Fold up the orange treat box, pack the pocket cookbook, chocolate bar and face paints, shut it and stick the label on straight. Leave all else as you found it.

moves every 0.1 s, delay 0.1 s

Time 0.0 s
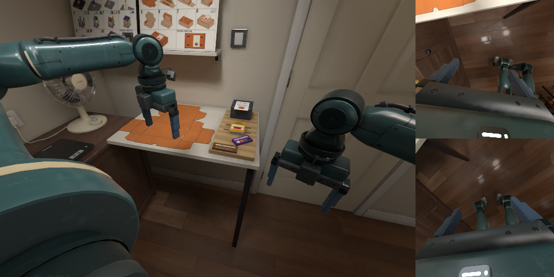C535 R553582309500600500581500442110e604537255 L466567355500600500581500442110e403516314 E536535

hold
R500498500 L500498500
R500492500e500492500 L500492500e500492500
R500484500e500484500 L500484500e500484500
R500478500e500479500 L500478500e500479500
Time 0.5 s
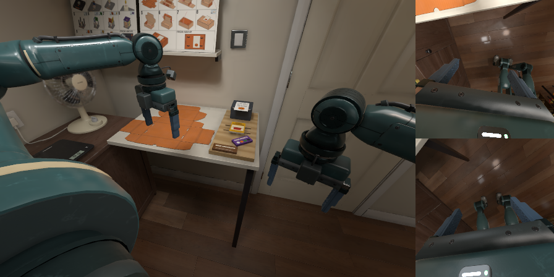C535 R553582309500600500581500442110e604538255 L466567355500600500581500442110e403517313 E536535

R500474500e500477500 L500474500e501477499
R500478500e500479500 L500478500e501479500
R500480500e500480500 L500480500e500480500
R500481500e500481500 L500481500e500480500
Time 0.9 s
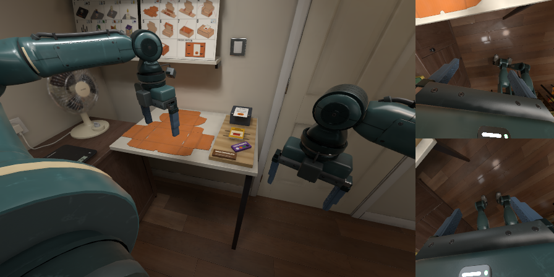C535 R553581309500600500581500442110e604537255 L466565355500600501581500442110e403516313 E536535

R500481500e500481500 L500481500e500481500
R500483500e500482500 L500482500e500482500
R500482500e500482500 L500483500e500482500
R500482500e500482500 L500483500e500482500
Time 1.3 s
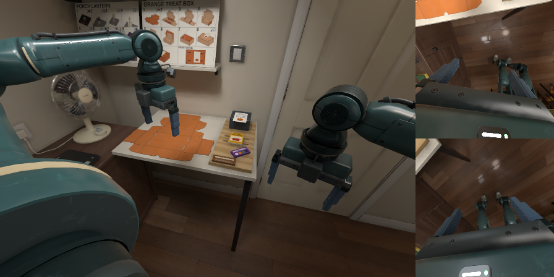C535 R553581309500600500581500442110e604537255 L466565355500600500581500442110e403516313 E536535

R500483500e500482500 L500483500e500482500
R500487500e500484500 L500487500e499484501
R500494500e500491500 L500494500e499491501
L500499500
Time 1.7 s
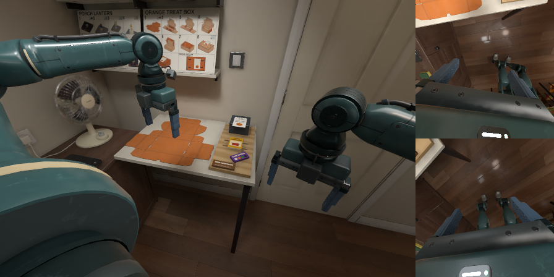C535 R553582309500600500581500442110e604537255 L466567355500600500581500442110e403516314 E536535

hold
hold
hold
hold
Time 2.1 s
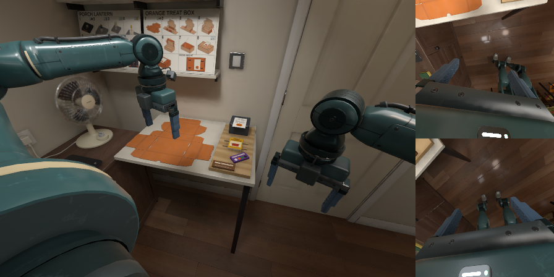C535 R553582309500600500581500442110e604537255 L466567355500600500581500442110e403516314 E536535

L499500500
L498502500500501500500
L496505499499502499500
L495508499499502499500e494507497
L494510499499503499500e493507496
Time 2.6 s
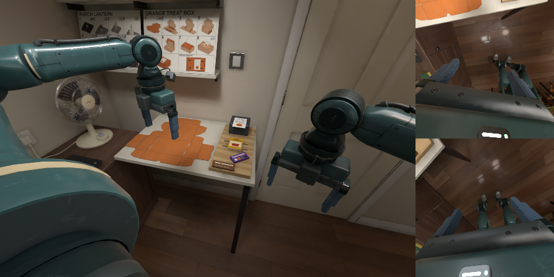C535 R553582309500600500581500442110e604537255 L465569355501600500580499440110e401519313 E536535

L493513498499505498500e492512496
L494517496498507497500e491519497
L497519495498508497500e492521498
L500522494498510497500e494523500
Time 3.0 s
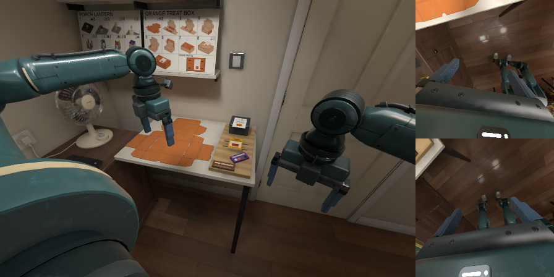C535 R553582309500600500581500442110e604537255 L462574354504600498576496435110e399524312 E536535

L505524493498512496500e496527502
L510525491498514496500e498529504
L515525490498516496500e502528506
L520524488499519496500e505529509
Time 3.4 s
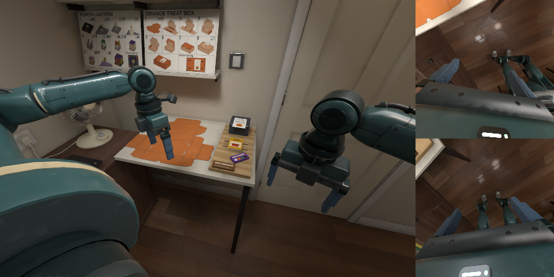C535 R553583309500600500581500442110e604537255 L465585351509599494562489422110e397535313 E536535

L525523487500521495500e509529512
L530520486500523495500e514523515
L533516485501525496500e518520517
L534514484503525497500e519517517
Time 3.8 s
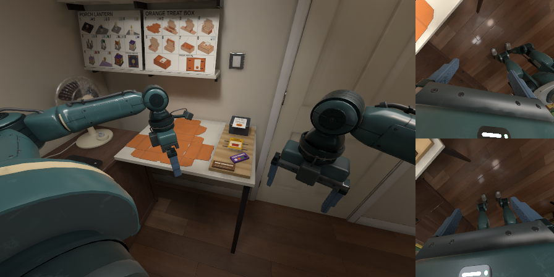C535 R553582309500600500581500442110e604537255 L478595344513599489529486405110e403549320 E536535

L534512483504526498500e521513518
L533508484505526498500e525508519
L531506485505526499500e524506518
L527504486506525500500e525501517
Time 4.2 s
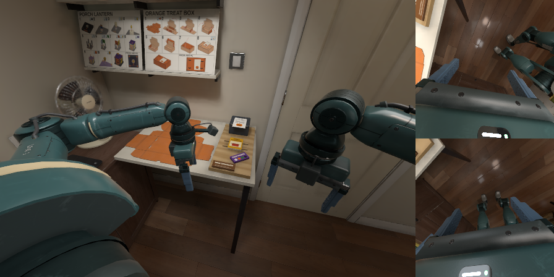C535 R553582309500600500581500442110e604537255 L491599338512599490494491401110e411553326 E536535

L524503487507524501500e524496516
L521502489507522501500e522495514
L517500491506519501500e520495511
L513500492506517502500e518492510
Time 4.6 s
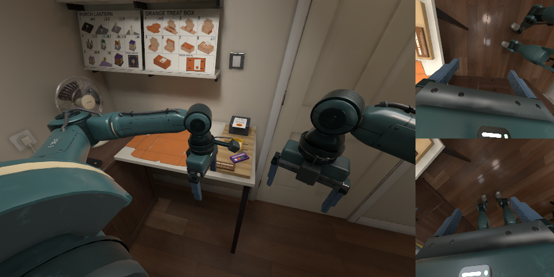C535 R553582309500600500581500442110e604537255 L503601331508600497455501411110e424552334 E536535

L510500494506514502500e515491508
L508499496504511502500e512494506
L505499497503509501500e508493504
L503500498502506501500
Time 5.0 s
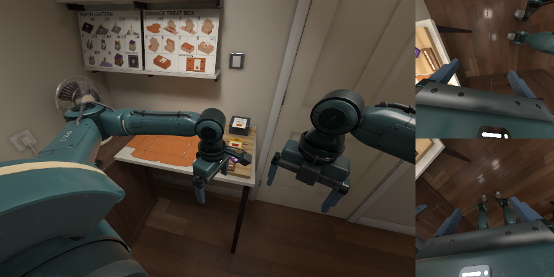C535 R553583309500600500581500442110e604537255 L507601329505600503439506421110e429550337 E536535

hold
hold
hold
hold
B501502501
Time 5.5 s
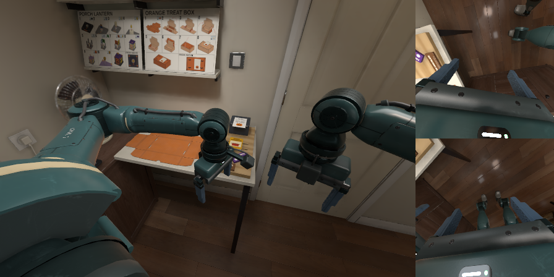C535 R553582309500600500581500442110e604537255 L508600329504600505435507425110e430548338 E536535

B503505503
B505508505
B507511508
B509515510
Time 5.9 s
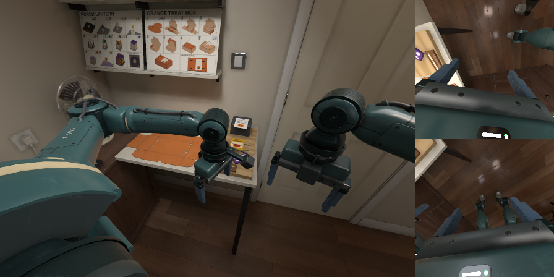C535 R553582309500600500581500442110e604537255 L508600329504600505435507425110e430548338 E536535

B511518512
B512521513
B514523515
B515526517
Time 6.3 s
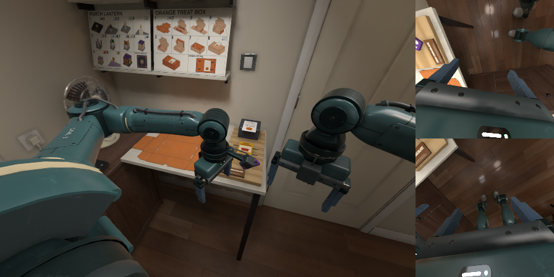C535 R553582309500600500581500442110e604537255 L508600329504600505435507425110e430548338 E536535

B517528519
B518531520
B519533521
B520535523
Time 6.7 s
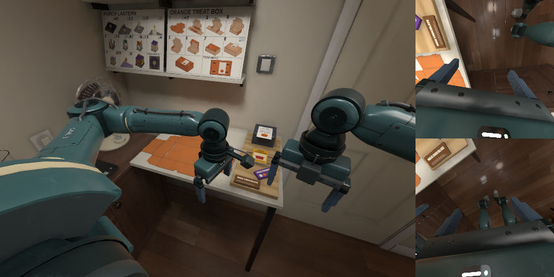C535 R553582309500600500581500442110e604537255 L508600329504600505435507425110e430548338 E536535

B521536524
B522537524
B522538525
B522539526
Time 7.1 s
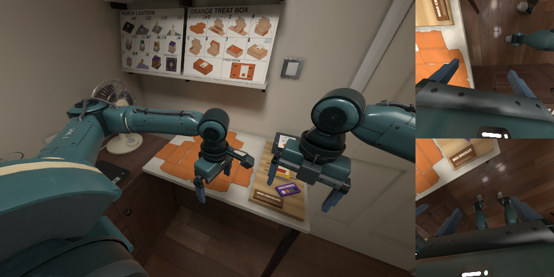C535 R553582309500600500581500442110e604537255 L508600329504600505435507425110e430548338 E536535

B522539526
B523539525
B523539525
B522538525
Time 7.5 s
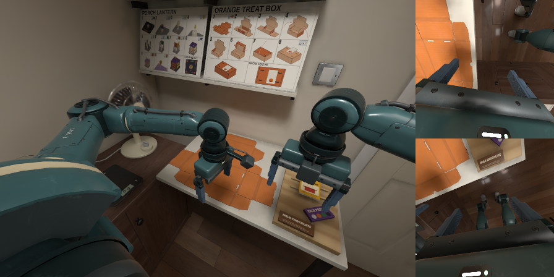C535 R553582309500600500581500442110e604537255 L508600329504600505435507425110e430548338 E536535

B521537524
B521536524
B520535523
B520533522
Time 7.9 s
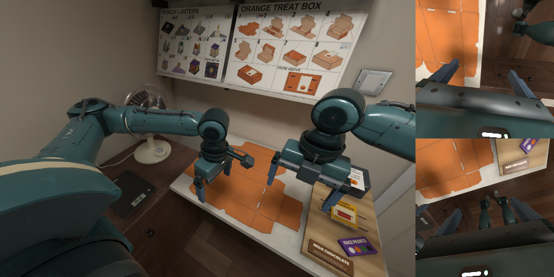C535 R553582309500600500581500442110e603537258 L508600329504600505435507425110e429548339 E536535

B519531520
B517529519
B515527518
B514524516
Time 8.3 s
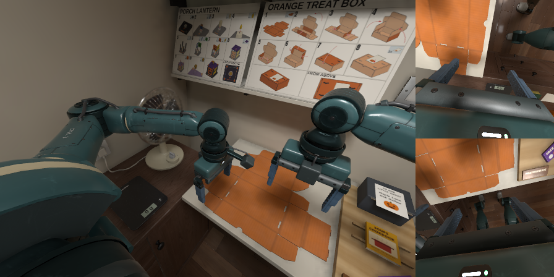C535 R553582309500600500581500442110e603537257 L508600329504600505435506425110e429548338 E536535

B513521514
B511518512
B509516510
B507513508
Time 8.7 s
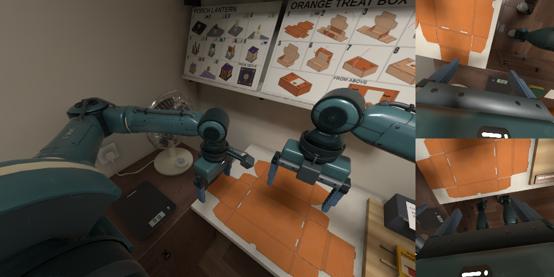C535 R553582309500600500581500442110e604537255 L508600329504600505435506425110e430548337 E536535

B506509506
B504505504
hold
hold
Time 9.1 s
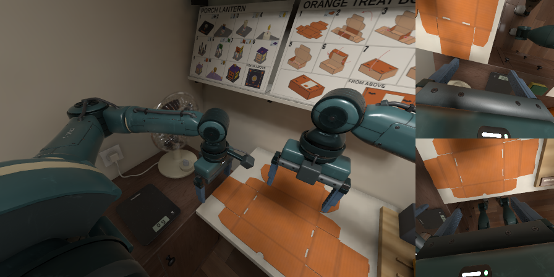C535 R553582309500600500581500442110e604537255 L508600329504600505435507425110e430548337 E536535

hold
hold
hold
E493501
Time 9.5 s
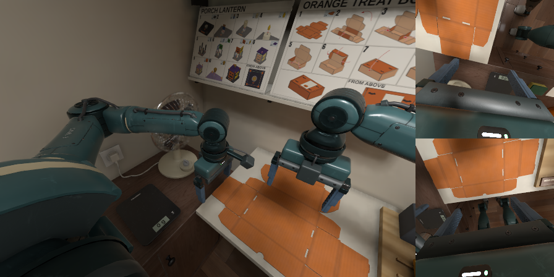C535 R553582309500600500581500442110e604537255 L508600329504600505435507425110e430548338 E536535

E471504
E439508
E406513
E384516
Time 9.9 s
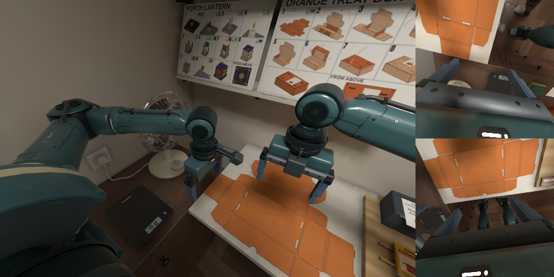C536 R544582314500600500587500451110e601537266 L497600329504600505443507418110e419547329 E530536

E377517
E388515
E415511
hold
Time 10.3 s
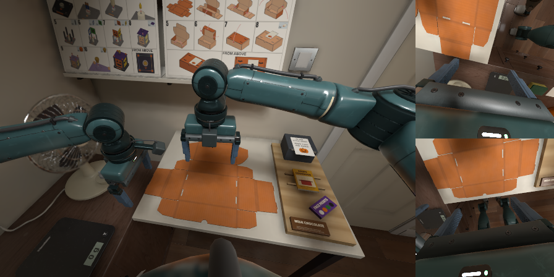C541 R492580324500600500600500505110e565535313 L444598312500600507495507400110e378546271 E498540

hold
hold
hold
hold
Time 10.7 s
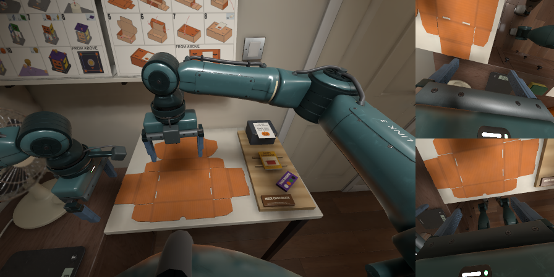C541 R481580323500600500599500516110e555535320 L435598305500600507507507400110e374545257 E491541

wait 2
R503514508500501500480 L507507504500500500490
R506528517500502500500 L515514509
R508536524500502500500 L521519513
R509539526500502500500 L523521514
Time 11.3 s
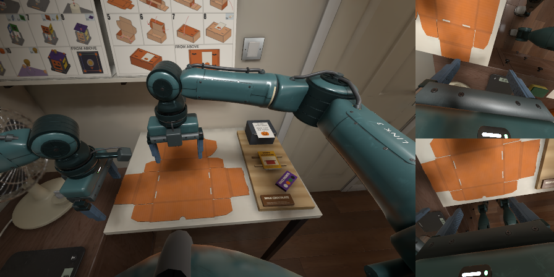C541 R482585326500600500599500515099e556538321 L438601306500600507507507400101e376547260 E491541

R509540525500502500500 L524522514
R509540525501503500500 L524522514
R509541525501503500500 L524522515
R509540525500502500500e499516498 L524522515
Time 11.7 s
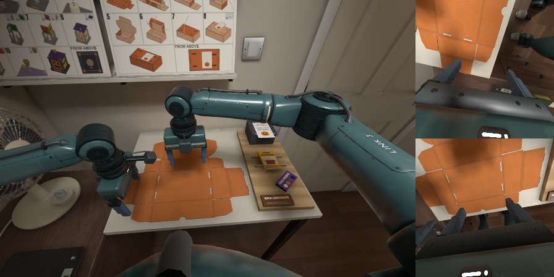C541 R486603338500600500599500511090e558547320 L448610313500600506507506400100e383553271 E491541

R508536523500502500500e497513498 L521519513
R507531519501502500500 L517515510501500500500
R504518511 L509509505
R501505503
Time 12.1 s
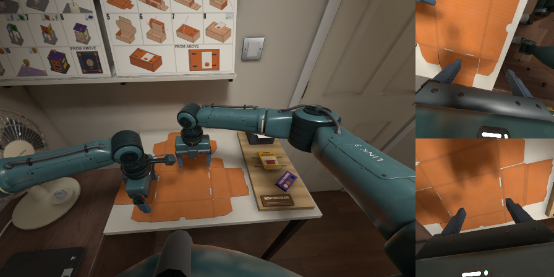C541 R489619348500600500600500508090e557554319 L458619318500600506507506400100e391558278 E491541

L500500500
hold
R500502500
R501514500 L501503500503500501500
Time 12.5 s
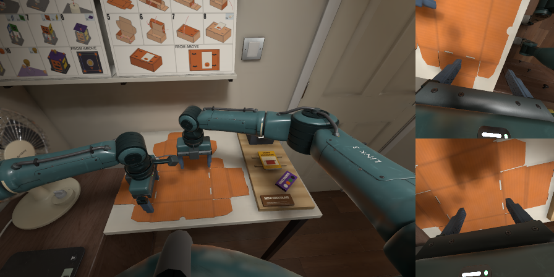C541 R489620349500600500600500508090e557555319 L458620319500600507507507400100e392558279 E491541

R503528499 L501506499506499501500
R504536499 L502509498508500501500
R504536499 L503511499509500501500
R503528499 L504513499511500501500
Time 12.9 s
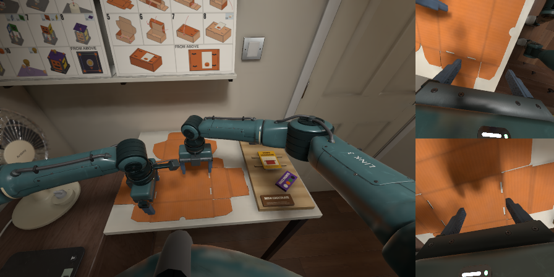C541 R490631349500600500600500507090e557560318 L459622318499599515507515401100e391560278 E491541

R501520499 L504514498512500501500
R500517499 L504512498511500501500
R500515500 L503511499510500500500
R500510500e497501500 L503509499509500500500
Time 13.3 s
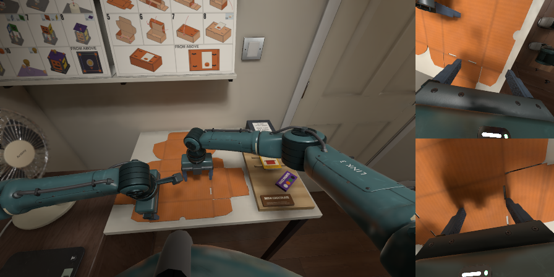C541 R491641348500600500600500507090e555566316 L461627318497595531507531405100e391564276 E491541

R500508498 L501508497507500501500e500505498
R497508490 L497508491
R493508480 L492508482
R489508472 L489510475
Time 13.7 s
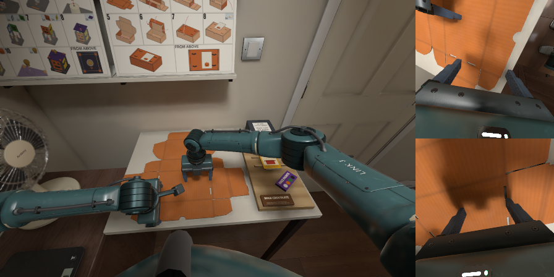C541 R490641348499600501600501507090e555565316 L461631315497591541507541409100e391566274 E491541

R489508469 L489512474501500500500
R490508472 L492514482502500500500
R490509474 L496516492503500500500
R494511483 L498517497504500500500
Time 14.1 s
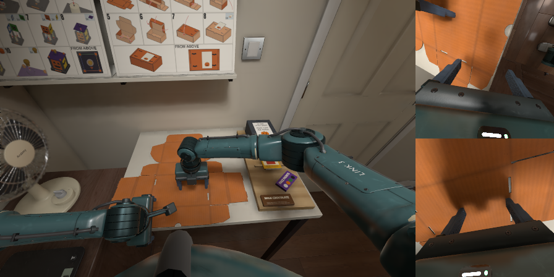C541 R486641338500600501600500507089e555566316 L457636306497591542507542410100e386569267 E491541

R498514490 L498516499504500501500
R500515494 L499510501
hold
hold
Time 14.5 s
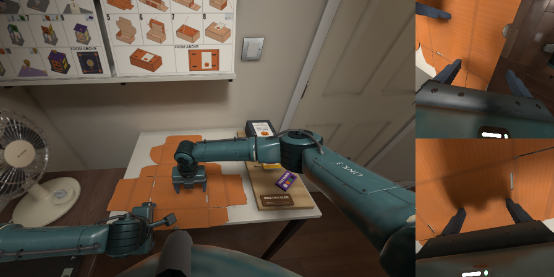C541 R485642335500600502600500507090e554566316 L456642305496588547506547412100e387573266 E491541

hold
hold
hold
L499500502
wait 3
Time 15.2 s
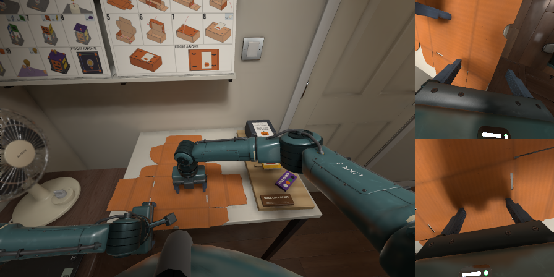C541 R485642335500600501600500507090e554566316 L456642305496588547506547412100e387573266 E491541

R501515488 L501501501
R501514483 L502501501500501500500
R501515478 L503501500500502500500
R502515478 L503500499500502500500
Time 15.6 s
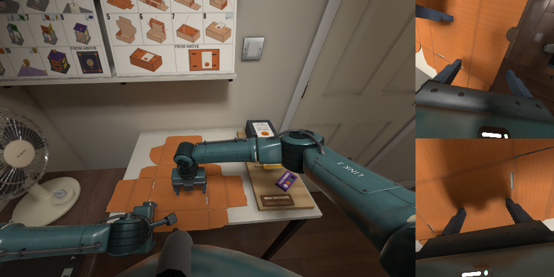C541 R485641332500600502600500507089e555567316 L457642305497588547505547412100e387573266 E491541

R503515482497499500500 L502500500
hold
hold
L498495510
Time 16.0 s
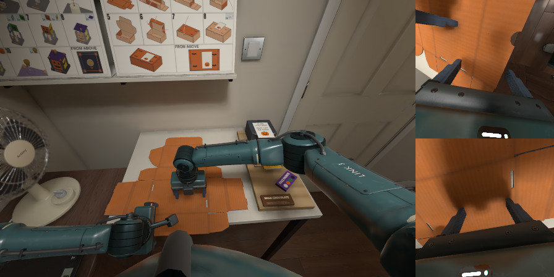C541 R485642330500600502600500508089e556567316 L458642305497588547504547412100e388573266 E491541

L496489518500501499500
L497482515e496484506
L498475512e497485506
L499471516502500501500e498487506
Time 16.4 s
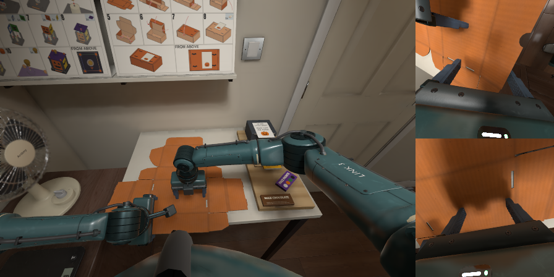C541 R485642330499600502600500508089e556567316 L457637309498589546504546411102e386569268 E491541

L499470521503500500492e499485507
L499476526502499500500
L499485530499499500482
L499497531496500499500
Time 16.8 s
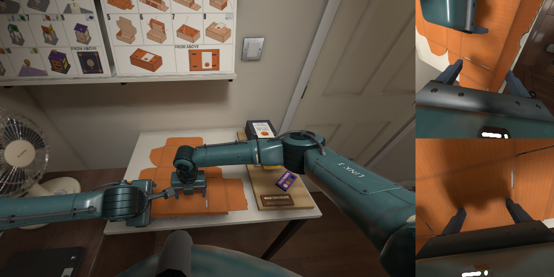C541 R485642330500600502600500508089e556567316 L457626317498589546504546411090e386563271 E491541

L499505530493500499481
L498514525492500500500
L498519523494500500475
L498524516497499500500
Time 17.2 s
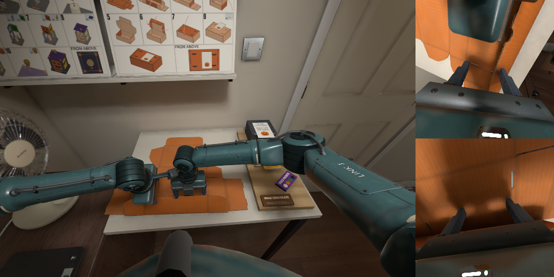C541 R485642330500600502600500508089e556567316 L456629328499593536503536407063e390562276 E491541

L499525511
R502514492 L498521511
L498518510502499500493
L498509504502499500500
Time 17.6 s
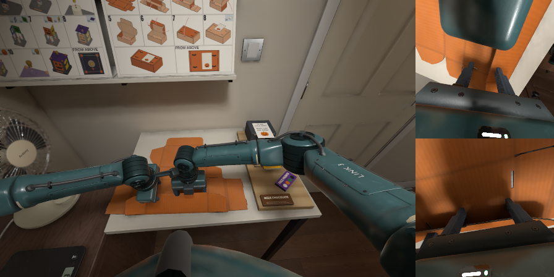C541 R485642331499600502600500507089e556567317 L456633330499595532503532405043e392564278 E491541

L499498499503499500485
L499488490
L499480483503500500467
L493480471e484488487
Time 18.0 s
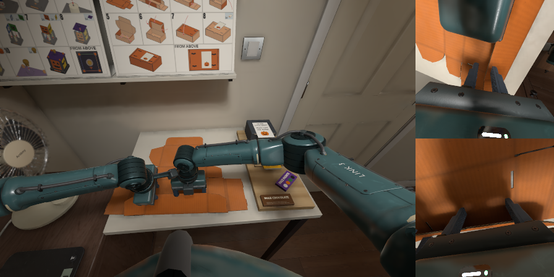C541 R485641329499600501600501508088e556567316 L456629325499594533504533406024e390562276 E491541

L485481464
L478484461
L474488460
L472497463
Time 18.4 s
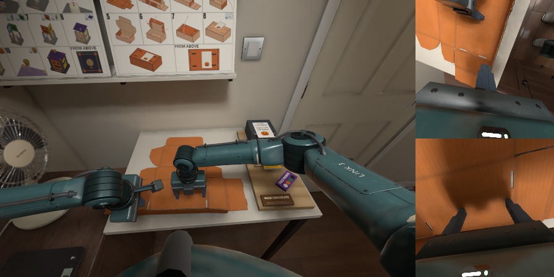C541 R485641330500600502600500508088e556567316 L449621310499594535504535406000e381557267 E491541

L472508470
L482527488
L493541505
L494539516
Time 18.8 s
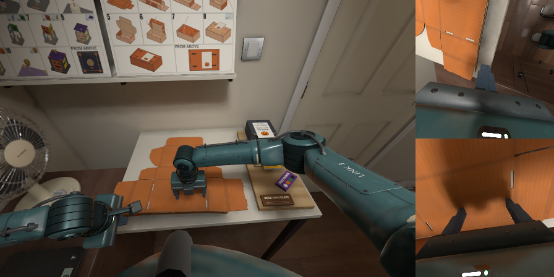C541 R485641329500600502600500508089e556567316 L440628301499594534504534406000e373556252 E491541

L490527522499499500500e505505509
L491511527497499500500
L495499531494500500500
L503494532492500499500
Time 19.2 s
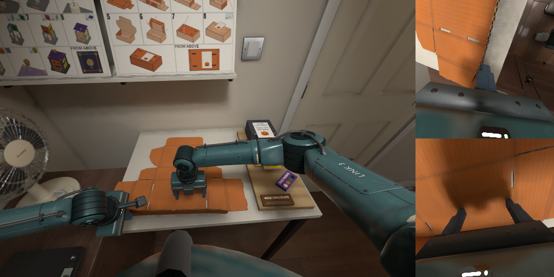C541 R485641329500600501600500508089e556567316 L437637312499596529504529405000e377559258 E491541

L512493530490500499500
L522494524489500499500
L529496516489500500500
L533499506490500500500
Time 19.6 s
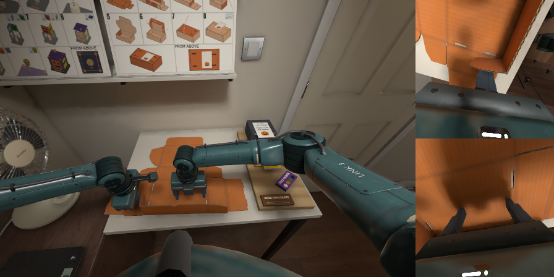C541 R485641329500600501600500508089e556567316 L443635322499599516504516401000e383559269 E491541

L533502496490500499500
L527504488493500500500e517502516
L519505485497500500500e509503507
L510503490e503504501
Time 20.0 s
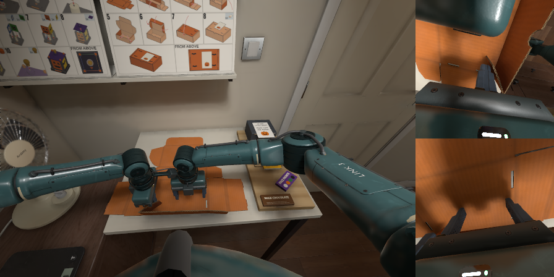C541 R485642329500600501600500508089e556567316 L456636319499600504504504400000e393561279 E491541

L502501499e500501500
L493495513
L485490525
L480487535
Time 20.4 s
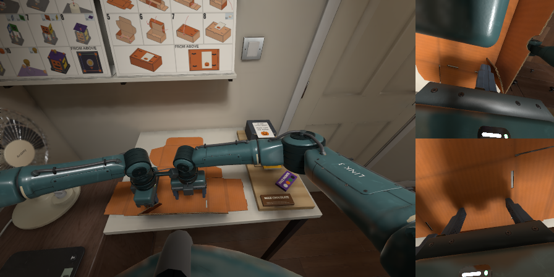C541 R485641329500600501600500508089e556567316 L455634321500600504504504400000e393561280 E491541

L477489540
L472497538
L467505534499500499500
L464510531
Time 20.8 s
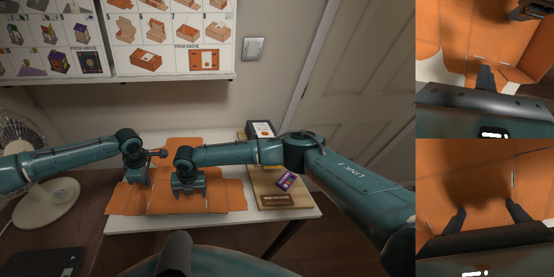C541 R485641329500600501600500508089e556567316 L444631337500600503504503400000e394558281 E491541

L464512531499500500500
L465512530499500500500e511502509
L469512526499500500500e512501509
L479512518
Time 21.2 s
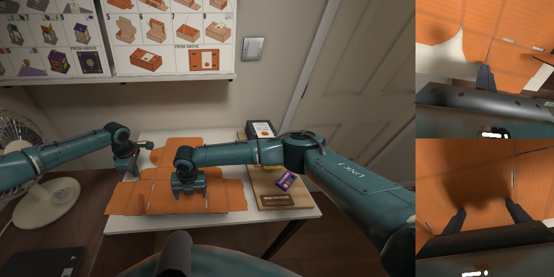C541 R485642329500600501600500508089e556567316 L427637351500600500504500400000e398559285 E491541

L490514509
L497514503
L499514501
L500509501
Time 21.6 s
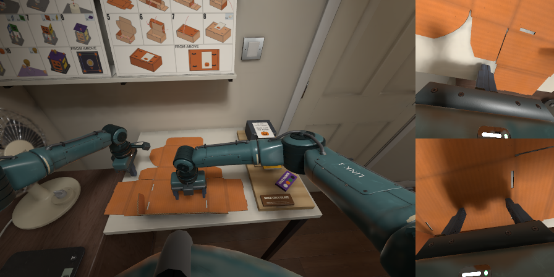C541 R485642329500600501600500508089e556567316 L424642353500600500504500400000e401562286 E491541

hold
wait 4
L500502501
hold
hold
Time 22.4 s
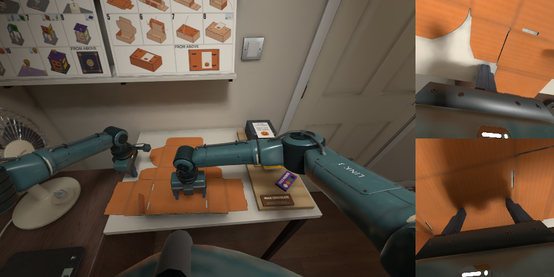C541 R485642329500600501600500508089e556567316 L425644353500600500504500400000e402563286 E491541

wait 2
L500503500
L500504500
L499505501
R500501501500500500500 L500501501
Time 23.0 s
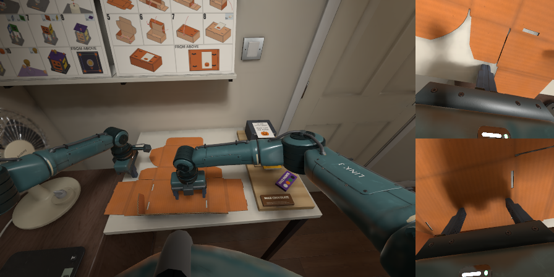C541 R485642329500600501600500508089e556567316 L425644353500600500504500400000e402563286 E491541

hold
hold
hold
L500501500
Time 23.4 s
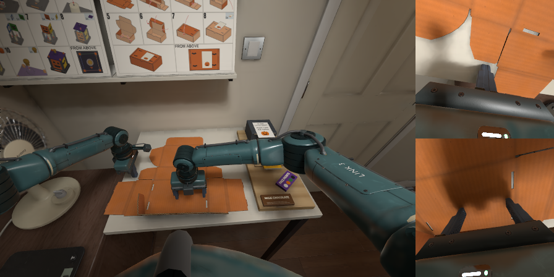C541 R485641329500600502600500508090e556567316 L425644353500600500504500400000e402563285 E491541

hold
R501504498
R502510495
R503513493
R503514493
hold
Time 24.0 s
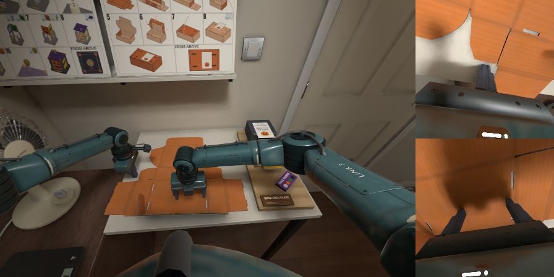C541 R485642329499600503600500508090e556567316 L425644353500600500504500400000e402563286 E491541

hold
L505501499500501500500
L510501498
L508501499499501500500
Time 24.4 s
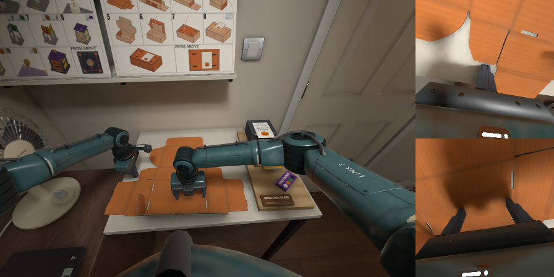C541 R485642329499600503600500508090e556567316 L426644353500600500504500400000e402563286 E491541

L504500500
L504495500
L504490500
L507485501
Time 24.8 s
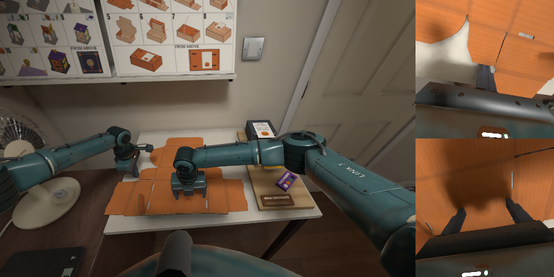C541 R485642329500600503600500508090e556567316 L427642352499600500503500400000e402562286 E491541

L509483501
L508482501
L510484501
L508490501
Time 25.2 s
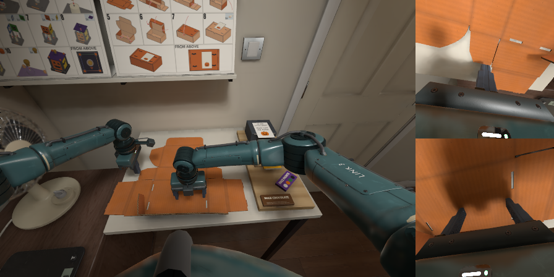C541 R485642329499600503600500508090e556567316 L430635352500600500503500400000e401560286 E491541

hold
hold
hold
L489504500
L479509500
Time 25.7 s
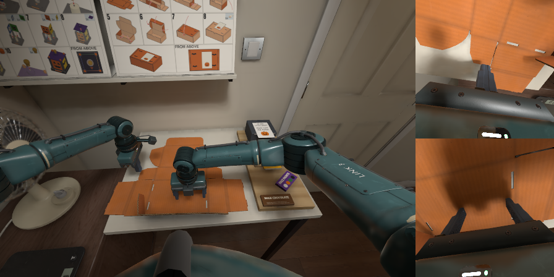C541 R485642329499600503600500508090e556567316 L432633352500600500503500400000e401559286 E491541

L479514500
L486516500
L492516500
L497514501
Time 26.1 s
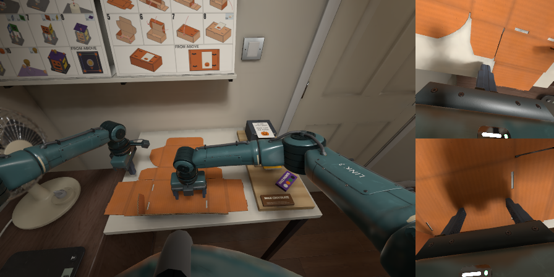C541 R485642329499600503600500508090e556567316 L424638352500600500503500400000e399561285 E491541

L500513501
L500512500
L500508500
L500504501
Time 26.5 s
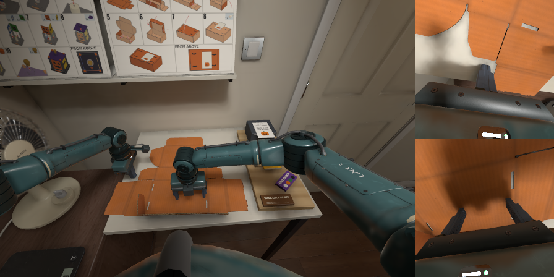C541 R485642329499600503600500508090e556567316 L423644352500600499503499400000e401564285 E491541

hold
hold
L504502501e501497502
L509501501
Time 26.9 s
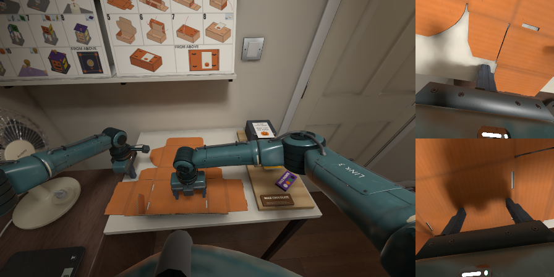C541 R485642329499600503600500508090e556567316 L423644352500600500503500400000e401564285 E491541

L513501502
L511501501
hold
L505500500
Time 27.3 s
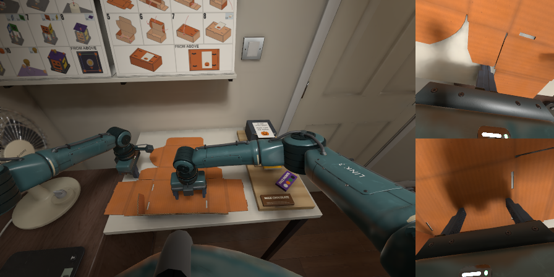C541 R485641329500600503600500508090e556567316 L427644352499600500503500400000e402563286 E491541

L505495500
L506490500
L508486500
L510484500
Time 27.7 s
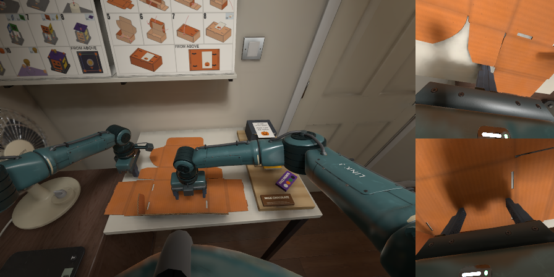C541 R485641329500600503600500508090e556567316 L427641352499600500503500400000e402562286 E491541

L514482500
L516484501
L513491501
hold
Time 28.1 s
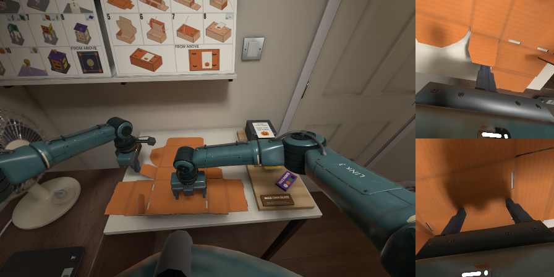C541 R485641329500600503600500508090e556567316 L432633353499600500503500400000e401559287 E491541

hold
L501501500
hold
hold
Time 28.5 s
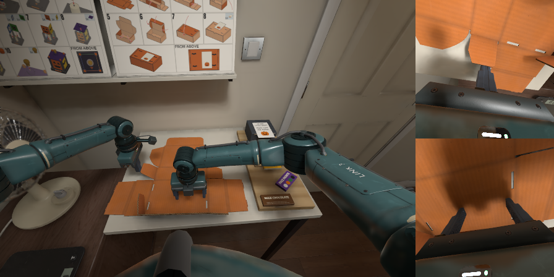C541 R485641329500600503600500508090e556567316 L432633352500600500503500400000e401559287 E491541

L491503500500500494500
L481506500501501489500
L480513501501500486500
L486519501500500484500
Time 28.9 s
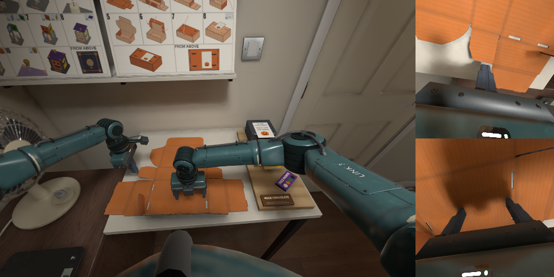C541 R485641329500600503600500508090e556567316 L427635352511599501502500400000e398560284 E491541

L493520501500500487500
L499516501501500491500
L507509501501500490500
L513502502501500488500
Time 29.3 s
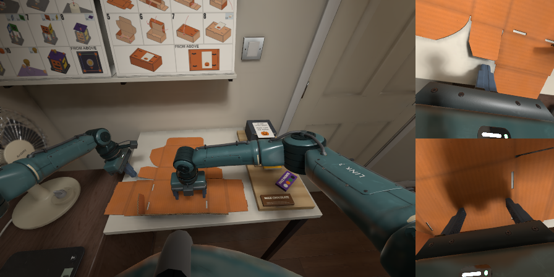C541 R485641329500600503600500508090e556567316 L425642352529596501502500400000e397566281 E491541

L516490502500500489500e500500500
L518481501500500491500e496495500
L522477501500500497500e495491500
L526481500499500503500e498490502
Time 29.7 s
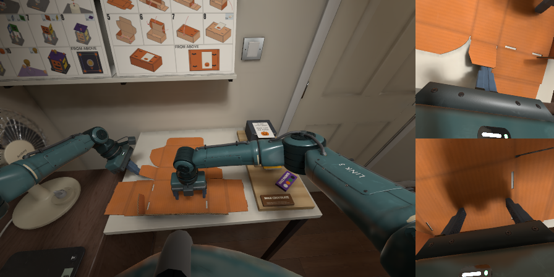C541 R485642329500600503600500508090e556567316 L432637352543591501503500400000e397567280 E491541

L530487501499500506500e505491509
L532496501499500507500
L532506502500500505500
L530515502
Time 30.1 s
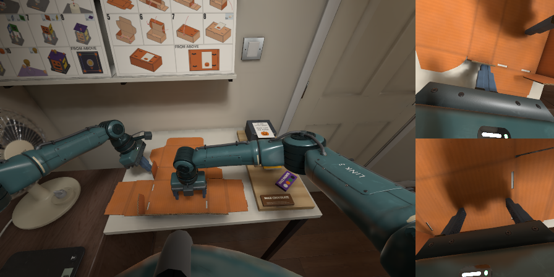C541 R485642329500600503600500508090e556567316 L445632353534594501503500400000e399563283 E491541

L524521501
L516523501
L508515501
L501503500500500501540
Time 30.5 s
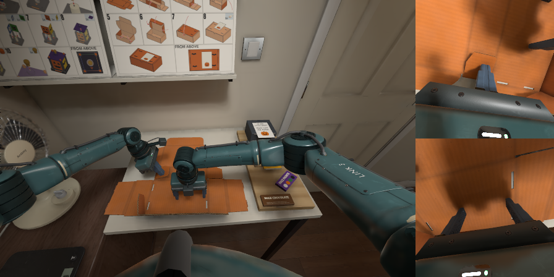C541 R485642329500600503600500508090e556567316 L455641353534594501503500400000e406567286 E491541

L494485500500500507540
R503511496498500500500 L487471498499500514540
R507501507498502500500 L485465489499500517540e487469503
R512487517498505500460 L486468477499500518540
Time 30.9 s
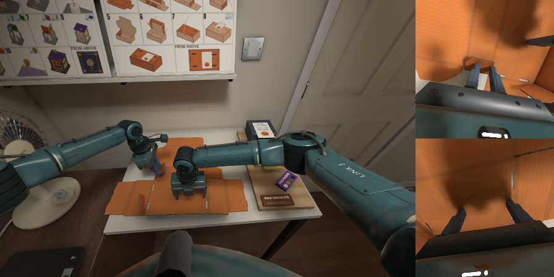C541 R485641329500600502600500507090e556567315 L452632352520598501503500400027e404563287 E491541

R516468513501505500460 L495478464499500516540
R516456496504502500460 L507491455499500511540
R518456483506501500460e528475504 L515506455499500506500
R519463474507500501460e527477502 L519519461
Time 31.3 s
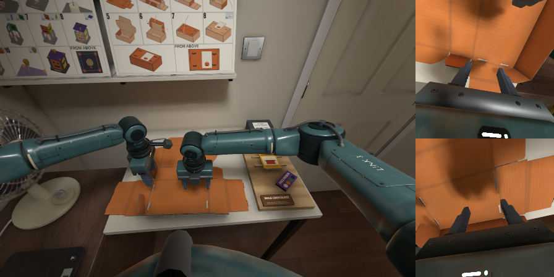C541 R492627331500600505600500502064e564561317 L451624336500600501503501400063e397554285 E491541

R519483464508500500460 L514532477
R518502456509500500460 L505539491
R517512453509500500460 L501534498
R517514452509500500467 L500524500
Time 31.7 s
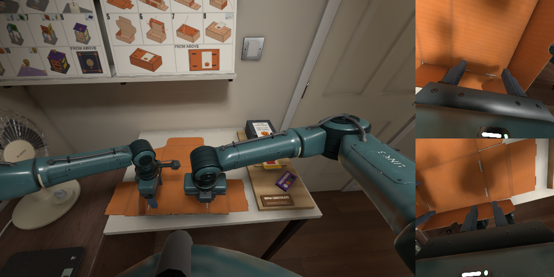C541 R502623311499598520600500502023e574558316 L456640327500600500503500400080e399562283 E491541

R516515451509500500500e496517496 L500520501
R515516455508500500500e492519496 L500518500
R512523474506500500500e495520494 L500516499
R509530497505500500500e502516494
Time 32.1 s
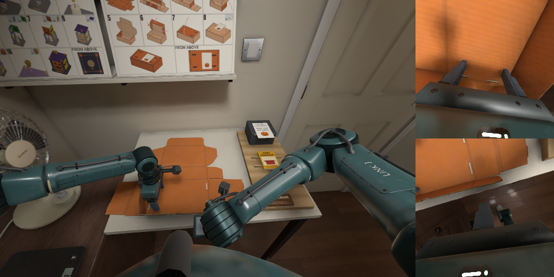C541 R508629295499595531600500502000e573565316 L456643328500600501503501400079e399564284 E491541

R508526519e511504496
R508516532e518493499
R508505538497500500500e520485500
R505498537494500499500e517483501
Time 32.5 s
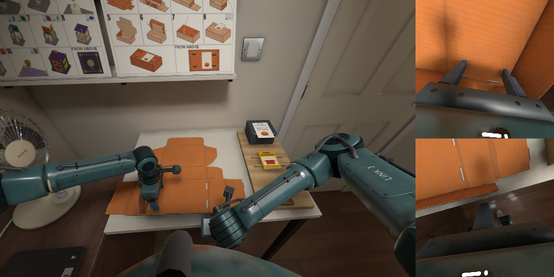C541 R511638303499594534600500502000e576567314 L456643328500600501503501400079e399564284 E491541

R497489532492500499500e507481504
R487482526490500500500e497480507
R477483520489500500500
R469487514488500500500
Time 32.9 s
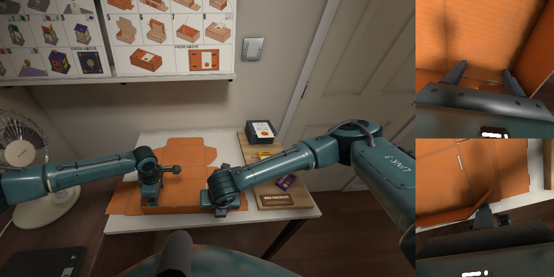C541 R507632316500598519600500502000e578558316 L456643328500600501503501400079e399564284 E491541

R464495504488500500500
R463503497490500501500
R469511489493500501500
R479516487496499500500
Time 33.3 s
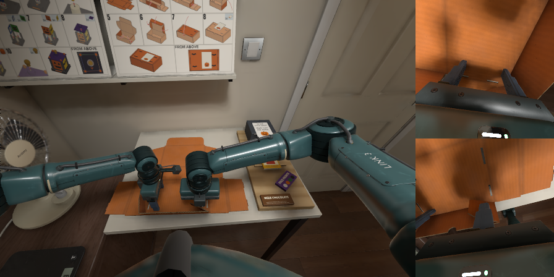C541 R494632316500600506600500502000e568559318 L456643328500600501503501400079e399564284 E491541

R489511492
R498502499
R508488510
R515475521e520481503
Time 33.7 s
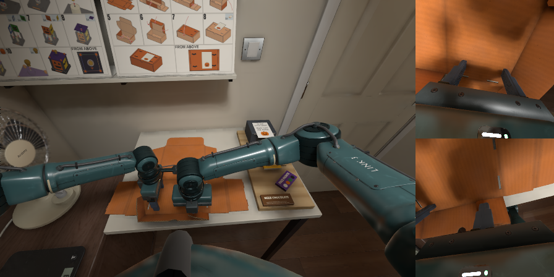C541 R491634313500600503600499503000e562562318 L456643328500600501503501400079e399564284 E491541

R518470527e522477503
R518473530499501500510e520481501
R515488530499501501508e516490499
R511504529499500501519
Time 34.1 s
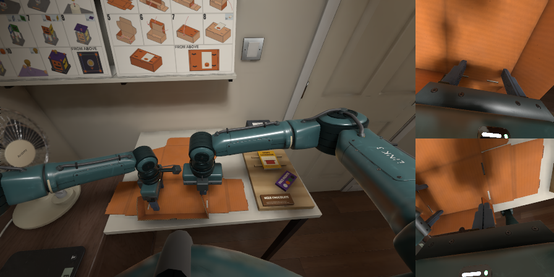C541 R498622324499600503600501502005e571554319 L456643328500600501503501400079e399564284 E491541

R510513527499499501500
R510515528499500502524
R510515528499500502500
R510515528499500501520
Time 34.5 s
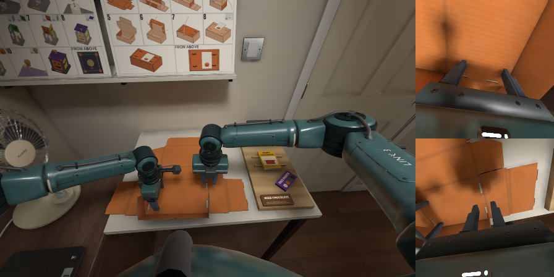C541 R503626336497600502600503502031e575555318 L456643328500600501503501400079e399564284 E491541

R510515527499500501500
R510515527499500502518
R510516528499500502500
R509516527499500502517
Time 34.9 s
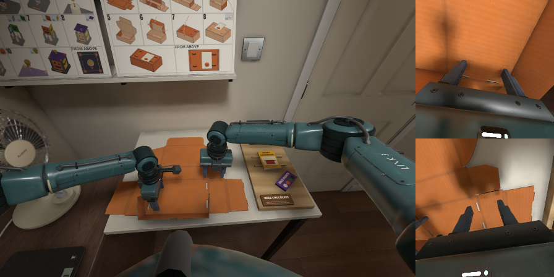C541 R507632347494600500600506502059e575558317 L456643328500600501503501400079e399564284 E491541

R506516520
R504517512
R502517507
R501516503e496504500
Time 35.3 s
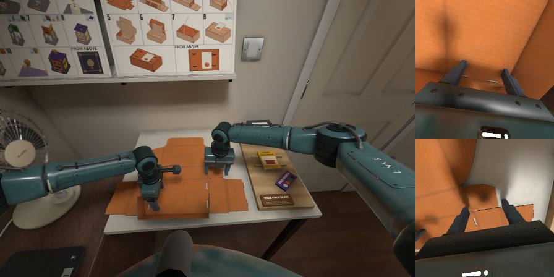C541 R510640355492600500600508502072e573563316 L456643328500600501503501400079e399564284 E491541

R500510501
hold
hold
R497502500
R494500499
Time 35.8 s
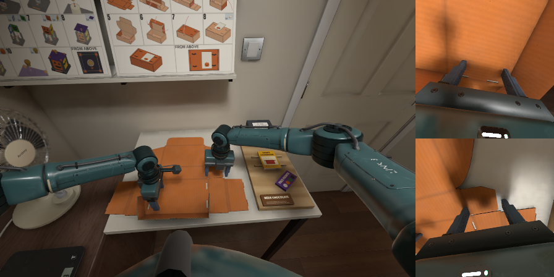C541 R510641355493600500600507502072e572562316 L456643328500600501503501400079e399564284 E491541

R491499499
R491500501
hold
R495500501
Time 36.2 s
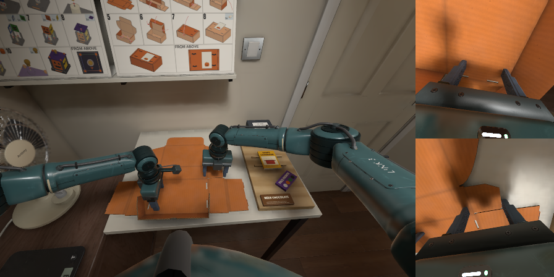C541 R508641354493600500600507502073e571562317 L456643328500600501503501400079e399564284 E491541

R495495501
R494490501
R492486502
R490484502
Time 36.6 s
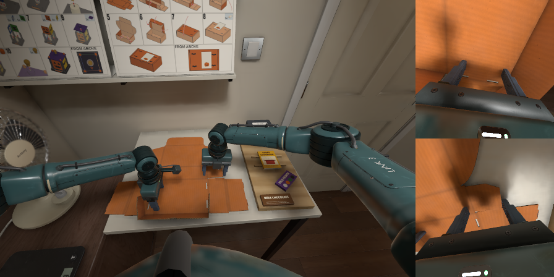C541 R507639354494600500600506502073e571561317 L456643328500600501503501400079e399564284 E491541

R486483501
R489485501
R493491502
R497498502
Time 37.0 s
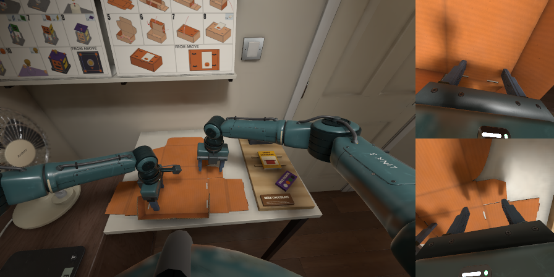C541 R503631354493600500600507502072e569559318 L456643328500600501503501400079e399564284 E491541

hold
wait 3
R500503503
hold
hold
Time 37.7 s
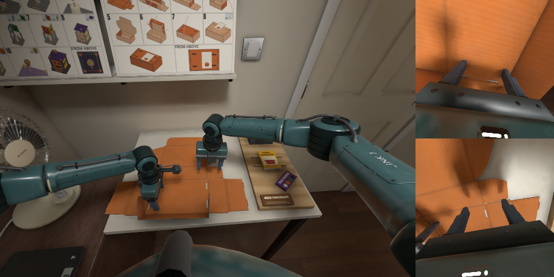C541 R502630354492600500600508502072e569558318 L456643328500600501503501400079e399564284 E491541

R501503502
R510506503
R520509503
R520514502e515501496
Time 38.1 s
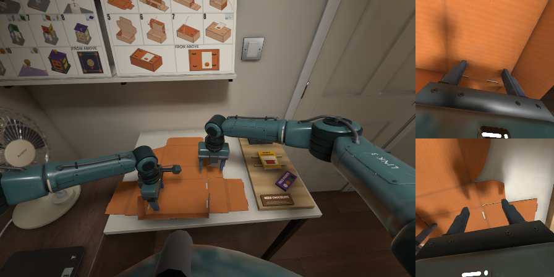C541 R507632355492600500600508502072e572559317 L456643328500600501503501400079e399564284 E491541

R514517502
R507517502
R502516501
R500515501
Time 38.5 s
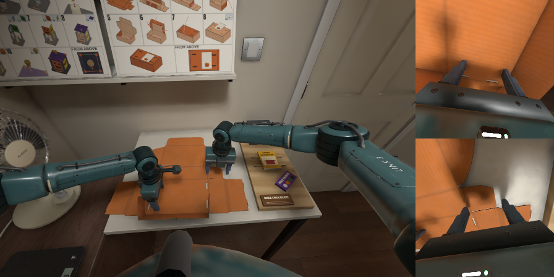C541 R511639355492600500600508502072e574562316 L456643328500600501503501400079e399564284 E491541

R500513501
R500509501
hold
hold
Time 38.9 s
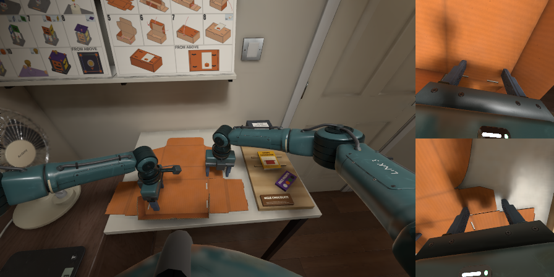C541 R510641355493600500600507502072e573563316 L456643328500600501503501400079e399564284 E491541

R496503502
R491501502
R487501502
R490501502
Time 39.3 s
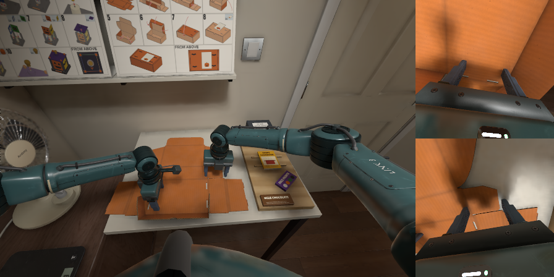C541 R508641355493600500600507502072e572563316 L456643328500600501503501400079e399564284 E491541

R494501502
R494500502
R494495502
R493490502
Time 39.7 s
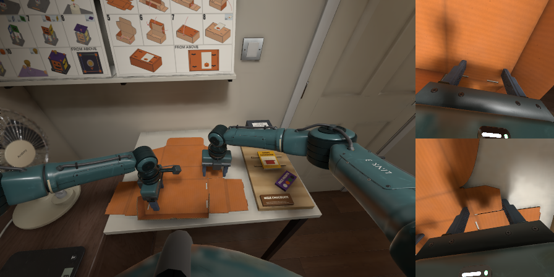C541 R507641355494600500600506502073e570563316 L456643328500600501503501400079e399564284 E491541

R491486502
R489484501
R485482501
R483484501
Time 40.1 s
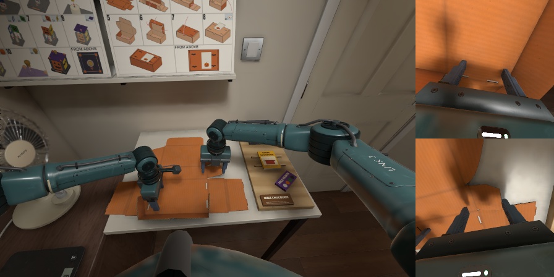C541 R506635355494600500600506502074e570561317 L456643328500600501503501400079e399564284 E491541

R486491501
Re498496501
hold
hold
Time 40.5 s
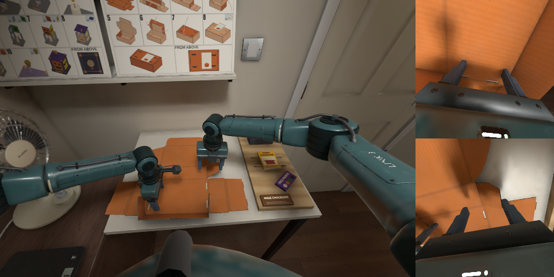C541 R503631355494600500600506502074e568558318 L456643328500600501503501400079e399564284 E491541

R505504502500499506500
R514506503499499510500
R518512503499500512500
R515516502500500512500
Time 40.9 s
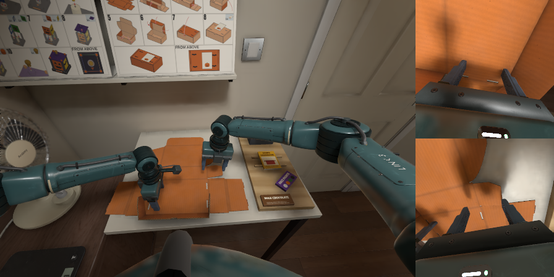C541 R507632355485599499599515503072e574559317 L456643328500600501503501400079e400564284 E491541

R509517501500500510500
R502514502499500508500
R493507502499500509500
R488498502500500511500
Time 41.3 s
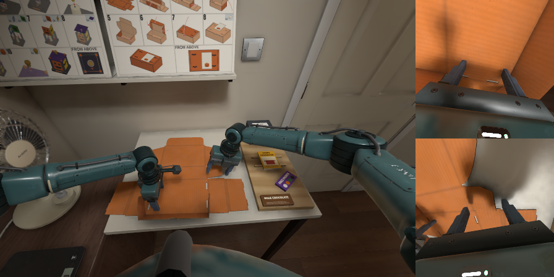C541 R510638355471596499596529503072e582564313 L456643328500600501503501400079e399564284 E491541

R486487501500500511500
R484480501499500509500
R479479501499500504500
R476482501500500498494e485489510
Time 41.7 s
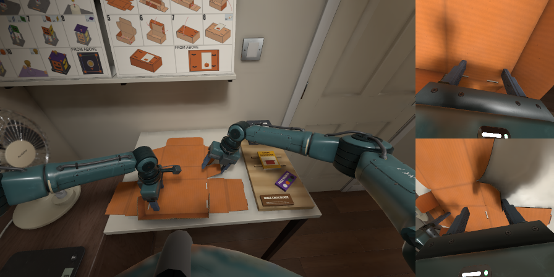C541 R504631355458591499591542503073e585565311 L456643328500600501503501400079e399564284 E491541

R478490501500500495500e480489511
R482498501500500494500
R483504501500500495494
R481507501
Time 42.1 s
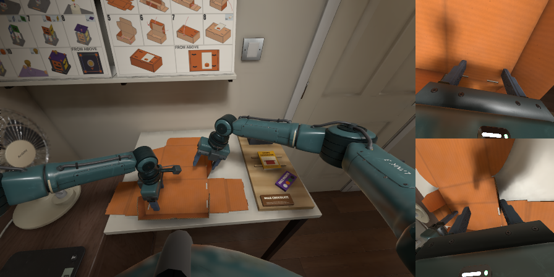C541 R495627355464593499593536503062e577562315 L456643328500600501503501400079e399564284 E491541

R482512501499500499494
R484517501
R485522501500500500494
R486524501
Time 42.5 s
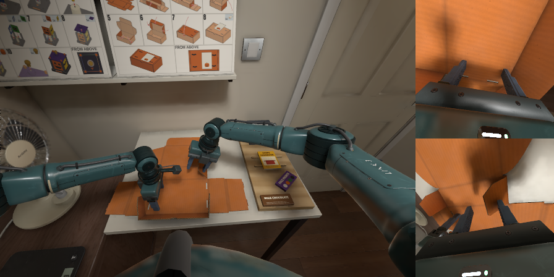C541 R487633355466594499594534503049e567565316 L456643328500600501503501400079e399564284 E491541

R492517501500500500494
R499505501500500499500
R508490502500500492494
R518481504500500484500
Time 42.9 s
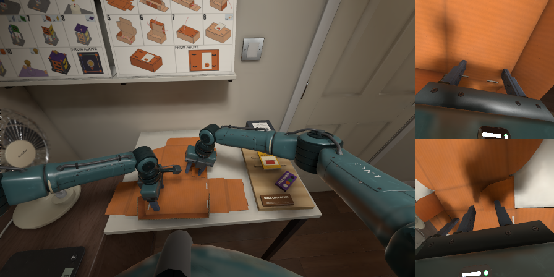C541 R486636354468595499595532503038e564567316 L456643328500600501503501400079e399564284 E491541

R523489511501500483494
R526503517502500484500e489488505
R525512521502500486493e486494503
R521514521502500489500
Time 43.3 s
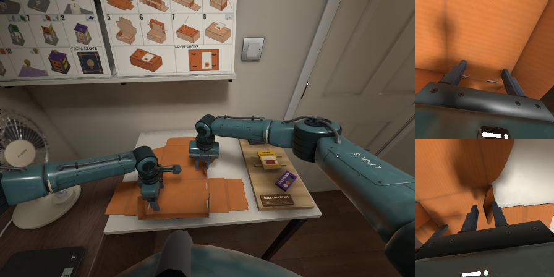C541 R497634360494600502600506503024e559559319 L456643328500600501503501400079e399564284 E491541

R512511514501500494494
hold
R500502502500500499494
hold
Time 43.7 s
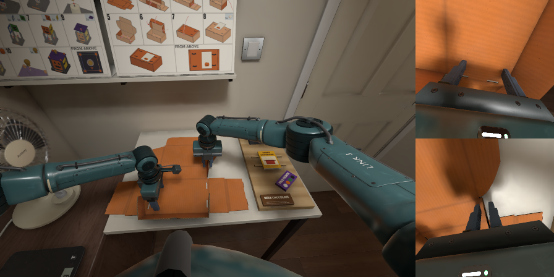C541 R500636364500600503600500503012e557560319 L456643328500600501503501400079e399564284 E491541

R500501502500500500496
hold
R500501502500500500497
hold
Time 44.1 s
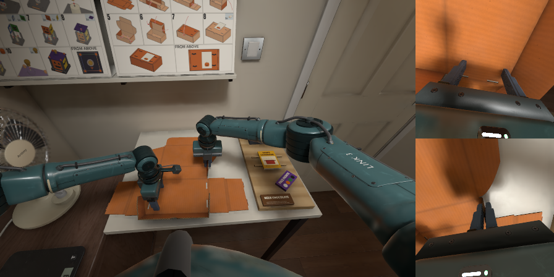C541 R500636363499600503600501503003e557560319 L456643328500600501503501400079e399564284 E491541

hold
R502500501
R501493496502501499500
R501485489503500499500
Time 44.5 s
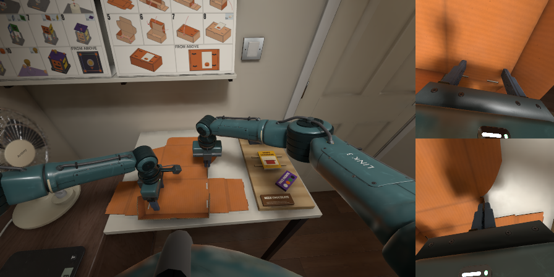C541 R500636363499600504600500503002e557560318 L456643328500600501502501400079e399564284 E491541

R500482482502500500500 L499516498
R499483476501499501500
R498488472501499501500
R496493470500499501500e512492500
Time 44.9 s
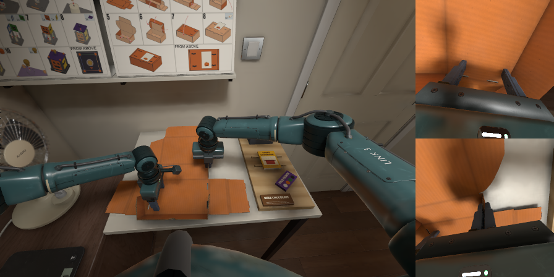C541 R501630356500599513600500502002e565556319 L457642328501600501500501400079e399563284 E491541

R495498469500498501500
R495503469501498501500
R495509470500498501500
R495516473500498501504
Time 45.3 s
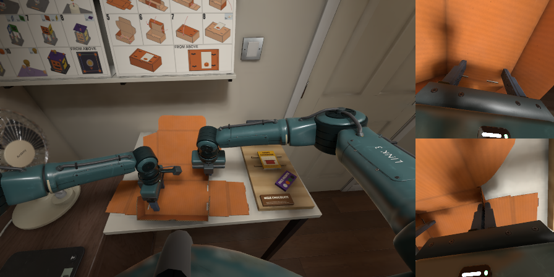C541 R502629345500598519600500501003e570554319 L457643328500600501499501400079e399564284 E491541

R495522479499497500504
R496524485
R496520492497498501504
hold
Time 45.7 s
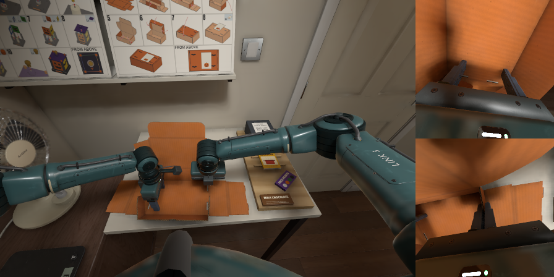C541 R501633339501598521600499501003e571556319 L457643328500600501500501400079e399564285 E491541

hold
hold
hold
hold
L498497499499498500500e498494501
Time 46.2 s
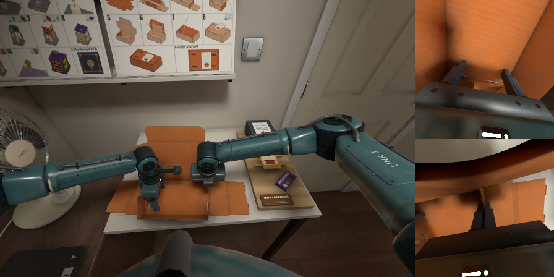C541 R501634338500598521600500501003e571557318 L457643328500600501500501400079e399564285 E491541

L499477499499500500531
L498456499500501500500
L492450496500501500500
R501507499498499500504 L478463496
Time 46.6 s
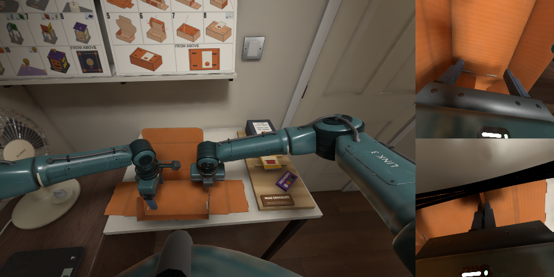C541 R501635338499598520600500503002e571557317 L456633327500600500499500400095e397558284 E491541

L468481496
L476501498
L490514501499500500495
R500506499499500500500 L498514503
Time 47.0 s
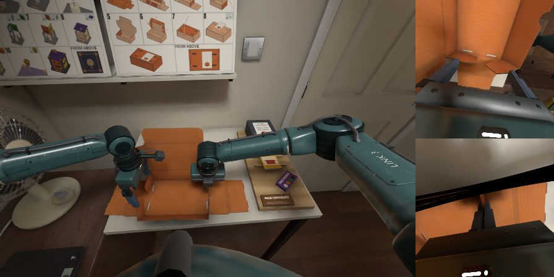C541 R501635338499598520600500503002e572557317 L446624325500600500499500400110e389554278 E491541

L500512505500500500483
L501512506
L502513505501500500482
L503515503
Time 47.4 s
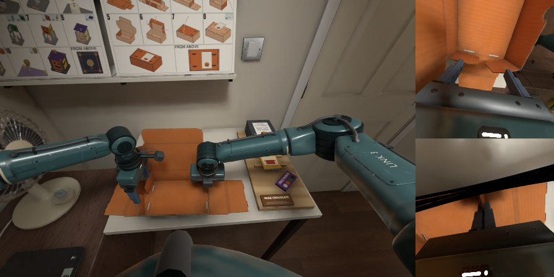C541 R501635338499598520600500503002e571558317 L446625327500600499499499400091e390554279 E491541

L502515503502500500475
L502517502
L502516502
L502514500
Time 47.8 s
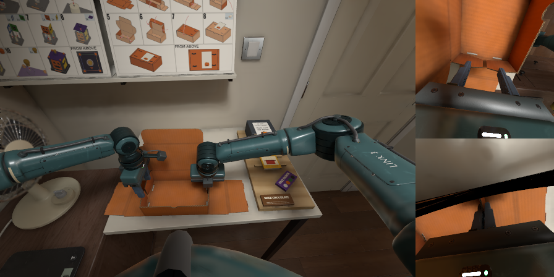C541 R501635338499598520600500503003e571558317 L446627330500600500498500400056e392555280 E491541

hold
hold
R500503500498500500490
R500501500498500500513
hold
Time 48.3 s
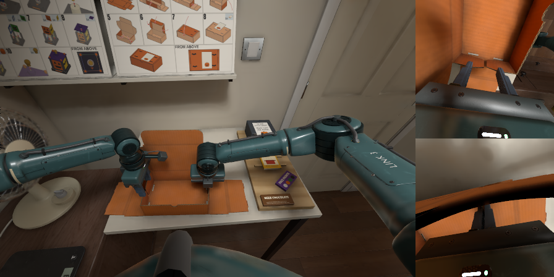C541 R501635338499598520600500503002e571558318 L447628330499600502499502400055e392556280 E491541

hold
hold
R500500501
R500490498
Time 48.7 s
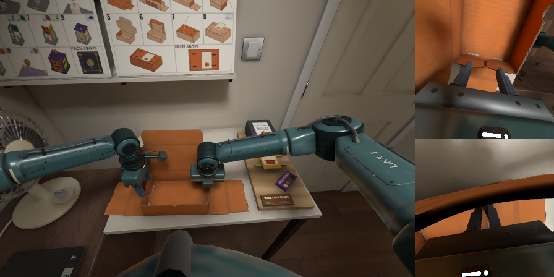C541 R501635338499598519600500503015e571558318 L446628330499600502499502400054e392556280 E491541

R500480495e504487502 L500513499
R499476493e502483503 L499511498498498499500
R501477493499500500485e504485502 L497509498498497499517
R514480494498500499500e517489498 L497507498498497500500e500499500
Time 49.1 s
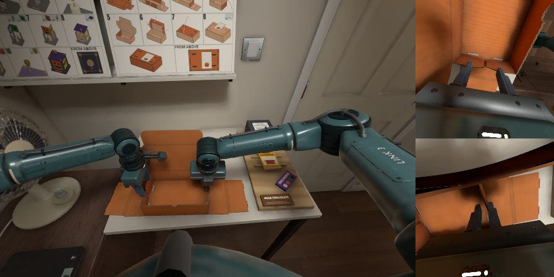C541 R501628335499598519600500503015e573553318 L446628330500600502500502400055e391556280 E491541

R529486495497501499500e530491493 L498507498
R542498498494501500500e538495488
R548510499492501500500e541499484
R549520500492500499500 L499514497
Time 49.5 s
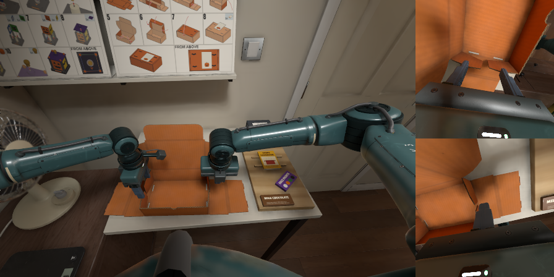C541 R512622332499599514600500502000e584549315 L446627330500600501502501400070e391554280 E491541

R547526501493500499500 L499518497
R545529501493500499500 L499518497
R540529502494500499500
R526525502496500500500
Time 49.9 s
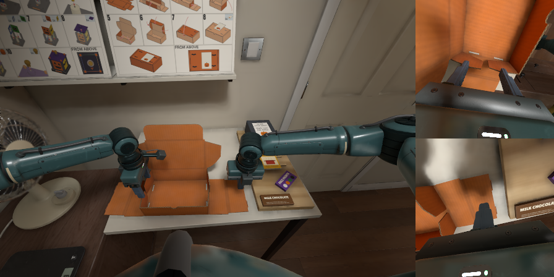C541 R533632333500600503600500502000e599552308 L446627331500600502502502400069e391555280 E491541

R513520502
R504517502
R500515501
R499509501
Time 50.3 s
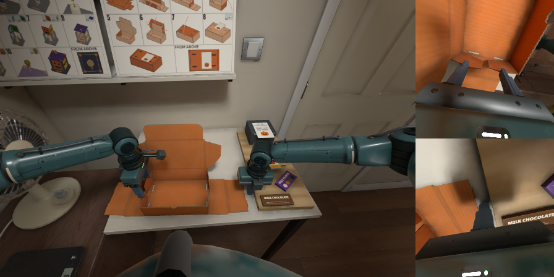C541 R541642333499600500600501502000e602556305 L446627330500600502502502400069e391555280 E491541

hold
hold
R496502501e497498503
R493501501
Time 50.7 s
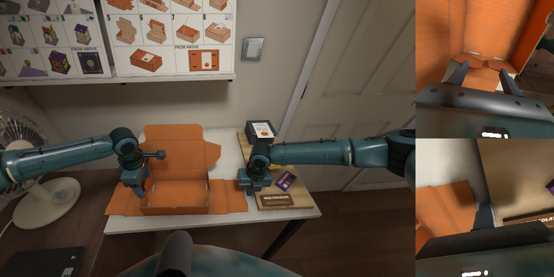C541 R541642333500600500600500502000e602556305 L446627331500600502502502400069e391555280 E491541

R490501501
R490501501
hold
R494500502
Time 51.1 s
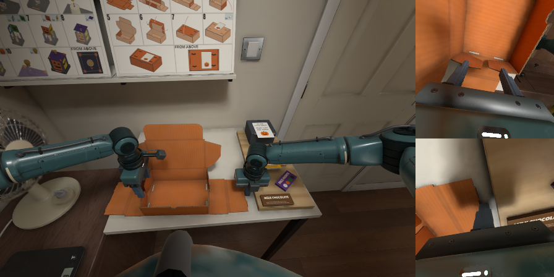C541 R538642333501600500600499502000e600556306 L446627331500600502502502400069e391554280 E491541

R494496502
R494491502
R492487502
R490486502
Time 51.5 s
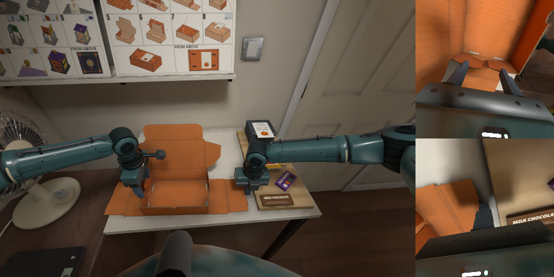C541 R538640333501600500600499502000e600555306 L446627330500600502502502400069e391554280 E491541

R489485502
R487484502
R484483502
R480483502
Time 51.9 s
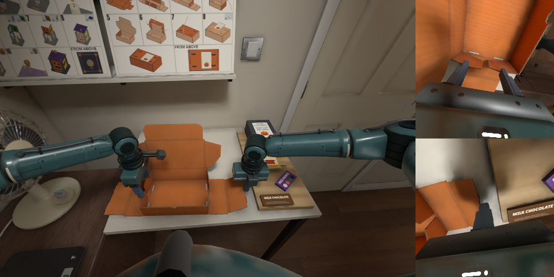C541 R535632333501600500600499502000e599552307 L446627331500600502502502400069e391554280 E491541

R477485502
R478489502500500502500e489494508
R494494503500500506500
R513500503500501511500
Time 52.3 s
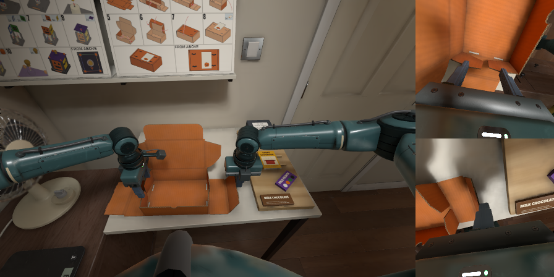C541 R529626332498600499600503502000e598549309 L446627330500600502502502400069e391554280 E491541

R521511502500501511500
R520522501500500509500
R517526501500500508500
R516526502500500508500
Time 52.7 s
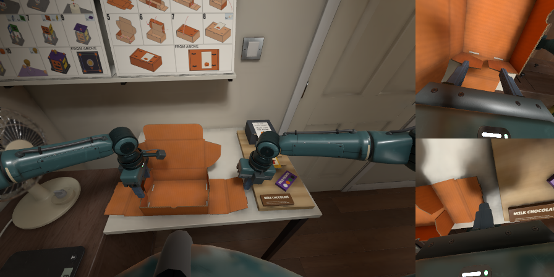C541 R537632333484599500599516502000e607552302 L446627330500600502502502400069e391554280 E491541

R509523501499500506500
R501519501499500505500
R492510501500499510500
R488501501500500514500
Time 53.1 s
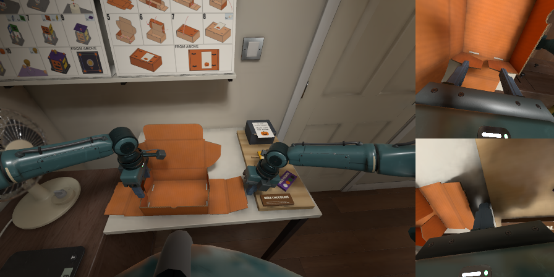C541 R539641333470595499595530502000e611556296 L446627330500600502502502400069e391554280 E491541

R486489501500500513500
R483482502499500511500
R479487501499500509500e500497501
R476498501500500508500
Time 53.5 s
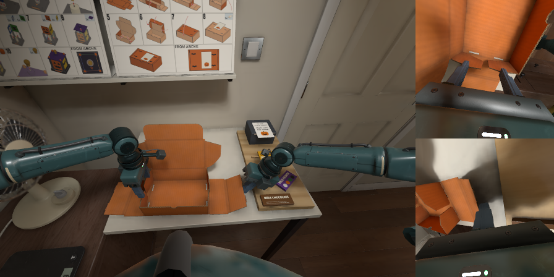C541 R532635333454589499589546501000e613556295 L446627331500600502502502400069e391554280 E491541

R479511501500500505500
R483517500
R484509500499500502500
R484497501499500503510
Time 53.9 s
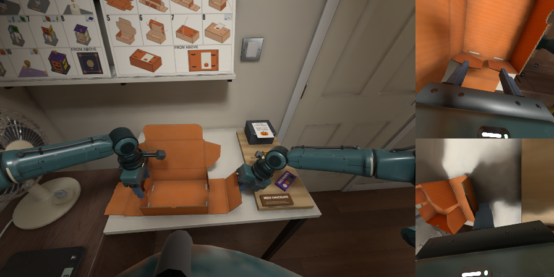C541 R525639332450586499586550502000e610559296 L445627331500600502502502400069e391555280 E491541

R488484503500500504508
R488483502500500505517
R486487502500500507500
R484491502500500507526
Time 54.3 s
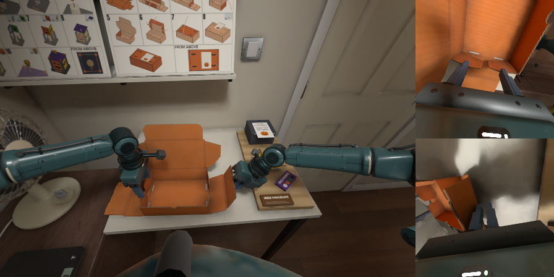C541 R520632332444583499583556502014e610559297 L445627331500600502502502400069e391555280 E491541

R480495501500500507500
R479498501500500506500
R486503501499500503500
R494506501
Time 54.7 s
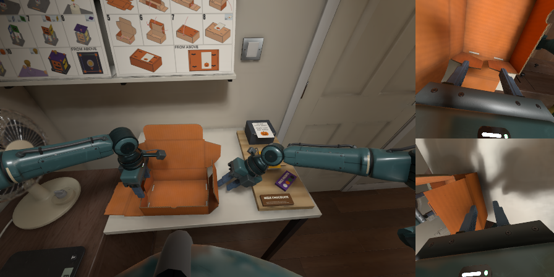C541 R514628332435576499576565502036e609560297 L446627331500600502502502400069e391555280 E491541

hold
hold
R489503501
R479499502
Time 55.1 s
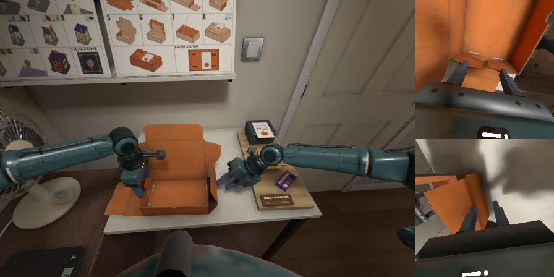C541 R513628332434575499575566502036e609561297 L446627331500600502502502400069e391555280 E491541

R474498502500500496500e481496518
R476498502500500492507e478491521
R477498501500500487500
R475499501501500483512
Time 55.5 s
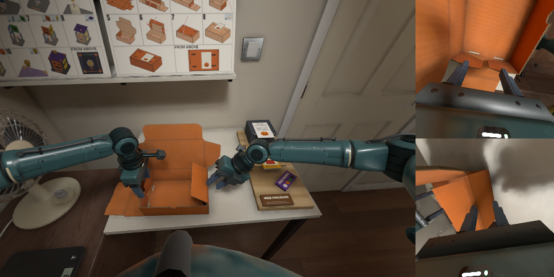C541 R503626333443582499582557502041e599558306 L445627330499600501502501400071e390554280 E491541

R478505501505502479500 L499519497498500499497
R487509504511505476500 L498519497499500500496
R494512506516506476500 L498518498
R499514507519505478496
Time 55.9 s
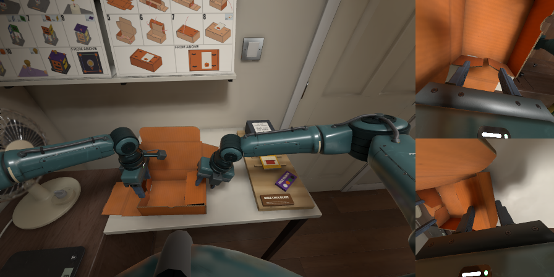C541 R497627333469595511595531503046e587554314 L446627330500600501502501400065e391555280 E491541

R502516508522504482500e464502510 L498517497498500500500
R503518507524504485491e465506507
R503519507522503489500
R502518506517501493495
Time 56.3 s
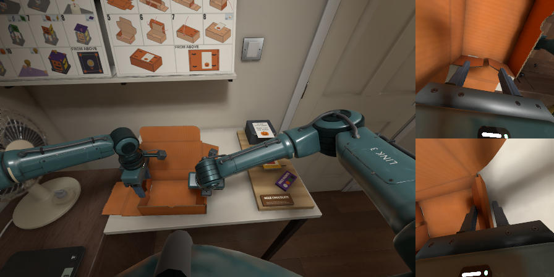C541 R498634335495590544600505502034e571555318 L446627330500600502502502400065e391555280 E491541

R503512504511501496500
R507507503506501498490
R509503504504500499500
R512501505504501498483
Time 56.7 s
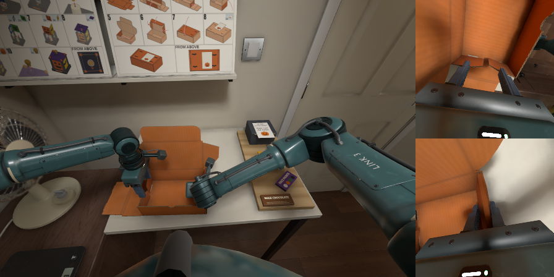C541 R498636336496582558600502503024e565559318 L447627330500600502502502400065e392555280 E491541

R512500507504502497500
R509499507504501497500
R505499506503501498496
hold
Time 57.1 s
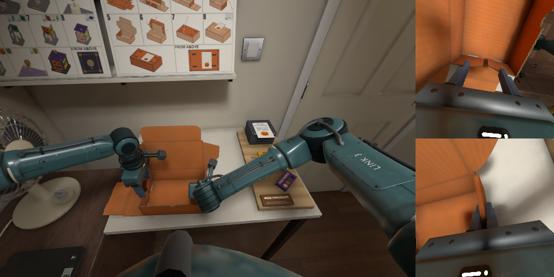C541 R500635337498578562600501503009e566559318 L447627330501600502502502400065e391555280 E491541

hold
hold
R505506505501501500508
R505511505
R506516504e499507498
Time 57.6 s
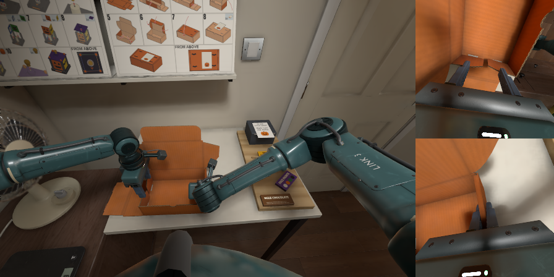C541 R500636337497578563600501503009e566560318 L447627330500600502502502400065e391555280 E491541

R506520503499501499508e499507498
R506521503e500508498
R507522502
R507521503
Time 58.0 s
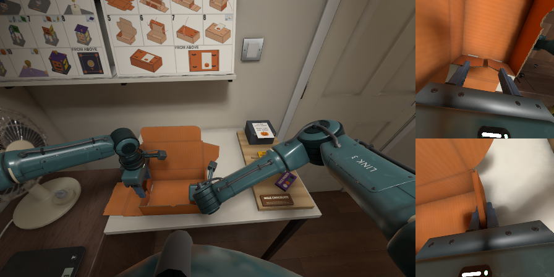C541 R500639338498578562600501503010e565561318 L446628331500600502502502400065e391555281 E491541

hold
hold
R507510505503501499490 L498510496
R507502505503501499510 L498503496
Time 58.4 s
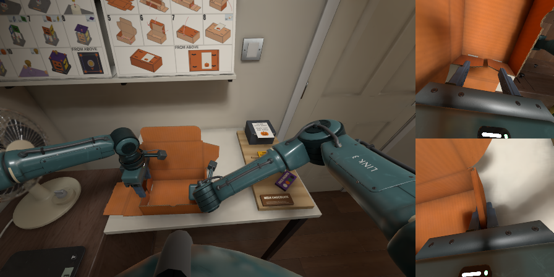C541 R500639337498580560600501503010e565561318 L446627331500600502502502400065e391555281 E491541

R506500505504501499503 L500496495
L500490496500500500460
R503503501502500500500 L495489493504500500460
R503503501501500500487 L487493486508500500460
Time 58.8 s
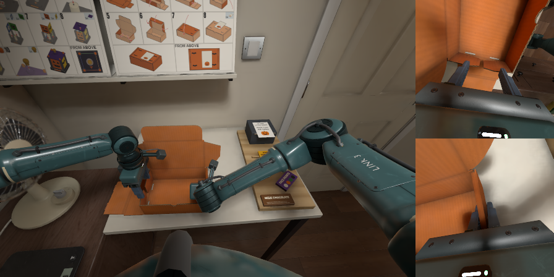C541 R501638337499578562600500502013e566560317 L446624328500600502502502400058e389553277 E491541

L484495482510500500460
L484496482510500501460
L487503485508500501465
R501503503 L490512491506500500500
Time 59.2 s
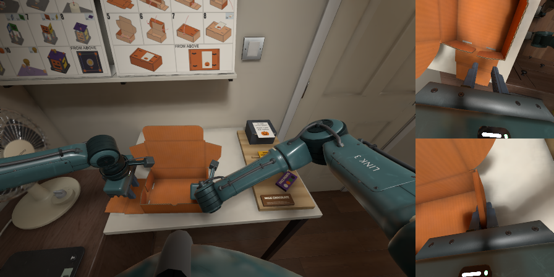C541 R501638337498578562600501502009e567560317 L439622321499599517502517401022e380552266 E491541

R499503514501498499500 L492520505503498500500
R496504526501497500500e496494502 L493525517501497500500
R495504533501497500500e496494502 L495527524500497500500
R495504531501497500500 L497526524500497500500
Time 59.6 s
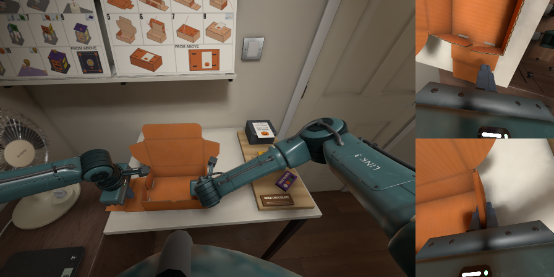C541 R500638343497578562600500504009e566559318 L436629323499598521504521402000e380555266 E491541

R498506519501498500500 L506519521498498500500
R500508507 L516511516495499500500e520505523
R501510502 L524505512493500499500e523503525
R501511502 L528502507491500499500e523503523
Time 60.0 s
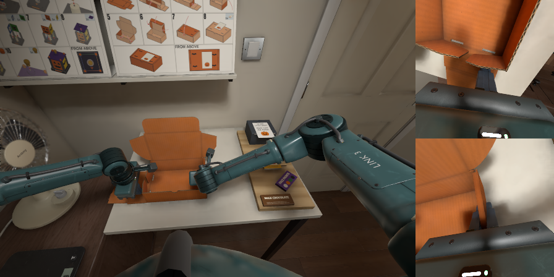C541 R498638351495578562600500507009e565558318 L440638332499599515507515401000e389559277 E491541

R501512502 L528501499492500499500e521504519
L527501493493500500500
L521502488
L515502486498500500500
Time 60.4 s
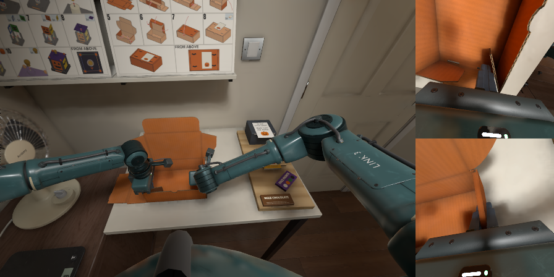C541 R498638351496578562600500507009e565558319 L451638331499600505508505400000e396560282 E491541

L507502491
L502501498
L492494509
L480484518500500499500
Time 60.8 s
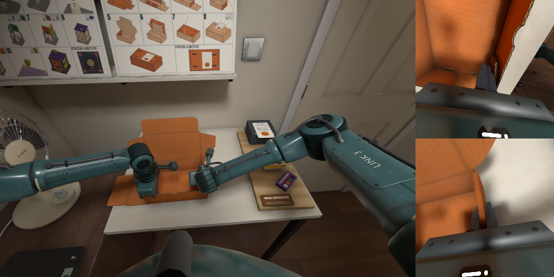C541 R498638351494578562600500509009e565558318 L455638328499600504508504400000e397561283 E491541

L472472515
L470466508500497500500
L475471503499487500500
L479481502498476500500e489488492
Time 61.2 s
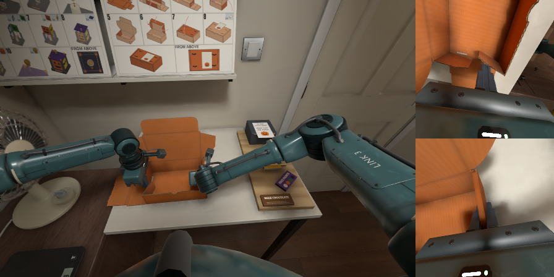C541 R498638351494578562600500509009e565558319 L444627333500600504509504401000e391555280 E491541

L481488502497470499500
L480492502498469499500
L477496502498468500500
L473500502499468500500
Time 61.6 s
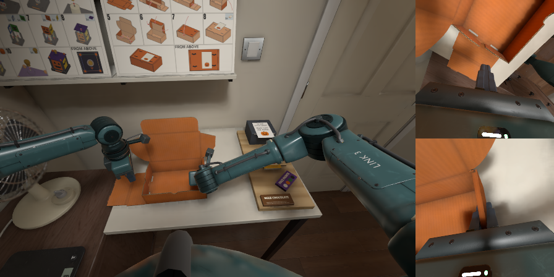C541 R498638351494578562600500509009e565558318 L435620333500600501549501413000e386552276 E491541

L470503502499469500500
L467505503499469500500
L467507503500469500500
L467510503500469500500e492499489
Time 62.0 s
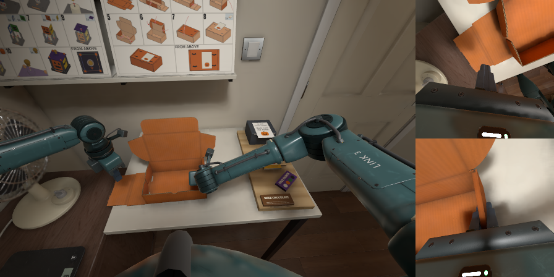C541 R498638351494578562600500509009e565558318 L420621333500600500587500451000e381552269 E491541

L468518506500469501500
L470527509500471501500
L477536510500477500500
L484538511500483500500
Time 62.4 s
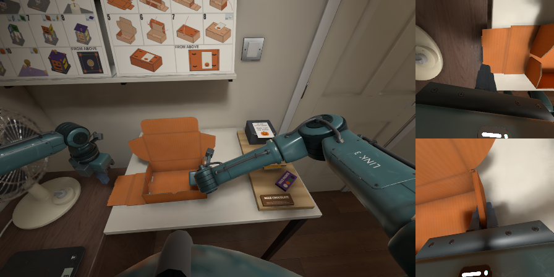C541 R498638351494578562600500509009e565558318 L406630336500600500600500494000e381556268 E491541

L492531508500490500500
L497521505500495500500
L499516503
L499515501
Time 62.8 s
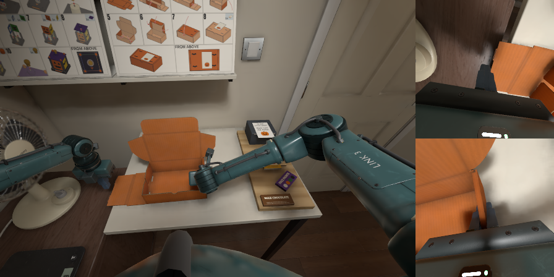C541 R498638351494578562600500509009e565558318 L403641338500600500600500508000e384560270 E491541

L500510501
hold
hold
hold
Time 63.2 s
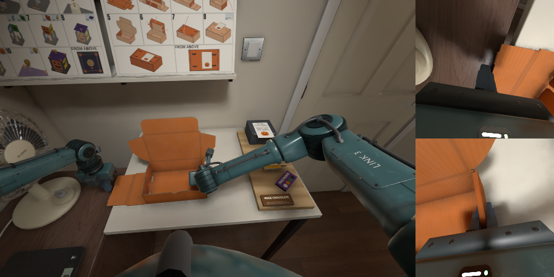C541 R498638351494578562600500509009e565558319 L403645338500600500600500508000e385562270 E491541

L503501498500499500500
L507501496500497500500
L509501498
L509501501
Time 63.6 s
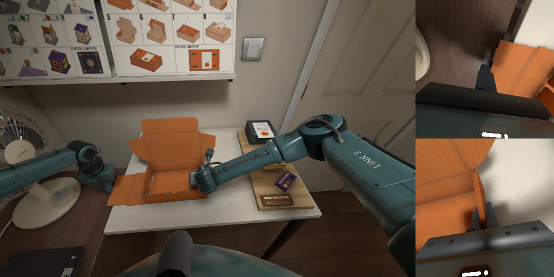C541 R498638351494578562600500509009e565558319 L405645337500600501599500510000e384562270 E491541

hold
L506501502
L506497501
L507492501
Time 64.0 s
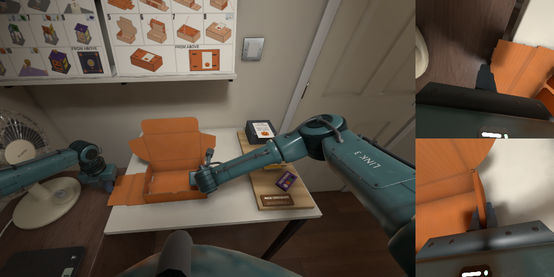C541 R498638351494578562600500509009e565558319 L406644337499600500599501511000e385562270 E491541

L508488502e498492501
L510487502
L511486502
L513485502
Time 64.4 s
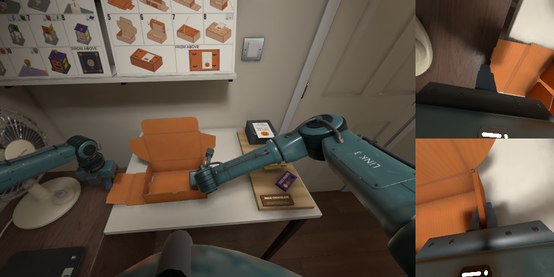C541 R498638351494578562600500509009e565558319 L407639337499600500599501511000e384559270 E491541

L516485503
L519486503
L523487503
L522489503
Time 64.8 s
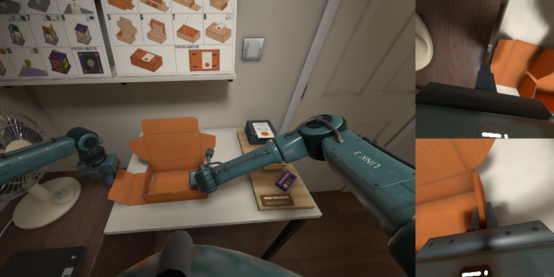C541 R498638351494578562600500509009e565558319 L412631338499600501599501511000e383557270 E491541

L506493502500500494500
L488497500501500489500
L479508499501500488500
L480520500501500490500
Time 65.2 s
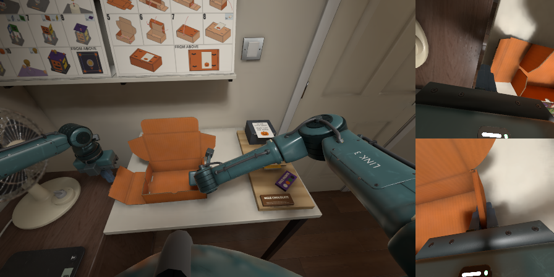C541 R498638351494578562600501509009e565558319 L412628337509600501599491511000e382556269 E491541

L482526500501500491500
L482526500501500492500
L488523500501500493500
L498518502501500492500
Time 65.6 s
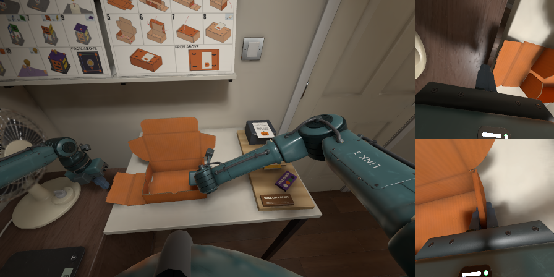C541 R498638351494578562600500509009e565558318 L404639336522597502597478510000e381561265 E491541

L507509503501500490500
L513501503501500488500e501503499
L517489503501500489500
L518482503501500490500
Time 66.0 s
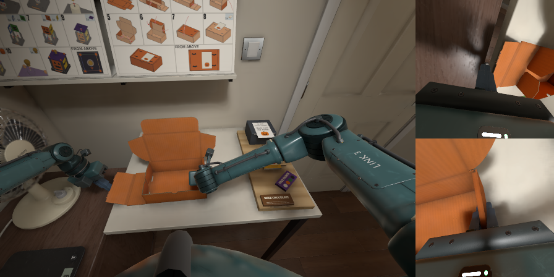C541 R498638351494578562600500509009e565558319 L408641337537593504592462510000e382564265 E491541

L520487504501500491500
L522499503501500491500
L520511503
L516517503
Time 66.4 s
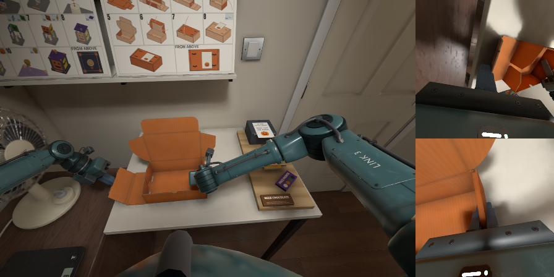C541 R498638351494578562600500509009e565558319 L416637338549587506586451509000e382565264 E491541

L516507503500500498500
L519499502499500497510
L518494502499501496508
L522489502499501493516
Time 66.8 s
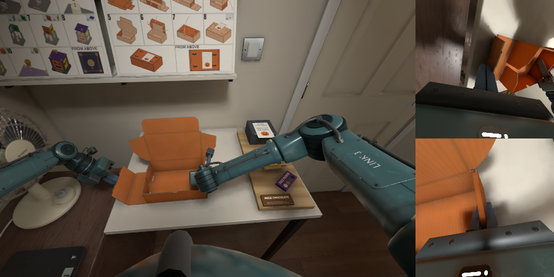C541 R498638351495578562600500508009e566558319 L421636339553585507584447509006e383566264 E491541

L518490502500501493500
L514492502500500493524
L516494502500500493500
L518496503500500494500
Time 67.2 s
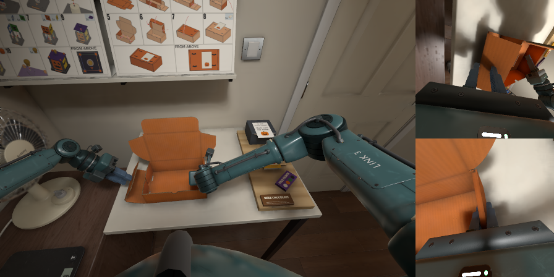C541 R498638351495578562600500508009e565558319 L427632339560580507579439509030e383567264 E491541

L512499502500500496500
hold
L501502501
hold
L500503502500501499506
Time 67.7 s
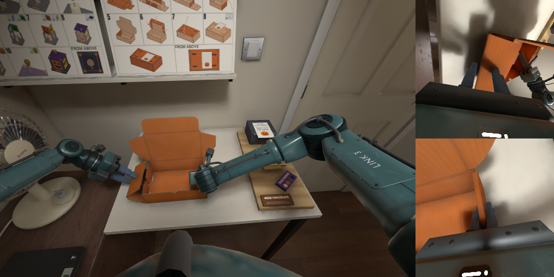C541 R498638351495578562600500508009e565558319 L431630339564576507576435509035e383568264 E491541

L500505503501501494500e503503502
L501505504501501489500
L507500504
L513495504500500501496
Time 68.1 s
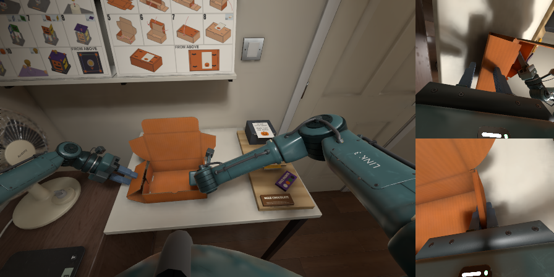C541 R498638351495578562600500508009e565558319 L431631340571570507570429507041e385570265 E491541

R502512502 L517493504499500507500
L517494503499500510500
L511497502499500507500
L503500502
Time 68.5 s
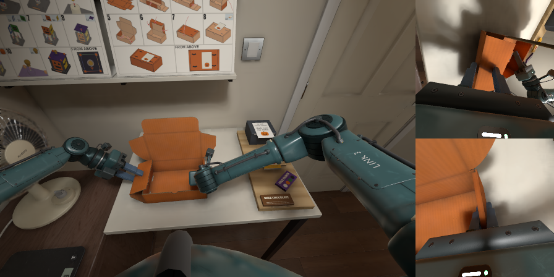C541 R498638351495578562600500508009e565558319 L438628341566575507575434507037e384567267 E491541

hold
hold
hold
L510501502499500507503
L519501503499500514508
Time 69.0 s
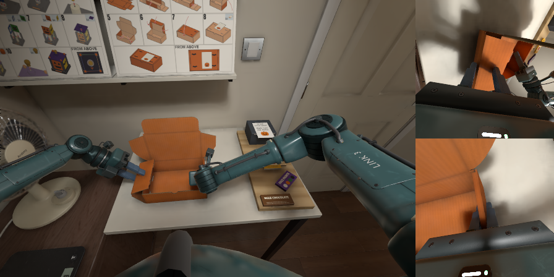C541 R498638351495578562600500508009e565558319 L439628341563577506577436507037e385566268 E491541

L520503504501498521500
L514506504503497526500
L506510505509495528500
L500514506514494527500
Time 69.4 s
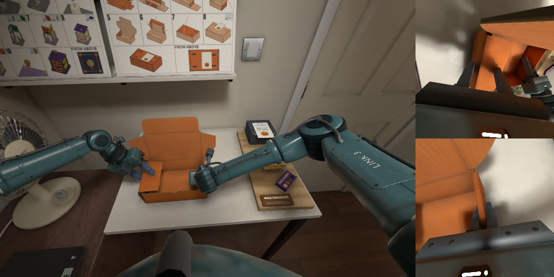C541 R498638351495578562600500508009e565558319 L446628342534593511593465508045e388560275 E491541

L496518507520495524500
L495520508524496521488e504506502
L495521507522497516500e504512499
L495520507518498510488e504517496
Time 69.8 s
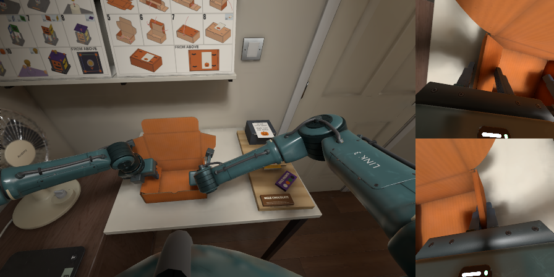C541 R498638351495578562600500508009e565558319 L446634344504592539599493509042e389561276 E491541

L495512505512499505500e500511495
L492506503507500503489
L491502503504500502500
L490499505504499502490
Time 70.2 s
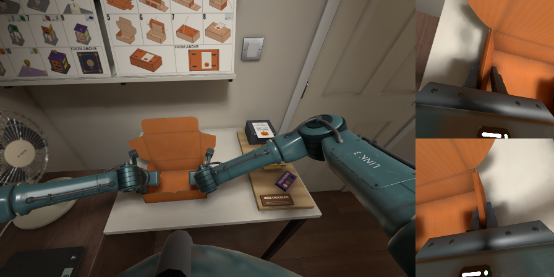C541 R498638351495578562600500508009e565558318 L446638345496582557600499509024e390565274 E491541

L489496506505499502490
L490495507505499501491
L491496506
L493498505503499501500
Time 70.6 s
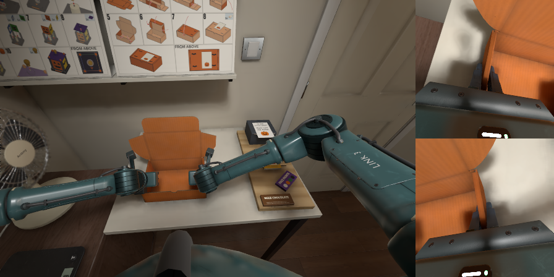C541 R497638351494578562600501508009e565558318 L444637346495579561600499509012e388566273 E491541

hold
hold
hold
hold
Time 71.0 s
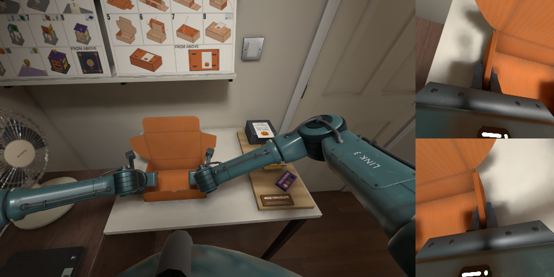C541 R497638351494578562600501507009e565558318 L444637346495579561600499508011e388566272 E491541

hold
L494504504
L493509504
L493512504
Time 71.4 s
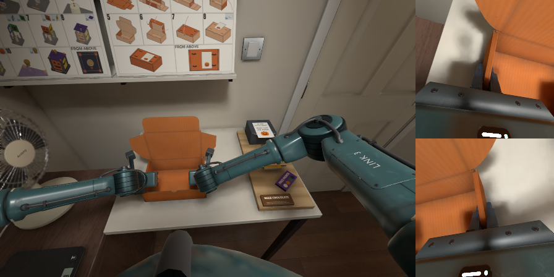C541 R497638351495578562600500507009e564558318 L444638346496579562600499508010e388566272 E491541

L493516504
L493521504
L493526503
L492525503
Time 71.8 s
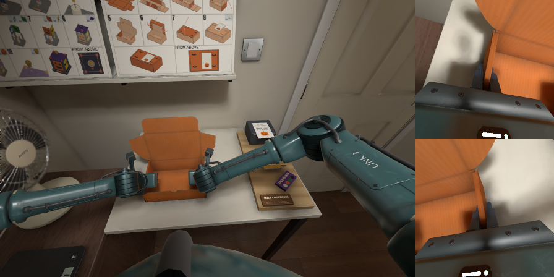C541 R497638352495578562600500507009e564558319 L444639347496578563600499508010e388567273 E491541

hold
hold
hold
hold
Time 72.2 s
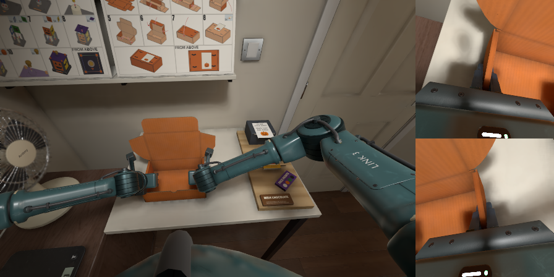C541 R497638352495578562600500507009e564558319 L443639347496578562600499508010e389568273 E491541

R504507501 L493517504501498502495
R504502501501500500517 L493512504501498502495
R504501501 L493506504502498501495
R503499500500500500500 L493501504502498501517
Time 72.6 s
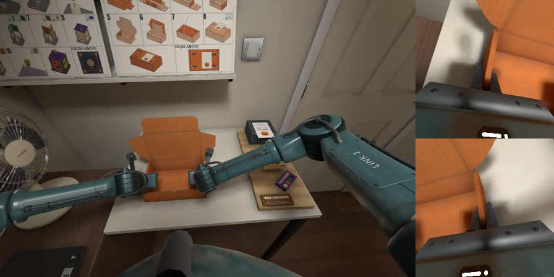C541 R498638351495578562600500507013e565558319 L444639346495579561600499508010e389567272 E491541

R502488494498499500500 L493500504
R500473486496499500500e507480503 L497498501e500497501
R500463481495499499500e509475503 L500489493499499500500
R502461480492499499540e511473502 L502477485497500500500
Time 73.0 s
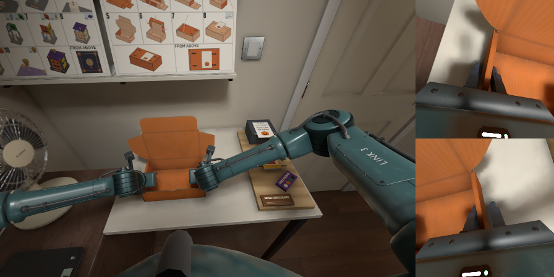C541 R499632347495580560600500508026e567553318 L443638346494578562600500509027e388566271 E491541

R514469486484500498540e521473499 L503467480496500500500
R525479493476500497540e527476496 L502464477494501500514
R531487499472500497540 L494467478489506499500
R533491501471501498540 L484473480484511498500
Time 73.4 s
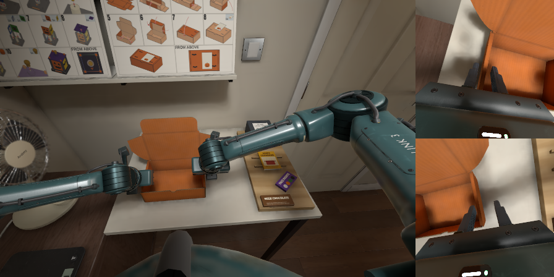C541 R504618341497592540600499509045e576543318 L444626338495582557600500509033e384559269 E491541

R530493502474501498536 L477478484481516497500
R523495501479500499500 L472484486479519496500
R512497501488500499500 L469486488479520495500
L470486489480520495500
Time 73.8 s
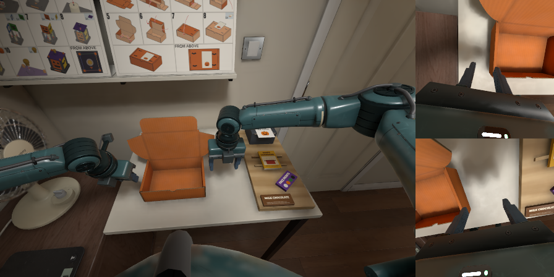C541 R516614341499600503600500509081e584540316 L434616330507594533599497487041e376548261 E491541

L474487490483517496500
R501501500 L479489492487513497500
L489494495492508498500
hold
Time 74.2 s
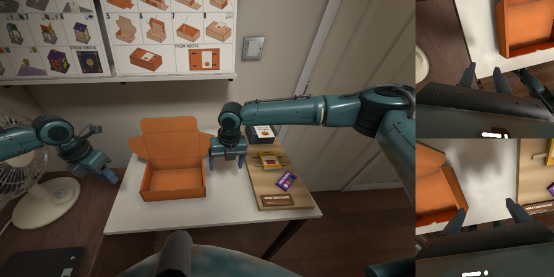C541 R517614341500600500600500508090e585540315 L422610325517598504593485465041e374544258 E491541

hold
hold
hold
R500499499
R500499498
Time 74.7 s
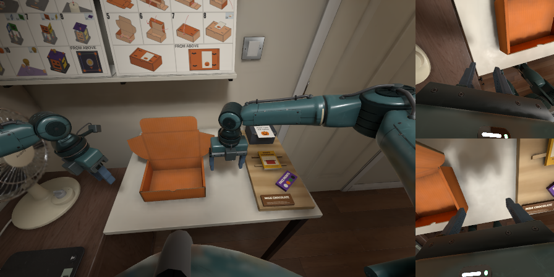C541 R517614341500600500600500508090e585540315 L421610325518598501591484463041e375544259 E491541

R500499499
hold
hold
R514502508 L499500500
R529505516499501500500
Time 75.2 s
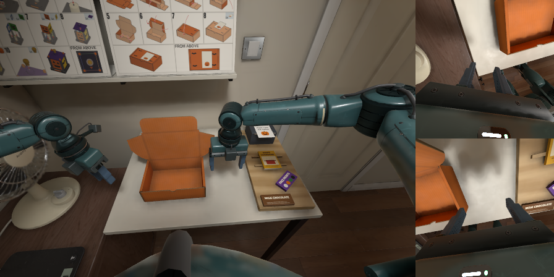C541 R517613341500600500600500508090e585540315 L421610325518598501592484463041e375544259 E491541

R538507521e520500491
R541507523500501500500
R542506524
R543507524
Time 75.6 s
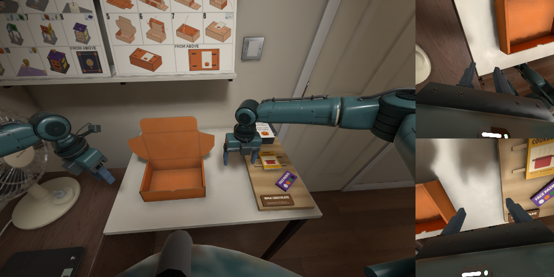C541 R532616350500600499600500507090e593540312 L421610325518598501592484463041e375544259 E491541

R543507524500501500500
R542507524
R542507523500501499500e507500495
R541506523
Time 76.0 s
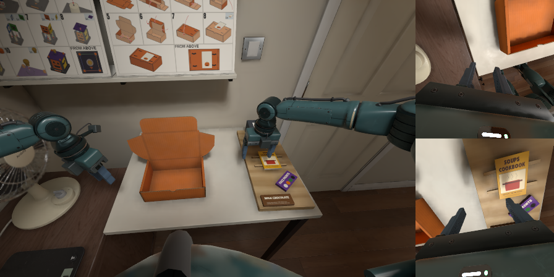C541 R551619360499600499600501506090e600543308 L421610325518598501592484463041e375544259 E491541

R538505522
R533506518500501500500
R519503510
R505501503
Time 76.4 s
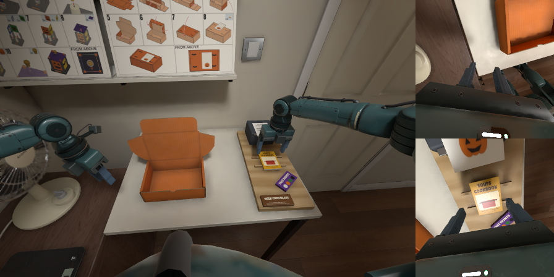C541 R569622370500600499600500505090e601545307 L421611325518598501592484463041e375544259 E491541

L500500500
hold
R500500500
hold
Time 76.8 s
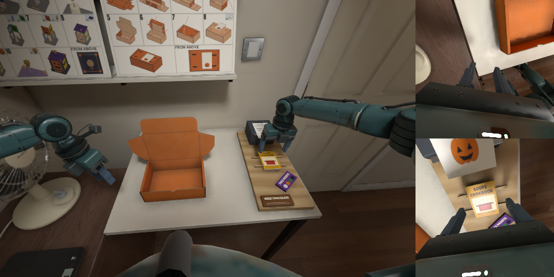C541 R569622371500600500600500505090e601545307 L421611325518598501592484463041e375544259 E491541

R499507500
R497521501
R496529501500501500500
R498528501
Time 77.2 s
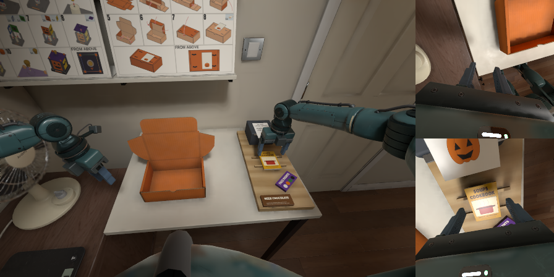C541 R568628371500600500600500504090e599547308 L421611325518598501592484463041e375544259 E491541

R500519500
R500508500
hold
R500500500
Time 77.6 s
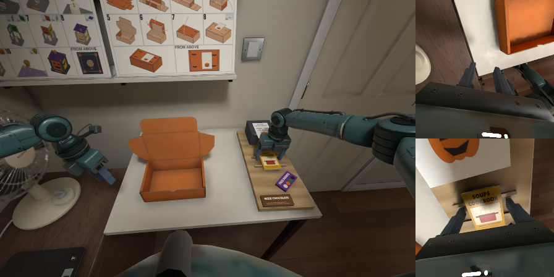C541 R568635371500600500600500504090e597552308 L421611325518598501592484463041e375544259 E491541

R500500500500500500476
hold
hold
hold
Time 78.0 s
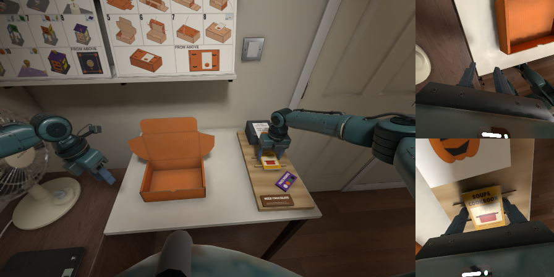C541 R568635371500600500600500504075e597552308 L421611325518598501592484463041e375545259 E491541

hold
hold
hold
R500500500500500500490
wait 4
R500495500500500500517
R500489499
R500483500e504489500
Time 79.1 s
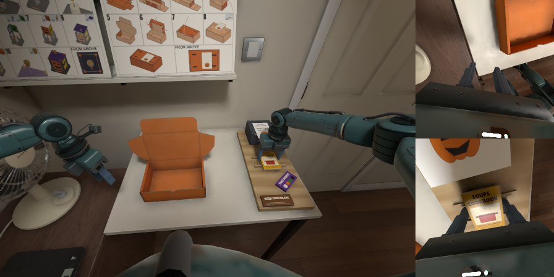C541 R568634371500600500600500504074e597551308 L421611325518598501592484463041e375544259 E491541

R501481501
R500477501
R500477500
R500485500
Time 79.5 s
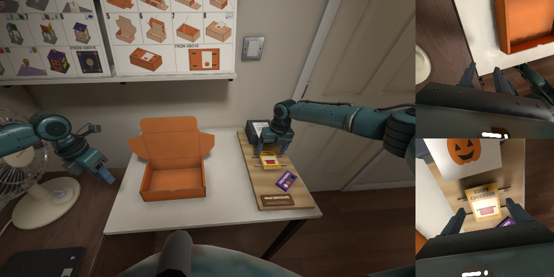C541 R568625371500600500600500504091e599546308 L421610325518598501592484463041e375544259 E491541

hold
hold
hold
R500513497500501500500
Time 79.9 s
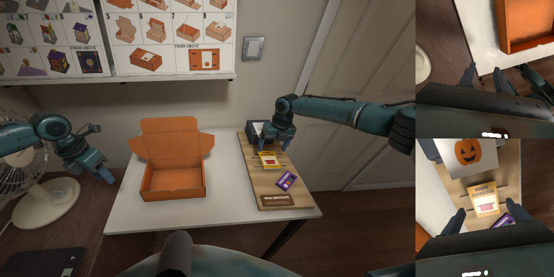C541 R568621371500600500600500504091e600545307 L421610325518598501592484463041e375544259 E491541

R500526495
R500529496500501500500
R500524499
R500514500
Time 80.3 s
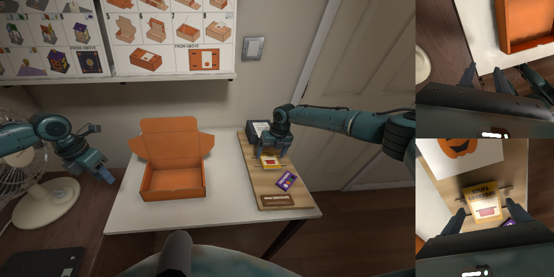C541 R568631370500600500600500502091e599549307 L421610325518598501592484463041e375544259 E491541

hold
hold
R500499500500500500476
hold
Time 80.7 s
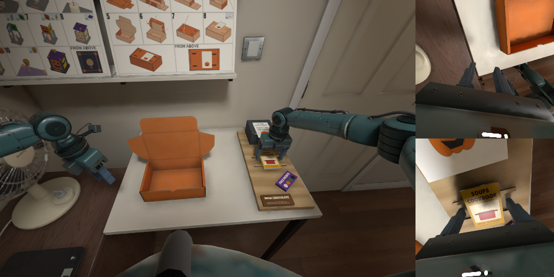C541 R568633370500600500600500502091e598550308 L421610325518598501592484463041e375544259 E491541

hold
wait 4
R500500500500500500490
hold
hold
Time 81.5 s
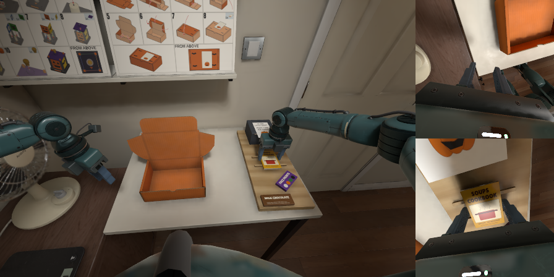C541 R568633370500600500600500502074e598550308 L421610325518598501592484463041e375544259 E491541

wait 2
R495485497e503488500
R488471494
R474473487
R461483480500499500500
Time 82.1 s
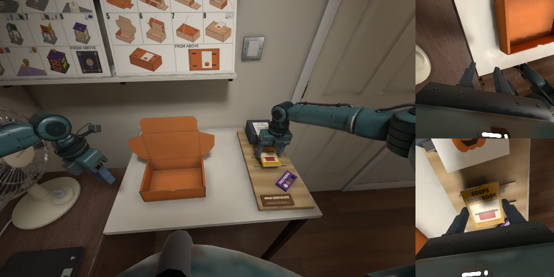C541 R564625368500600500600500502074e600546307 L421610325518598501592484463041e375544259 E491541

R455489477500498500500
R454489477
R454489476500499500500e485492510
R454489477
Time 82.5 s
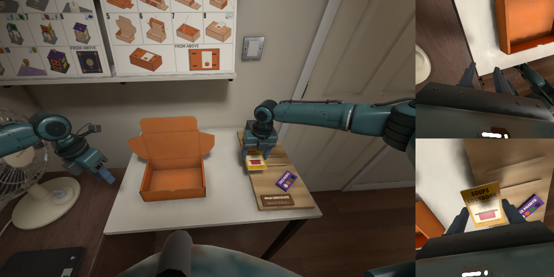C541 R545620357500600500600500504074e598543309 L421610325518598501592484463041e375544259 E491541

R454490477500498501500
R454490477
R453490479e474495512
R451492483499499500500e468495513
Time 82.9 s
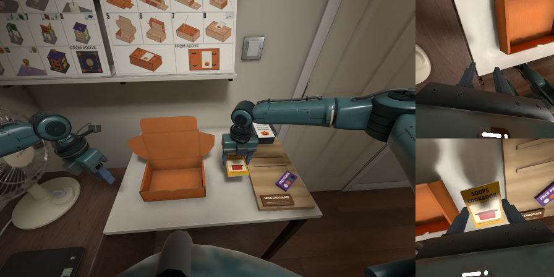C541 R522615346500600500600500506074e587540315 L421610325518598501592484463041e375544259 E491541

R449497491e461501513
R448500499500499500500e455504512
R448502504e453506509
R448504507500499501500e450506506
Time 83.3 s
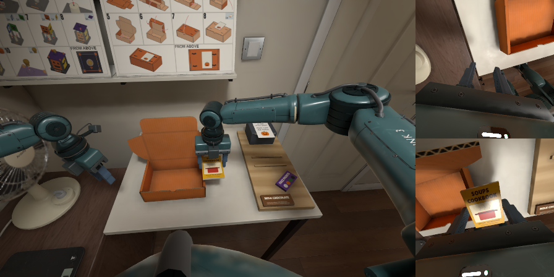C541 R499615344501600499600499507074e567542320 L421610325518598501592484463041e375544259 E491541

R449507507
R454513507
R469529504
R484542502
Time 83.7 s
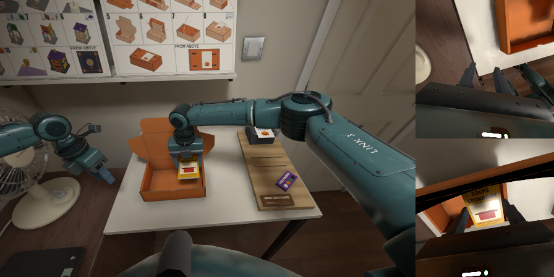C541 R481619347500600499600500508074e550545320 L421610325518598501592484463041e375544259 E491541

R495543501
R500537501
R501529500
R501522499
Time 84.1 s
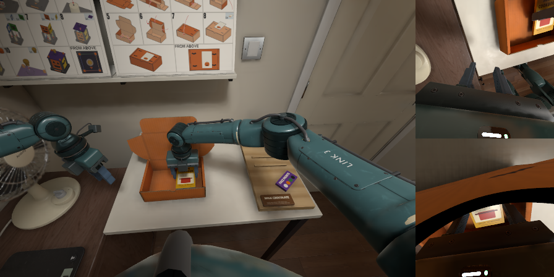C541 R479637347500600499600500508074e543556317 L421610325518598501592484463041e375544259 E491541

R501511500e496503499
R501503501500500500513
hold
hold
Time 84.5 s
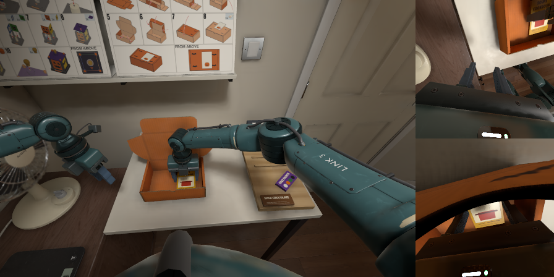C541 R479641347500600499600500508085e541559316 L421610325518598501592484463041e375544259 E491541

R500500500
R500496499
R500481500
R500463501
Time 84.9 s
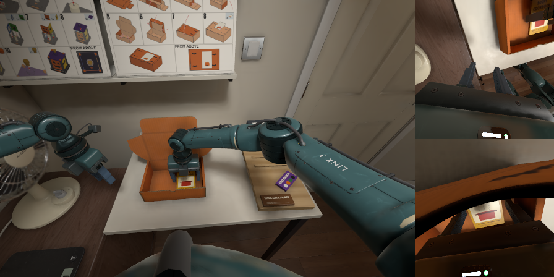C541 R479640347500600499600500508087e541559316 L421610325518598501592484463041e375544259 E491541

R502452501500499500500
R507450500500498500469e516469507
R524461497500494500500
R542476494500490500500
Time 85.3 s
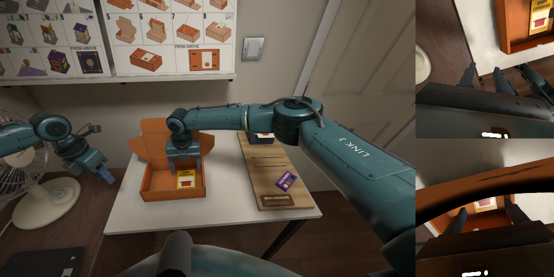C541 R481619347500600500599500511079e547548319 L421610325518598501592484463041e375544259 E491541

R552489493499488500500
R555495492499487499500
R555498491500485499500e551491492
R555500490500482500500 Le500499500
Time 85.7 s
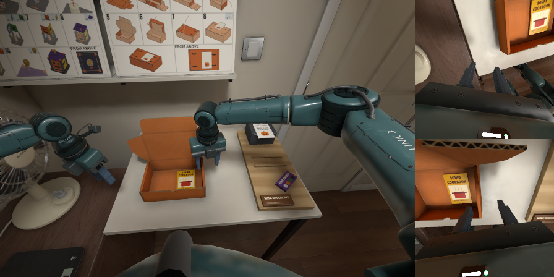C541 R507614343500600500595500532056e575540318 L421610325518598501592484463041e375544259 E491541

R554503487499476500500
R551506484499471499500
R548509481499468499500
R545509482500467499500
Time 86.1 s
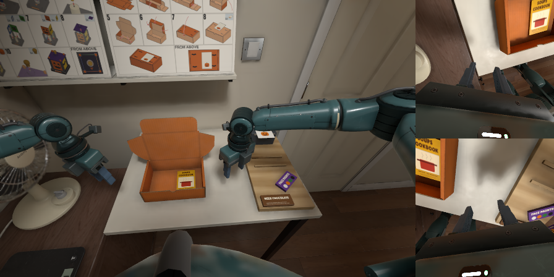C541 R527616338500600500578500563056e591540313 L421611325518598501592484463041e375544259 E491541

R545510482500466499500
R545510481499466499500
R545509481499466499500
R544509482500467499500
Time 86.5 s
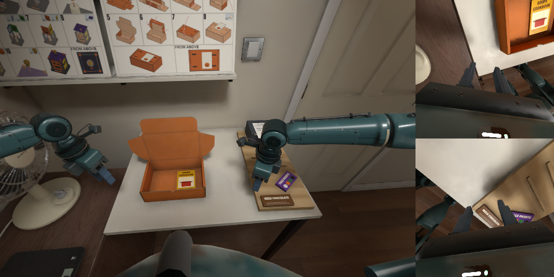C541 R547621329500600500536500593056e608541301 L421611325518598501592484463041e375544259 E491541

R539508484500471499500
R531507487499476500500
R518504492499486500500
hold
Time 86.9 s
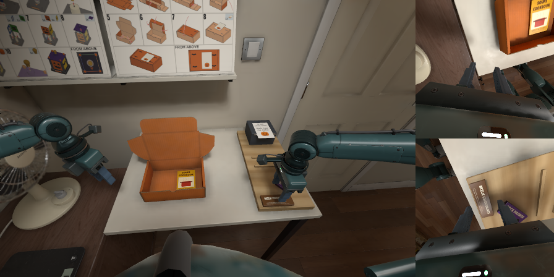C541 R562624323500600500497500600056e621541288 L421611325518598501592484463041e375544259 E491541

hold
hold
hold
hold
R500515499
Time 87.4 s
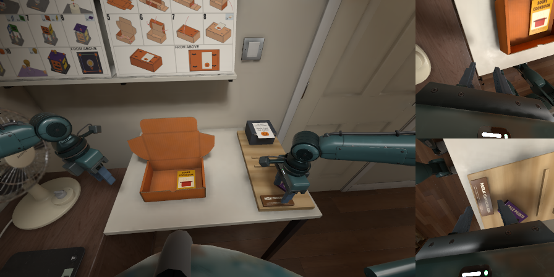C541 R562624323500600500496500600056e621541286 L421611325518598501592484463041e375544259 E491541

R501529497
R501531497e493507509
R500524499
R500513500
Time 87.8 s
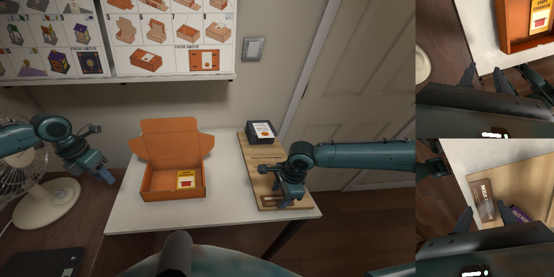C541 R562633322500600499496501600056e620544289 L421610325518598501592484463041e375544259 E491541

hold
hold
R500500500500500500476
hold
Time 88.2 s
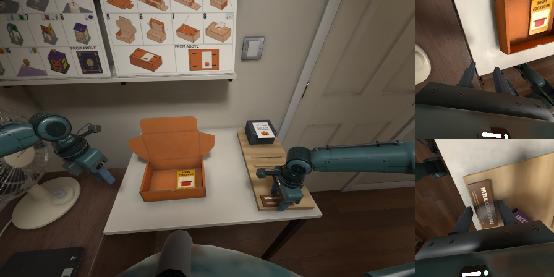C541 R563637322500600500496500600056e619545290 L421610325518598501592484463041e375544259 E491541

hold
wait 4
R500500500500500500490
hold
hold
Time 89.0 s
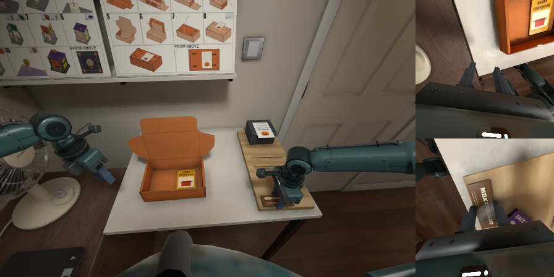C541 R563637322500600500496500600039e619545290 L421610325518598501592484463041e375544259 E491541

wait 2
R495484503500504500500
R487469506500510500500
R473471512500520500500
R461481517500529500500
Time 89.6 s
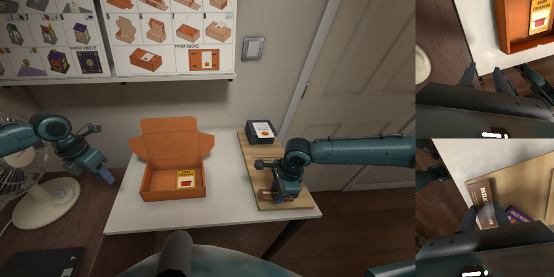C541 R556627325500600500512500599039e617542293 L421610325518598501592484463041e374544259 E491541

R456486519500533500500e469496533
R455486519500533500500
R455485520501533501500
R455485519501534501500
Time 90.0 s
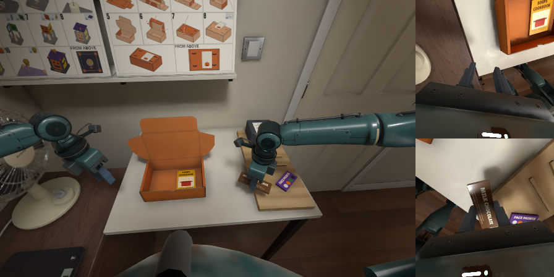C541 R539621332500600499553500585039e606541303 L421610325518598501592484463041e375544259 E491541

R454486519500534500500
R453487519500533500500e458498522
R451490516501529501500e457498519
R448494513501525501500e452501517
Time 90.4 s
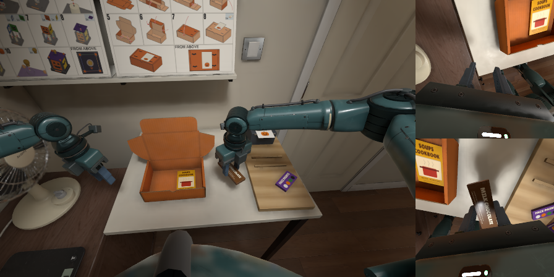C541 R519616340500600499588500548039e589542314 L421611325518598501592484463041e375545259 E491541

R446498510500520500500e449504514
R446502507500515500500e448506510
R446504506501513501500e448507506
R448507505501512501500e448508502
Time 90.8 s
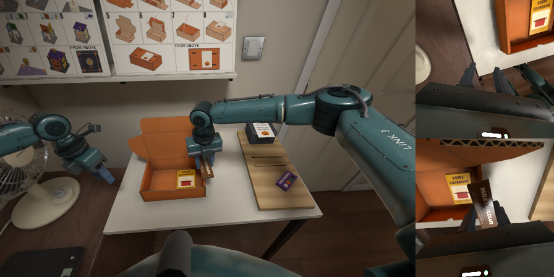C541 R495615344501600499598500522039e566542320 L421610325518598501592484463041e375544259 E491541

R459522504501510500500
R472537503501507500500
R487542501
R497540500500500501500
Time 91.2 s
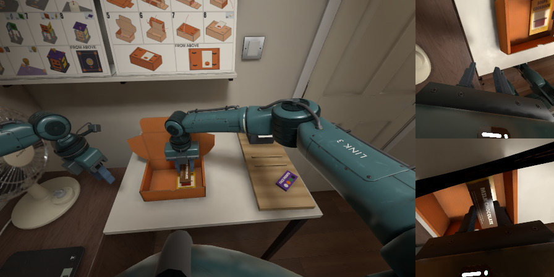C541 R479626346501600499600499508039e546549319 L421610325518598501592484463041e375544259 E491541

R501532500
R501523500
R501512500
R501504500500500500513
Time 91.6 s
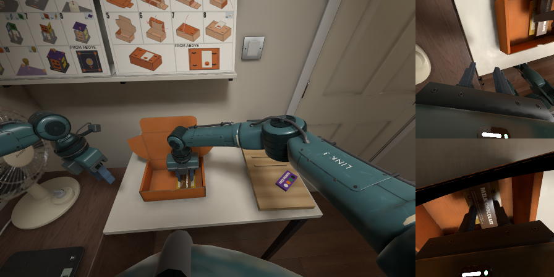C541 R479638346500600499600500508039e543558317 L421610325518598501592484463041e375544259 E491541

hold
hold
hold
R500497500
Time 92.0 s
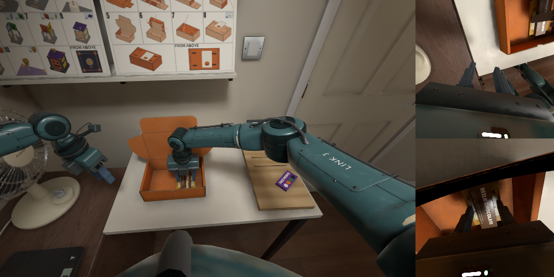C541 R479638346500600499600500508052e543558317 L421610325518598501592484463041e375544259 E491541

R500483500e503486503
R500466501
R503456501
R508455499500501500509
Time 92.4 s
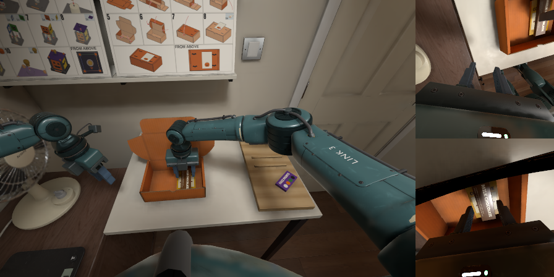C541 R479629346500600500600500508052e544554318 L421610325518598501592484463041e375544259 E491541

R523465498500504500500
R539478497500506500500e540481504
R548489496500507500500
R551495495499507500500
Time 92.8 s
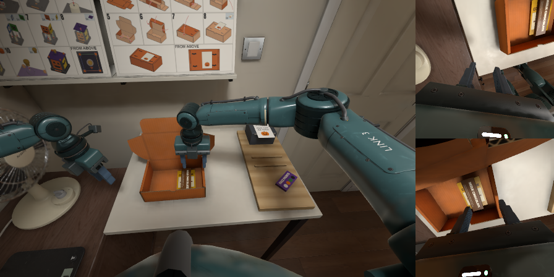C541 R494615345499600500600501500061e563543320 L421610325518598501592484463041e375544259 E491541

R552498494499507499500
R552499495500508499500
R552501496500511500500e544494487
R551503498499513500500
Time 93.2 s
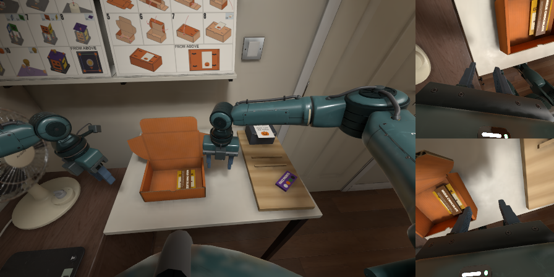C541 R517614342499600500599501487061e584540316 L421610325518598501592484463041e375544259 E491541

R551506499499515499500
R552508499500516499500
R552508499500516499500
R551508499500517500500e534498476
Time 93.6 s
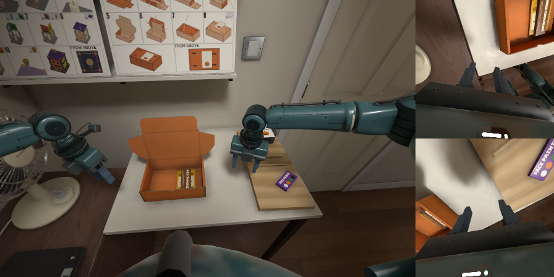C541 R540617342500600500593500464061e602541306 L421610325518598501592484463041e375544259 E491541

R551508500500517500500
R551508500500517499500
R551508500500517499500
R551508500500516500500
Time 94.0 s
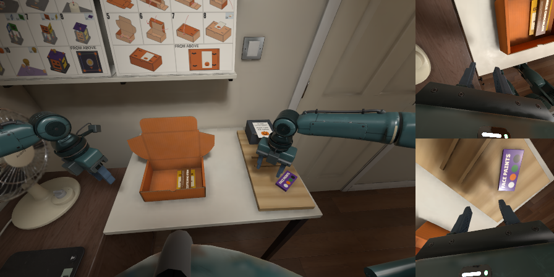C541 R559620342500600500583500443061e612541298 L421610325518598501592484463041e375544259 E491541

R547507500500515500500
R540506499500513499500
R523504499500508499500
hold
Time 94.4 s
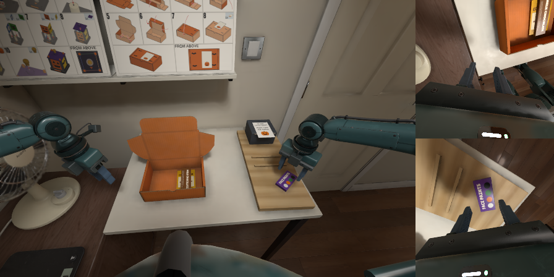C541 R578623342500600500569500427061e621542288 L421610325518598501592484463041e374544259 E491541

hold
hold
hold
hold
R499514500e496500506
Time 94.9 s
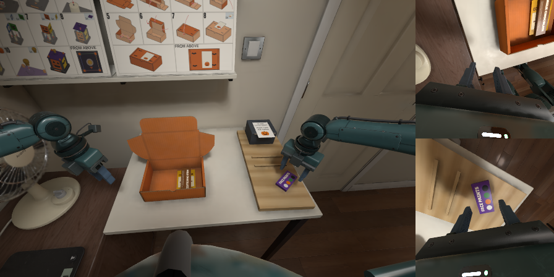C541 R578623342500600500568500427061e621542287 L421610325518598501592484463041e375544259 E491541

R498528500500501500500
R499530500
R500525499
R500514499
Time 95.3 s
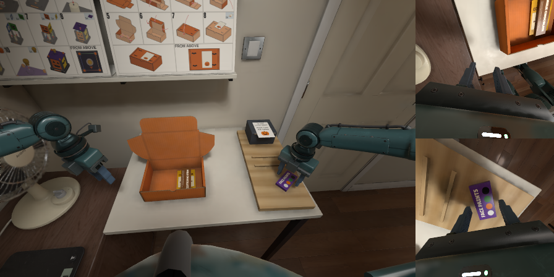C541 R578633342500600500567500426061e619544289 L421610325518598501592484463041e375544259 E491541

hold
hold
R500500500500500500476
hold
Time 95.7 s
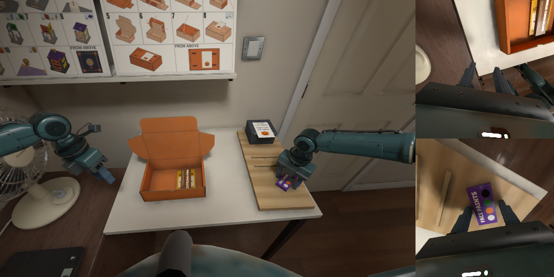C541 R578636342500600500567500426061e618546290 L421610325518598501592484463041e375544259 E491541

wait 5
R500500500500500500490
hold
hold
hold
hold
R495484500500498500500
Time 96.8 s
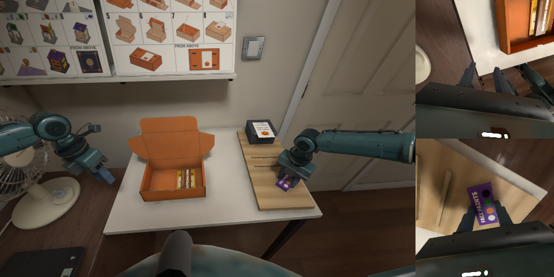C541 R578636342500600500567500426044e618546290 L421610325518598501592484463041e375544259 E491541

R486470501500496500500
R470472501500491500500
R456483501499485500500
R449487501499482500500e477497526
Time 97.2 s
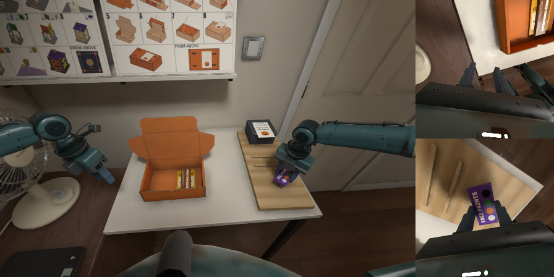C541 R571627342500600500573500431044e618543291 L421610325518598501592484463041e374544259 E491541

R447488501500482501500e475494526
R448487501500483501500
R448488500500483501500
R448488500500483501500
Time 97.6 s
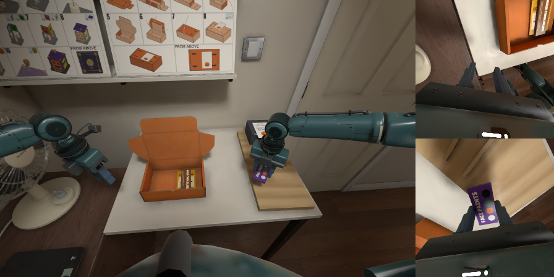C541 R549622342500600500588500453044e607542303 L421610325518598501592484463041e375544259 E491541

R448488500500483500500
R448488501500483500500e461496522
R448489501500484500500e459494520
R448492501500487501500e458498517
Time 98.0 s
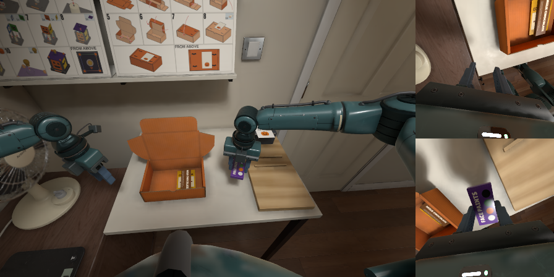C541 R526617342500600500598499478044e591542313 L421610325518598501592484463041e375544259 E491541

R447496501500490501500e457501514
R447499501500493501500
R447501502500495500500
R447503502500495500500
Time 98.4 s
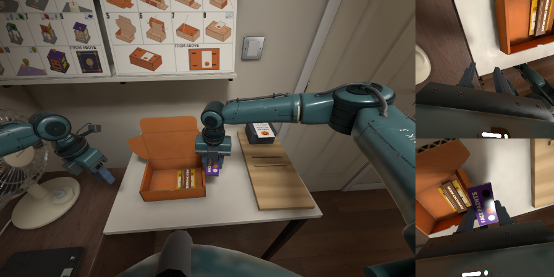C541 R500614343500600499600500495044e565542320 L421610325518598501592484463041e375544259 E491541

R447503502501495501500
R448503502501496501500e450505497
R448502502501496500500e446505493
R449505502501495500500e445509488
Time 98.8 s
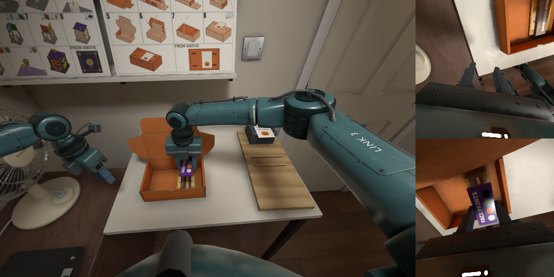C541 R479616343500600499600500501044e548545320 L421610325518598501592484463041e375544259 E491541

R452512502500495500500e446513482
R467527502
R484542500
R495544501501499501500
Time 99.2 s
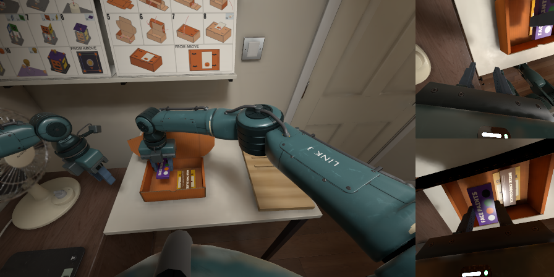C541 R460622344501600499600499508044e525551313 L421610325518598501592484463041e375544259 E491541

R500538501
R501530500
R501522500
R500511500
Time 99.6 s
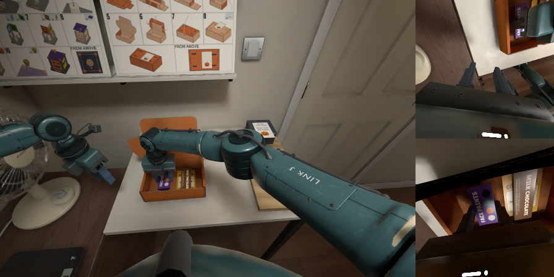C541 R458638344500600500600500509044e519561307 L421610325518598501592484463041e375544259 E491541

R501503501500500499513
hold
hold
R500500500
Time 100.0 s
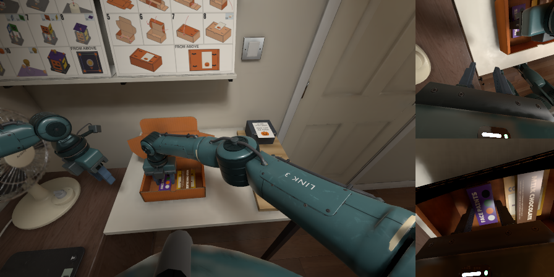C541 R458641344501600500600500509053e517563305 L421610325518598501592484463041e375544259 E491541

R500497500
R499482500
R500464501e515476515
R502452501500500501500e518469519
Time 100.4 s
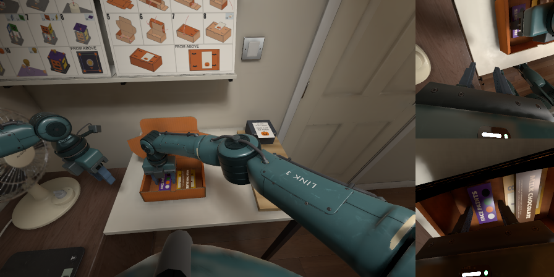C541 R458638344500600500600500509057e519561307 L421610325518598501592484463041e375544259 E491541

R506450501500499501483e523469517
R520459499500495502500e537474520
R537472498500491503500e554479521
R548483497500488504500e563485517
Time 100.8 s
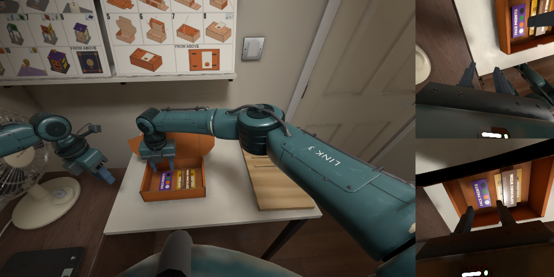C541 R462618344499600500599501512046e531548315 L421610325518598501591484463041e375544259 E491541

R551489497500487505500e566490510
R552492496500487505500e564494504
R552492497500487505500e563493498
R553492497500487504500
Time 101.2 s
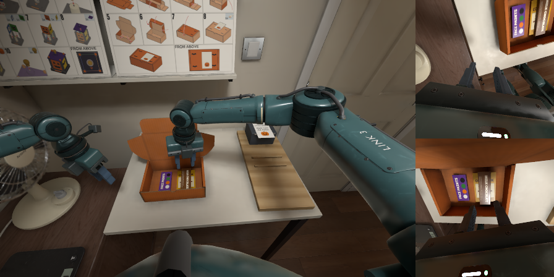C541 R487611342490600501594509533040e565542320 L421610325518598501592484463041e375544259 E491541

R553493496500487504500
R548493496500488504500
R541494497500490503500
R524497499500494502500
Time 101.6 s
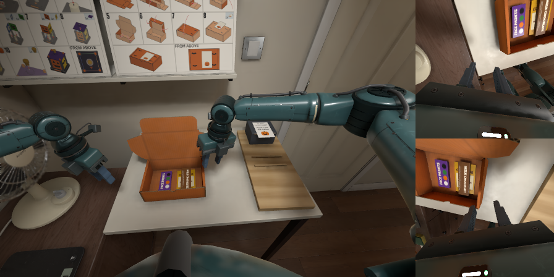C541 R506608341484599499587514548040e584541316 L421610325518598501592484463041e374544259 E491541

R508500500
R501501500
R500501500500500499500
hold
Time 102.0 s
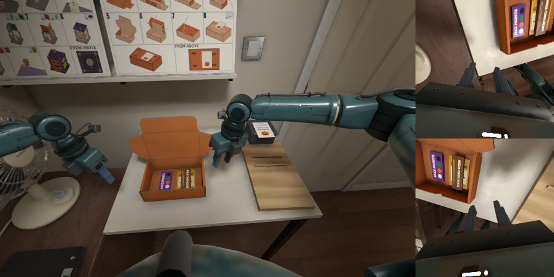C541 R512607340482598498584516552040e590541313 L421610325518598501592484463041e375544259 E491541

R501499500500499500500 L500499501501501500500
R505493501502492504500 L499494504503507497500
R510486502504484507500 L498487508505514494500
R514482503505479510500 L497481512507520492500e499494499
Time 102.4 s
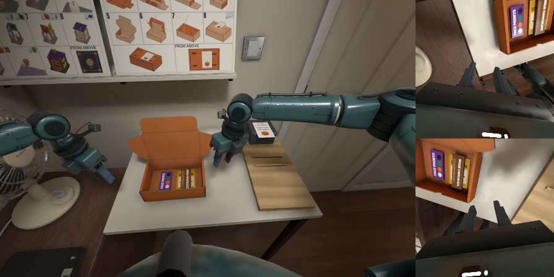C541 R514605340479598499578518560040e595541311 L421608326521598503588482456041e374544258 E491541

R515481505507475513500e527499483 L497478515508524490500
R511485510509474514500 L500479519509526490500
R505489517510475515500 L503482524511526490500
R498496525511476516500 L507486530512525491500
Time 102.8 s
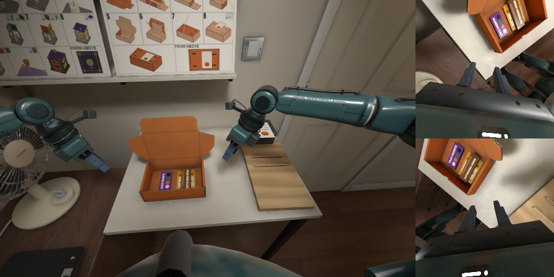C541 R519598344460592499547521586040e604542305 L420599334536593504563479425041e375543261 E491541

R492500531512477517500 L510489535513525491500
R489503533513478518500 L513491539514525491500
R489503533513479518500 L513492539514523492500
R490503529512482516500 L512494533513520493500
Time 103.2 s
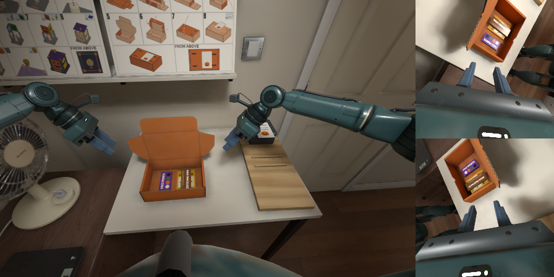C541 R515597357438578497511512599040e601551306 L425594349550586505528489405041e384546274 E491541

R492502523510486513500 L509495526511516494500
R495501513506492507500 L505497515506509497500
R499501504502497502500
R500500500
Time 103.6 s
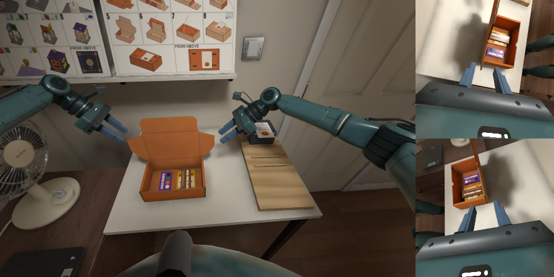C541 R512598366427568494492500600040e596556308 L428593358557582504508499400041e391548280 E491541

hold
hold
hold
R492508499 L506510501
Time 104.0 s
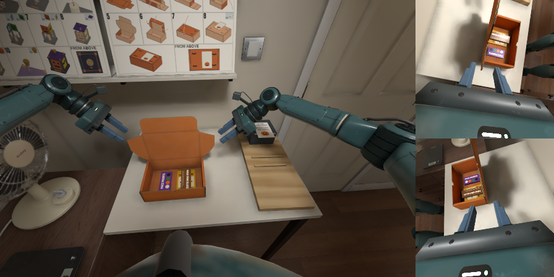C541 R512598366427568494492500600040e596556308 L428593358557582505509500400041e391548280 E491541

R483516498e490504505 L513520501
R480519498 L515522501
R483515499500500500460 L512518501500500500460
R491509499 L508510501
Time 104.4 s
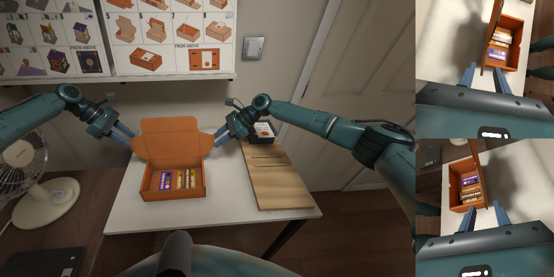C541 R506604365427568494492501600038e592558309 L433600359557582505509500400041e392551281 E491541

R497502500
L500500500
hold
hold
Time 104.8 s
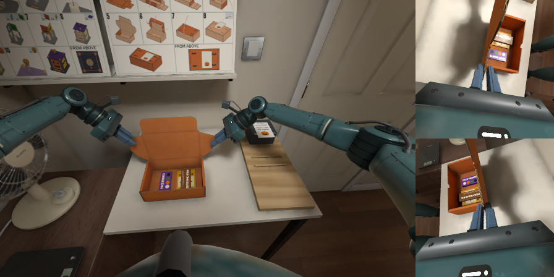C541 R504605365427568494492501600003e590559310 L435602359557582505509500400006e393552282 E491541

hold
hold
R500500499500501500500 L500500499500499500500e498497499
R500500497500509500500 L501500497500491500500e489498491
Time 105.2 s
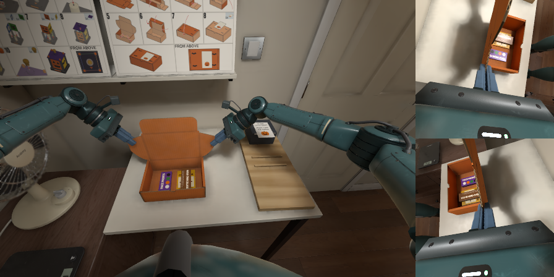C541 R504605365427568494492500600002e590559310 L435602359557582505509500400002e393552281 E491541

R500500494500517500500 L501501495500483500500
R499499492501522500500 L502501493500478500500
R498499491501525499500 L502501493499475500500
R497499492500524500500 L502502494499476500500e483493480
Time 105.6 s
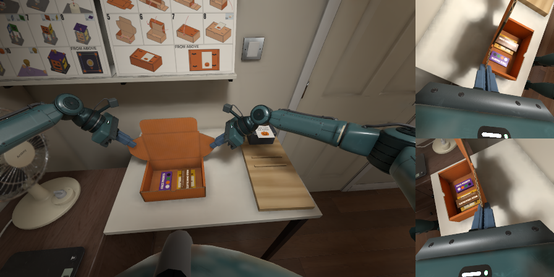C541 R504606362428568514519500598002e598557306 L435602357554582521535501406002e386552274 E491541

R497499492500522500500 L503502495498477501500e488490486
R496499493499522500500e502497499 L503502495498478501500
R494499493499522500500e500513497 L503503495498478501500
R494499494500523500500e495525497 L504503495498477501500
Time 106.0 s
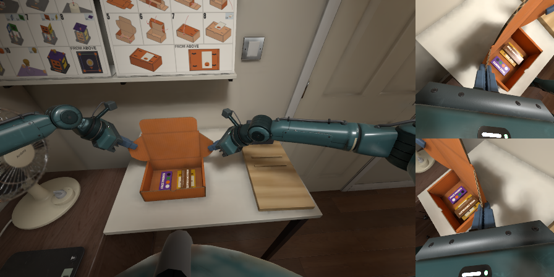C541 R503606358438569537551500586002e602553304 L437602355544581538565501424002e379549266 E491541

R493500494500525500500 L504503495498475501500
R492499496500527501500 L505504495498474501500
R492499496500527501500 L505504496498474501500
R492499497500527501500 L505504497497474501500
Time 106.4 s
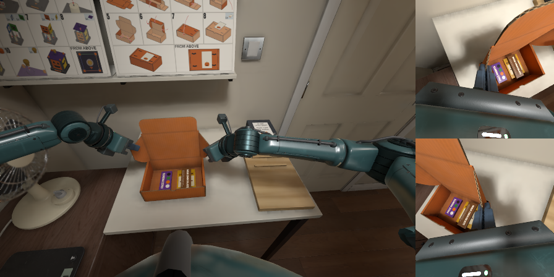C541 R500606355456569558580500560002e598563305 L439601353527581553589500454002e378546265 E491541

R491499497500527501500e464516512 L505504498497473501500
R491499498501527501500 L505505497498473501500
R491500497502527501500 L505505497500474501500
R492502495505526502500 L505507495503475501500
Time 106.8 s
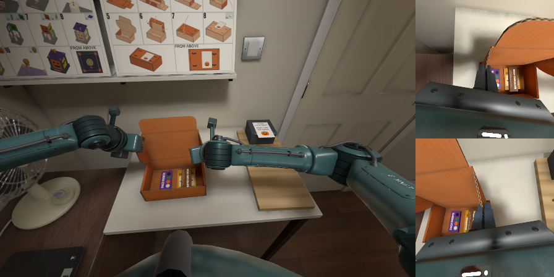C541 R496605353483568572597499524002e582571309 L442601352505580559600499492002e381547270 E491541

R494505493510522503500 L504509492508477501500
R496507490515516503500e475515496 L502512489513482501500
R499510487520508503500e487514493 L499516485518491502500
R501512486524501502500e497515491 L497519483522498504500
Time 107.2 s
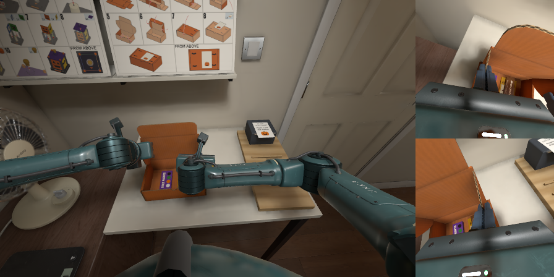C541 R493608350502552585600502496002e567579309 L445603348488568572598496520002e386553274 E491541

R503514486525497501500e501514490 L495521483523501505500
R503515488524495500500e501512491 L494521484522503506500
R503514489521494499500 L494520487519504507500
R503512491517494499500 L494518490514503507500
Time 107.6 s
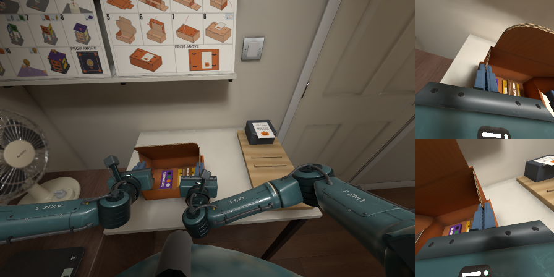C541 R494615345497517599600503503002e566585305 L446609340491535593599495512002e383564266 E491541

R501506495509496499500 L495512495507501505500
L495507499
hold
hold
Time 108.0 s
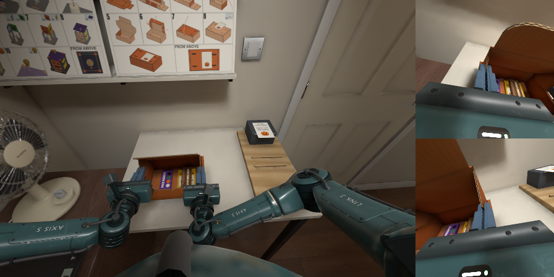C541 R495617343494505600600500506002e566587303 L446612338494524597600497507002e383569262 E491541

L500500500500500500500
hold
hold
hold
hold
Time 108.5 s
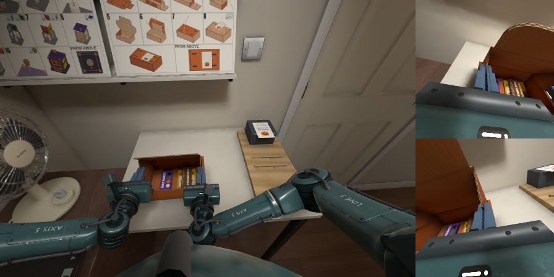C541 R495617343494505600600500506002e566587303 L446612337494524597600497507002e383569262 E491541

L500500500500500500500
hold
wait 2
L500501501500500500518
hold
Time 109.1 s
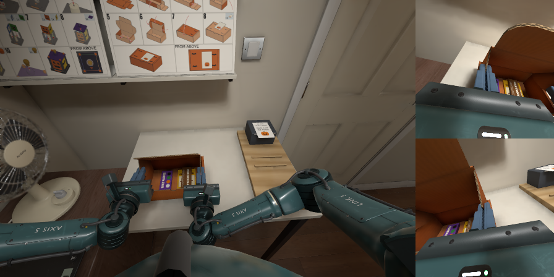C541 R495617343494506600600500506002e566587303 L446611337494524597600497507002e383569262 E491541

hold
hold
L498499495499499501500
L497497481497497503500
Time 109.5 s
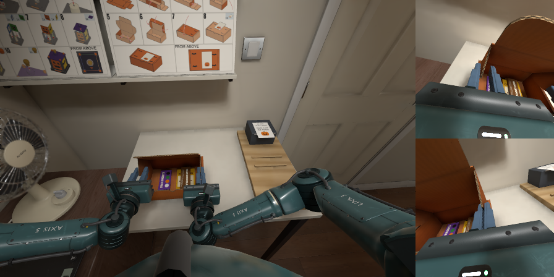C541 R495617343493506600600501507002e567587303 L446612337494525597600497507020e383569262 E491541

L491496472494498504500
L473496478486503507500e476472475
L459496490478507511500e470453469
L460493502474509514500
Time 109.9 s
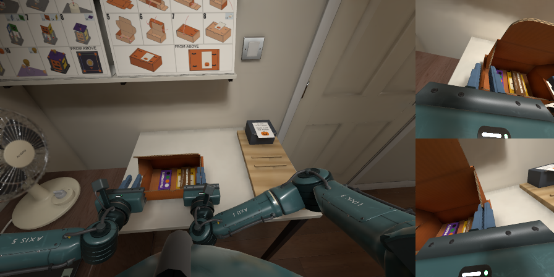C541 R495617343493506600600500507002e566587303 L440610328492535593600505507020e377563256 E491541

L470490510474512515500
L480486514475515515500
L490483513476517514540
L500478509477519514540
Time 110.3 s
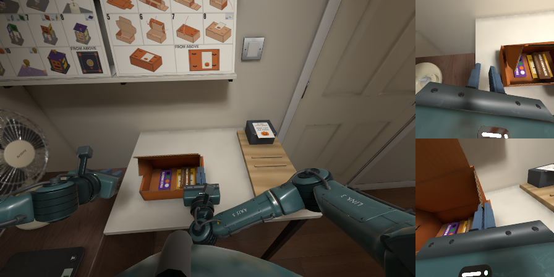C541 R495617343493506600600501507002e567587303 L426606332495566575595526483020e370545249 E491541

L508474505479522514540e510468522
L514471502480524513500
L517470501480524512500
L523471502481525511500
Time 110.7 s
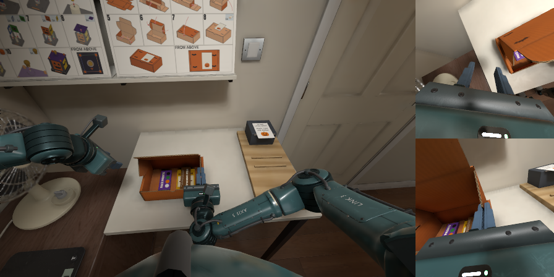C541 R495618343493506600600501507002e566587303 L428595335499586552577534446050e374532257 E491541

L530475504483525510500
L540483509486523508500
L548490513489520506500e540485542
L551495515492518505500e543488539
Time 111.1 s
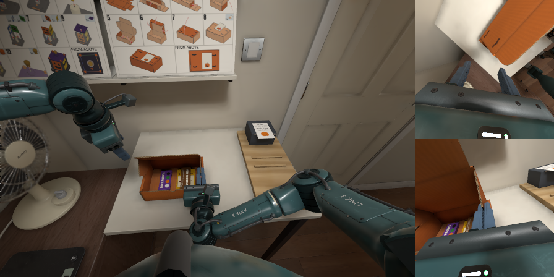C541 R495618343493506600600501507002e566587303 L441585337499596529546526415063e385523272 E491541

L551496516494517504500
L551497516494517503500
L546503513494515502500
L533519504496511501500
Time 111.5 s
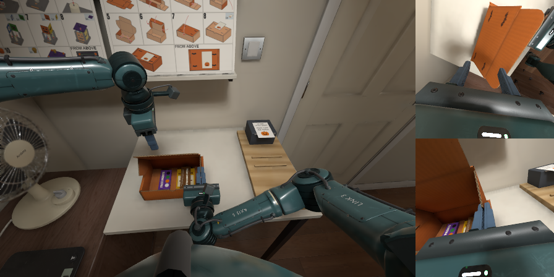C541 R495617343493506600600500507002e567587303 L464582344499598518520518404063e405519288 E491541

L519533495498506501500e514512510
R500500500 L508534490
L502530489
L500532489
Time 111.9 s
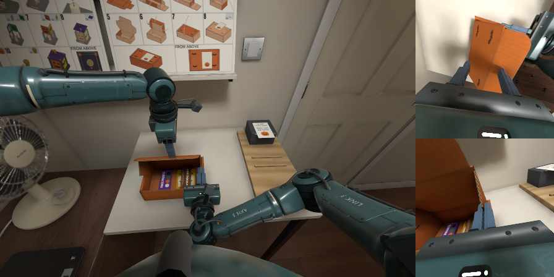C541 R495618343493506600600500507002e567587303 L474593343498599513508513401063e413524294 E491541

L500532494501500500497
L499529500501500500500
L499525504503500500488
L498518505507500501500
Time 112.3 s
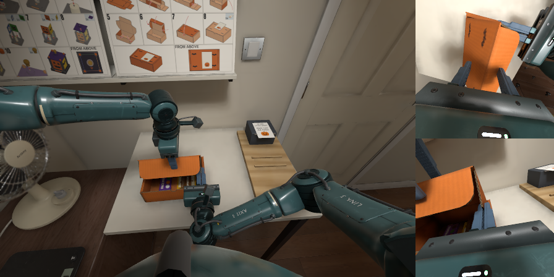C541 R495618343493505600600500507002e566587303 L474604341499599514508514401059e412530295 E491541

L497511506512499501479e498499499
L497506507516499502500e497495498
L497505505516499502500e497496498
L498504502509500501497
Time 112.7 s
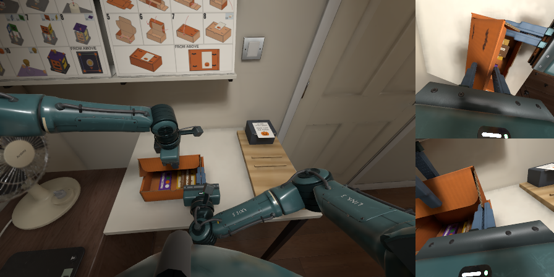C541 R495617343493507600600500507002e567587303 L474608343498596530508530405032e412530295 E491541

hold
L498503501500499500500
hold
hold
hold
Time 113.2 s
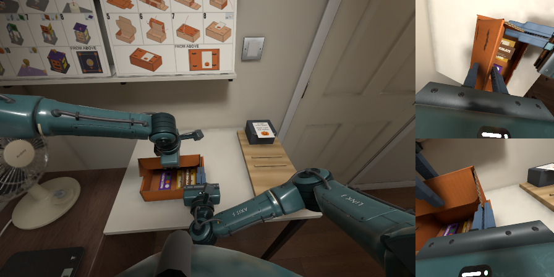C541 R495617343493507600600500507002e567587304 L474608344497593538508538408029e411529294 E491541

hold
R500500500500500500500 L500500500500500500500
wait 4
L498502500
L497503500
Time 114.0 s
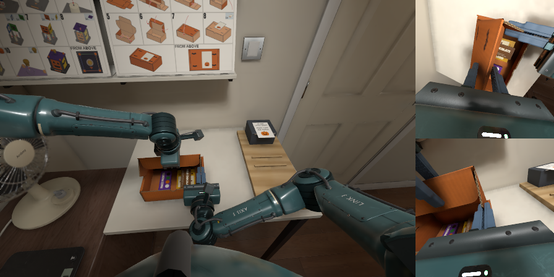C541 R495617343493507599600500507002e567587303 L474608344497593538507538408030e412529294 E491541

L497503500499499500500
hold
hold
R500499500501501500516
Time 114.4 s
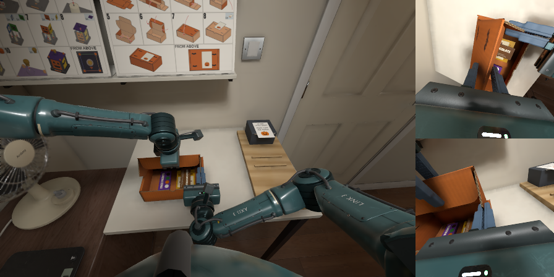C541 R495618343493508599600500508002e567587304 L474609344497593537508537408030e411529294 E491541

hold
hold
hold
R501501497 L499503499501499500500
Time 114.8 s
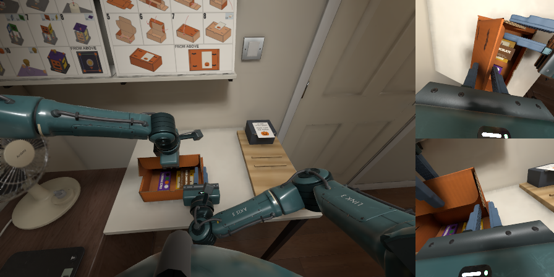C541 R495617343493507600600500507018e566587304 L474609344497593537508537408030e411529294 E491541

R502499483 L499508496508499501500
R503497467500500501515 L498514492515500502500
R507496461499501504500e509520481 L498518491519500503500
R514494465497503508500e517525473 L498519491521499503500
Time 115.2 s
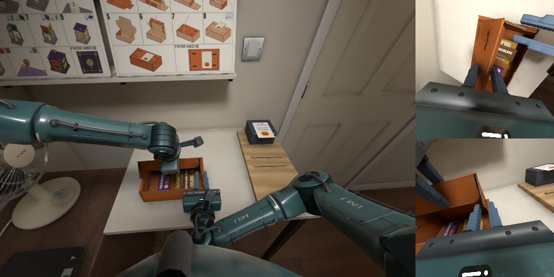C541 R495617336493507600600500507022e567589302 L474611342496588548507548413030e411531294 E491541

R527491488494507516500e531520470 L500520492522500502500
R538489511492510524500e541513469 L500519493520500502500
R543488521491511527500e542504474 L500515493
R543488522491511528500e539494484 L500511493498500500505
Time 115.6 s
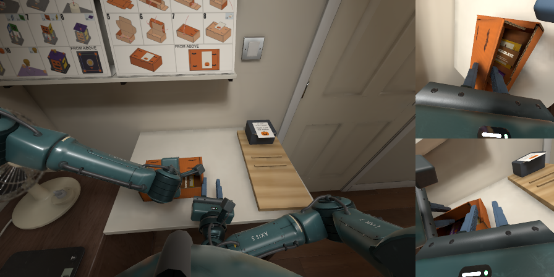C541 R509612331501517598595529494033e584598287 L474619338493566575506575434030e414542296 E491541

R542489524491511528500e537485491 L499507490485500498500
R542490528491510526500e536481493 L499503488474500497508
R540492532492509524500e535479494 L500502488470500497500
R538493534493509522500e531477495 L502503488469500497510
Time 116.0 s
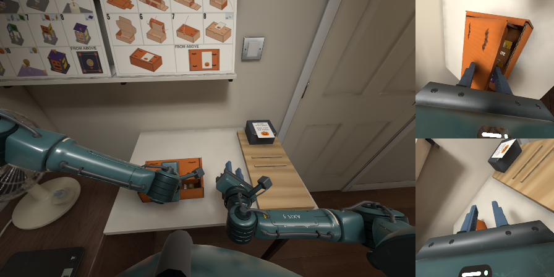C541 R527607342506533594574562473033e600590283 L474621334495583555507555417042e411536295 E491541

R537494536493508520500e528476496 L502507488470499497500
R537495536493507520500e526476495 L502510490473500497505
R537495536493507520500e523476495 L502514492478500497500
R536494536493508519500e519477496 L501514496485500498500
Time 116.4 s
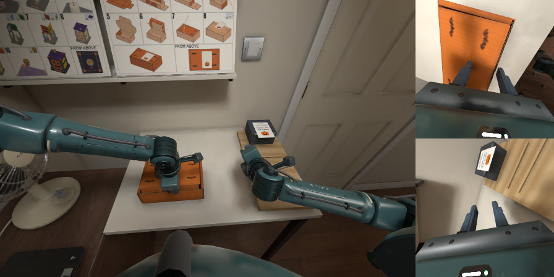C541 R543604358505545589546578458033e612579281 L474624330498599517508517402056e412536295 E491541

R536494536493508519500e516479497 L501510498492500499500
R535496535493507519500e513482497 L500502499497500500460
R535501534493507518500e509486498 L498487500500500500460
R533508532494506516500 L494474503500500500460
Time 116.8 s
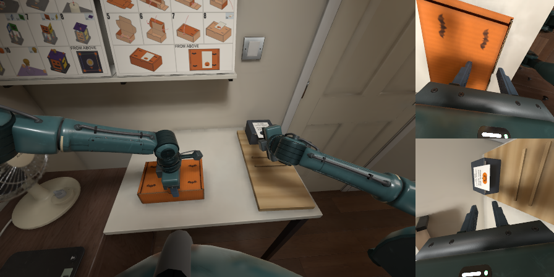C541 R559602373500555583517582445033e617572280 L474626329500600506509506401050e412537295 E491541

R524521523497503510500 L479477508500500500460
R514531513499501504500 L464487514499500500464
R505523505 L457493517
R501509501 L456495518499500500500
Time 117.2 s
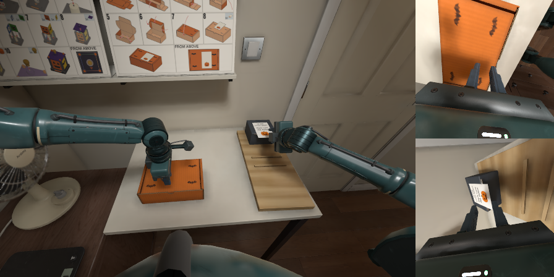C541 R567610383496559581503581441033e617573280 L466618333500600506509506401019e406534292 E491541

L457495518499500500500
L457495517e485497489
L457495517499500500500
L458495518
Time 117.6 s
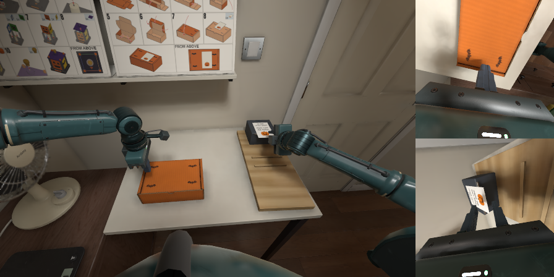C541 R568612383496559581504581441033e616574280 L444615341500600504509504400000e396533285 E491541

L461496516499500500500
L467496513
L481498508
R500500500
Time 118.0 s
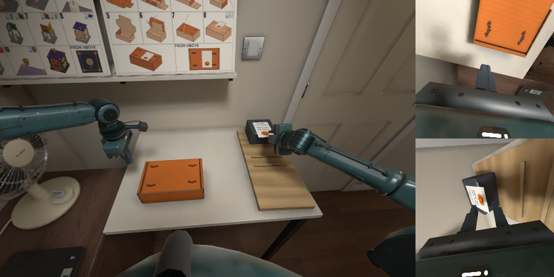C541 R568612383496559581504581441033e617573280 L429613347500600503509503400000e393534283 E491541

hold
L500500500
hold
hold
L500499500
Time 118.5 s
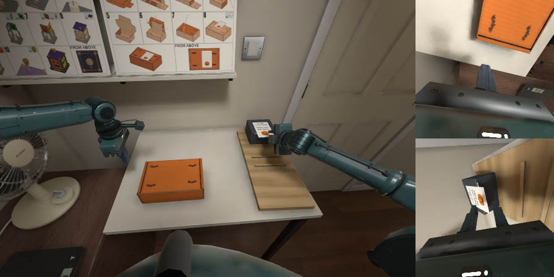C541 R568612383496559581504581441033e616573280 L427613348500600503509503400000e393535283 E491541

hold
hold
hold
R498505508
R496509516e488505511
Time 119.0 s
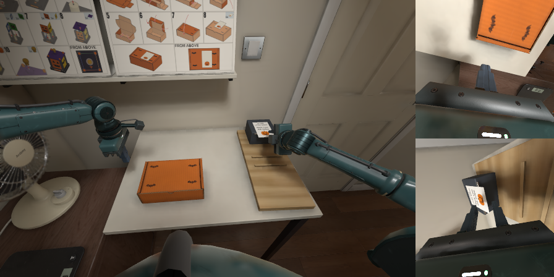C541 R568612383496559581504581441033e616573280 L427613348500600503509503400000e393535283 E491541

R496511518
R497510517
R498510513
R499507510500500500497
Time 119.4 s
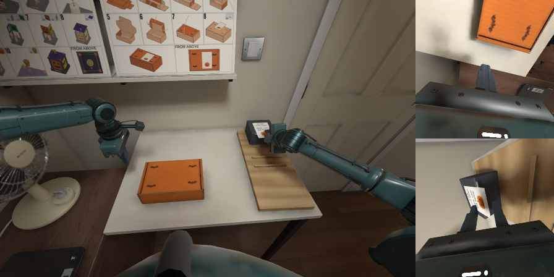C541 R566617390496559581503581441033e611577284 L427614348500600503509503400000e393535283 E491541

R499498505
R500491501500500500490
R501490499
R501492500
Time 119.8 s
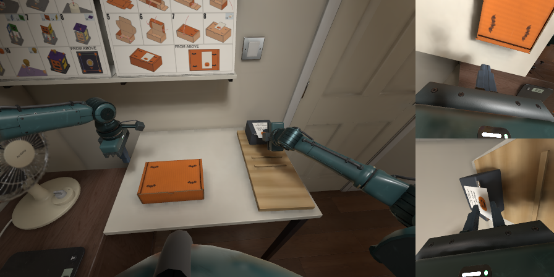C541 R566617393496559581504581441021e609578286 L427614348500600503509503400000e393535283 E491541

R501497500 L500500500
hold
hold
R499500500500500500480
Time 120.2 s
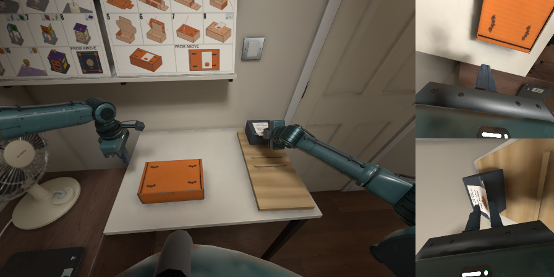C541 R566614393496559581504581441020e610577286 L427614348500600503509503400000e393535283 E491541

hold
hold
R500499500
hold
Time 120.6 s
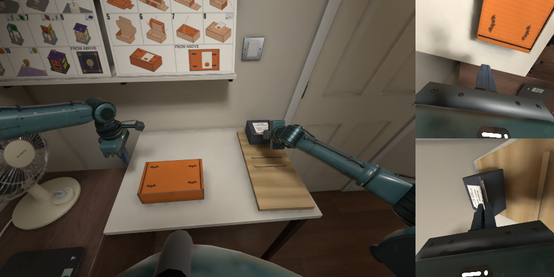C541 R566614393496559581504581441001e610577286 L427614348500600503509503400000e393535283 E491541

hold
hold
hold
R500499499
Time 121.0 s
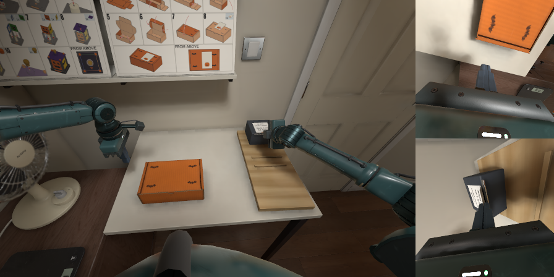C541 R566614393496558581503581442000e610577286 L427614348500600503509503400000e393535283 E491541

R500491502499500499500
R499480505497500499500
R499470510496500500500
R499468514495500500500e496483517
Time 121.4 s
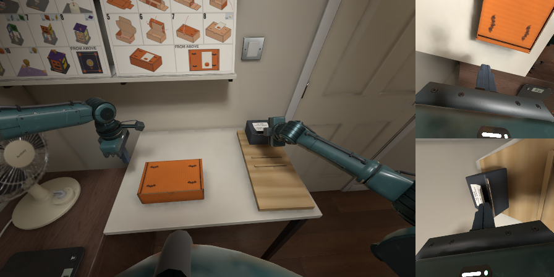C541 R566610394497560580504580440000e610575288 L427614348500600503509503400000e393535283 E491541

R499466516495500500500
R499467515496500500500
R499480509
R500493503
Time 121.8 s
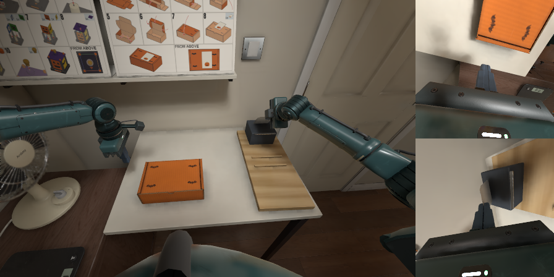C541 R565595400496566575504576435000e607568295 L427614348500600503509503400000e393535283 E491541

hold
hold
R491500485
R481499470
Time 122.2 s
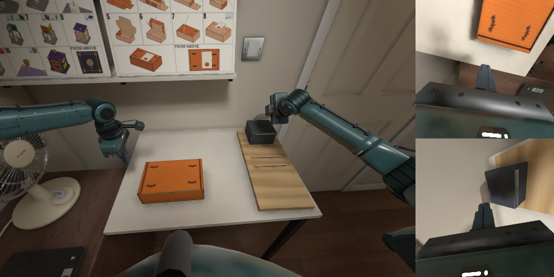C541 R565594400497566575504575434000e607568295 L427614348500600503509503400000e393535283 E491541

R475498461
R473498458e509502490
R472499456e507501492
R472499455
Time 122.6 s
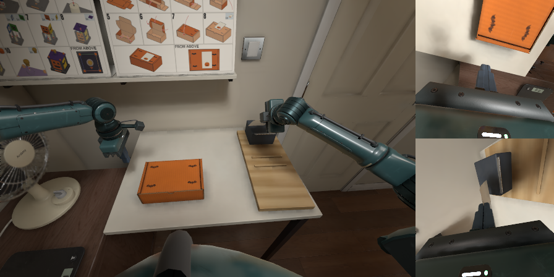C541 R555593385496566575504575434000e610569291 L427614348500600503509503400000e393535283 E491541

R472500455499500501500
R471500456
R470499457
R468500458e486511507
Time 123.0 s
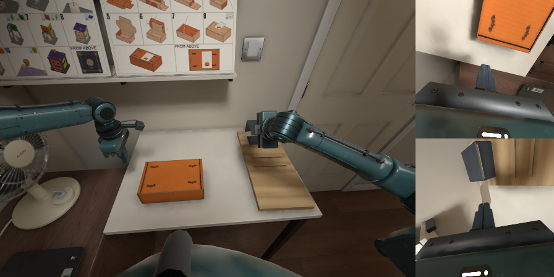C541 R542593363496566575504575434000e609573289 L427614348500600503509503400000e393535283 E491541

R464501462500500500500e480515511
R459502468501499501500
R454504475e455533511
R451506481502500500500e443542505
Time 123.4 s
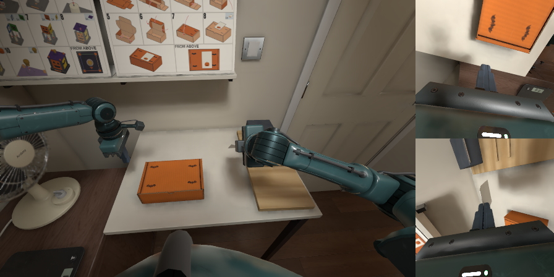C541 R528593348495566575504575434000e601579293 L427614348500600503509503400000e393535283 E491541

R450507486e438542498
R450507488502500500500e438537491
R450507489503500500500e439532485
R449508490503500500500e441527479
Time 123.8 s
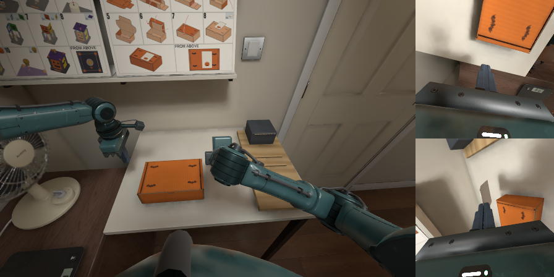C541 R506596341495564577504577437000e575596293 L427614348499600503509503400000e393535283 E491541

R449510494503499500500e444521475
R450512498504499500500e450515474
R455513501504499500500e460507483
R462511502504499500500e472500493
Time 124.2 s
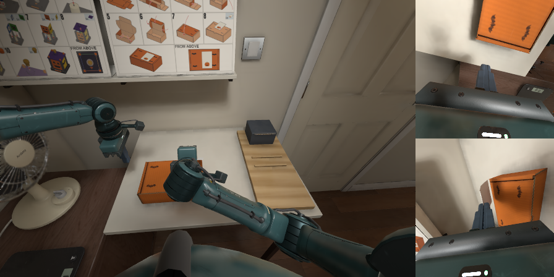C541 R484600339495560580505580440000e550606282 L428614348500600503509503400000e393535283 E491541

R477507502e486498499
hold
hold
hold
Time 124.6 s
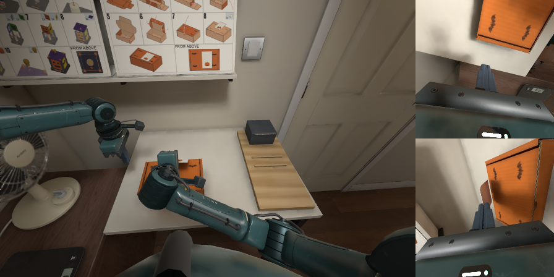C541 R473603339494557582505582443000e542606281 L428614348500600503509503400000e393535283 E491541

R498504498499499501500 L504501500
R496509496 L508502500
R498512494 L512503500499500500500
R499512493 L515504501
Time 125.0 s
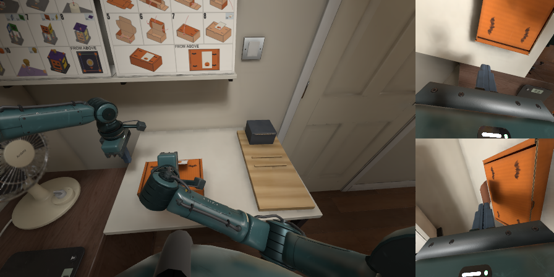C541 R472605339493558581505582443000e543606280 L429614348500600503509503400000e394535284 E491541

R501514492500499500500e504507487 L517504501
R501516490e503510480 L517504501499501500500
R501517490 L517504500
R501518492 L515504501
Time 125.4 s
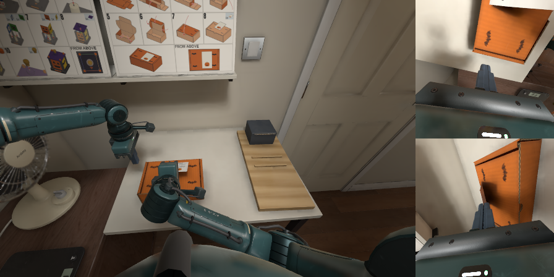C541 R472611335492558581505582443000e544609274 L436616348500600502508502400000e398536287 E491541

R500519495 L513503501
R500518496 L512503501499500499500e509498506
R500511498 L521503501e513499508
L532503503e520502512
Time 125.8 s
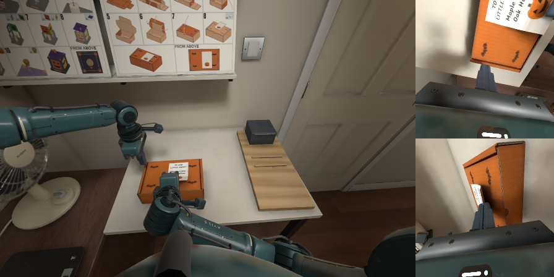C541 R473620332492558581505582443000e546611270 L442618348500600501508501400000e402537289 E491541

L541505503500500501500
L545505504
L545505504
L541506504
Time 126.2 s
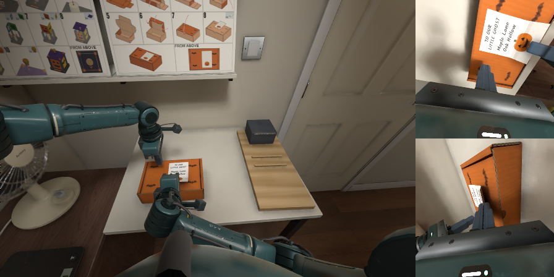C541 R473620332492558581505582443000e546611270 L459619350500600500508500400000e413538296 E491541

L528510502
L514513501e514505504
L504515501
R500500500500500500512 L501514501
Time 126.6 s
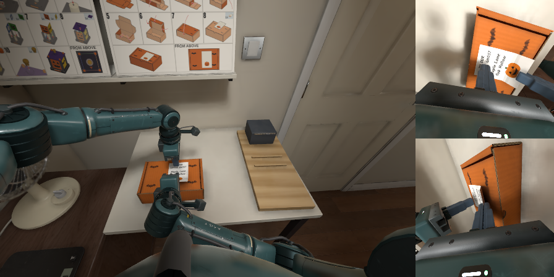C541 R473620332492558581505582442000e546611270 L472624351500600500508500400000e423542299 E491541

R500498501 L500509500
R500496503 L500505500
R499497503
R500499500
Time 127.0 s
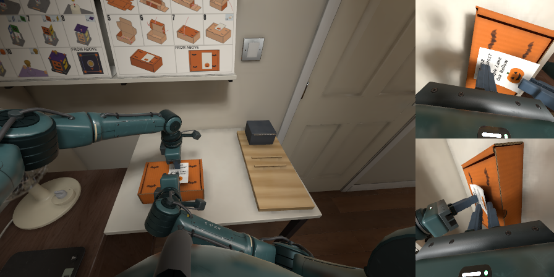C541 R473620333492558581505582443012e546611270 L472627351500600501508501400000e424544300 E491541

R501499494
R501499487
R501498484
R501497484e501504495
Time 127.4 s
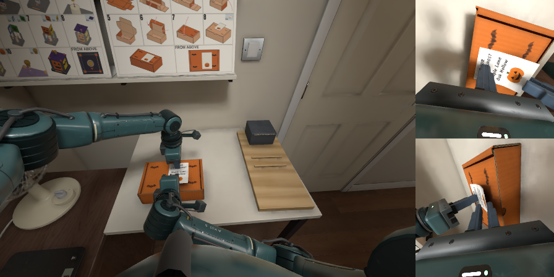C541 R473619330492558581505582443012e546612269 L472627351500600501508501400000e424544300 E491541

R502496482e501504495
R502494482e500503494
R501496489
hold
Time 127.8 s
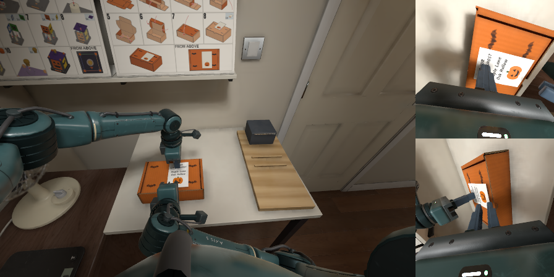C541 R474616322492558581505582443012e547613266 L472626351500600501508501400000e424544300 E491541

hold
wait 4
R499500501
hold
hold
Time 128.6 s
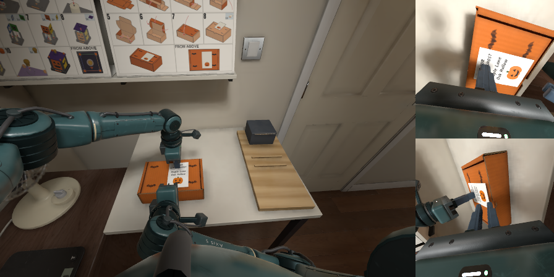C541 R474616321492558581505582443012e547613266 L472626351500600501508501400000e424544300 E491541

hold
hold
R515498505500498500518e513504491 L500498496500500500540
R532495511499495500500e529505490 L501492491
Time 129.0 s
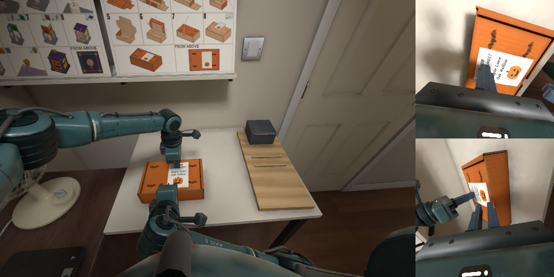C541 R474616321492558581505582443014e549614264 L472626351500600501508501400000e423543299 E491541

R542493514499494500500e541502498 L502489479
R544492514499493500500e546498505 L502493469
R545492514498493499500e549494506 L501501471
R545492515498493499500e551489505 L501506480
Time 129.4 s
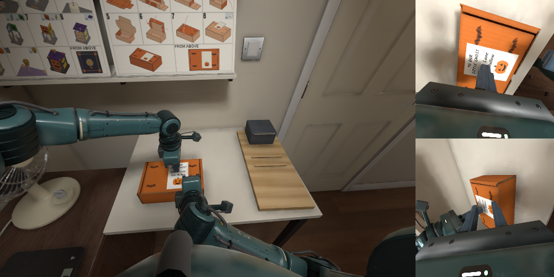C541 R490613326485559579510581442030e563614264 L473623342500600501508501400000e418539298 E491541

R546492516499493500500e552485504 L502510490
R545493515499493500500e553482502 L500512497499500500500
R541493513499494500500e549479501 L500508500
R535493511499495499500 L499505500
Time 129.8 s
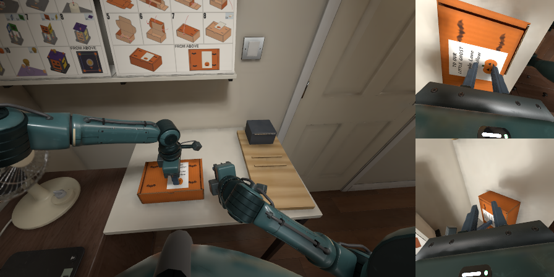C541 R510609333477561576517579442030e586608266 L473626337500600501508501400035e416540297 E491541

R520496507499497499500
R506499503
hold
R500501501
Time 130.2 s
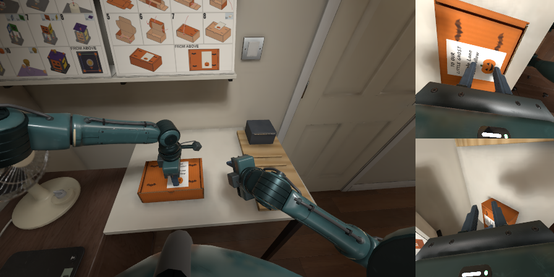C541 R519607336473562574521579442030e597602266 L474626337500600502508502400040e416540297 E491541

L499502500499500500510
L496488499499499500500
L490473497499498500500
L475472492499494500500e475480488
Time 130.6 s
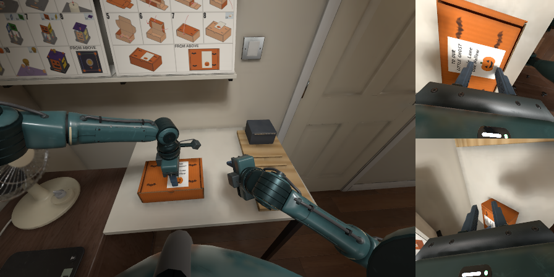C541 R519608336474562574521579442030e597602265 L472623337500600501509501400050e415539297 E491541

L460481487500490500500e463482480
L452487484499488500500e459487475
L451489484499487500500e460491472
L451489484499487500500e463492470
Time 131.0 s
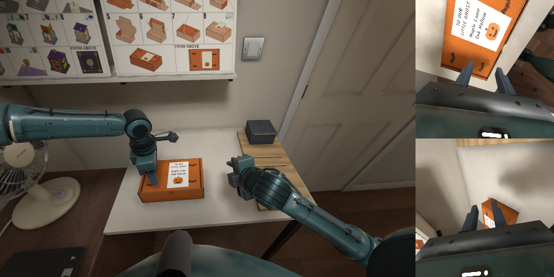C541 R519608336474562574521579442030e597602266 L455614331500600501524501403050e401532289 E491541

R500500500 L451488484499488500500e465492467
L452489484499488500500e468495466
L453490485499488500500e471496465
L456490486500489500500e475496465
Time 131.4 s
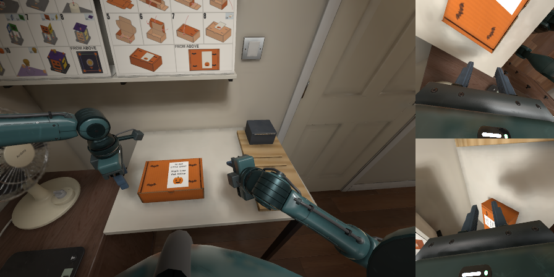C541 R519608336473562574521579442030e597602266 L433609324500600500543500409050e385529274 E491541

L463491488500491500500
L478495493499495500500
L493498498499498500500
L500500500
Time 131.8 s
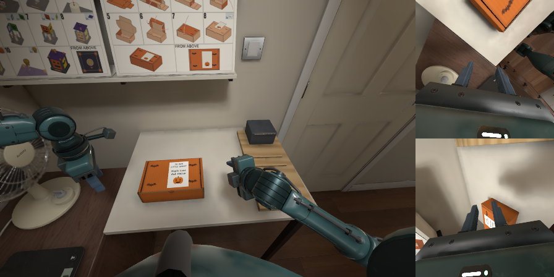C541 R519607336474562574521579442030e597602266 L420606320501600500552499415050e377528262 E491541

hold
hold
hold
hold
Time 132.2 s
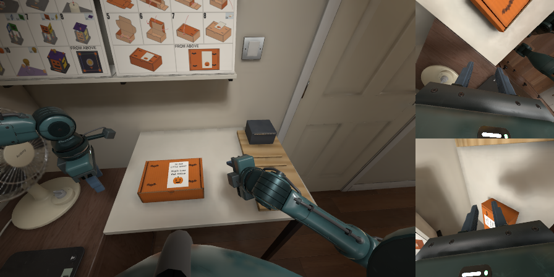C541 R519607336474562574521579442030e597602266 L420606320501600500553499415050e377528262 E491541

hold
hold
hold
hold
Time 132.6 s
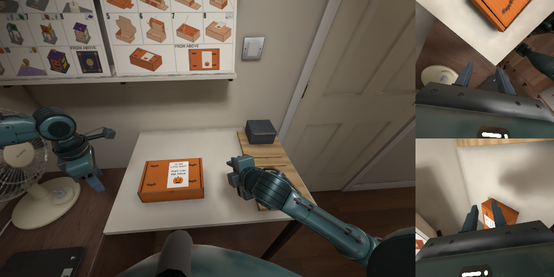C541 R519607336474562574521579442030e597602266 L420606320500600500553499415050e377528262 E491541

done
